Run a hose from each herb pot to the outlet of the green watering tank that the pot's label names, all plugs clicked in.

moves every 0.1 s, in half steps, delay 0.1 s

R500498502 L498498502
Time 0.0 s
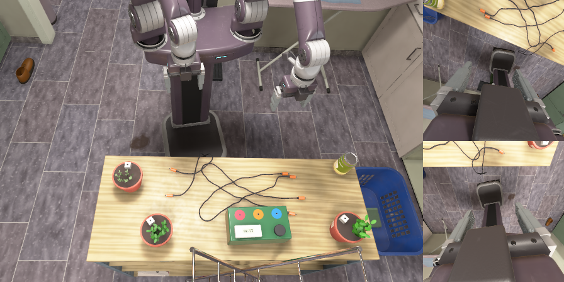C562 R491692402501600500402501481094e463595451 L576695388499600499402499481094e559603447

B504501494
L500498502 B514505479
R498500500 B526509461
B533511449
B534511448
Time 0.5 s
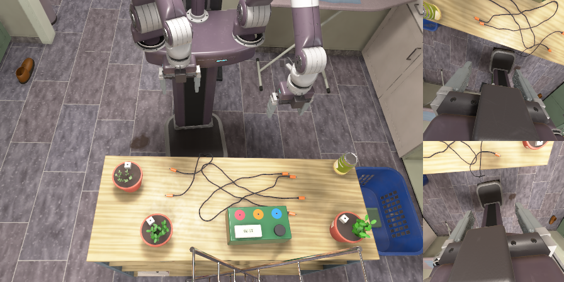C562 R486692396501600500400501491094e465595446 L570695373499600499400499491094e560603432

B529510457
B518507473
hold
R496494518
hold
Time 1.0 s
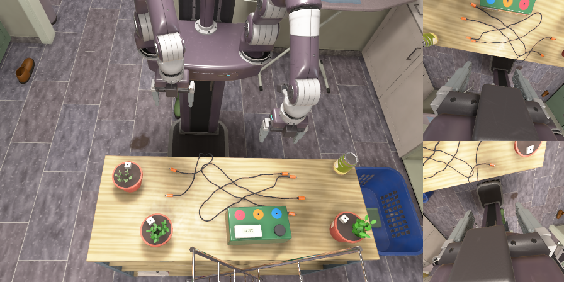C562 R483692389501600500400501500094e465595443 L564695359499600500400499500094e559602420

hold
hold
hold
hold
hold
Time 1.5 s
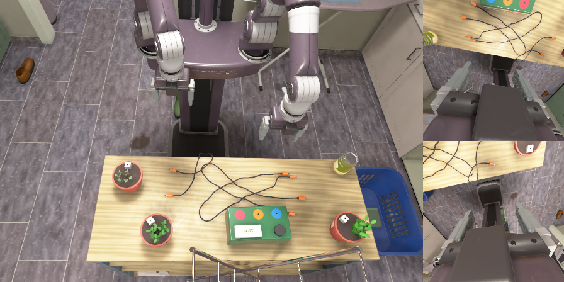C562 R483692388501600500400501500094e466595442 L564695358499600500400499500094e559603419

hold
hold
R484504505498504502500 L488510501502498502460
R465508511496510504500 L472526502503494506460
R438512521494518503500 L449544504505488514460
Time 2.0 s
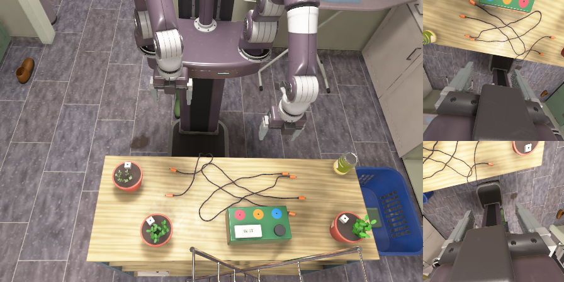C562 R480693390499600499400500504094e465595444 L561698359497600501400497498056e558604418

R415518529492526505500 L431556506508484519480
R401522533489530509500 L425562509510478521500
R392524537489530511500 L427564508512472523500
R392522537487532511500 L431560506514470523500
R392524537489532511500 L437556505514470521500
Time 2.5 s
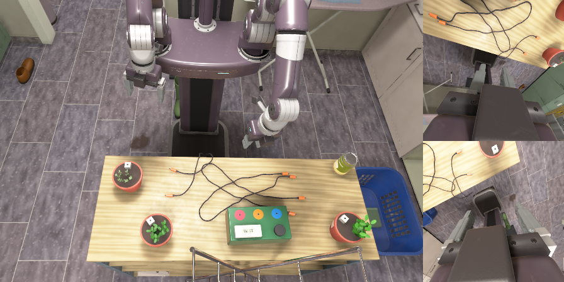C562 R454699398492599490405495530094e461595453 L543714360478597509405480475036e556612407

R392524537489532511500 L439554507514470519500
R390524536489532511500 L441550505517470518500
R390524536487534511500 L443548505517468516500
R390524536489534513500 L443548505517468516500
R390524538489532513500 L443548505517468516500
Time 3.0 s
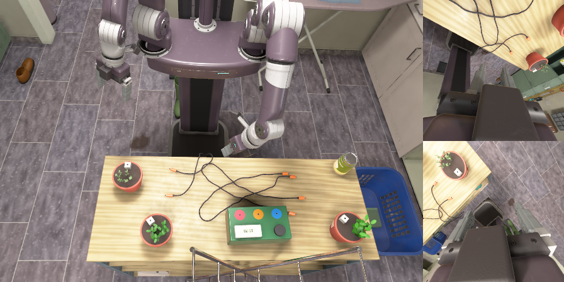C562 R425707407480597484419493558094e458596452 L527729361460590515420474446036e553623397

R390524538489532511500 L443546505519468514500
R390522538489534511500 L441546505519470514500
R390522538489534511500 L439546505521470514500
R390520540489534511500 L437548507521470512500
R390520540489532511500 L435548506521470510500
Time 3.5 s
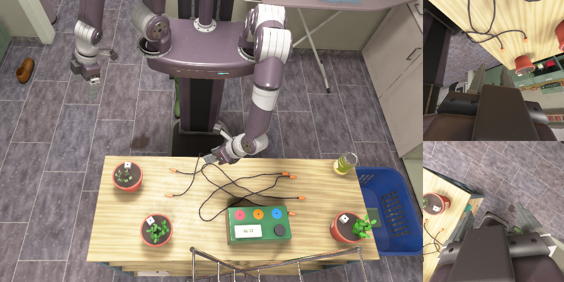C562 R396714416467593482441495581094e445602446 L511742362446582518442479421036e547636389

R392520539489532513500 L429550506523470510500
R399520535489532511500 L423552505525470508500
R413514530491528509500 L417554507526474506500
R429512526493522509500 L415552507522478506500
R450506520495516508500 L425544505516486505500
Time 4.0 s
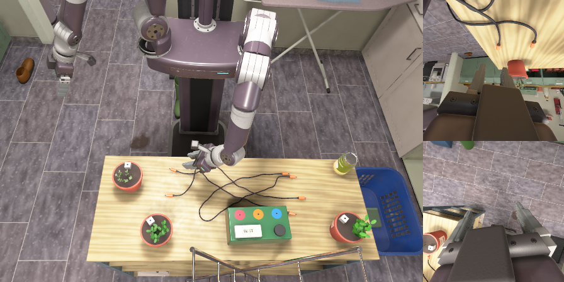C562 R371720423455588483464499593094e435614447 L489757364436574522464497407036e536654384

R471502515496510504500 L441534505510492503500
R487498509 L459522504
R495498506500502502500 L474514504
L488506501
R502496502
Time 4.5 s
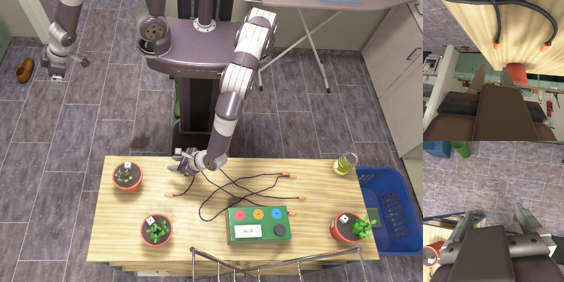C562 R367721425453587484468500595094e433616448 L479763364435572523467501406036e530661384

hold
hold
hold
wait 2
R504496502 L504496504
R504494502
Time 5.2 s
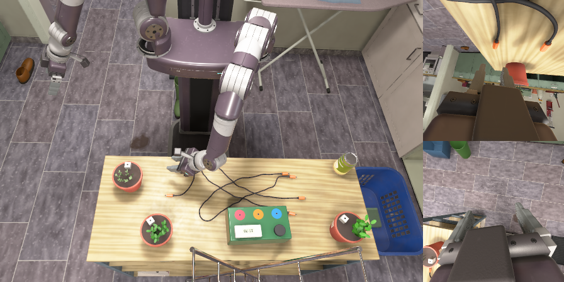C562 R367721425453587484468500595094e433616448 L479763364435572523467500406036e530661384

hold
hold
hold
L504508500500500500489
L506520501500498502500
L508532501
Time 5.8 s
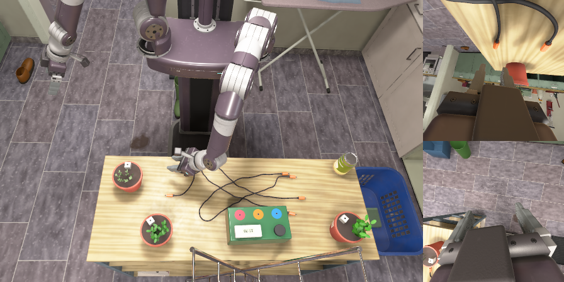C562 R367721425453587484468500595094e433615448 L479764364435572523467500405024e530663384

L508538501500496500500
L506532501
L506520501
hold
hold
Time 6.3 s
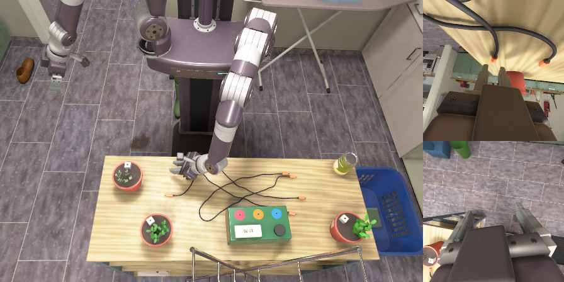C562 R367721425453587484468500595094e433615448 L481772364434572522469501405025e531670383

hold
L502502502498498502500
L502506500498496502500
L502508500498494500500
L502508500
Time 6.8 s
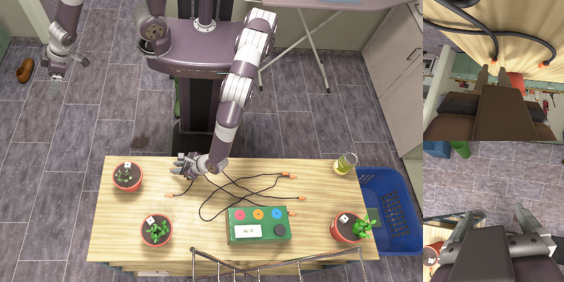C562 R367720425453587484468500595094e433615448 L481773364433572520471499404025e531670383

L502508502500500500500
L502506502
L502506502
L502508500
L502508500
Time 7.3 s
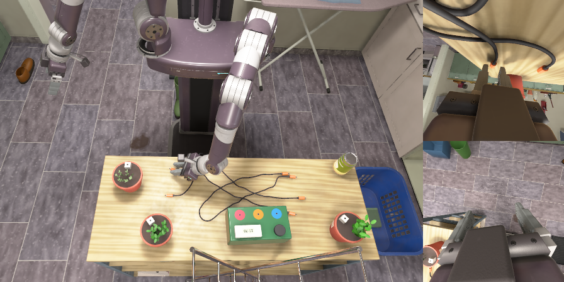C562 R367720425453587484468500595094e433615448 L481776364433572519472500404025e531673383

L502506502
L502506502
L502508502
L502508502
L502508502
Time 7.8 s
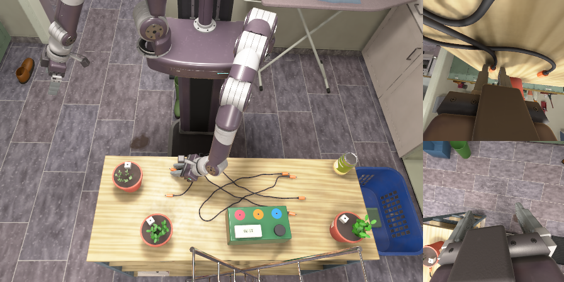C562 R367720425453587484468500595094e433615448 L481778364433572519472500404025e531675383

L502498502
hold
hold
hold
hold
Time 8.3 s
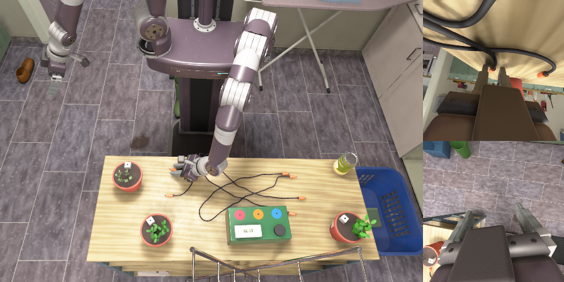C562 R367721425453587484468500595094e433615448 L481778364433572519472500404025e531675383

hold
L500498502
L496500504500500500475
hold
hold
L500502502
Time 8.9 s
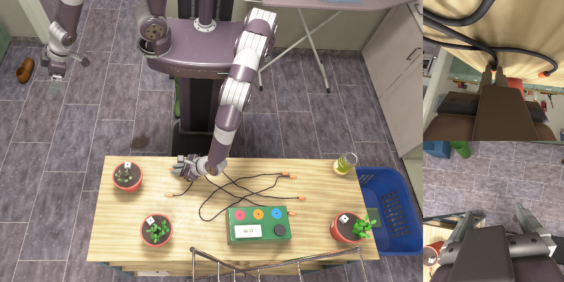C562 R367720425453587484468500595094e433615448 L480778364433572519472500404012e530675383

hold
hold
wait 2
L502486504
L500470504498500500500
L496452502490506495500
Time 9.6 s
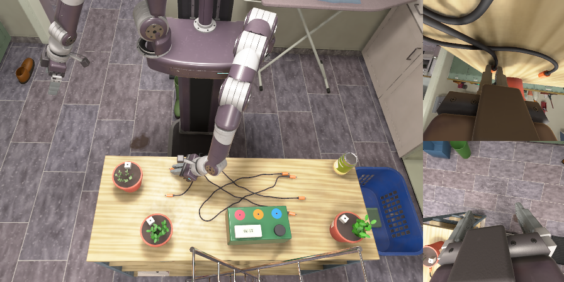C562 R367721425453587484468500595094e433616448 L480777364433572519472499404012e530672383

L496444504483514488500
L492444501479518482500
L488446499476518480500
L486450499474520480500
L484454501474520480500
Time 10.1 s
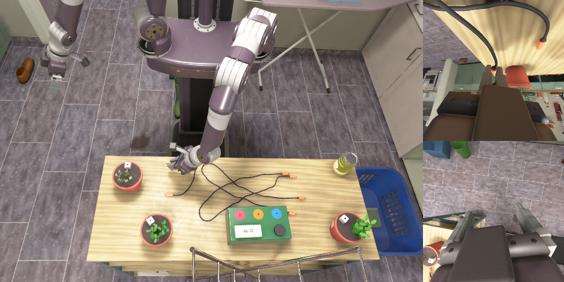C562 R367720425453587484468500595094e433615448 L477763364446583513459487410012e523653389

L482458500474520482500
L482460498474520482500
L480462500476520480500
L480464498474520480500
L480468498474520480500
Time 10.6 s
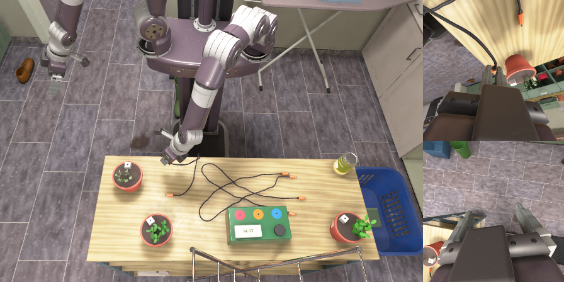C562 R367720425453587484468500595094e433615448 L472752363463593500440476424012e515640398

L478468498474518480500
L478470500474518480500
L478472498474520480500
L476472496474520480500
L474472496474518480500
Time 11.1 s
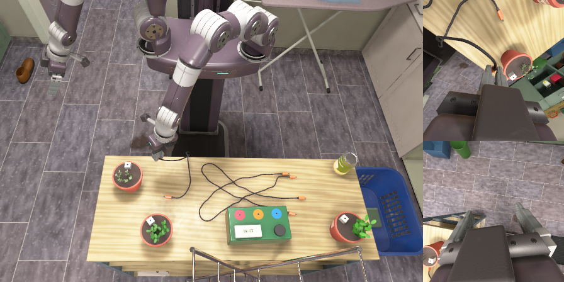C562 R367720425453587484468500595094e433615448 L465744363479596482422473443012e507634407

L474472496472518479500
L472472494472520479500
L470474493472520479500
L470474493472518481500
L468474493472518481500
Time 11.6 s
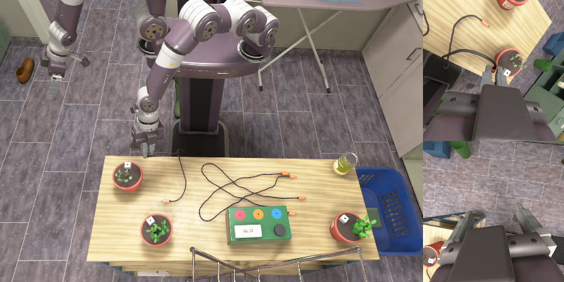C562 R367720425453587484468500595094e434615448 L457737361492592461409477465012e500635415

L466474495474520482500
L464474497474520480500
L462472495474518480500
L460472494474518482500
L462474497475518484500
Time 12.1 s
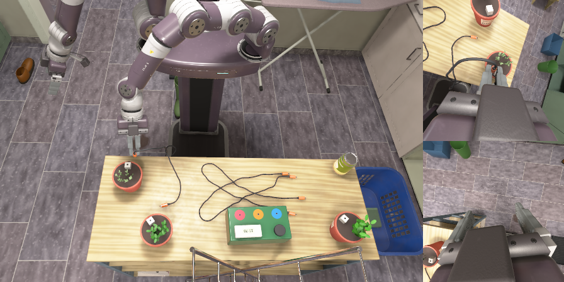C562 R367720425453587484468500595094e434615448 L447731360499581441402489487012e492639421

L466476497479516486500
L470478495483512488500
L480484498487508491500
L488490499490506495500
L496494500
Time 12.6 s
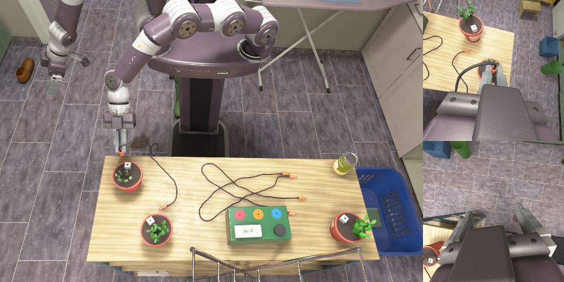C562 R367720425453587484468500595094e434615448 L438726359500570429400499499012e488644425

hold
L502498502
hold
hold
hold
L502508502
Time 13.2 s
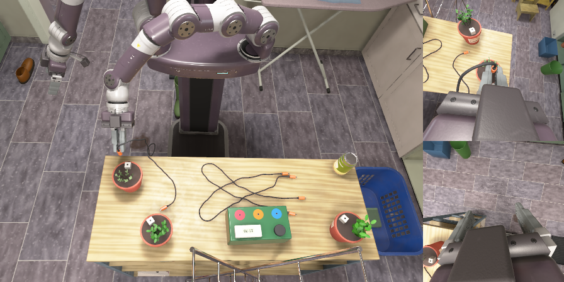C562 R367720425453587484468500595094e434615448 L438726359500569428400499500012e488644425

L504520504
L503538508
L503552510
L503554510
L503550510
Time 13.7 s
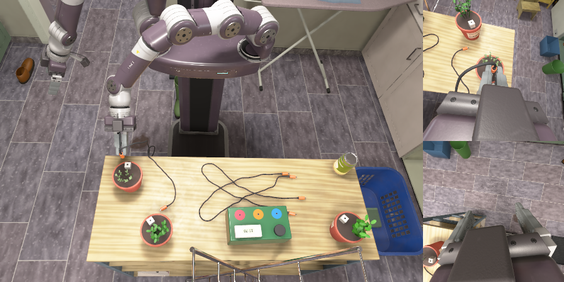C562 R367720425453587484468500595094e434615448 L438737360500569428400500500012e486651425

L505544508500500498500
L503534506
L503522506
L502512504
hold
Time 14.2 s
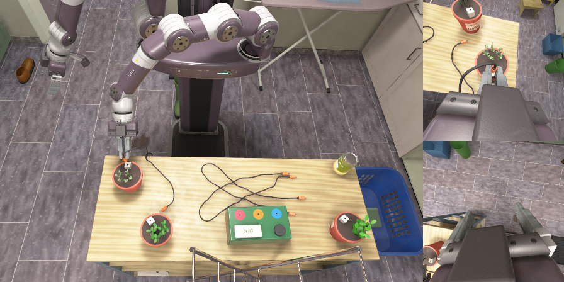C562 R367720425453587484468500595094e434615448 L438745362501570428400501500012e484657425

hold
hold
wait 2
L504510500
L506522499
L506520499
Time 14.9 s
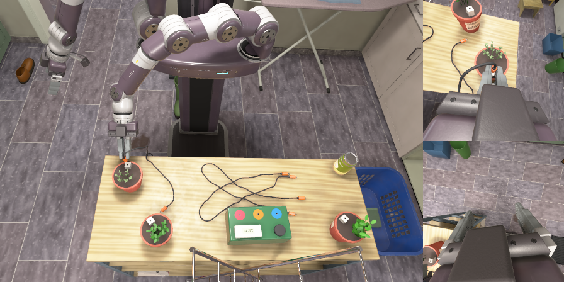C562 R367720425453587484468500595094e434615448 L438747362501570428400501500012e484660424

L504512500
L502506502
L502504502
L502506502
L502508500
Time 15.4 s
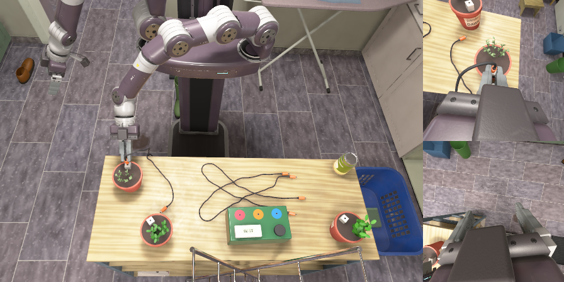C562 R367720425453587484468500595094e434615448 L439750362501570428400501500012e484662424

L502512502
L502518502
hold
L504518500
hold
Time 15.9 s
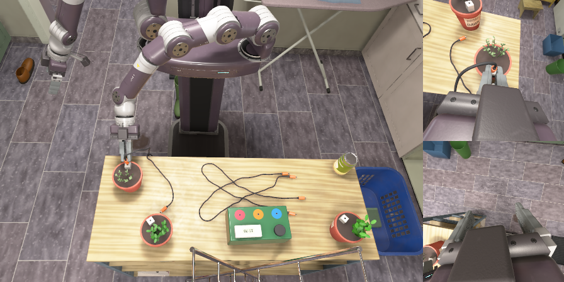C562 R367720426453587484468500595094e433616448 L439751362501568427400501500012e483663425

hold
L504522498
L504530500
L506532501
L506530501506502501500
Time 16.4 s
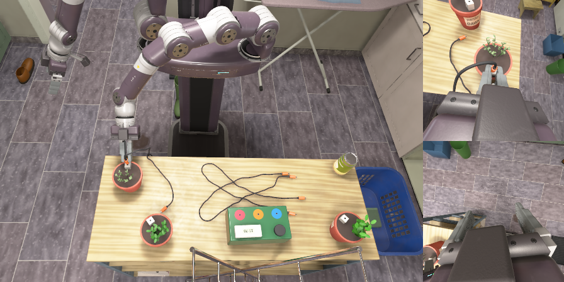C562 R367720426453587484468500595094e433615448 L439752362501568426400500499012e483665425

hold
hold
L504514498
L504504498
L502496498
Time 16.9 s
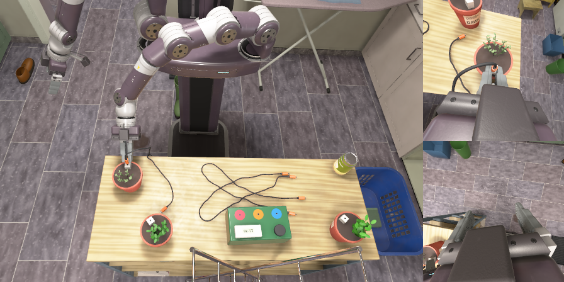C562 R367720426453587484468500595094e433616448 L439753362500568427400500500012e484664425

L502490498
L502490498
L504494500
hold
hold
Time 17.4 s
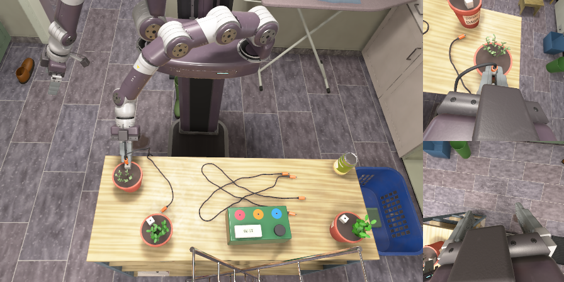C562 R367720425453587484468500595094e434615448 L439752362500570428400500500012e484663424

hold
L502500500510500501500
L504500498518500500500
L504500500514500501500
L502504502
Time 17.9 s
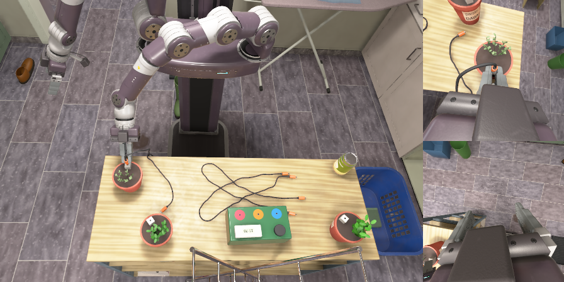C562 R367720425453587484468500595094e434615448 L439752361500576435400500500012e485661422

L502506500
L502506500
L502510502
L502512502
L504512502
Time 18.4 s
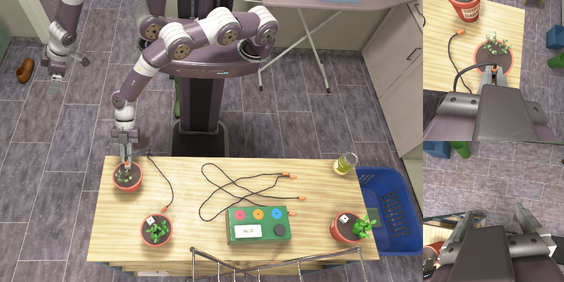C562 R367720425453587484468500595094e434615448 L439754361500575434400499500012e485663422

hold
hold
L504504502504500498500
L504500502504500498510
L504500502502500500506
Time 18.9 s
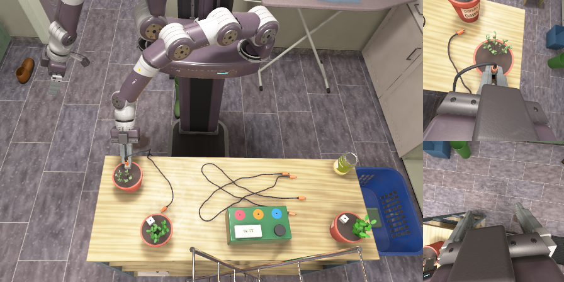C562 R367721425453587484468500595094e433615448 L439754361500576435400500500022e485663422

hold
hold
hold
hold
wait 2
L502484498
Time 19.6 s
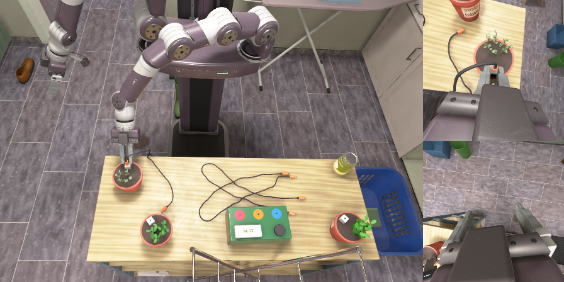C562 R367720425453587484468500595094e434615448 L439754361500576435400500500018e485663422

L503468494
L503460486
L502460482
L501476488
L500488496
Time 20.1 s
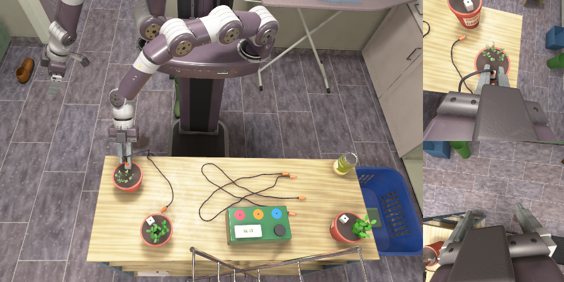C562 R367720425453587484468500595094e434615448 L439746358500576435400500500018e486657421

hold
L504494502500500500491
hold
L502494502
hold
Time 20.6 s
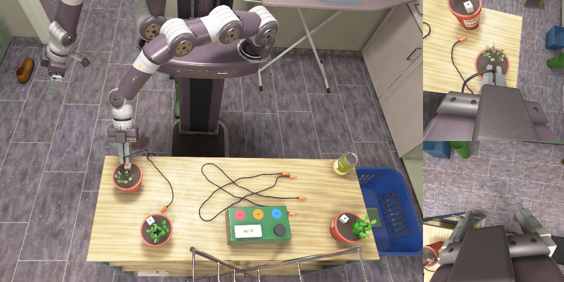C562 R367720425453587484468500595094e434615448 L439746358500576435400500500008e486657421

hold
hold
hold
L504496504484498499506
L502494504470498499500
L499494506466500501500
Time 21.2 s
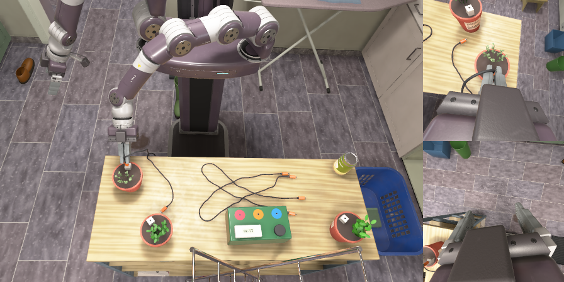C562 R367720425453587484468500595094e434615448 L439746358501569428400501499014e485659423

L499492506466500501500
L501492506466502501500
L501492506468502501500e486530517
L502494504480502500500e489520509
hold
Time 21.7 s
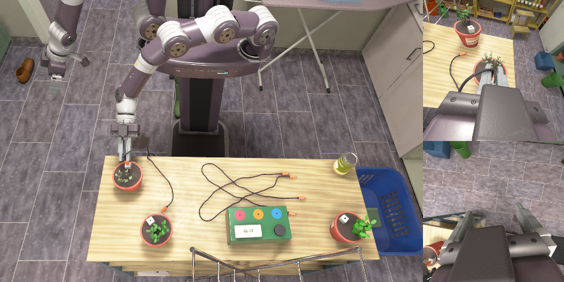C562 R367720425453587484468500595094e434615448 L439745359500548412400500500014e482666427

L502496502498500500500
hold
L502496504500500500495
L504496504
L503498506
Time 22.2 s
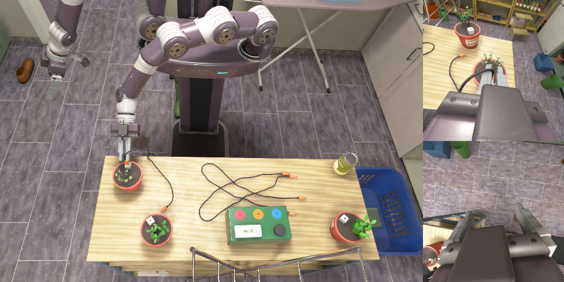C562 R367720425453587484468500595094e434615448 L439745359500548412400500500008e482666428

L504500504
L504506504
L504512502
L504520502500500500500
L504526500
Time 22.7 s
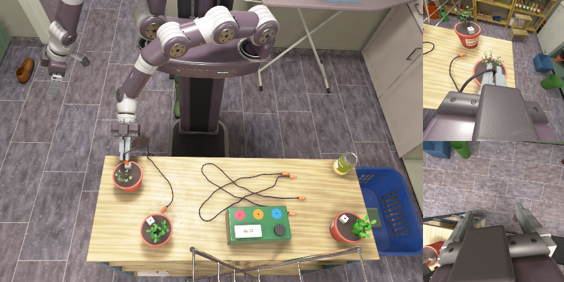C562 R367720426453587484468500595094e434615448 L439746360500546411400500500009e482668428

L504530500
L504530498
hold
L504524496
L504516496
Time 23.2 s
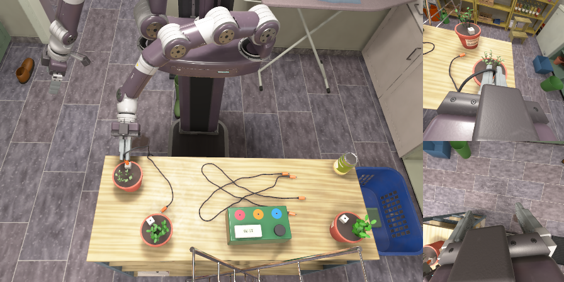C562 R367720426453587484468500595094e433616448 L439746360500544410400500500009e482669428

L504510496
L504504496
hold
hold
hold
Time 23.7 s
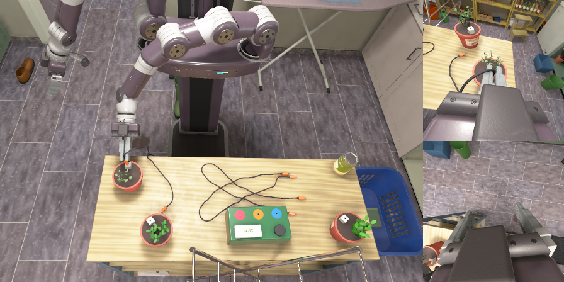C562 R367720425453587484468500595094e433615448 L439746359500546411400500500009e482667428

hold
L506504497
L508506495
L508510495
L508514497e504518500
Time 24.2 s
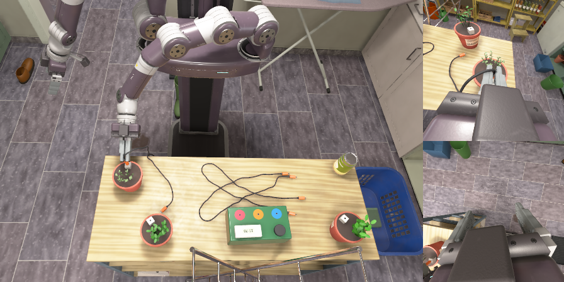C562 R367720425453587484468500595094e434615448 L439746359500546411400500500009e482667427

L508516499
hold
hold
L508520499502498498500
L508526499
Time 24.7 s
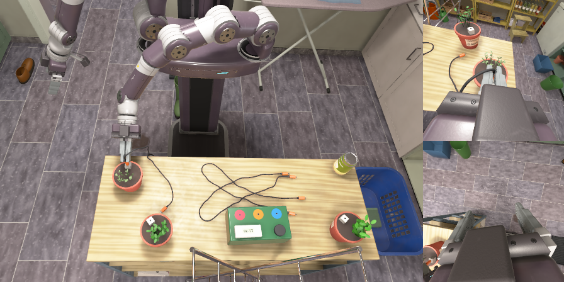C562 R367720425453587484468500595094e433615448 L439747358500546411400499500009e483669427

L510528499
L510532499
L510534497
L510536497
hold
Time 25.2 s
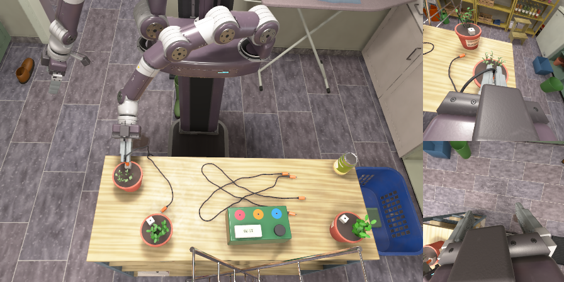C562 R367720426453587484468500595094e433616448 L439747358500544410400499499009e483671428

L510538497
hold
hold
L508526499
L506516501
L504506502
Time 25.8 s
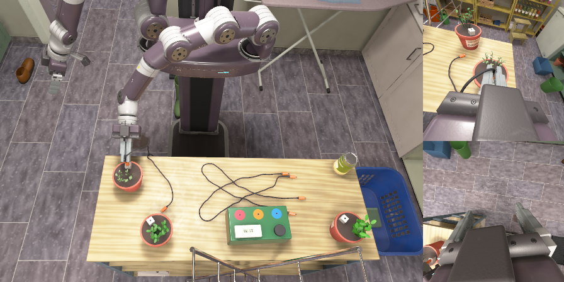C562 R367720426453587484468500595094e433616448 L439747358500544410400499499009e483671428

L501498506508502499527
L502490522516510497500
L503480538524518498500
L504476545526522496500
L506478547528522496500
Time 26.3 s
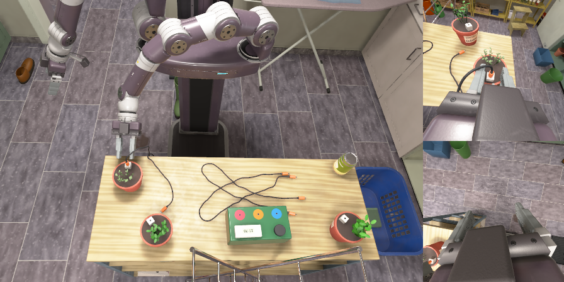C562 R367721425453587484468500595094e434615448 L439744364493555417400501509036e485656429

L506478547528522496500
L504480543526522496500
L504488526518514496500
hold
hold
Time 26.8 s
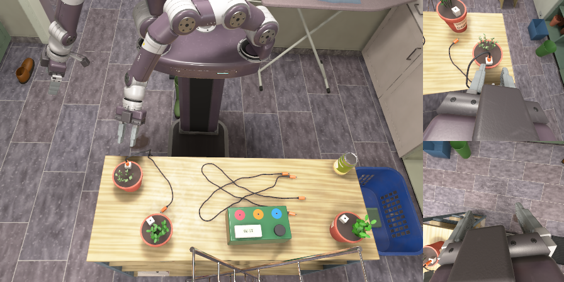C562 R367720425453587484468500595094e433615448 L439739373482571432403500526036e489643429

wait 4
L504500500
hold
hold
hold
L507496495502496502500
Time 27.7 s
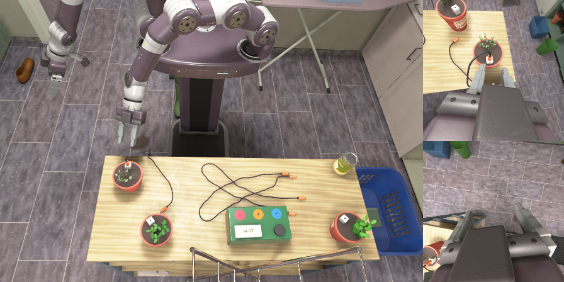C562 R367720425453587484468500595094e434615448 L439740373483571432403500525036e489643429

L511492487506490505500
L518488479509482509500
L520486474513478511500
L523484468517474514500
L525486468517472516500
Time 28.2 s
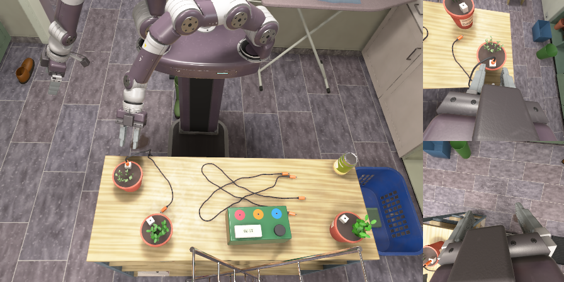C562 R367720425453587484468500595094e434615448 L443737368487576436401492511036e492640425

L525486470517470516500
L525488472517470516500
L522490474519472516500
L520490474519472518500
L520490474517472518500
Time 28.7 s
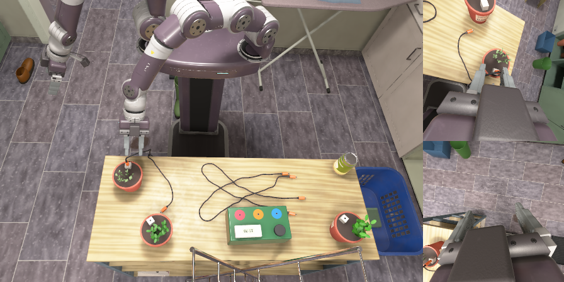C562 R367720425453587484468500595094e433615448 L448734359491584447404478481036e497637418

L522492474517472518500
L520492476517472518500
L518494478516472520500
L518496478514472519500
L520496476514472519500
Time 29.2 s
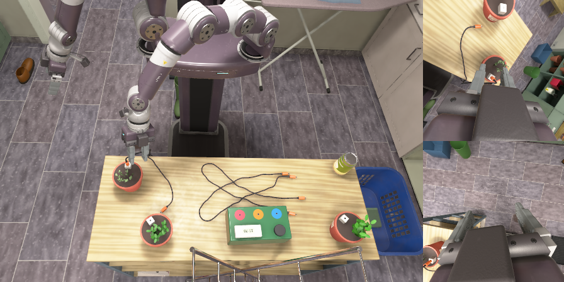C562 R367720425453587484468500595094e433615448 L453732352489590457418467453036e502636411

L520496478514474521500
L518498478514474521500
L518502478514472521500
L518506479514472521500
L516510481512474521500
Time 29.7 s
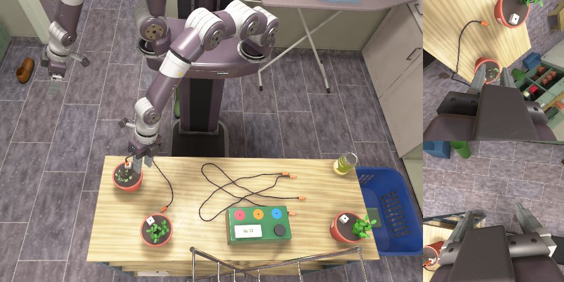C562 R367720425453587484468500595094e433615448 L457733345481592466441462429036e507637405

L516512481512474521500
L516514481512472523500
L514516483510472523500
L513518485510474523500
L513520485510474523500
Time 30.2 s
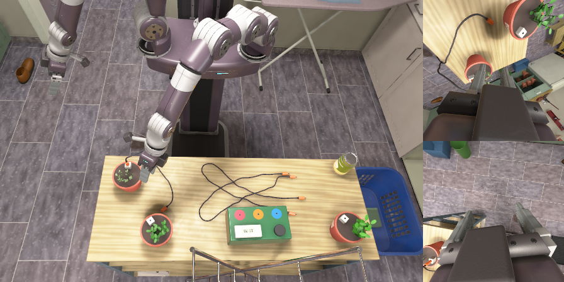C562 R367720425453587484468500595094e433615448 L461737340471591470470461413036e512640399

L513522485510472523500
L511522485510472523500
L511522487510472523500
L511522487510472523500
L509524487508472523500
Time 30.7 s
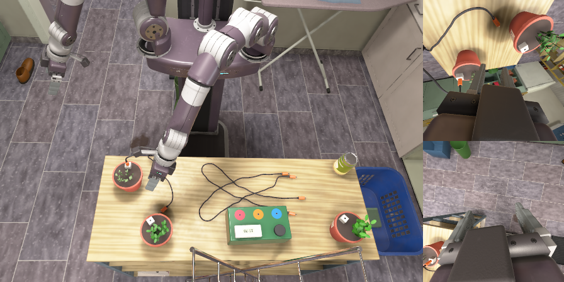C562 R367720425453587484468500595094e433615448 L464744335460586469502467406036e516646395

L509524485508472523500
L509526485508472523500e513532491
L511528485508470523500
L511530487508470523500
L511530487508470523500
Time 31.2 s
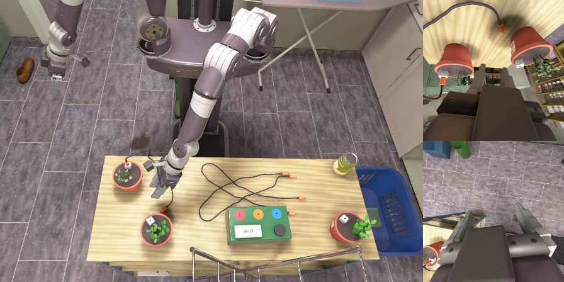C562 R367721425453587484468500595094e433615448 L467752331452580464533478408036e519656393

L511534485508470523500
L512536483508470521500
L511538485508472521500
L511540485508474519500
L513542485507480513500
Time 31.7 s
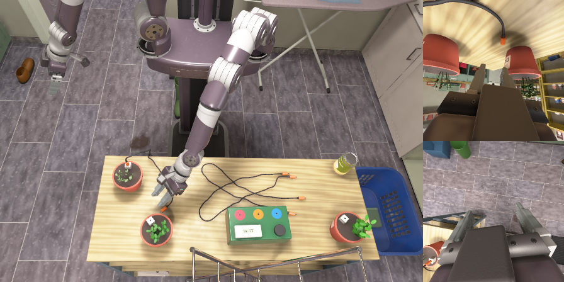C562 R367720425453587484468500595094e433615448 L470762326448574457559495419036e523670393

L513540485503488508500
L509532487
L507522491
hold
L502500500
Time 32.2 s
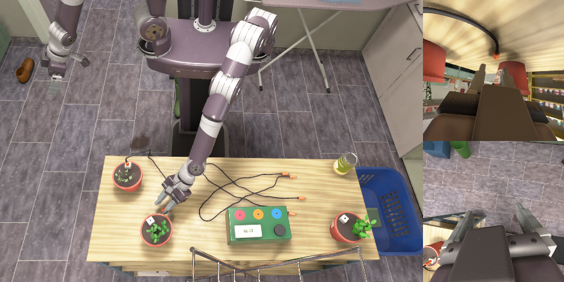C562 R367721425453587484468500595094e433615448 L472771323448572455565500424036e524679392

hold
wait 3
L502496502
hold
hold
hold
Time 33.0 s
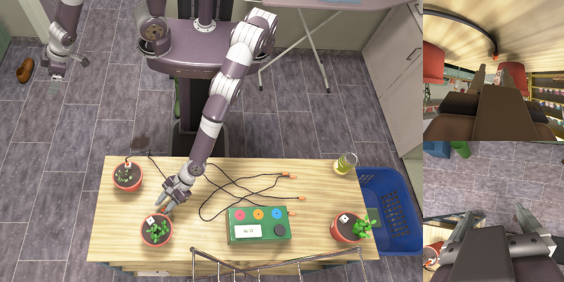C562 R367720425453587484468500595094e433615448 L472771323448572455565500424036e524679392

L507508509500492500489
L513518513500488502500
L509522511500492502500
L503522506
L502520502
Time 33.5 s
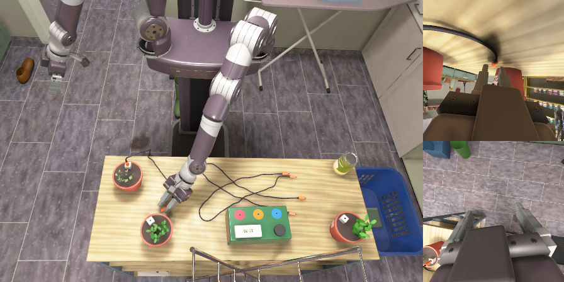C562 R367720425453587484468500595094e433615448 L474776325450572452569501428025e524683394

L502516500
hold
L502500502
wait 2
L500502502
L500504502
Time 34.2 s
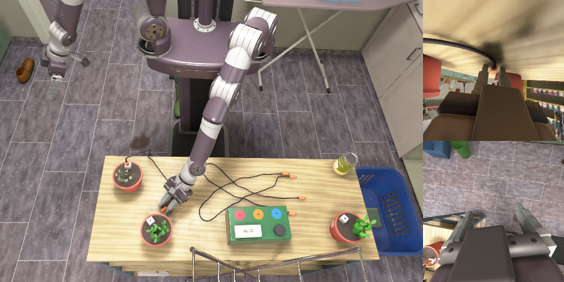C562 R367720425453587484468500595094e433615448 L474778324450572452569500428025e524686394

hold
L502504502500500500500
hold
hold
L502502502500500500475
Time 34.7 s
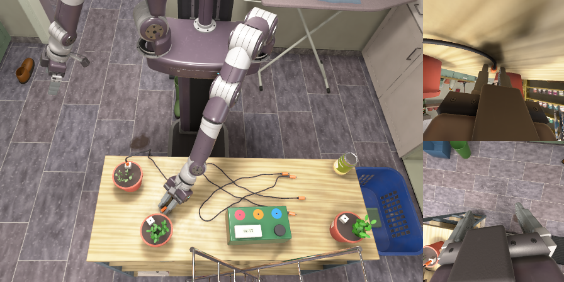C562 R367721425453587484468500595094e433616448 L474778324450572452569500428025e524686395

L502502504
hold
hold
hold
hold
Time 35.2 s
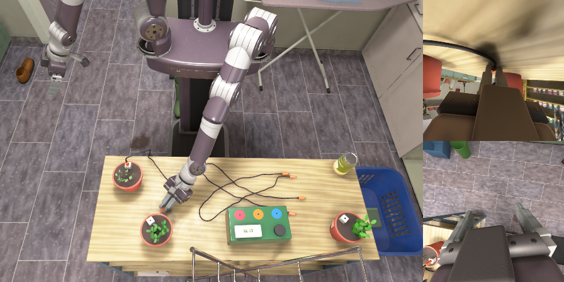C562 R367720425453587484468500595094e433615448 L474778325450572451570500428012e524686395

hold
L506486505
L511470509500502498500
L517446512499510494500
L523432514497520488500
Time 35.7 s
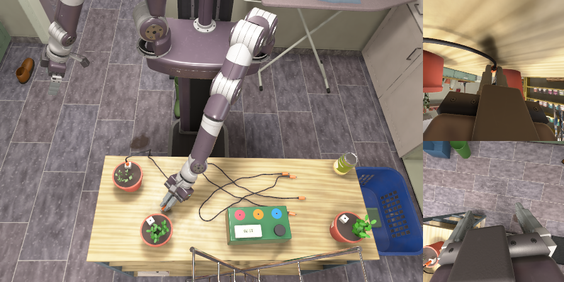C562 R367721425453587484468500595094e433615448 L475773326450572453567498426012e525679395

L527430516498526482500
L529434517500530478500
L530440519500530476500
L532448519500530476500
L536456521500530476500
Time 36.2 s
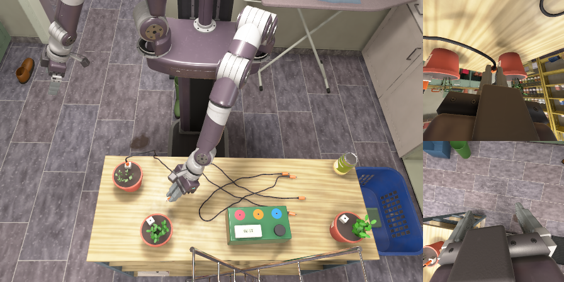C562 R367721425453587484468500595094e433615448 L482756330454581464544486412012e528656392

L540466524502530474500
L544476524502528474500
L548486522500528474500
L551490515500528472500
L552490507501526470500
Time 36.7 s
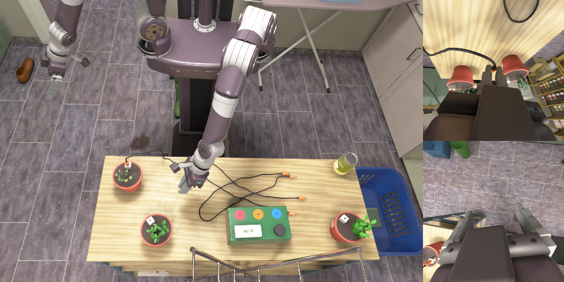C562 R367720425453587484468500595094e433615448 L493750334466591475515479403012e530644390

L550486500501524470500
L551484496501524470500
L549484492499524470500
L547482488499524468500
L546480484497524468500
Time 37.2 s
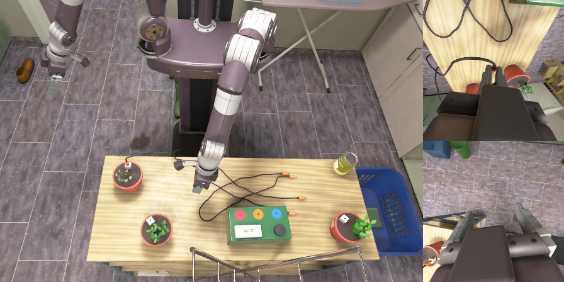C562 R367720425453587484468500595094e433615448 L505747333486597481487479403012e530640389

L544480484497522468500
L542480484497522470500
L542480484495522469500
L542480482493522467500
L542480482493522467500
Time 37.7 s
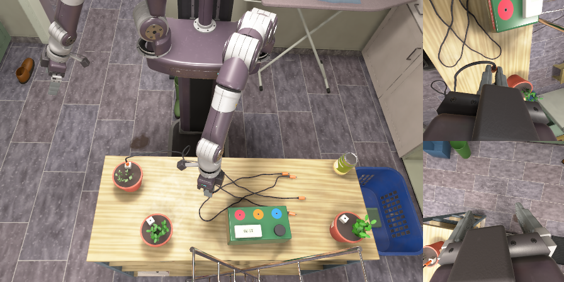C562 R367720425453587484468500595094e433615448 L516742328509597478461483409012e529639390

L540478479491522469500
L540478479491522469500
L540478479489520469500
L542476478489520469500
L544474478487520469500
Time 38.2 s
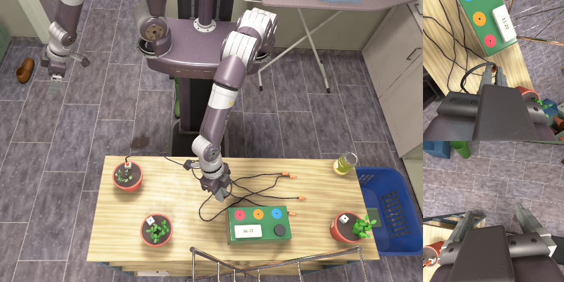C562 R367721425453587484468500595094e433615448 L526737322530589466440490421012e528639391

L546474476485520471500
L546474474485518471500
L546474476486516473500
L542476478488514477500
L536478481488512481500
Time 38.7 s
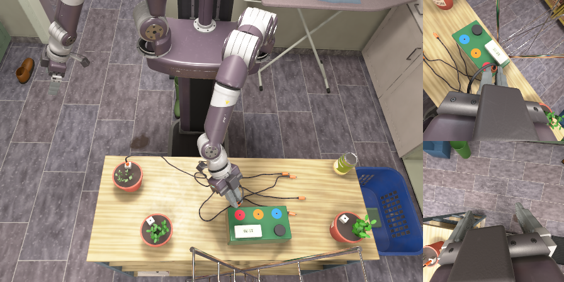C562 R367720425453587484468500595094e433615448 L538731316544575450426498432012e530638391

L527484486491508487500
L519488492495506492500
L512494497
L506496501
hold
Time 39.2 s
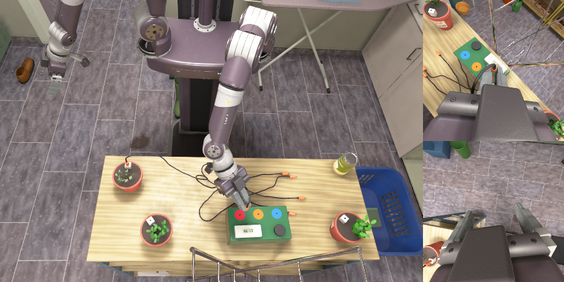C562 R367721425453587484468500595094e433615448 L542729313546569445423500436012e531638391

hold
hold
hold
hold
hold
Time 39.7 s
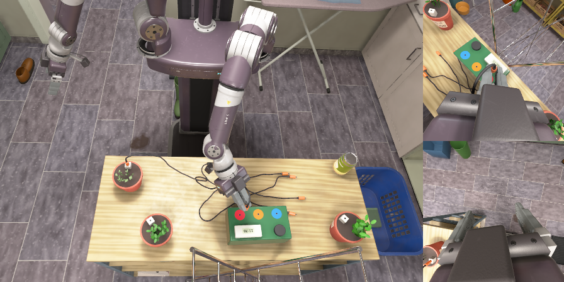C562 R367721425453587484468500595094e433615448 L542729313546569445423500436012e531638391

hold
hold
hold
L502500502
L502508504
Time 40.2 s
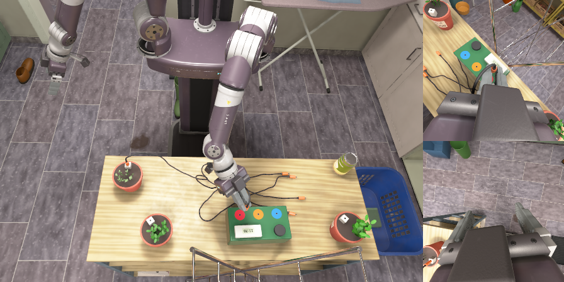C562 R367721425453587484468500595094e433615448 L542729313546569445423500436012e531638391

L501520506
L499538508
L497552508
L497556510
L497550510
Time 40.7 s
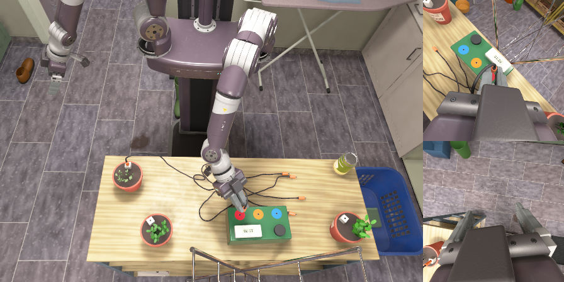C562 R367721425453587484468500595094e433615448 L541740315547569445423501436012e530646389

L499542510
L499534508
L499522506
L500514504
hold
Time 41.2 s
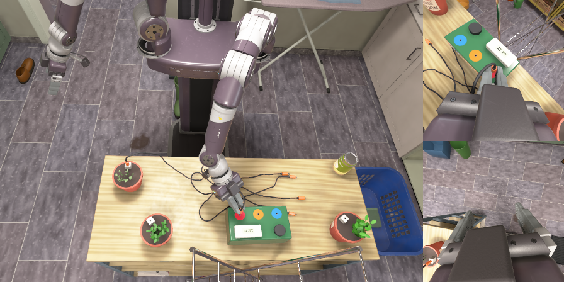C562 R367720425453587484468500595094e433615448 L540748316546569445423500436012e528653387

L502500502
hold
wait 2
L506512501
L508524501
L506522501
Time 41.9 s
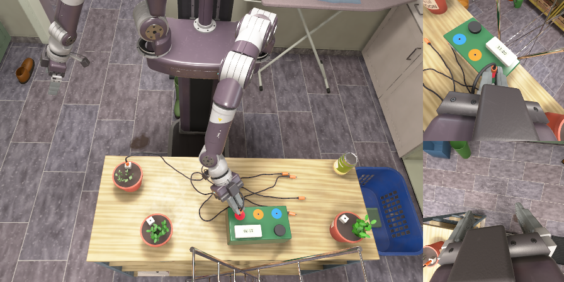C562 R367721425453587484468500595094e433615448 L541751316547570445423501436012e529655387

L502510500
L502506502
L502506502
L502506502
L502508502
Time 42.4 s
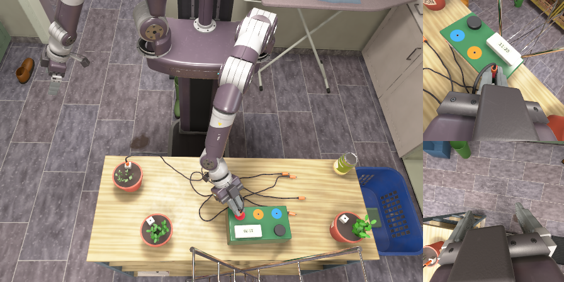C562 R367721425453587484468500595094e433615448 L541754316547569445423500436012e529657386

L504514502500500502500
L504518504
L504516504
hold
hold
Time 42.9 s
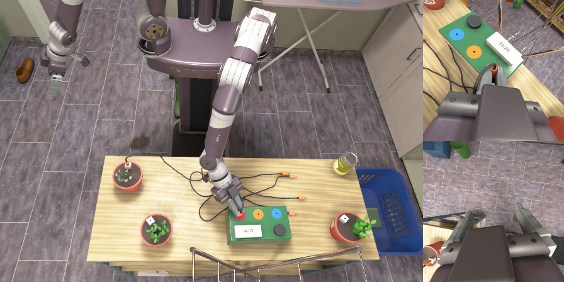C562 R367720425453587484468500595094e433616448 L541755316547568444423499436012e528659386

hold
L506516505
L506522505
L506524505
L506524505
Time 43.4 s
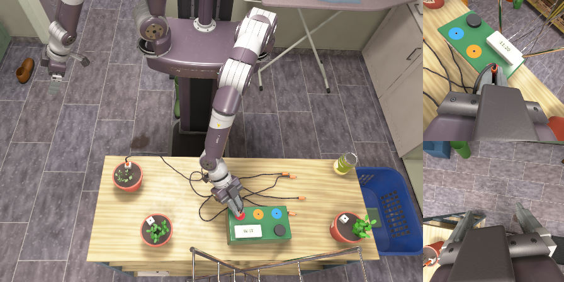C562 R367720426453587484468500595094e433615448 L541756316547568444423499436012e528660386

hold
hold
L504518504
L504510504
L502504504
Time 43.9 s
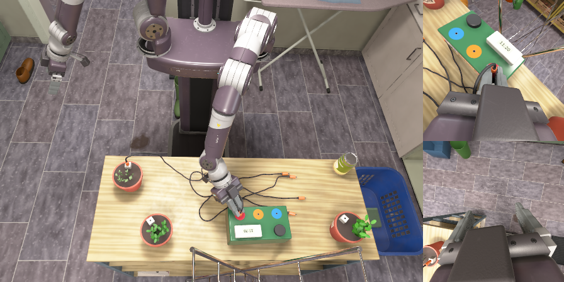C562 R367720425453587484468500595094e433616448 L541756316547568444423499436012e528659386

L502498504
hold
L502498504500500500524
L502498502498500500500
L502498502496500500500
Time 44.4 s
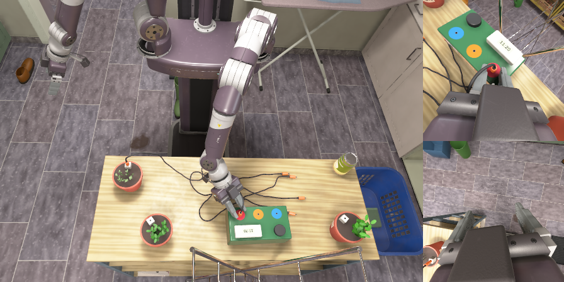C562 R367721425453587484468500595094e433615448 L541756316546569444423500436036e528659386

L502498502496500500500
L500496502
L497484508
L495470516
L498456524506506497500
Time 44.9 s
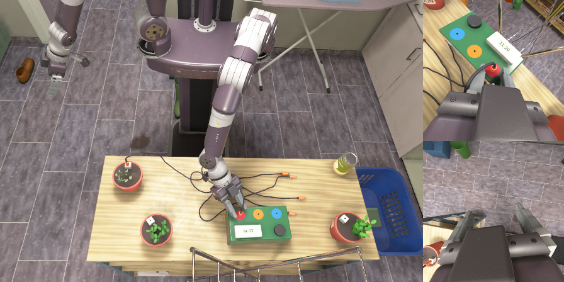C562 R367720425453587484468500595094e433615448 L540753317546568443423499436036e528656387

L505450533513514493500
L517456532519518490500
L530468529523522486500
L536482523525524486500
L542488520527524486500
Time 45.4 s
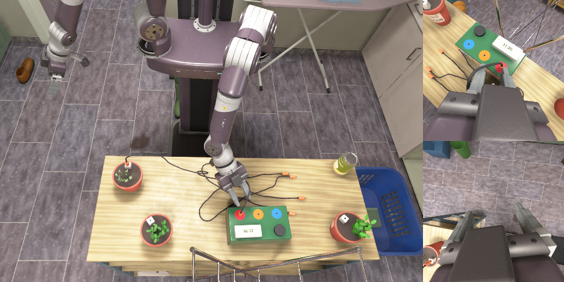C562 R367720425453587484468500595094e433615448 L545743324543573447413517453036e532642391

L543494518527524486500
L541498516525524486500
L539500513525524486500
L541502514525524486500
L541504512525524486500
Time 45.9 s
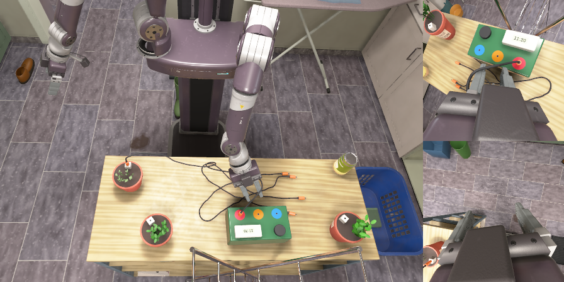C562 R367721425453587484468500595094e433615448 L555743327540580456409536481035e540638390

L539504511525524486500
L539504511525524486500
L537502511521522486500
L525500508513514491500
hold
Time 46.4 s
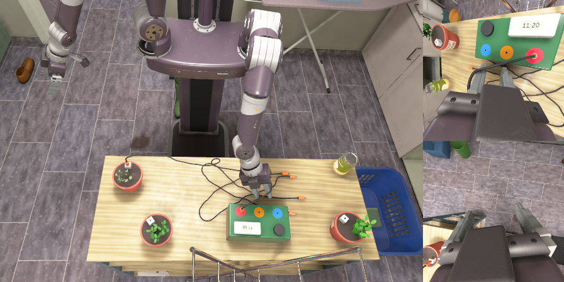C562 R367721425453587484468500595094e433615448 L562745329541584464412547510035e545638387

hold
hold
hold
hold
L520500504508508495500
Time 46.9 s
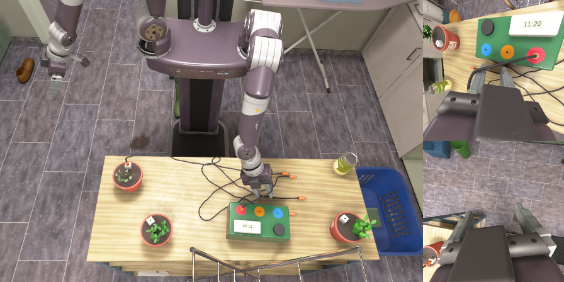C562 R367721425453587484468500595094e433615448 L563745329541584464413547510035e545638387

L534504507519518490500
L538506507523522488500
L539506508525524486500
L539506508525524486500
L537508509523524486500
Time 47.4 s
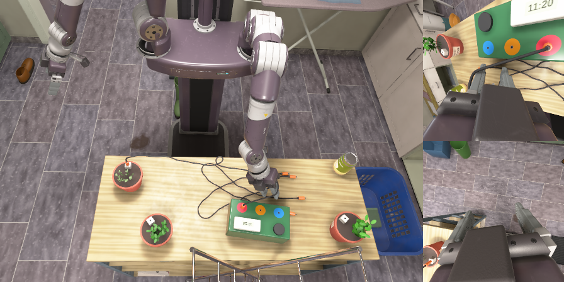C562 R367721425453587484468500595094e433615448 L570748330544586473424551540034e549641385

L537510509523522486500
L539510508525522488500
L540510506525522488500
L539512508523524488500
L539512508523524486500
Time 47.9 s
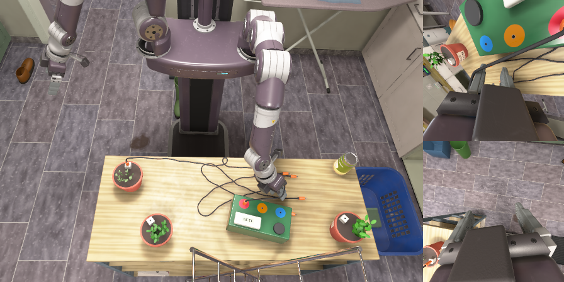C562 R367721425453587484468500595094e433615448 L578751332549585482444547568034e552645383

L539514508525522486500
L540516506525522488500
L540516506523522488500
L538518507523524488500
L536518507525524486500
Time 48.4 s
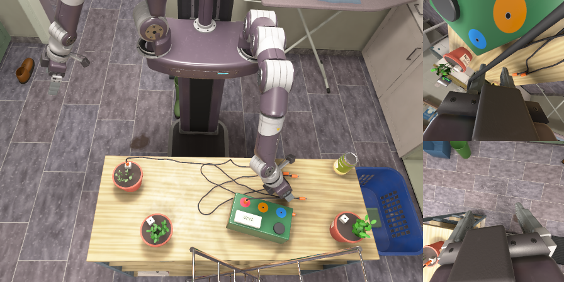C562 R367720425453587484468500595094e433615448 L587756333557582489468534589035e555652380

L538520507525524486500
L541522508523524488500
L543524508523524488500
L545526508525524488500
L547528508525522488500
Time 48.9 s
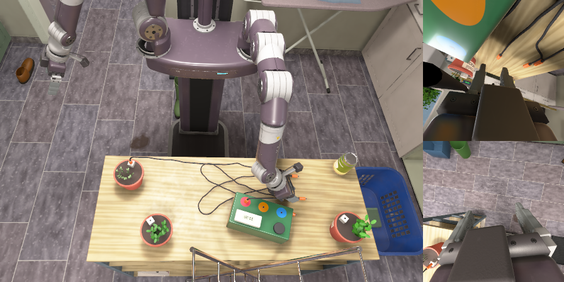C562 R367721425453587484468500595094e433615448 L595762334565576493495514599035e557661378

L549532510523520490500
L551534511515514493500
L553536511508506497500
L549532510504500498500
L534524507502498500500
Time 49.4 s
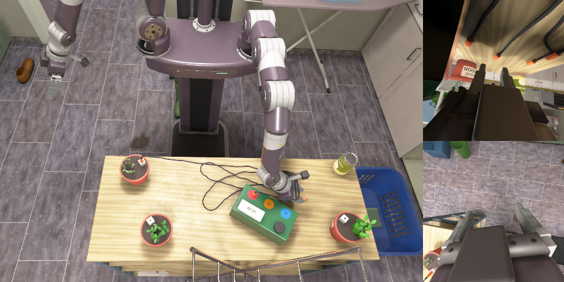C562 R367720425453587484468500595094e434615448 L605769337569572493509500600036e562670378

L522514504
hold
hold
hold
hold
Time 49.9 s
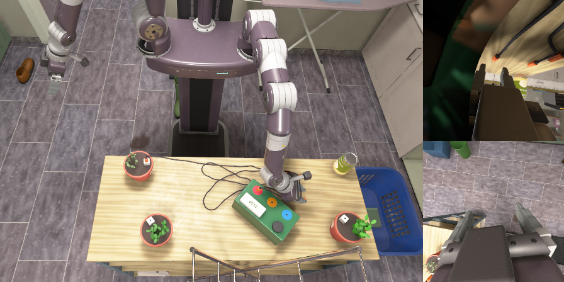C562 R367721425453587484468500595094e434615448 L607770337569572493510500600036e563670378

hold
hold
hold
L510504501500496500476
L506502501502496504500
L502496502501496510500
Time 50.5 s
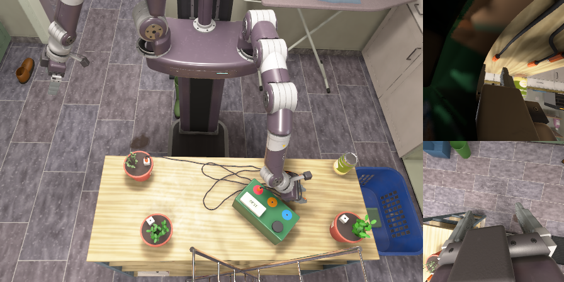C562 R367721425453587484468500595094e433615448 L607771337569572493509500600016e563670378

L496488502503498516500
L488480501504498524500
L480474502503496530500
L474470504503496534500
L472468504505498537500
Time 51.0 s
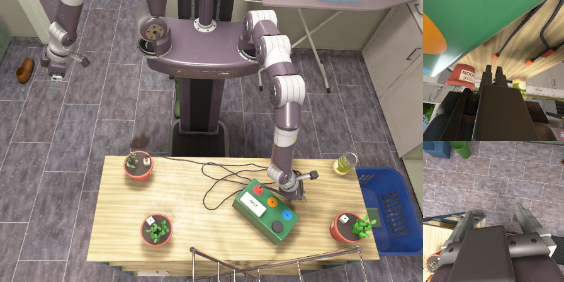C562 R367720425453587484468500595094e433615448 L603766336553585496508500600012e567658379

L470468501505498537500
L470470499505500537500
L470470499503500536500
L470472499503500534500
L472472500503500532500
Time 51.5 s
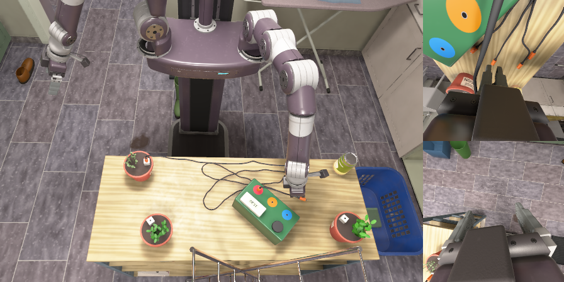C562 R367720425453587484468500595094e433615448 L595758336524597499509499600012e572649383

L478476500504498528500
L482480500502498522500
L486486501501500516500
L490490499501500510500
hold
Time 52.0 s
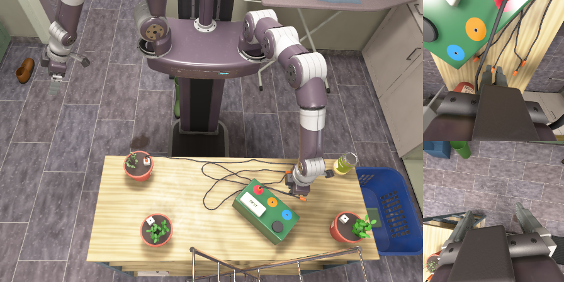C562 R367720425453587484468500595094e433615448 L590753335505600500508499600012e575647384

L498498502500500502500
hold
hold
hold
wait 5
L492490505500502500497
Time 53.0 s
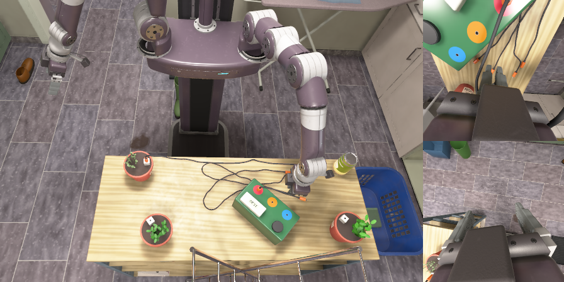C562 R367720425453587484468500595094e433615448 L589752335504600501508499600012e575647384

L479478508500504500500
L467462511500508502500
L459448512500510502500
L459438512500512502500
L465432511500512500500
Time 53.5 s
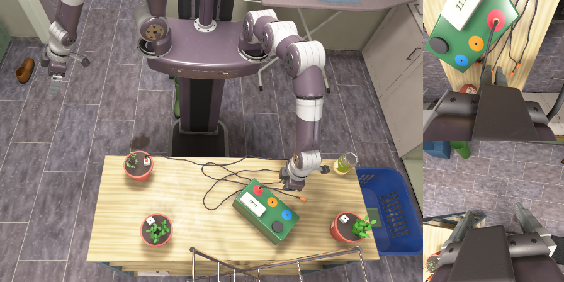C562 R367720425453587484468500595094e433615448 L581742337503600500516500599007e569636388

L473430510500510500500
L479428508500510502500
L483432507502510502500
L488440505502510500500
L494456503500506500500
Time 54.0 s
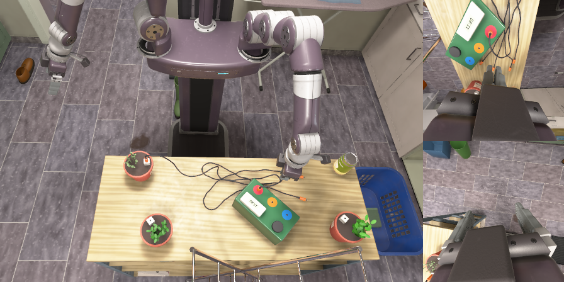C562 R367720425453587484468500595094e433615448 L575724339503600499525500597007e565624394

L498472504500504502500
L500486504
hold
hold
hold
hold
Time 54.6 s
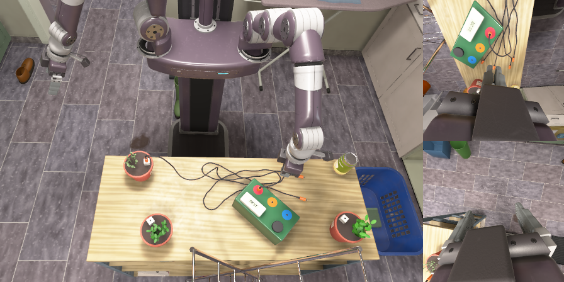C562 R367720425453587484468500595094e433615448 L575720339503600499527500596007e565622396

L497510508500504500503
L493524515498510500503
L486540523498518502497
L483552529498526504500
L483562529497532506500
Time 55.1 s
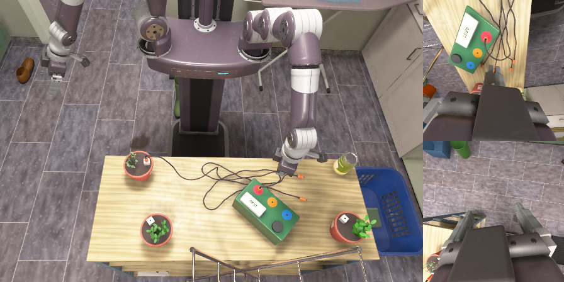C562 R367720425453587484468500595094e433615448 L572729343501600498539502592003e564623395

L483566529497536506500
L486568525495536506500
L488572521495534506500
L491580515496528504500
L495582510498522502500
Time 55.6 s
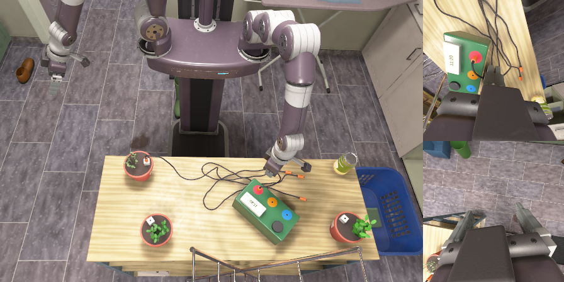C562 R367720425453587484468500595094e433615448 L568749349496600495565506575003e565632389

L497572506498512502500
L500558504
L500540502
L500524502
L494510495
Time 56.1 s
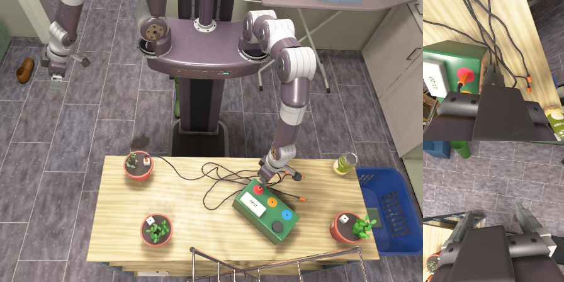C562 R367720425453587484468500595094e433615448 L568763349495600495569507572003e566643384

L489502489
L483498486500494500500
L477498488500490500500
L471498489500486500500
L461498487498480500500
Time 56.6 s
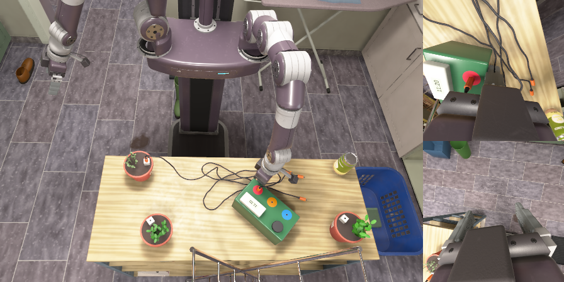C562 R368720425453587484468500595094e433615447 L564764347496600495564506576000e563645383

L452498480498474500500
L444498471498472502500
L443498465498470502500
L443496459496468502500
L446496455494468501500
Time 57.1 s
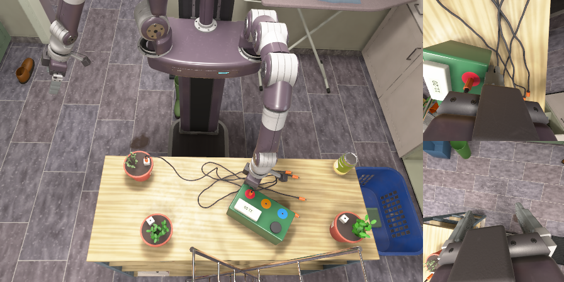C562 R367720426453587484468500595094e433616448 L551764343498600496543505590001e554647382

L450496453494468501500
L452496452494468501500
L454496448494468501500
L457496444494470501500
L461496444492470501500
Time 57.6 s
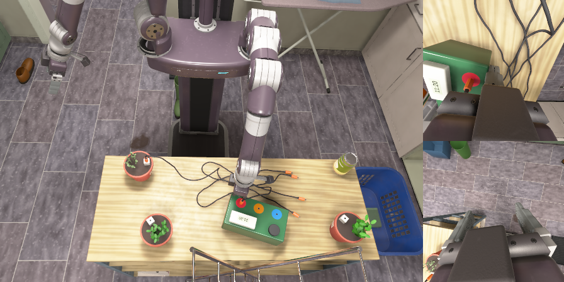C562 R367720426453587484468500595094e433615448 L540764334500600496517504598000e546653380

L467496447492470501500
L474498454494474503500
L480496454492480503500
L485494465494484501500
L491490485494490501500
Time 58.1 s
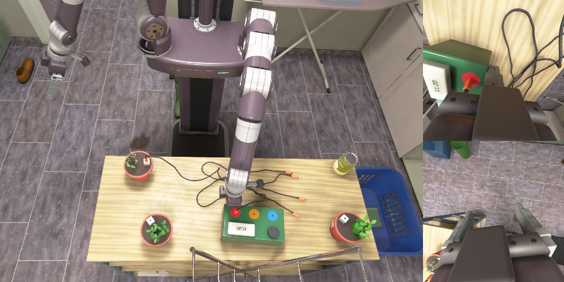C562 R367720426453587484468500595094e433615448 L533764326501600495497505600001e542660379

L498480504
L501448514
L500420520
L501404516
L503400510
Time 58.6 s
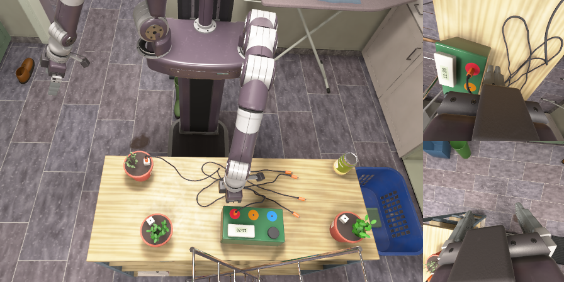C562 R367721425453587484468500595094e433615448 L532749328501600492495508600003e542645383

L503412506
L502432504
L502454504
L502468502
L502482502
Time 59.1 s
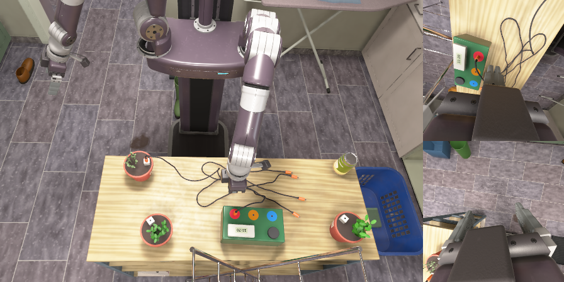C562 R367720425453587484468500595094e433615448 L532733329501600493495507600003e543634388

hold
hold
hold
L518502500500504498532
L536508497499508494500
L561514495495514488500
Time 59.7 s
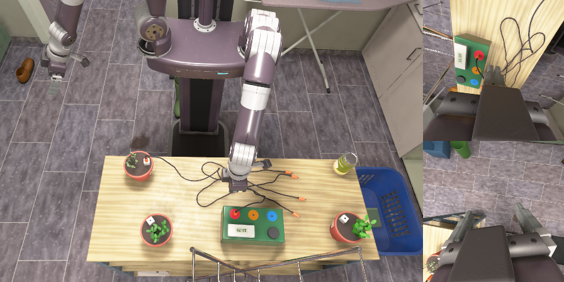C562 R367721425453587484468500595094e433615448 L535733329502600493497507600023e544634388

L579518491493520483500
L587518490494526481500
L589520492492528477500
L587518492492530477500
L581518491492530477500
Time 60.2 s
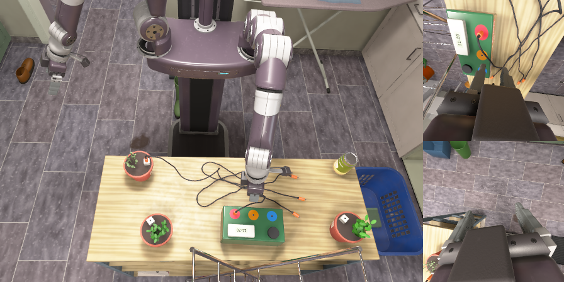C562 R367720425453587484468500595094e433615448 L556738326516598485520512597035e551636387

L579518491492528477500
L579516491490528475500
L579516491490530475500
L579518491492530477500
L579522489492528477500
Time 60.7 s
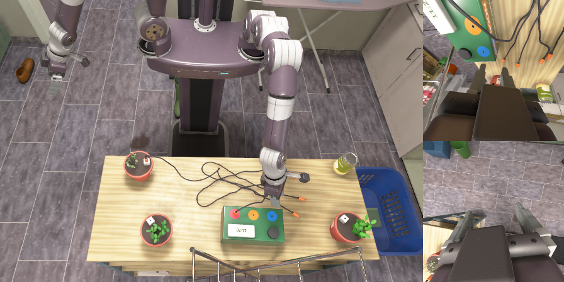C562 R367720425453587484468500595094e433615448 L577744323530591472548511587035e559639385

L577528489490528477500
L573538490490530477500
L571546490490530477500
L559562491490528477500
L543572494492526479500
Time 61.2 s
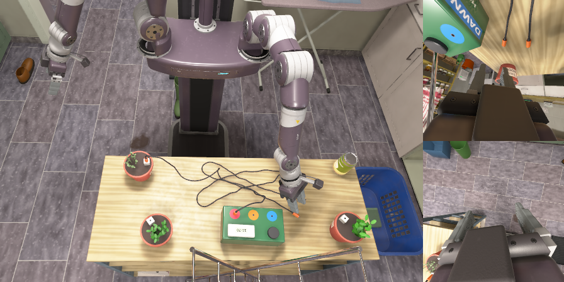C562 R367720425453587484468500595094e433615448 L597754320538582456571505570035e569652385

L522572496493518485500
L504560498495510493500
L496542502
L494526503
L496514504
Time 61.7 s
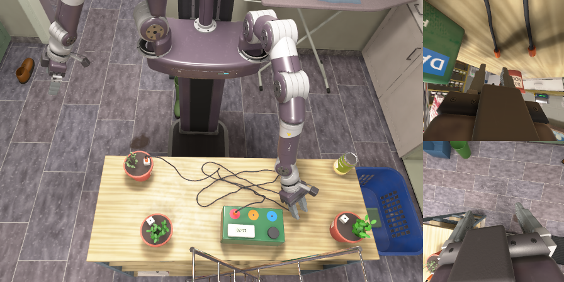C562 R367720425453587484468500595094e433615448 L600771319539577449579500561035e570668386

hold
hold
hold
L497514506500498498494
L497528510500496498500
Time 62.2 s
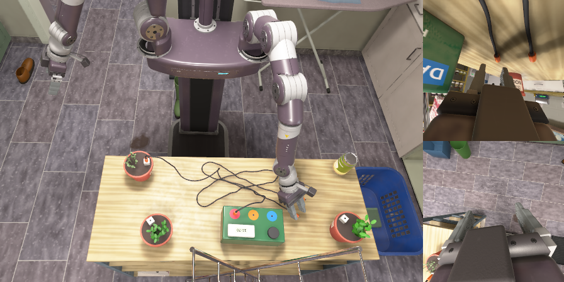C562 R367720425453587484468500595094e433615448 L600773320540577449578500562029e570669385

L497528510500496500500
L499520506
L502512502
L502510502
hold
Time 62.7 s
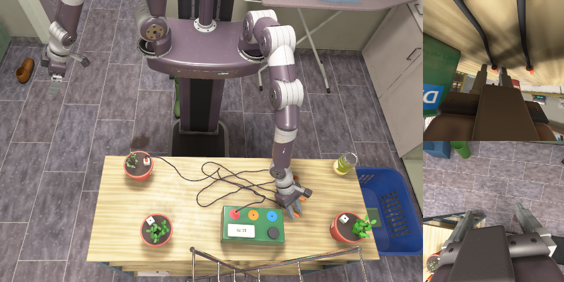C562 R367720425453587484468500595094e433615448 L599779321541577450577500563029e569675385

hold
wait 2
L500500500500500500471
L502502500
hold
hold
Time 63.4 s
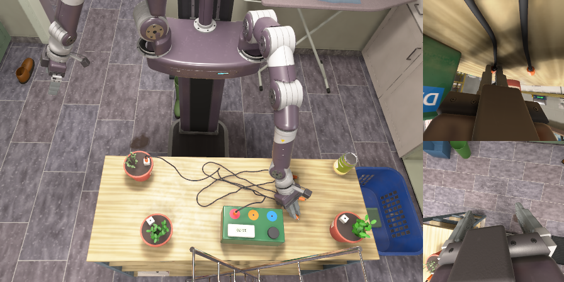C562 R367720425453587484468500595094e433615448 L599779321541576450577500563012e569675385

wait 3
L502486502
L500470502500498500500
L496452502496490504500
L494442503491480507500
L490440501491472511500
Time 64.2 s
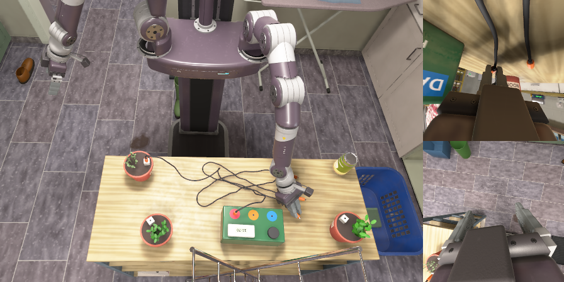C562 R367720425453587484468500595094e433615448 L599772321542576451574503567012e568667385

L486444501491468515500
L484450499492466517500
L482454498496468520500
L480458500498470522500
L480462500500470524500
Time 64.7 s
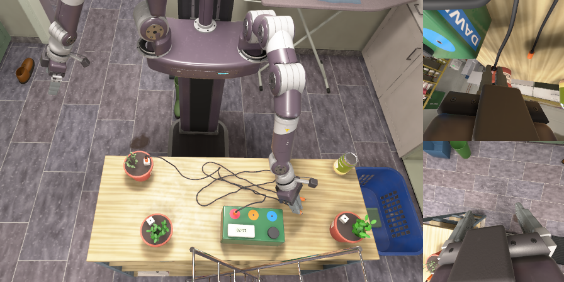C562 R367720425453587484468500595094e433615448 L594758320543580458550517585012e564654384

L478466500502470526500
L476468500502474528500
L478470502502476528500
L478474502503476530500
L476476500503478532500
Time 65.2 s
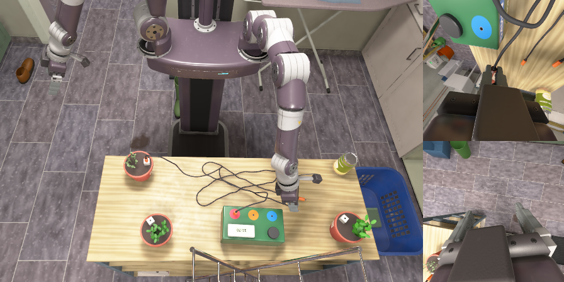C562 R367720425453587484468500595094e433615448 L588749319532589468522526594012e564645384

L476478500503480532500
L476478500503480534500
L474478498503480534500
L474480498501482534500
L474480498501484534500
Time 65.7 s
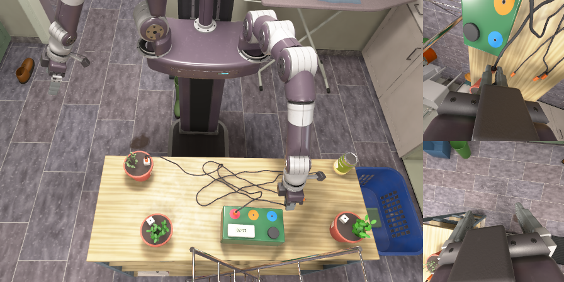C562 R367720425453587484468500595094e433615448 L581743318510596475495526596012e568642385

L474480498501484536500
L474482498499484536500
L474482498499484536500
L474482498499484536500
L472482498497484536500
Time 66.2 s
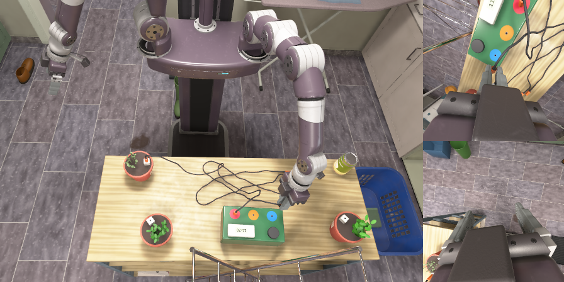C562 R367720425453587484468500595094e433615448 L574739317483595474473521594012e573641386

L470482497495484536500
L470482497495484536500
L468482497495484536500
L466482497495484536500
L466482497495484534500
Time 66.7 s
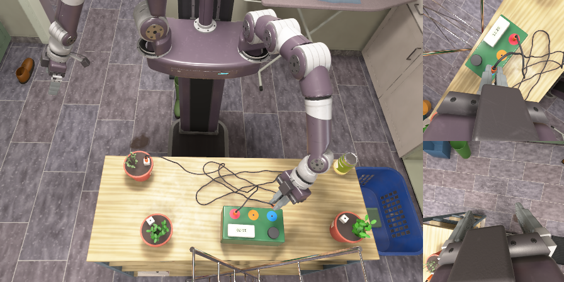C562 R367720425453587484468500595094e433615448 L566735316458584466453513587012e576641387

L462480497493484534500
L462480497493484532500
L466480497494486526500
L472482498494488520500
L478486498497492516500
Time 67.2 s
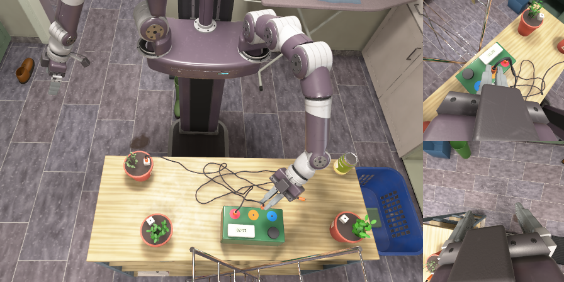C562 R367720425453587484468500595094e433615448 L556730314444569454439503579012e576640388

L484492501497494510500
hold
L500496502500500502500
hold
hold
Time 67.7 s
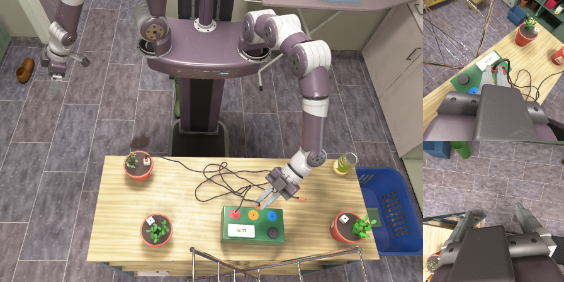C562 R367720425453587484468500595094e433615448 L553729314441565451436500577012e575640388

hold
hold
hold
L498500504
hold
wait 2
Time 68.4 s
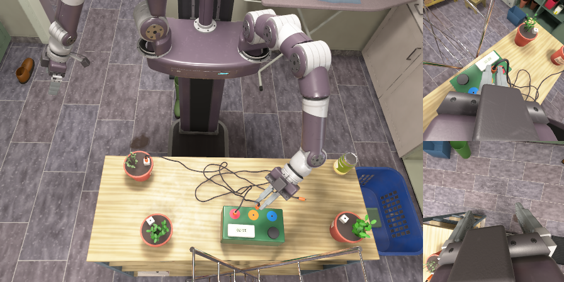C562 R367720425453587484468500595094e433615448 L553729314441565451436500577012e575640388

L502506502
L502518502
L504538502
L506552503498498500500
L506554505
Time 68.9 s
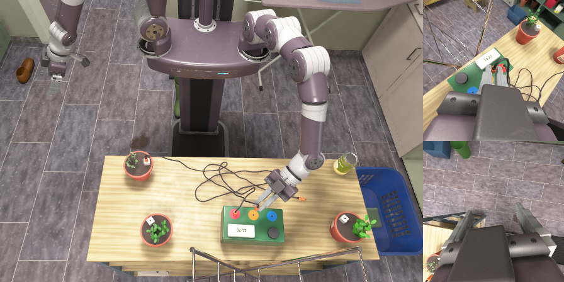C562 R367720425453587484468500595094e433615448 L554737314441564451436500577012e576646386

L506550505
L504542504
L502532502
L502522502
L502512502
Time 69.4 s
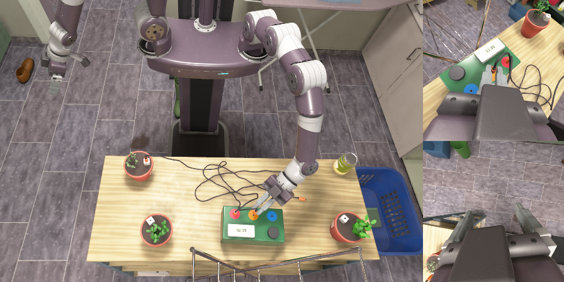C562 R367720425453587484468500595094e433615448 L555748314442564451436500577012e577655384

hold
L500500502
hold
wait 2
L504508504
L505516507
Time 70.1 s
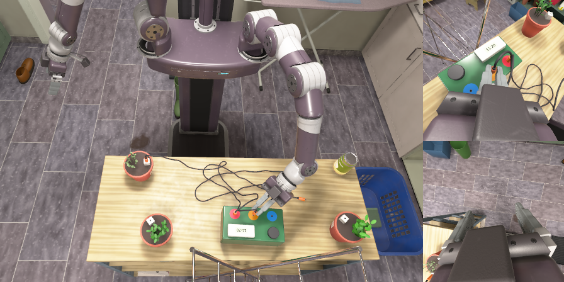C562 R367720425453587484468500595094e433615448 L555749314442564451436500576012e578656384

L504514504
L502510502
L500508502
L500506502
L500506502
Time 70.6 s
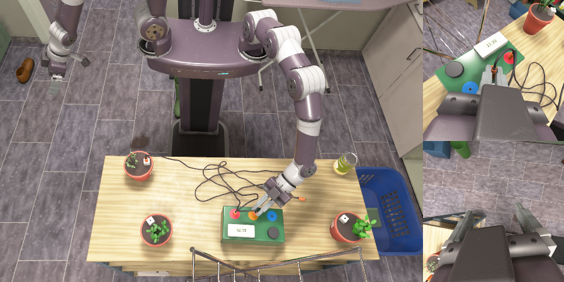C562 R367720425453587484468500595094e433615448 L555752315442564451436500576012e578659383

L502508502
L500512504
L498518504
hold
hold
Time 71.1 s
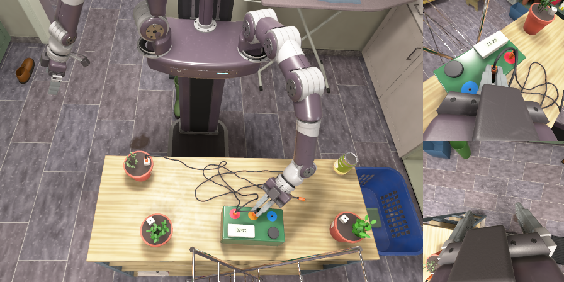C562 R367720425453587484468500595094e433616448 L555754315441563450435501576012e578661383

hold
hold
L497516506
L497520506
L497522506
L497522506
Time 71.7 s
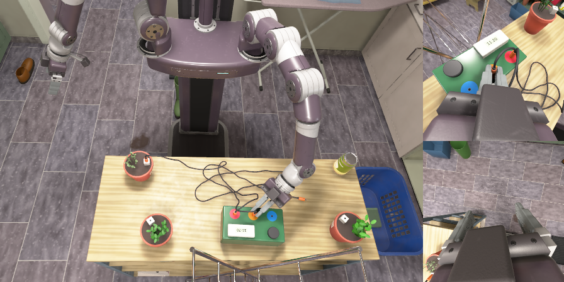C562 R367720425453587484468500595094e433616448 L555755315441563449435501576012e578662383

hold
hold
L497512506
L500506504
L500502504
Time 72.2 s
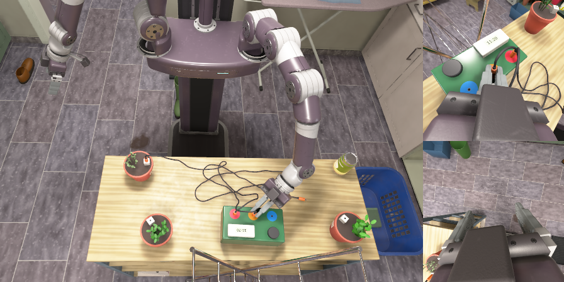C562 R367720425453587484468500595094e433616448 L555755315441563450435501576012e578662383

L500498504
hold
L500498504500500500524
L500498502498500502500
L500498502496500502500
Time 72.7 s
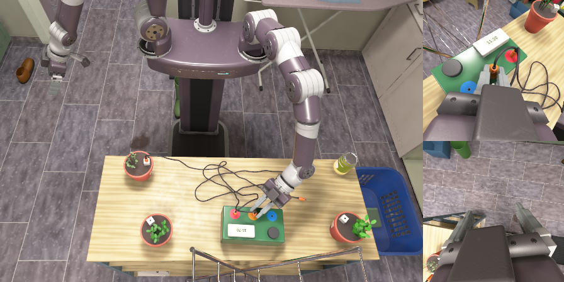C562 R367720425453587484468500595094e433615448 L555755315441564450435500576036e578662383

hold
L502496502
L507486507
L513470513
L522456520501504492500
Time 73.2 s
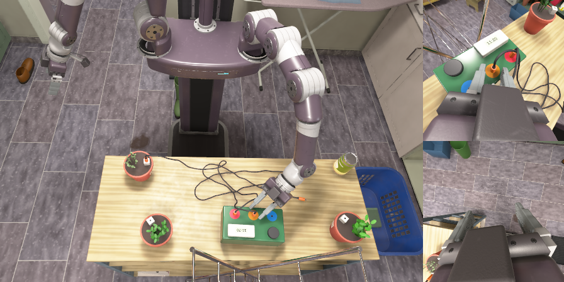C562 R367720425453587484468500595094e433615448 L556752316441563449435501576036e579659384

L528446525504508482500
L532448525506512474500
L532454523509516469500
L534464521509516465500
L536470521507516464500
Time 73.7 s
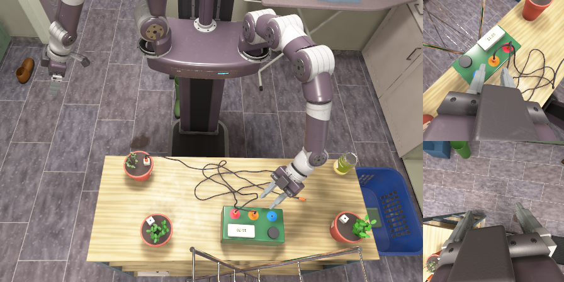C562 R367720425453587484468500595094e433615448 L565740322453578459446511583036e579642389

L538478523507516464500
L538486521509516463500
L538498519509514463500
L541504518507514464500
L539512517509516465500
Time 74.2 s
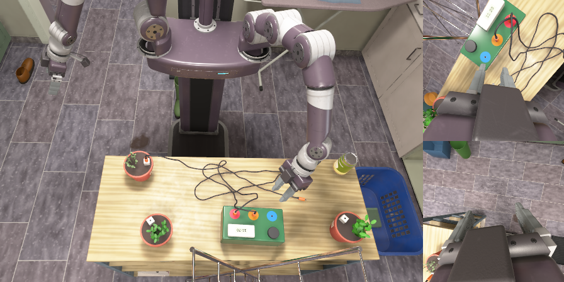C562 R367720425453587484468500595094e433615448 L575737327476592469463521591036e576634391

L537516515509516463500
L537520513507514462500
L535522513507514464500
L533524511507514462500
L533524509507514462500
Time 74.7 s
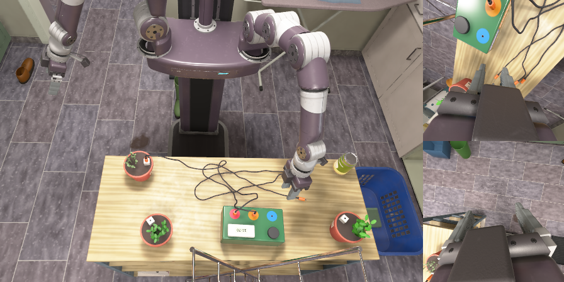C562 R367720425453587484468500595094e433615448 L584743330503598478484522596036e572635389

L531526509507516462500
L531526509507516462500
L531528509507514462500
L531528509507514464500
L531530509507516464500
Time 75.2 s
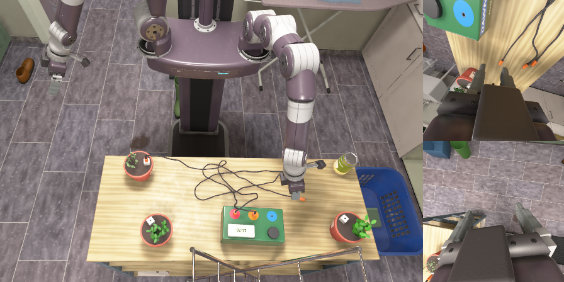C562 R367720425453587484468500595094e433615448 L592751333532593483504516599036e567642385

L531532509507516462500
L532536507505514462500
L532536507505516464500
L531540509505516464500
L531542509505514466500
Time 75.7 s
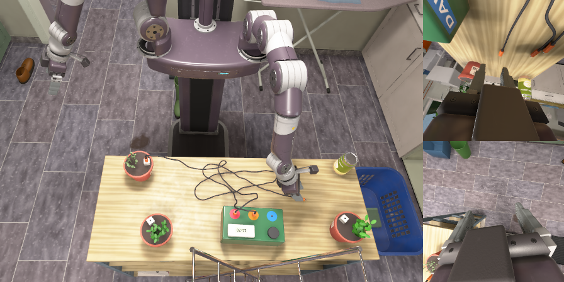C562 R367720425453587484468500595094e433615448 L601761335558580483522505597036e563656382

Re502500500 L529544509504510476500e500556482
L527542508501506484500
L521534508
L515524507
L508512505
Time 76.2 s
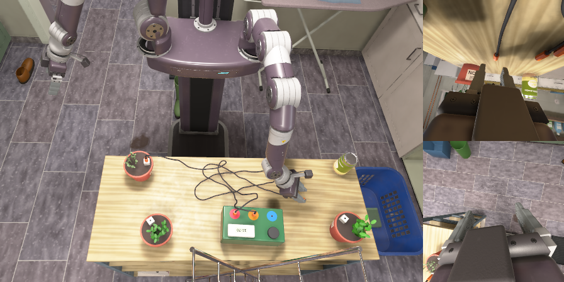C562 R367720425453587484468500595094e433615448 L607771337567572482527500596036e565667380

hold
hold
L506514503500496500487
L512528505500494498500
L510528505498494500500
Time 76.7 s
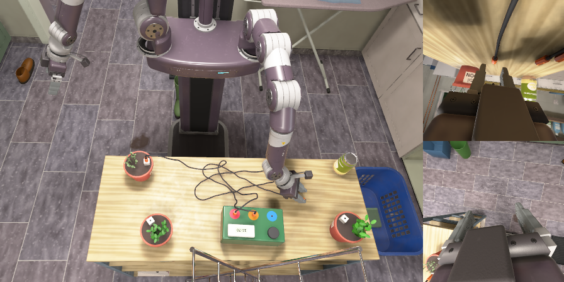C562 R367720425453587484468500595094e433615448 L608775338567572483525499597023e565672379

L504520502498498500500
L500514502
L500510502
hold
hold
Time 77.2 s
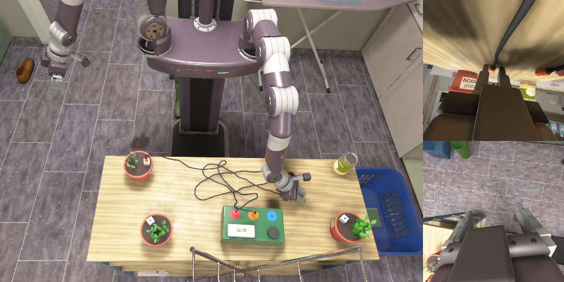C562 R367720425453587484468500595094e433615448 L609779338568572483524500597023e565676379

hold
L496500500
L494500497500500500477
hold
L498502502
hold
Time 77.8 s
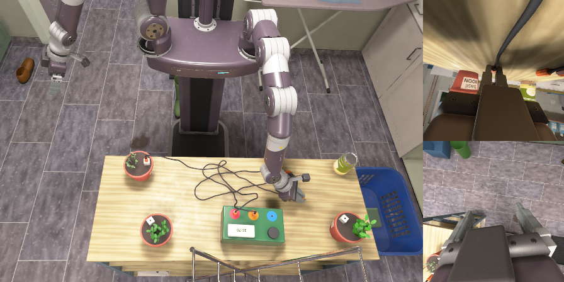C562 R367720425453587484468500595094e433615448 L608779337568571483524500597012e565676379

hold
hold
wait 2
L504490498
L508476495500498504500
L515460491495492510500
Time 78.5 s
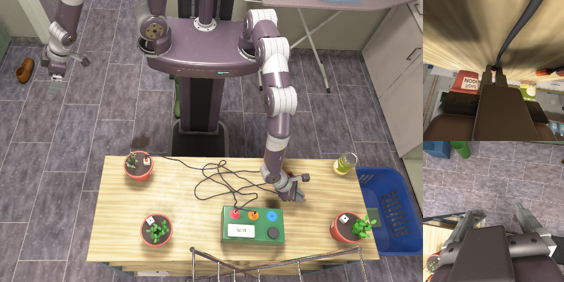C562 R367720425453587484468500595094e433616448 L608777337568572483524500597012e565674379

L517454491491488515500
L517456489486482521500
L517460489484480523500
L515464489484478525500
L515466491486478525500
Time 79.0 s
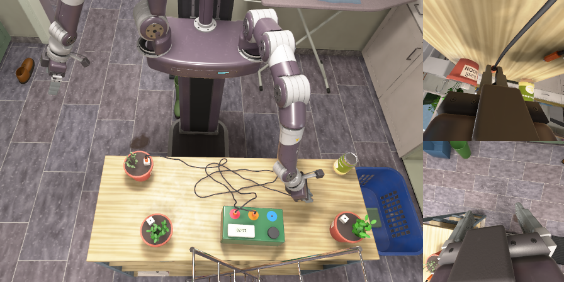C562 R367720425453587484468500595094e433615448 L612767333557580484508514599012e572661381

L515466491486478525500
L513468491484480527500
L513470491484480527500
L513472491484478525500
L513472491484478525500
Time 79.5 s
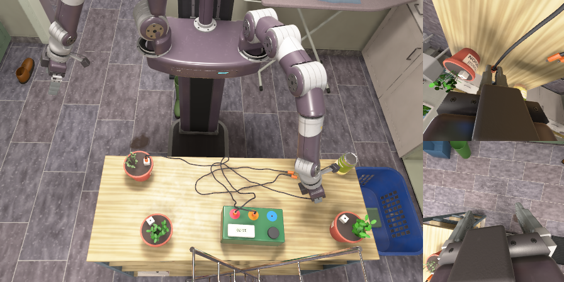C562 R367720425453587484468500595094e433615448 L616758330540589481484528595012e580652384

L513472491484480527500
L513474491484480527500
L511474491484478525500
L511474491484478525500
L513474489484478527500
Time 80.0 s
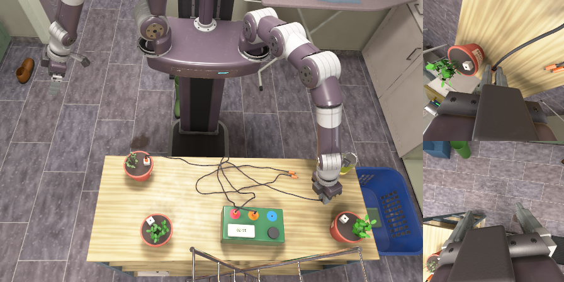C562 R367720425453587484468500595094e433615448 L619751326524593473458535584012e587647388

L513474489484480527500
L511474489484480527500
L513474487484478527500
L513474487484478527500
L513474487482478524500
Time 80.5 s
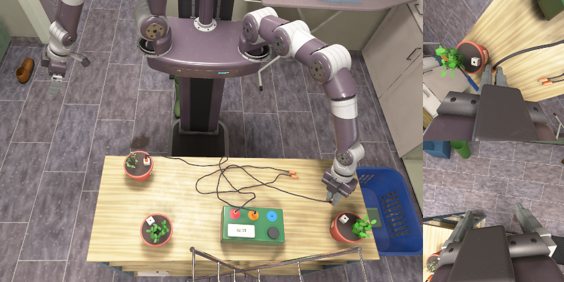C562 R367720425453587484468500595094e433615448 L624744323508592463434533568012e593646392

L513474487482478524500
L513474487484480527500
L515472485484480527500
L517472485482478524500
L517472485482478524500
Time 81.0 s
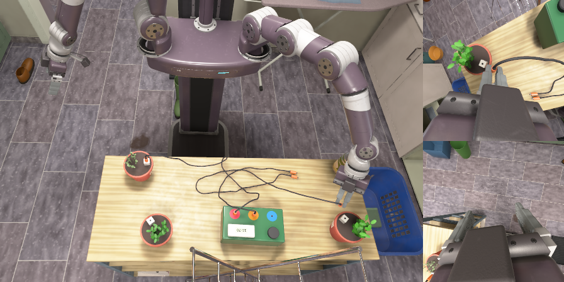C562 R367720425453587484468500595094e433615448 L628738319496586449416524548012e599647395

L518472483484480525500
L518472483484480525500
L520470484484480525500
L520470484484480523500
L517474485486484519500
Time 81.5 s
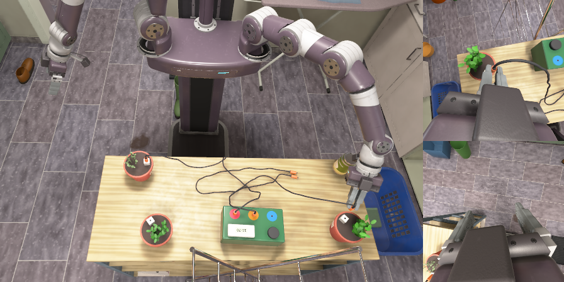C562 R367720425453587484468500595094e433615448 L633730314489575435404509527012e604649398

L515478487489486515500
L511482491493490511500
L507488495495494506500
L502494500498498502500
L500496502
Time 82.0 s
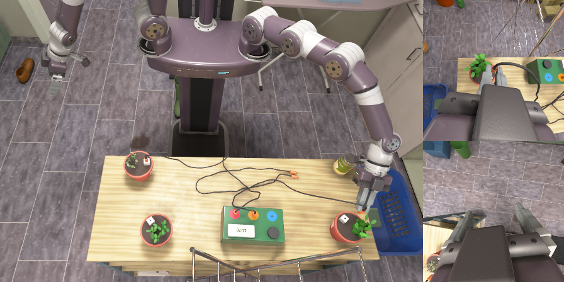C562 R367720425453587484468500595094e433615448 L636726311488569429402500517012e605651398

hold
hold
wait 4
L500508504
L500520504
L502538504
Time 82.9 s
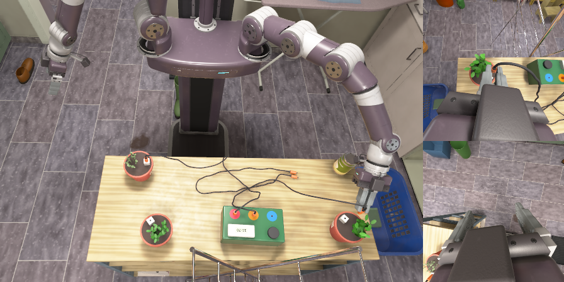C562 R367720425453587484468500595094e433615448 L636729311487569429402500517012e606653398

L501552506
L501556506
L501552506
L501544506
L499534506
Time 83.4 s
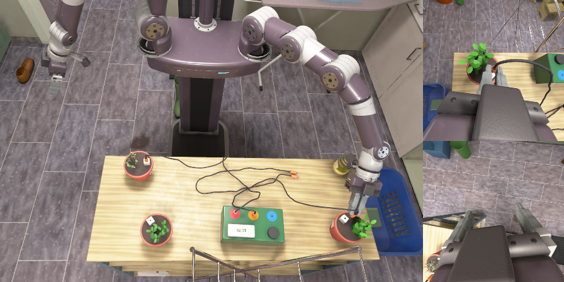C562 R367720425453587484468500595094e433615448 L637743312487569429402500518012e607664397

L500522504500500500500
L500514504
hold
hold
hold
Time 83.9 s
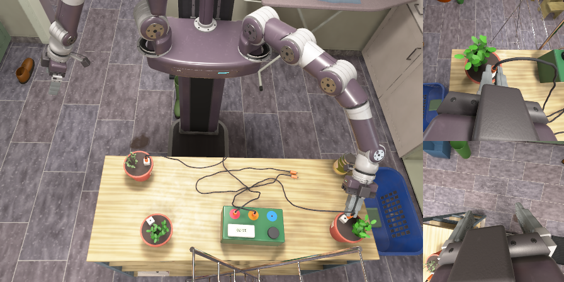C562 R367720425453587484468500595094e433615448 L637747312487569429402500518012e608667397

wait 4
L498496502
hold
hold
hold
L500504504
L500512504
L500514504
L498510502
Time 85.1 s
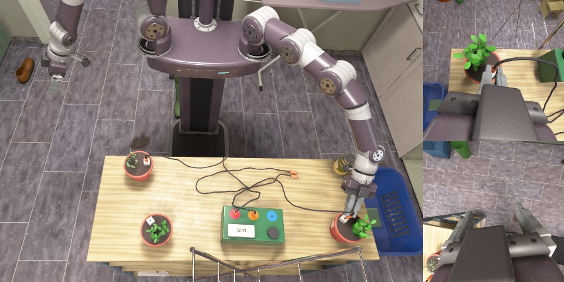C562 R367720425453587484468500595094e433615448 L637749312487569429402500518012e608669397

L498504502
L500504502
L500506502
L500508502
L498512504
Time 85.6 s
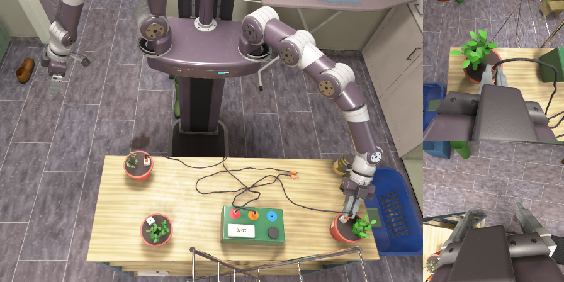C562 R367720425453587484468500595094e433615448 L637751312487569429402500518012e608671397

L496516504
hold
L498514502
hold
hold
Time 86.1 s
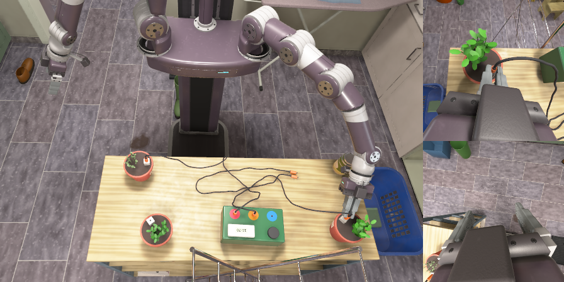C562 R367720425453587484468500595094e433616448 L637751312487568428402501518012e608672397

L496518504
L496524504
L496526504
L496526504
L496522504
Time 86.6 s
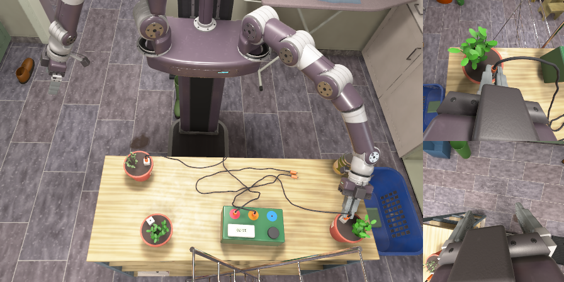C562 R367720425453587484468500595094e433616448 L637752312488568427402501517012e608673397

hold
hold
L496516504
L498508504
L498502504
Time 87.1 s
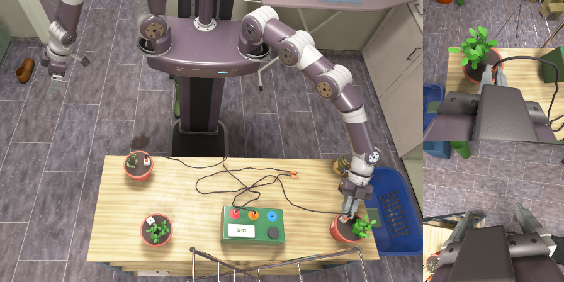C562 R367720425453587484468500595094e433616448 L637752312488568428402500517012e608672397

L500498504
L500496502
L500496502500500500524
L500496502498500500500
L500498502496498500500
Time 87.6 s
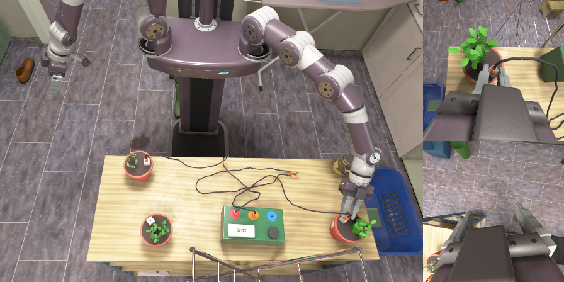C562 R367720425453587484468500595094e433615448 L637752312487569429402500518036e608672397

L500498502496498500500
L500494502
L499482510
L500470518500502498500
L502456528503506494500
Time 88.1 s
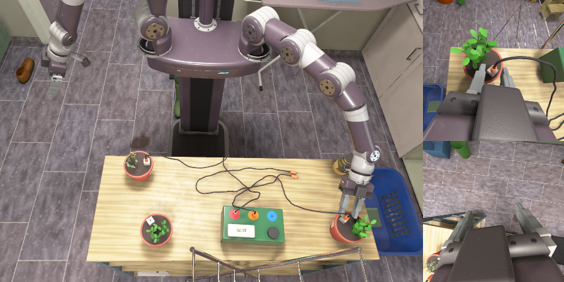C562 R367720425453587484468500595094e433615448 L637749314488568427401501517036e608667398

L499448534509512487500
L497450536514518481500
L495458536516520477500
L493466536518522474500
L491470537518524474500
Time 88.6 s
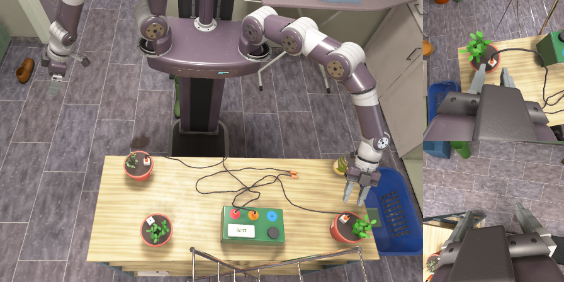C562 R367720425453587484468500595094e433615448 L637738323491578438407516533036e606649400

L487478537518524474500
L485484537518522474500
L483494537518522474500
L481502536518522474500
L481508534518524474500
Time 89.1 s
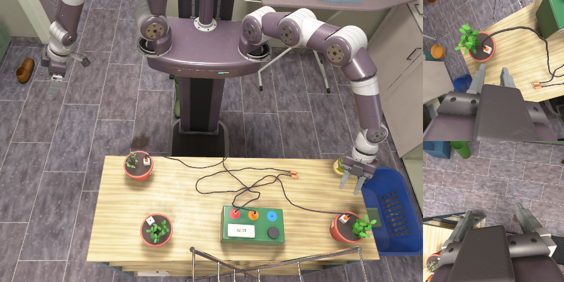C562 R367720425453587484468500595094e433616448 L633735332500588452422530555036e600638401

L481512530518524474500
L480516526518522474500
L482520524518520474500
L482520524518522474500
L484520525518522474500
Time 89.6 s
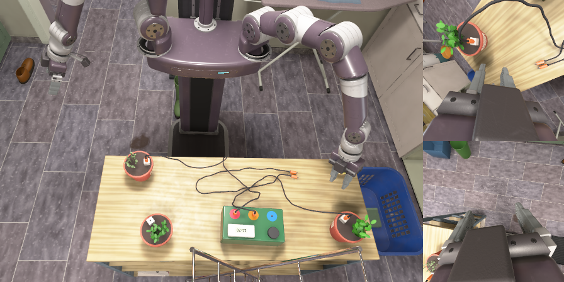C562 R367720425453587484468500595094e433615448 L628740339514593466444535575036e594635399

L484522525519520472500
L484522523519522472500
L486522521516522473500
L488522521516522473500
L486522521517522471500e471518487
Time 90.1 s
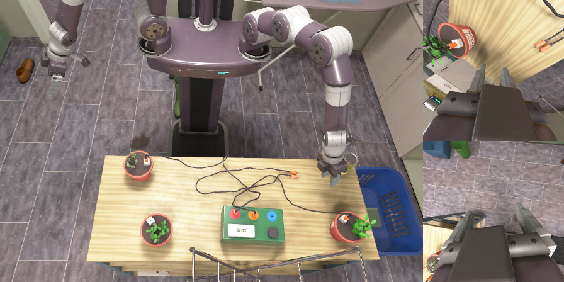C562 R367720425453587484468500595094e433615448 L623747345530592477470533589036e587637395

L486522519517522471500e469518487
L484524517516522473500e473524484
L484524519516522473500
L484526521516522473500
L484528521516522473500
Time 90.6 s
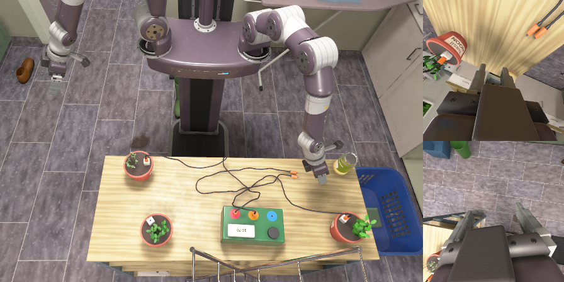C562 R367720425453587484468500595094e433615448 L618754350548586483496522598036e579643391

L482532521516522473500
L482534521516522473500
L482536521516520473500
L480538522514518477500
L480538524510514483500
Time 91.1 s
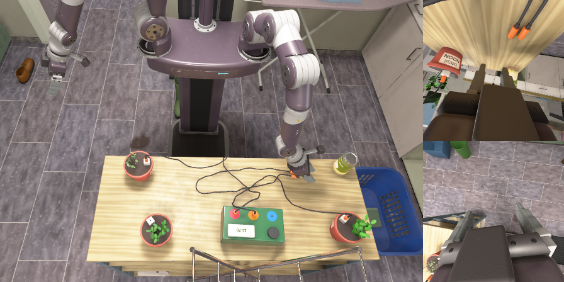C562 R367720425453587484468500595094e433615448 L614764356565575484519504598036e571655387

L482538522507510489500
L486532519
L491522513
L495510508
hold
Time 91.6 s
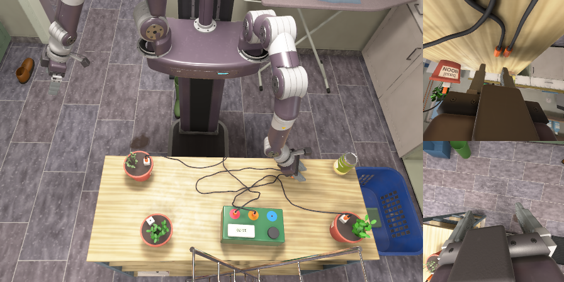C562 R367720425453587484468500595094e433615448 L610771360568572484523500597036e568662386

hold
L502500502
hold
L508506501500500500477
L518516498
L520524498
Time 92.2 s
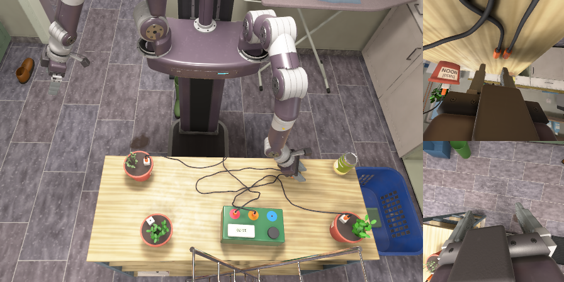C562 R367720425453587484468500595094e433615448 L612773359568572484523500597012e569664386

L510526501
L502522502
L500518502
L500512502
hold
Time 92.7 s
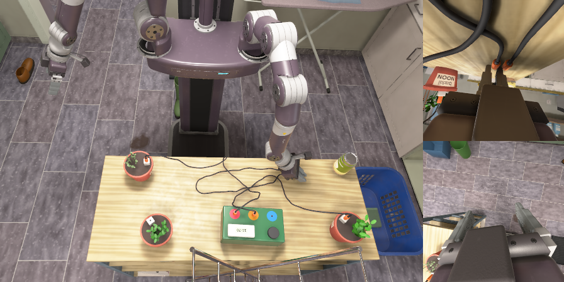C562 R367720425453587484468500595094e433615448 L613778359568572484523500597013e570670385

hold
hold
L502500502500500502507
L502498502
hold
L498498502
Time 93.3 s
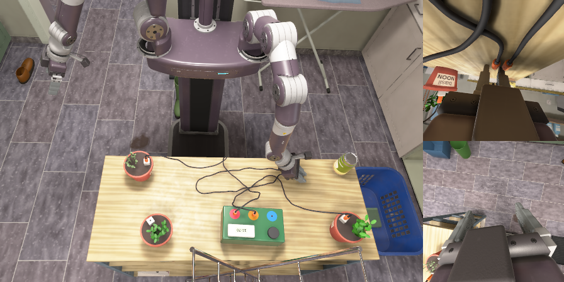C562 R367720425453587484468500595094e433616448 L613778359568572484523500597020e571669385

L490498505
L479498506
L469498507
L465498509
L469498509
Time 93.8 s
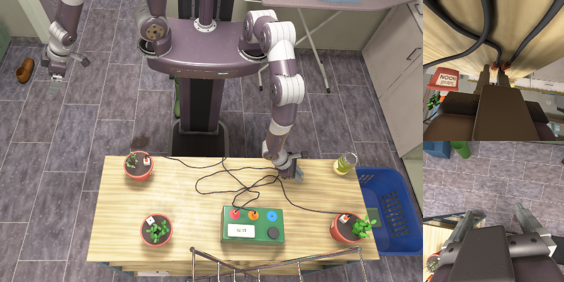C562 R367720425453587484468500595094e433616448 L608778360568572484523500597020e566669385

L477500508
L487500507
hold
hold
hold
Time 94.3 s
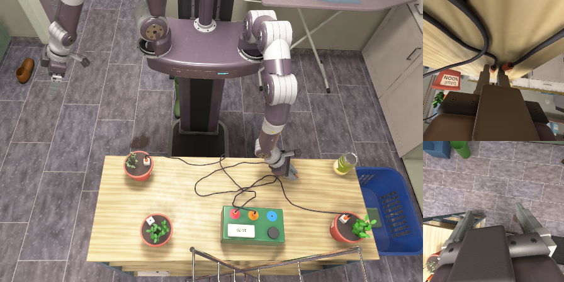C562 R367720425453587484468500595094e433615448 L604778362568572484523500597020e563668385

hold
hold
L502500500
hold
hold
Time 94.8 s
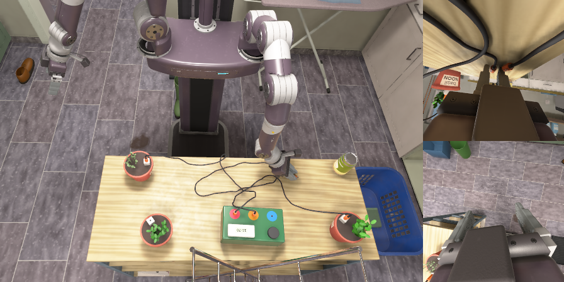C562 R367720425453587484468500595094e433615448 L604778361568572484523500597020e563669385

hold
hold
L500502500500500500480
L500504500
hold
hold
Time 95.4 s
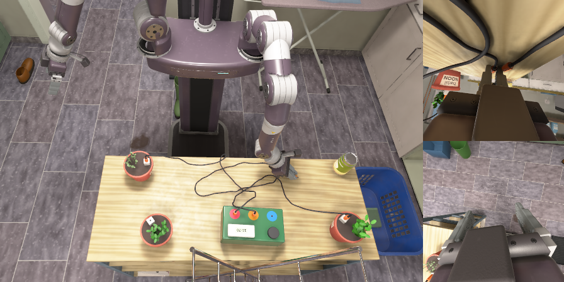C562 R367720425453587484468500595094e433615448 L604778361568572484523500597012e563669385

hold
hold
hold
L498490496
L493474489500500502500
L487452483499492508500
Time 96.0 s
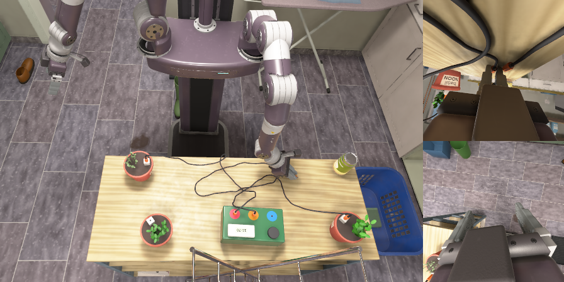C562 R367720425453587484468500595094e433616448 L604777361568572484523500597012e562666385

L484436480499484516500
L484434477498478524500
L486440477500474526500
L484448477500472528500
L484454478497474530500
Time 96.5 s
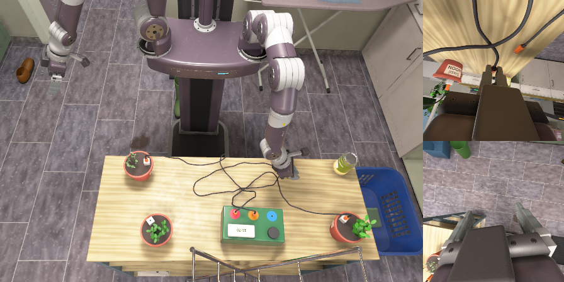C562 R367720425453587484468500595094e433615448 L599762354556583494506504600012e564648385

L484458478497476530500
L484460478495476530500
L482464478495476532500
L482466478495478532500
L482468476493478532500
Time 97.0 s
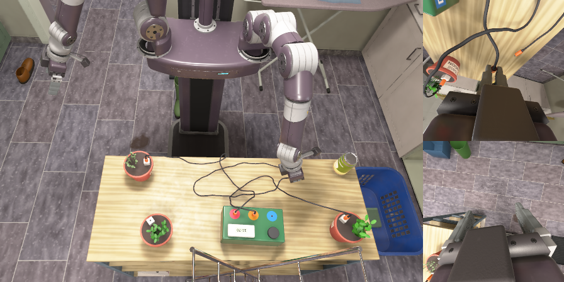C562 R367720425453587484468500595094e433615448 L594751347532595500482506598012e569639388

L484470477493478532500
L484472478491478533500
L482474476489480533500
L482474476487480531500
L480476474487480531500
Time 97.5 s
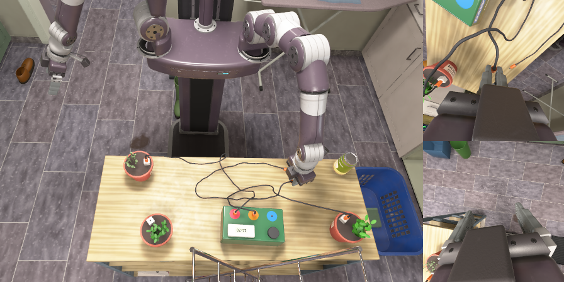C562 R367720425453587484468500595094e433615448 L589744340505600496461506592012e575635390

L480476472485482531500
L478478472485482531500
L478478472483482531500
L479478470481482530500
L479478468481482530500
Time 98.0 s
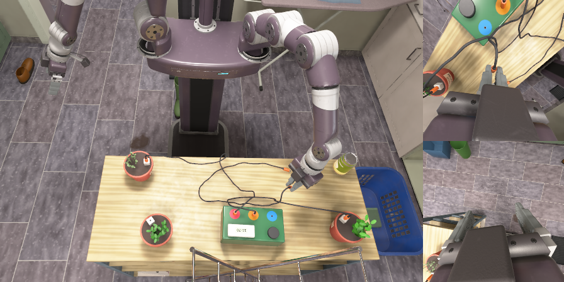C562 R367720425453587484468500595094e433615448 L584738332480596481444505583012e579635392

L475478466481482530500
L473480463479482528500
L473480462477482528500
L471480461478484526500
L471482459478484524500
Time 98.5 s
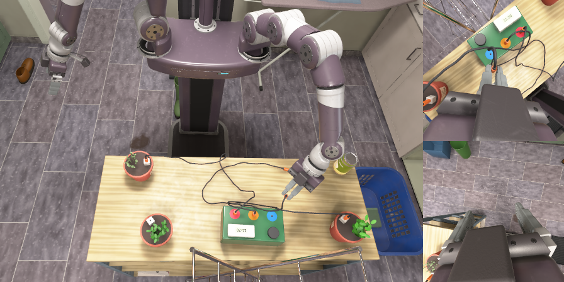C562 R367720425453587484468500595094e433615448 L577733322462583460431502572012e581636392

L473484462480486520500
L477486468484490517500
L482488476489494513500
L489490485491496509500
L497494494
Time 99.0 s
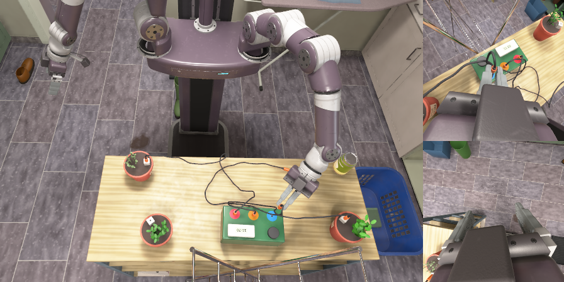C562 R367720425453587484468500595094e433615448 L571730313454570446424500565012e581639391

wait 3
L500498502
hold
hold
L508504495
L518512483
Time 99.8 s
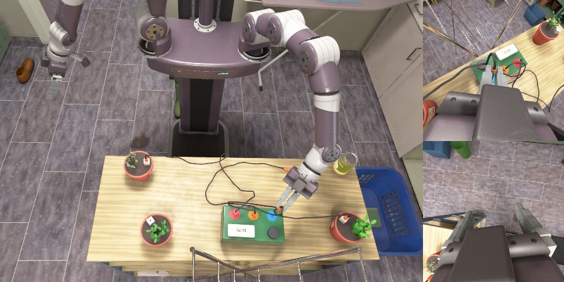C562 R367720425453587484468500595094e433615448 L571730312454569445423501564012e581640391

L531526469
L540538461500498500500
L533556469
L517568485
L497562512
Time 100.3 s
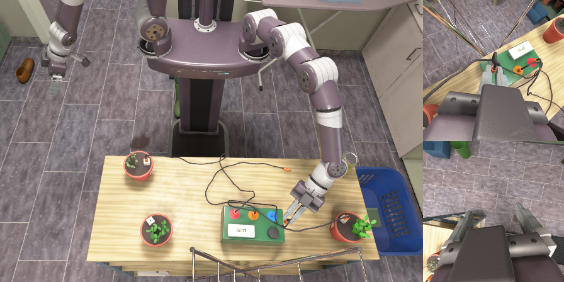C562 R367720425453587484468500595094e433615448 L579743304454569445423500564012e586657386

L477544534
L468524541500500500500
L470510540
L477504528
L486502517
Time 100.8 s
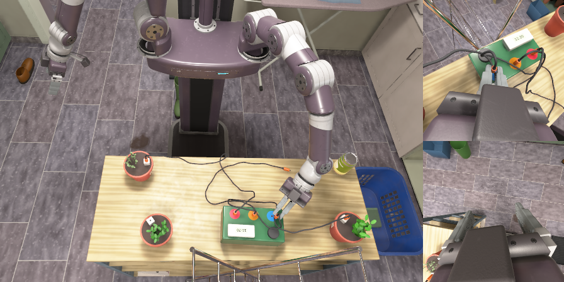C562 R367720425453587484468500595094e433615448 L572750313454569444423500564012e583656387

L493500509
hold
hold
hold
hold
L510500495
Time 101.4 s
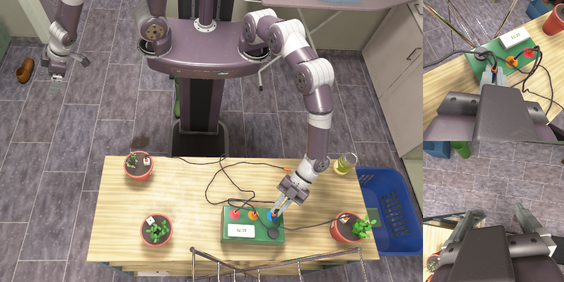C562 R367720425453587484468500595094e433615448 L572750314454570445423500564012e583655387

L519504488
L515508489
L504512498
L487508515
L470502525
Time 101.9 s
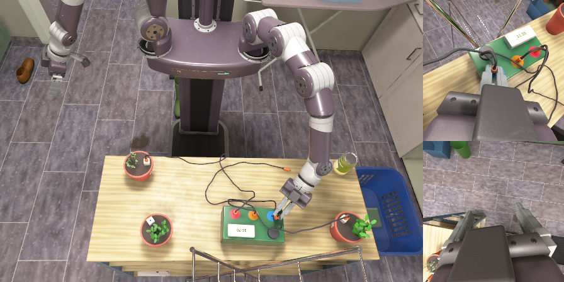C562 R367720425453587484468500595094e433615448 L573752313454569445423500564012e584658386

L461498533
L463498533
L478498520
hold
L513500491
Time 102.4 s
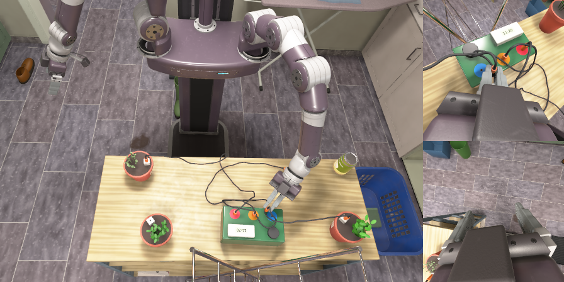C562 R367720425453587484468500595094e433616448 L566752319454570445423500564012e581654387

L526498480
L526498480
L519498486
L513498493
hold
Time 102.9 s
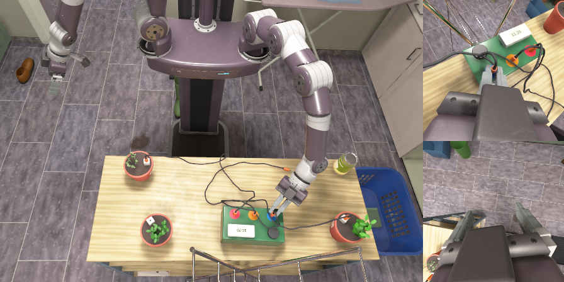C562 R367720425453587484468500595094e433615448 L572752314454569445423500564012e583657386

hold
hold
L504498502
L506498501
hold
L502498502
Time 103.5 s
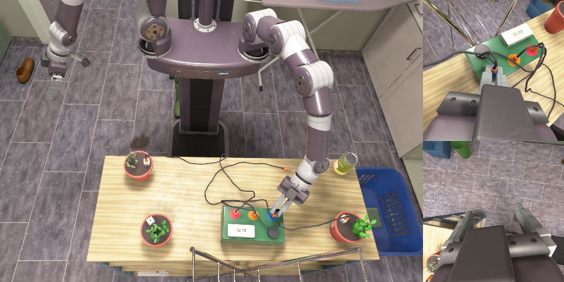C562 R367720425453587484468500595094e433615448 L572752314454569445423500564012e584658387

L502500502
L500504502
L500506502
L500508502
L500512502
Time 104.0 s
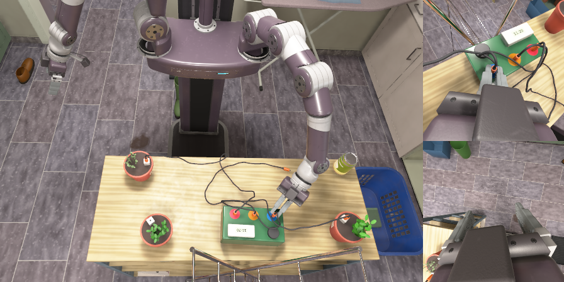C562 R367720425453587484468500595094e433615448 L572753314453569444423500564012e584659386

L498518502
L498520502
hold
hold
hold
L500506504
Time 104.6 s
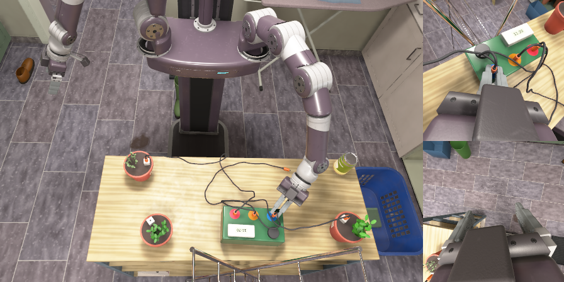C562 R367720426453587484468500595094e433616448 L572753314453568443423501564012e584660386

L502498502
L500492502
L498490504
hold
L498498504
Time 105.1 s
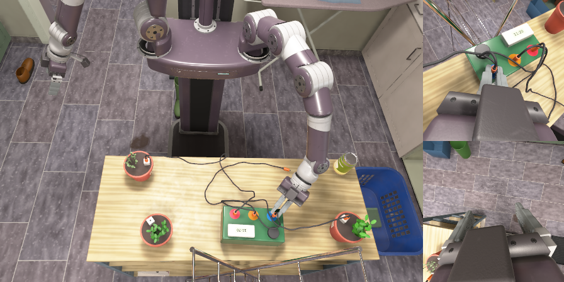C562 R367720425453587484468500595094e433615448 L572752314454570445423500564012e584657387

L498502502
L498506502
L500508502
L500508502
L500512504
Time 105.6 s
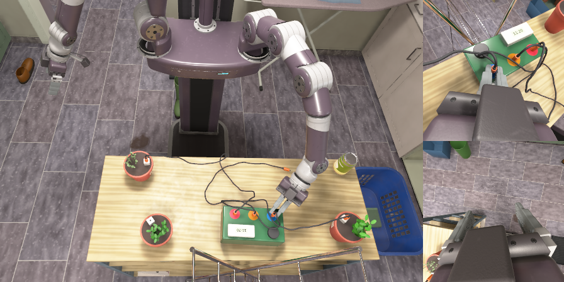C562 R367720425453587484468500595094e433615448 L572754314454569445423500564012e584659386

L498516504
hold
hold
L498516504
L498522504
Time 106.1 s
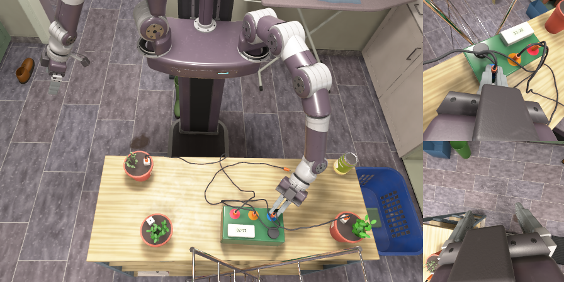C562 R367720425453587484468500595094e433616448 L572754314454568444423501564012e584660386

L497524506
L497520506
hold
hold
L498514504
L498508504
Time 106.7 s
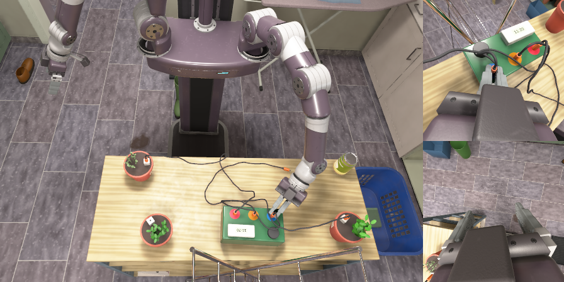C562 R367720426453587484468500595094e433616448 L572755314454568443423501564012e584661386

L498502504
L498498504
L498496504
L500496504500500500524
L500496502498500502500
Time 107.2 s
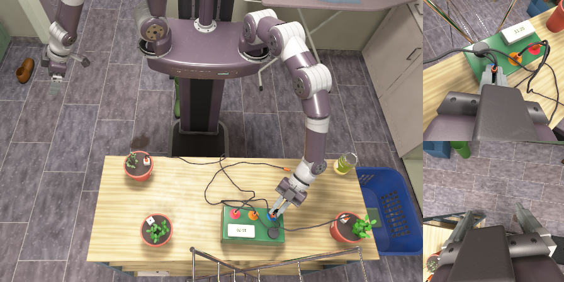C562 R367720425453587484468500595094e433615448 L572755314454570445423500564014e583660386

hold
L500500502498500500500
L500496502498500500500
L503484508
L511470515
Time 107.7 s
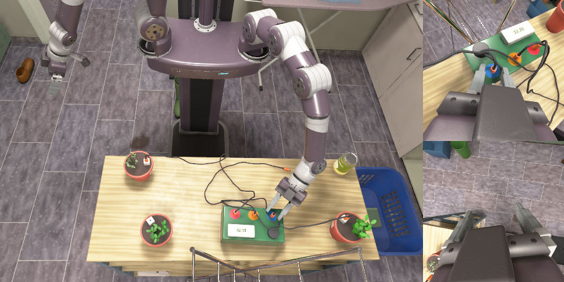C562 R367720425453587484468500595094e433615448 L572755314454568443423501564036e584659387

L518456526507504495500
L521446534513510489500
L523448536520516484500
L523456536524520480500
L521464536526520476500
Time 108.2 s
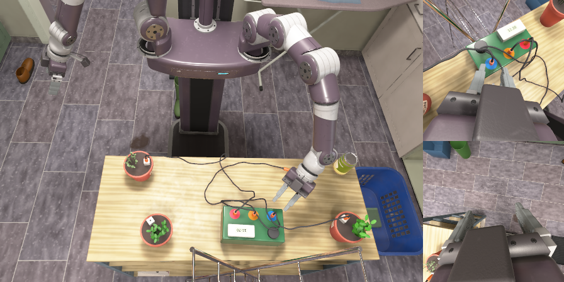C562 R367720425453587484468500595094e433615448 L577742322456578454429501570036e584644391

L521472538524520474500
L521480538522520474500
L521486538523520472500
L519494538523520472500
L519500538521520472500
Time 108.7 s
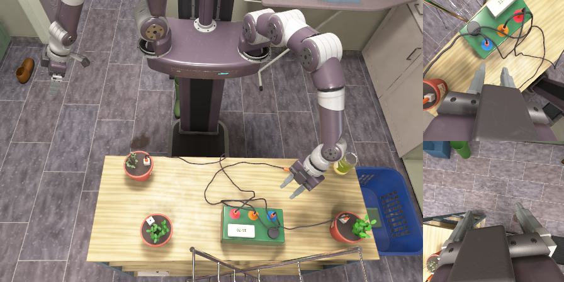C562 R367720425453587484468500595094e433615448 L582737331470593479443500582036e580636392

L517506536519520472500
L515508533517520469500
L513512533517520469500
L511516531515520469500
L511518529513520467500
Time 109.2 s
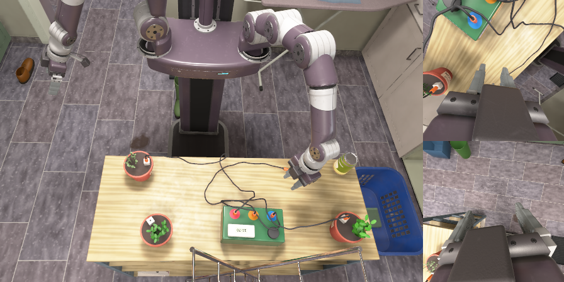C562 R367720425453587484468500595094e433615448 L586739340494600498459499591036e574635391

L512518527511522467500
L510518527509522469500
L510520527507522468500
L512520527505524468500
L512522527505524468500
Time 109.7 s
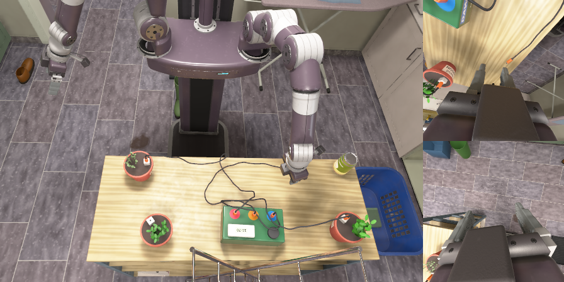C562 R367720425453587484468500595094e433615448 L588745347523597505478500598036e566636389

L510524527503524468500
L512524527501524468500
L511526529501526470500e474520494
L511528529498528472500e476522494
L511534531496528474500e479532492
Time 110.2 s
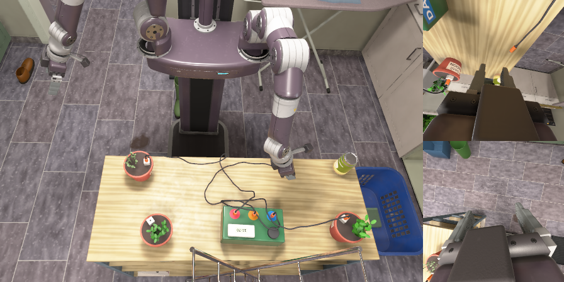C562 R367720425453587484468500595094e433615448 L591752354550587498502501600036e559641387

L511538533496528474500e482538494
L513544535496528476500
L513548537496528478500
L513548537497522486500
L511546535499514492500
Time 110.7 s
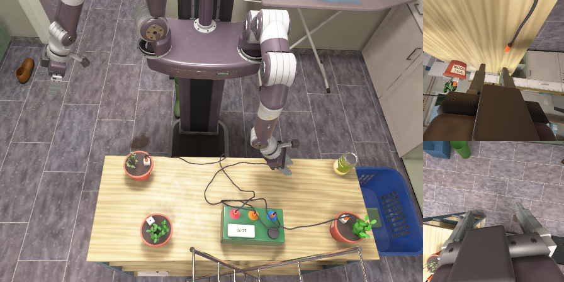C562 R367720425453587484468500595094e433615448 L594764364565574482527500596036e556654386

L510536527
L508524519
L505510508
hold
L500500502
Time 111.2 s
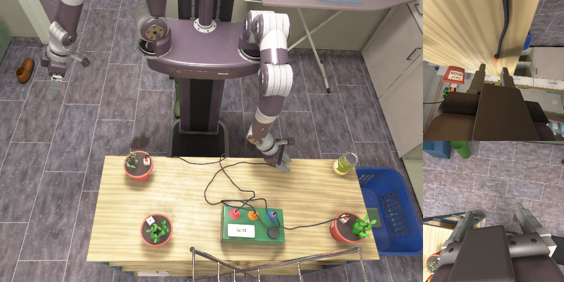C562 R367720425453587484468500595094e433615448 L596771369566572479531500595036e558660386

hold
L502502502500500500487
L506516505498498500500
L510530505498496500500
L508528503
L502520502
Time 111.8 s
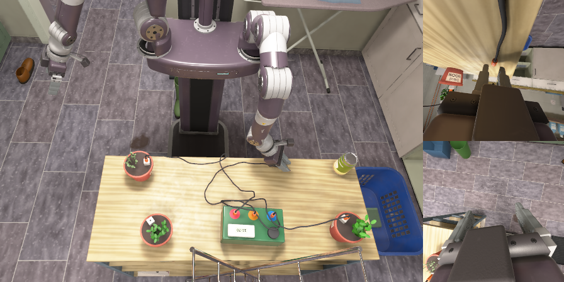C562 R367720425453587484468500595094e433615448 L597776370567572480529500596023e558665386

L500514502
L500510502
hold
hold
hold
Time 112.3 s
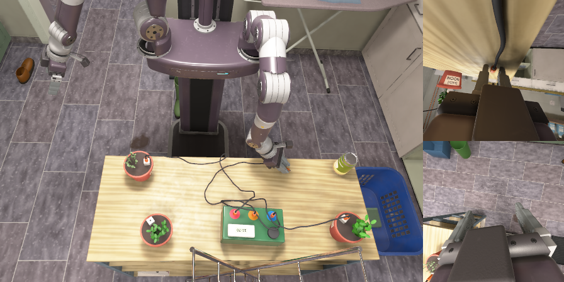C562 R367720425453587484468500595094e433615448 L597778370567571479529500596023e558668385

L500502502500500502477
hold
hold
hold
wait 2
L492486497
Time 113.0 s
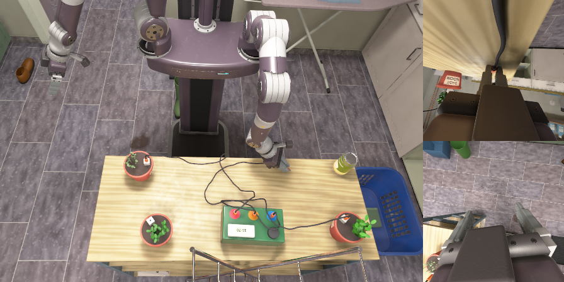C562 R367720425453587484468500595094e433616448 L597778370567572480529500596012e558667385

L482468494500500502500
L471444491499496508500
L459426490497492514500
L447414487496488520500
L439412487496488526500
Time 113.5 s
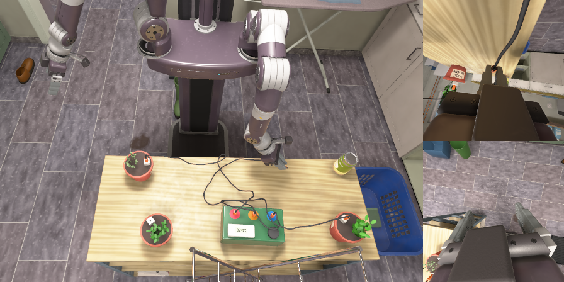C562 R367720425453587484468500595094e433616448 L587763367561577481524505597012e553649388

L431416482495486530500
L424424479495484530500
L414436476495484532500
L404448473495484534500
L398464473495484536500
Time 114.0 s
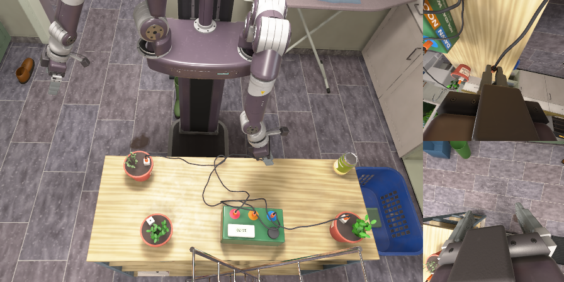C562 R367720425453587484468500595094e433616448 L565744360540590483508515599012e546627397

L396480473495484538500
L398490471493484538500
L398496469493484538500
L398500469493484538500
L400502469495484538500
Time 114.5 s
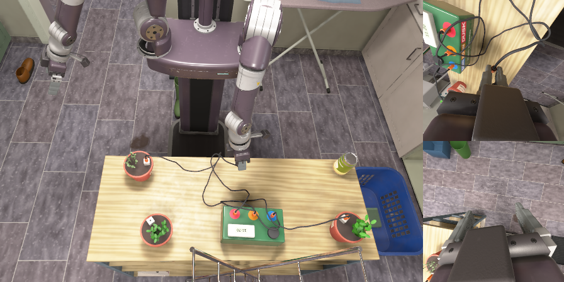C562 R367720425453587484468500595094e433615448 L537741352512597481487521597012e540624397

L401500467495484538500
L401498465493484538500
L401498465491484537500
L399498463493484538500
L399496457493484538500
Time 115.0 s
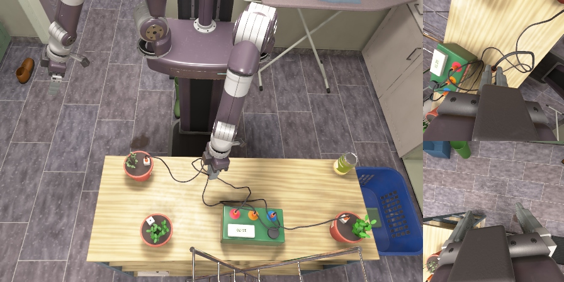C562 R367720425453587484468500595094e433615448 L511741342484595474466519592012e534629395

L398492453493484538500
L398486447491484537500
L401478439491484537500
L405468433491484535500
L410462430493484536500
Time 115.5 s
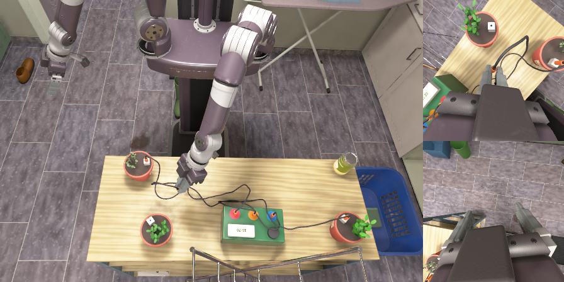C562 R367720425453587484468500595094e433615448 L484737327460584464447511584012e527639392

L418460429493486532500
L426458429493488530500
L437460438494490524500
L452464452494492518500
L469474465497494512500
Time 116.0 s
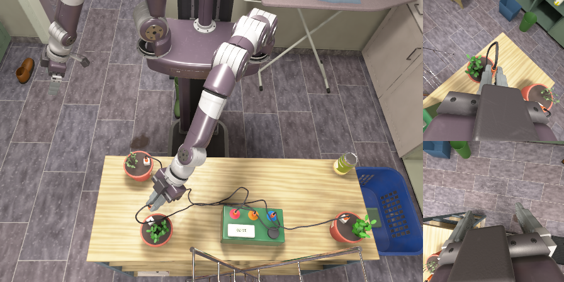C562 R367721425453587484468500595094e433615448 L466728310447572455437502578012e523649389

L480482478497496508500
L491490489
hold
L502496500500500502500
hold
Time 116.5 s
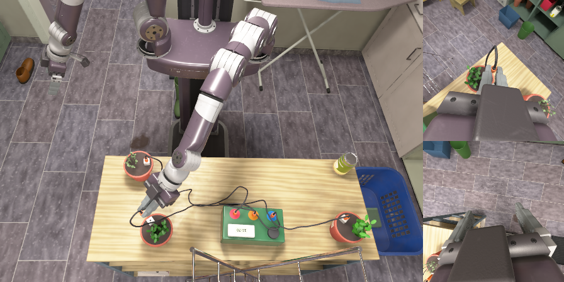C562 R367720425453587484468500595094e433615448 L463726306445570454436500577012e522652388

L504498502
hold
hold
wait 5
L504506504
L506520505
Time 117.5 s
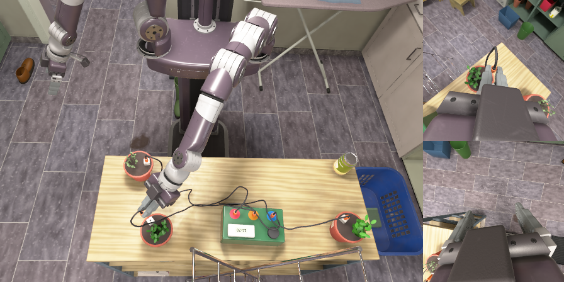C562 R367720425453587484468500595094e433615448 L463726306445569454436500577012e522652388

L508538505
L509552507
L509556507
L507552507
L507544507
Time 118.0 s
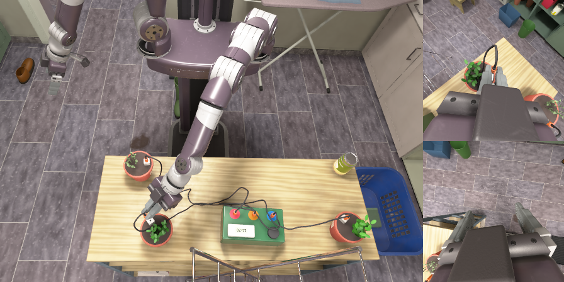C562 R367720425453587484468500595094e433615448 L465739308445570454436500577012e522661386

L507534507498500500500
L506522505
L504512502
hold
L502500502
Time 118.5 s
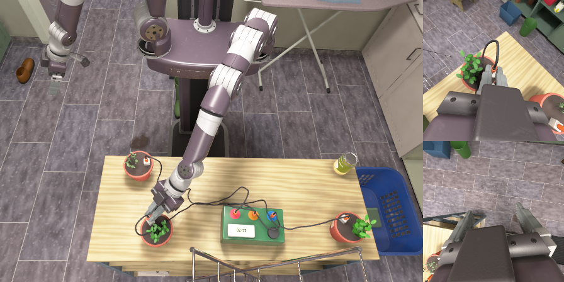C562 R367721425453587484468500595094e433615448 L466746308445570454436501577012e522666386

hold
hold
hold
L504506504
L504514504
L504514504
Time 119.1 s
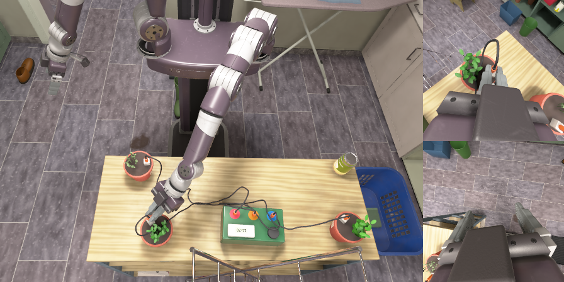C562 R367720425453587484468500595094e433615448 L466748308445569454436500577012e522667386

L502510504
L502508502
L502506502
L502506502
L504508502
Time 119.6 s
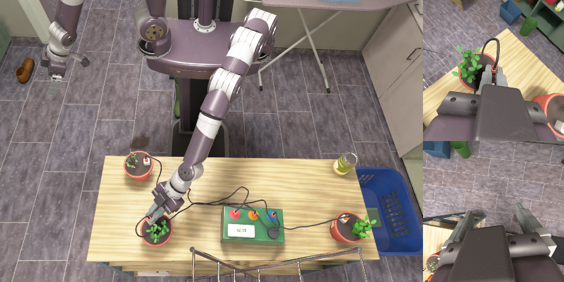C562 R367720425453587484468500595094e433615448 L466751308445569453436501577012e522669386

L504514504
L504518504
L504518504
hold
hold
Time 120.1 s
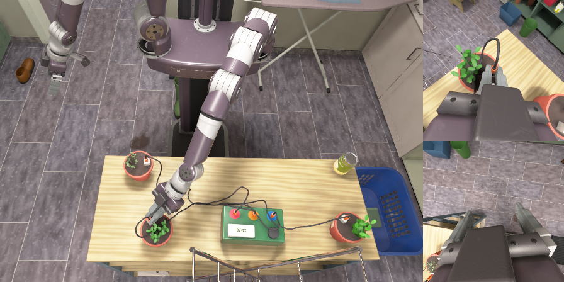C562 R367720425453587484468500595094e433616448 L466751308444568453436501577012e522671386

L503522506
L503526506
L503528508
L505526508
hold
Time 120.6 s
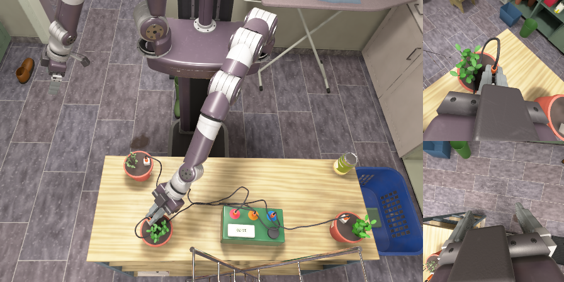C562 R367720426453587484468500595094e433616448 L465753308444568452436501577012e522673386

hold
hold
L503516506
L504508504
L504502504
L504498504
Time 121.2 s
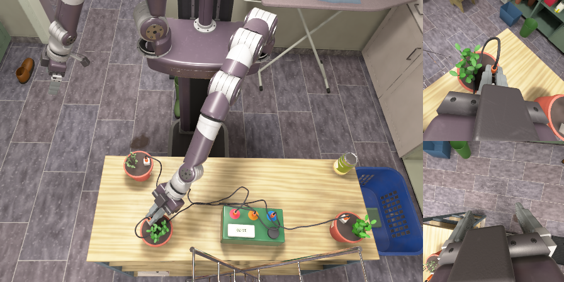C562 R367721425453587484468500595094e433616448 L465753308445569453436501577012e522672386

hold
L504496504500500500524
L502496502498500502500
L502496500496498504500e500496500
Le498496498
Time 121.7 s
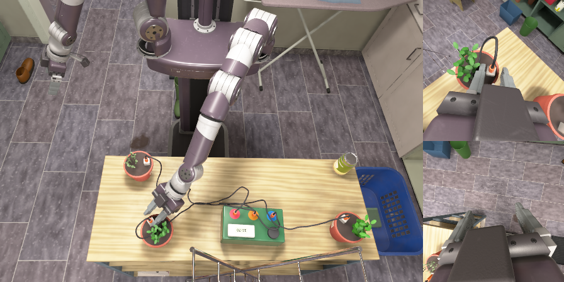C562 R367720425453587484468500595094e433615448 L465753308444568453436501577036e522671386

L504496502
L505486507
L511472511500502500500
L520450520500504498500
L530432529503506494500
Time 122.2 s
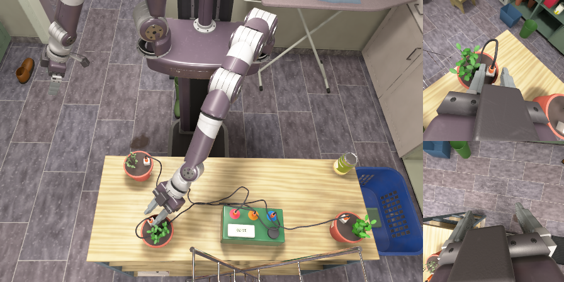C562 R367721425453587484468500595094e433615448 L467749309444568452436501577036e523664387

L531420541505512490500
L527420555507518487514
L516432572509522485500
L502450589510522483500
L485474601510524479500
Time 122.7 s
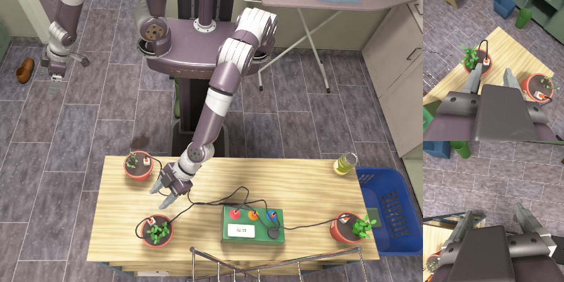C562 R367720425453587484468500595094e433615448 L472730323445575463447503585050e526639394

L473490606512526479500
L469502606512526479500
L469506604512526481500
L467518601510526481500
L468532594510524481500
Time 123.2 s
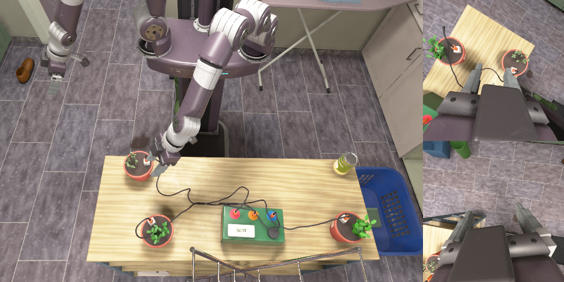C562 R367721425453587484468500595094e433615448 L464728350454587482469503595050e518630403

L473552574509520485500
L479566552507516489500
L487566529505512492500
L493554513
L499538506
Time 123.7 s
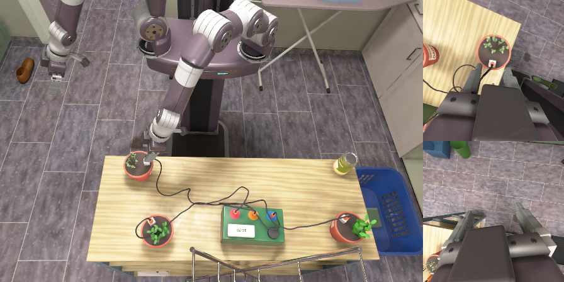C562 R367721425453587484468500595094e433615448 L458744364463593494484500599050e510639403

L502524502500500500500
L502510500
hold
hold
hold
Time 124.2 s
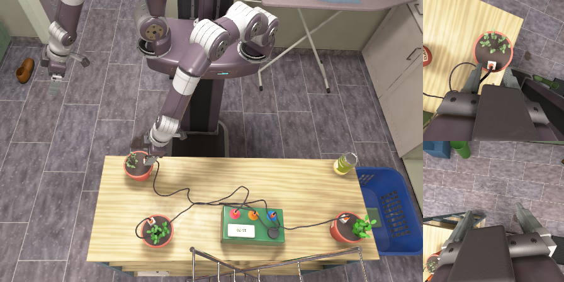C562 R367720425453587484468500595094e433615448 L458748365463593494484500599050e509642402

hold
L498508500500500500488
L496520498
L494528497
L492532497498498500500
L494528497
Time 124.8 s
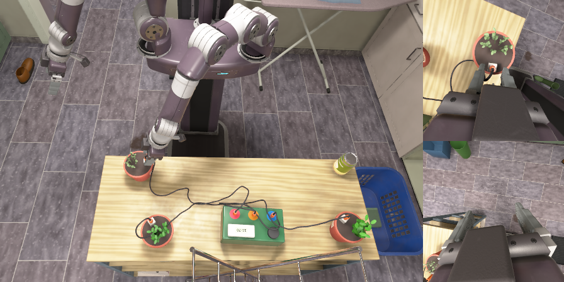C562 R367720425453587484468500595094e433615448 L456753364463593494484500599038e507647401

L498518498
L500508500
hold
hold
L502496502500500502477
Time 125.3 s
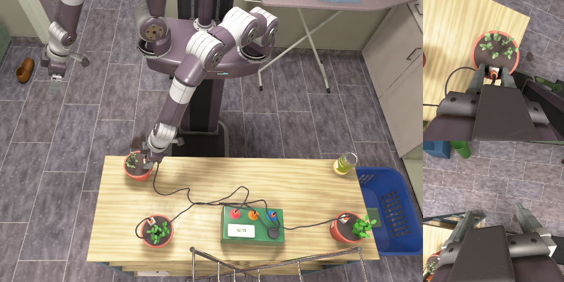C562 R367720425453587484468500595094e433615448 L455757363463593493483500599038e506650401

hold
L502498502500500500500
hold
hold
hold
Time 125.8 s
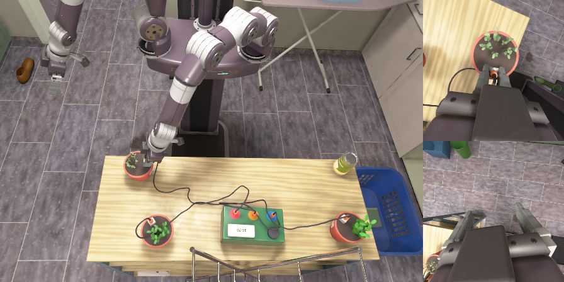C562 R367720425453587484468500595094e433615448 L455757363463593493483500599022e507650401

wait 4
L500498502500490500500
L498498502500482500500
L498498504500478500500
L496496502500474500500
L494496501500472500500
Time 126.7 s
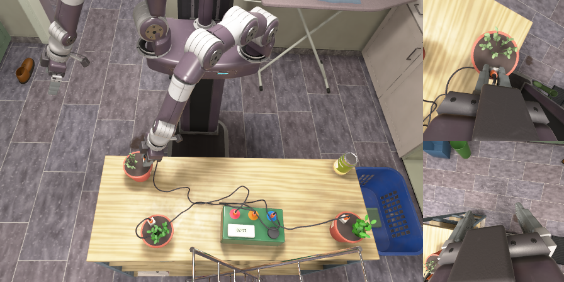C562 R367720425453587484468500595094e433615448 L455757364465593489470500595022e505648402

L494496501500472502500
L494496503500470502500
L494498501500468500500
L494498501500466500500
L492498499500464500500
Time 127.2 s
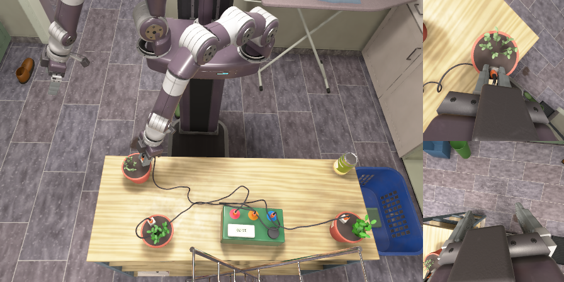C562 R367720425453587484468500595094e434615448 L453757364469593479444500583022e501647405

L490498499500464500500
L490496499498464500500
L490496499498462500500
L488496495498462500500
L488496497498464500500
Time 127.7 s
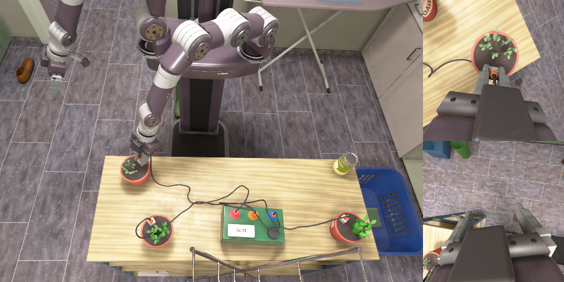C562 R367720425453587484468500595094e434615448 L449757364478593470420500560022e496649409

L488496497498464500500
L488496499498464502500
L488496497498464502500
L488496497500466500500
L488496497500468500500
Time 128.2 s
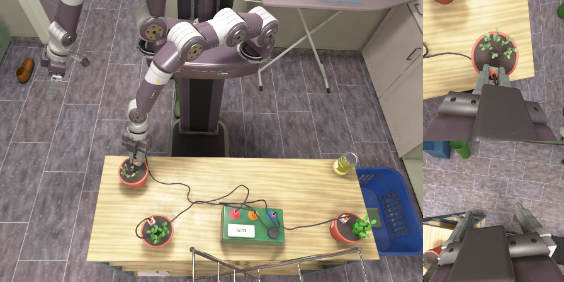C562 R367720425453587484468500595094e434615448 L445757363489593464404500529022e492655412

L488496497500470502500
L488496497500472502500
L490496495498472500500
L492498495498474500500
L490498495500478502500
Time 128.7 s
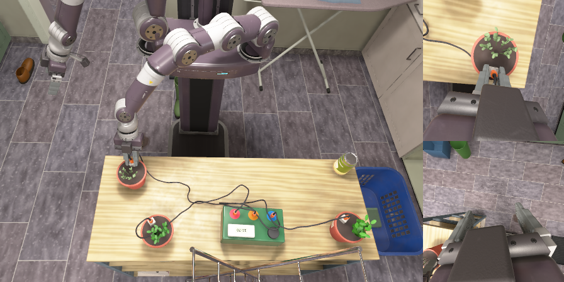C562 R367720425453587484468500595094e434615448 L442757361500593462400501501022e489663414

L492498497500480502500
hold
hold
L502496500500500500500
hold
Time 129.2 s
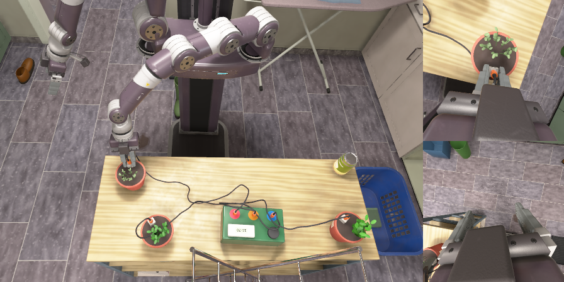C562 R367720425453587484468500595094e434615448 L440757361504593463401500490022e488666414

hold
L502498502498500500516
hold
L504498502500500500500
hold
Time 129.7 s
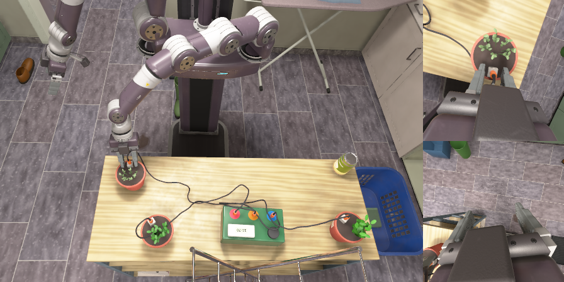C562 R367720425453587484468500595094e434615448 L440757360504593462401500489038e488666414

hold
hold
L502496502
L501486506
L501470508
L501446514
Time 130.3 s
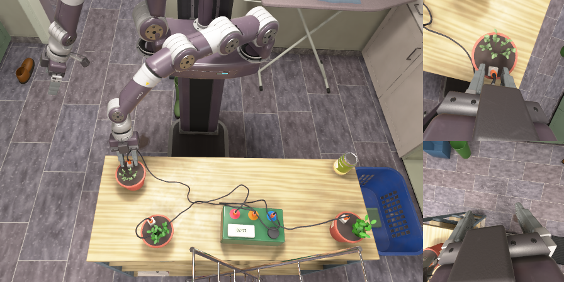C562 R367720425453587484468500595094e434615448 L440754361504593462401500490038e488663414

L500426520500500500540
L506412529500500500540
L513408537500500498539
L520414544
L528426547
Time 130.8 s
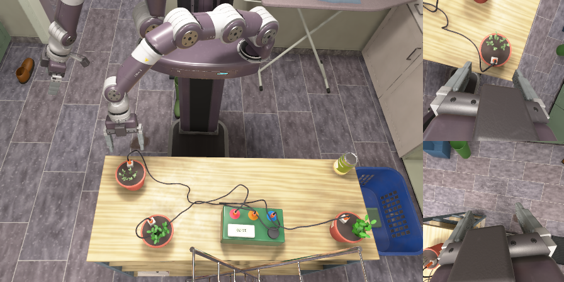C562 R367720425453587484468500595094e434615448 L442732369504592462401500490094e491642420

L532442545
L529458539
L522472526
L515482517
hold
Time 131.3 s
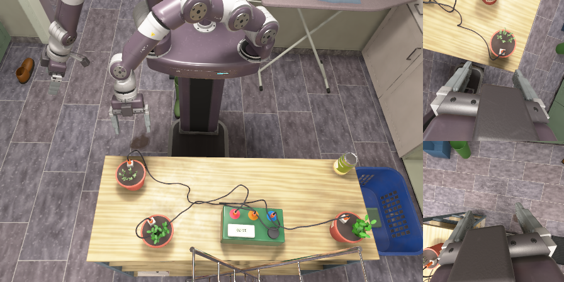C562 R367720425453587484468500595094e433615448 L448722378504593462401500490094e496629426

hold
hold
hold
hold
hold
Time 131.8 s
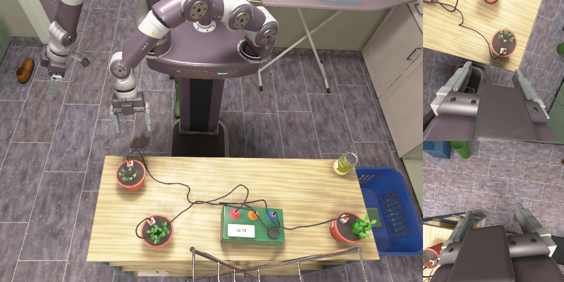C562 R367720425453587484468500595094e434615448 L448722378505593463401501490094e496629426

hold
hold
hold
hold
hold
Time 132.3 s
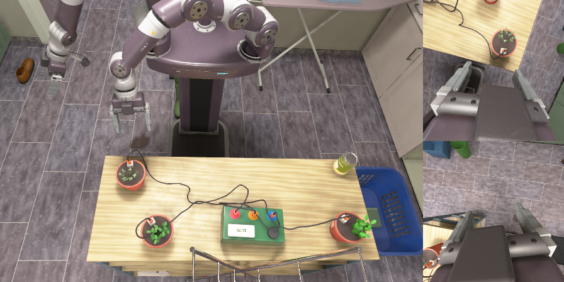C562 R367720425453587484468500595094e434615448 L448722378505593463401501490094e496629426

done
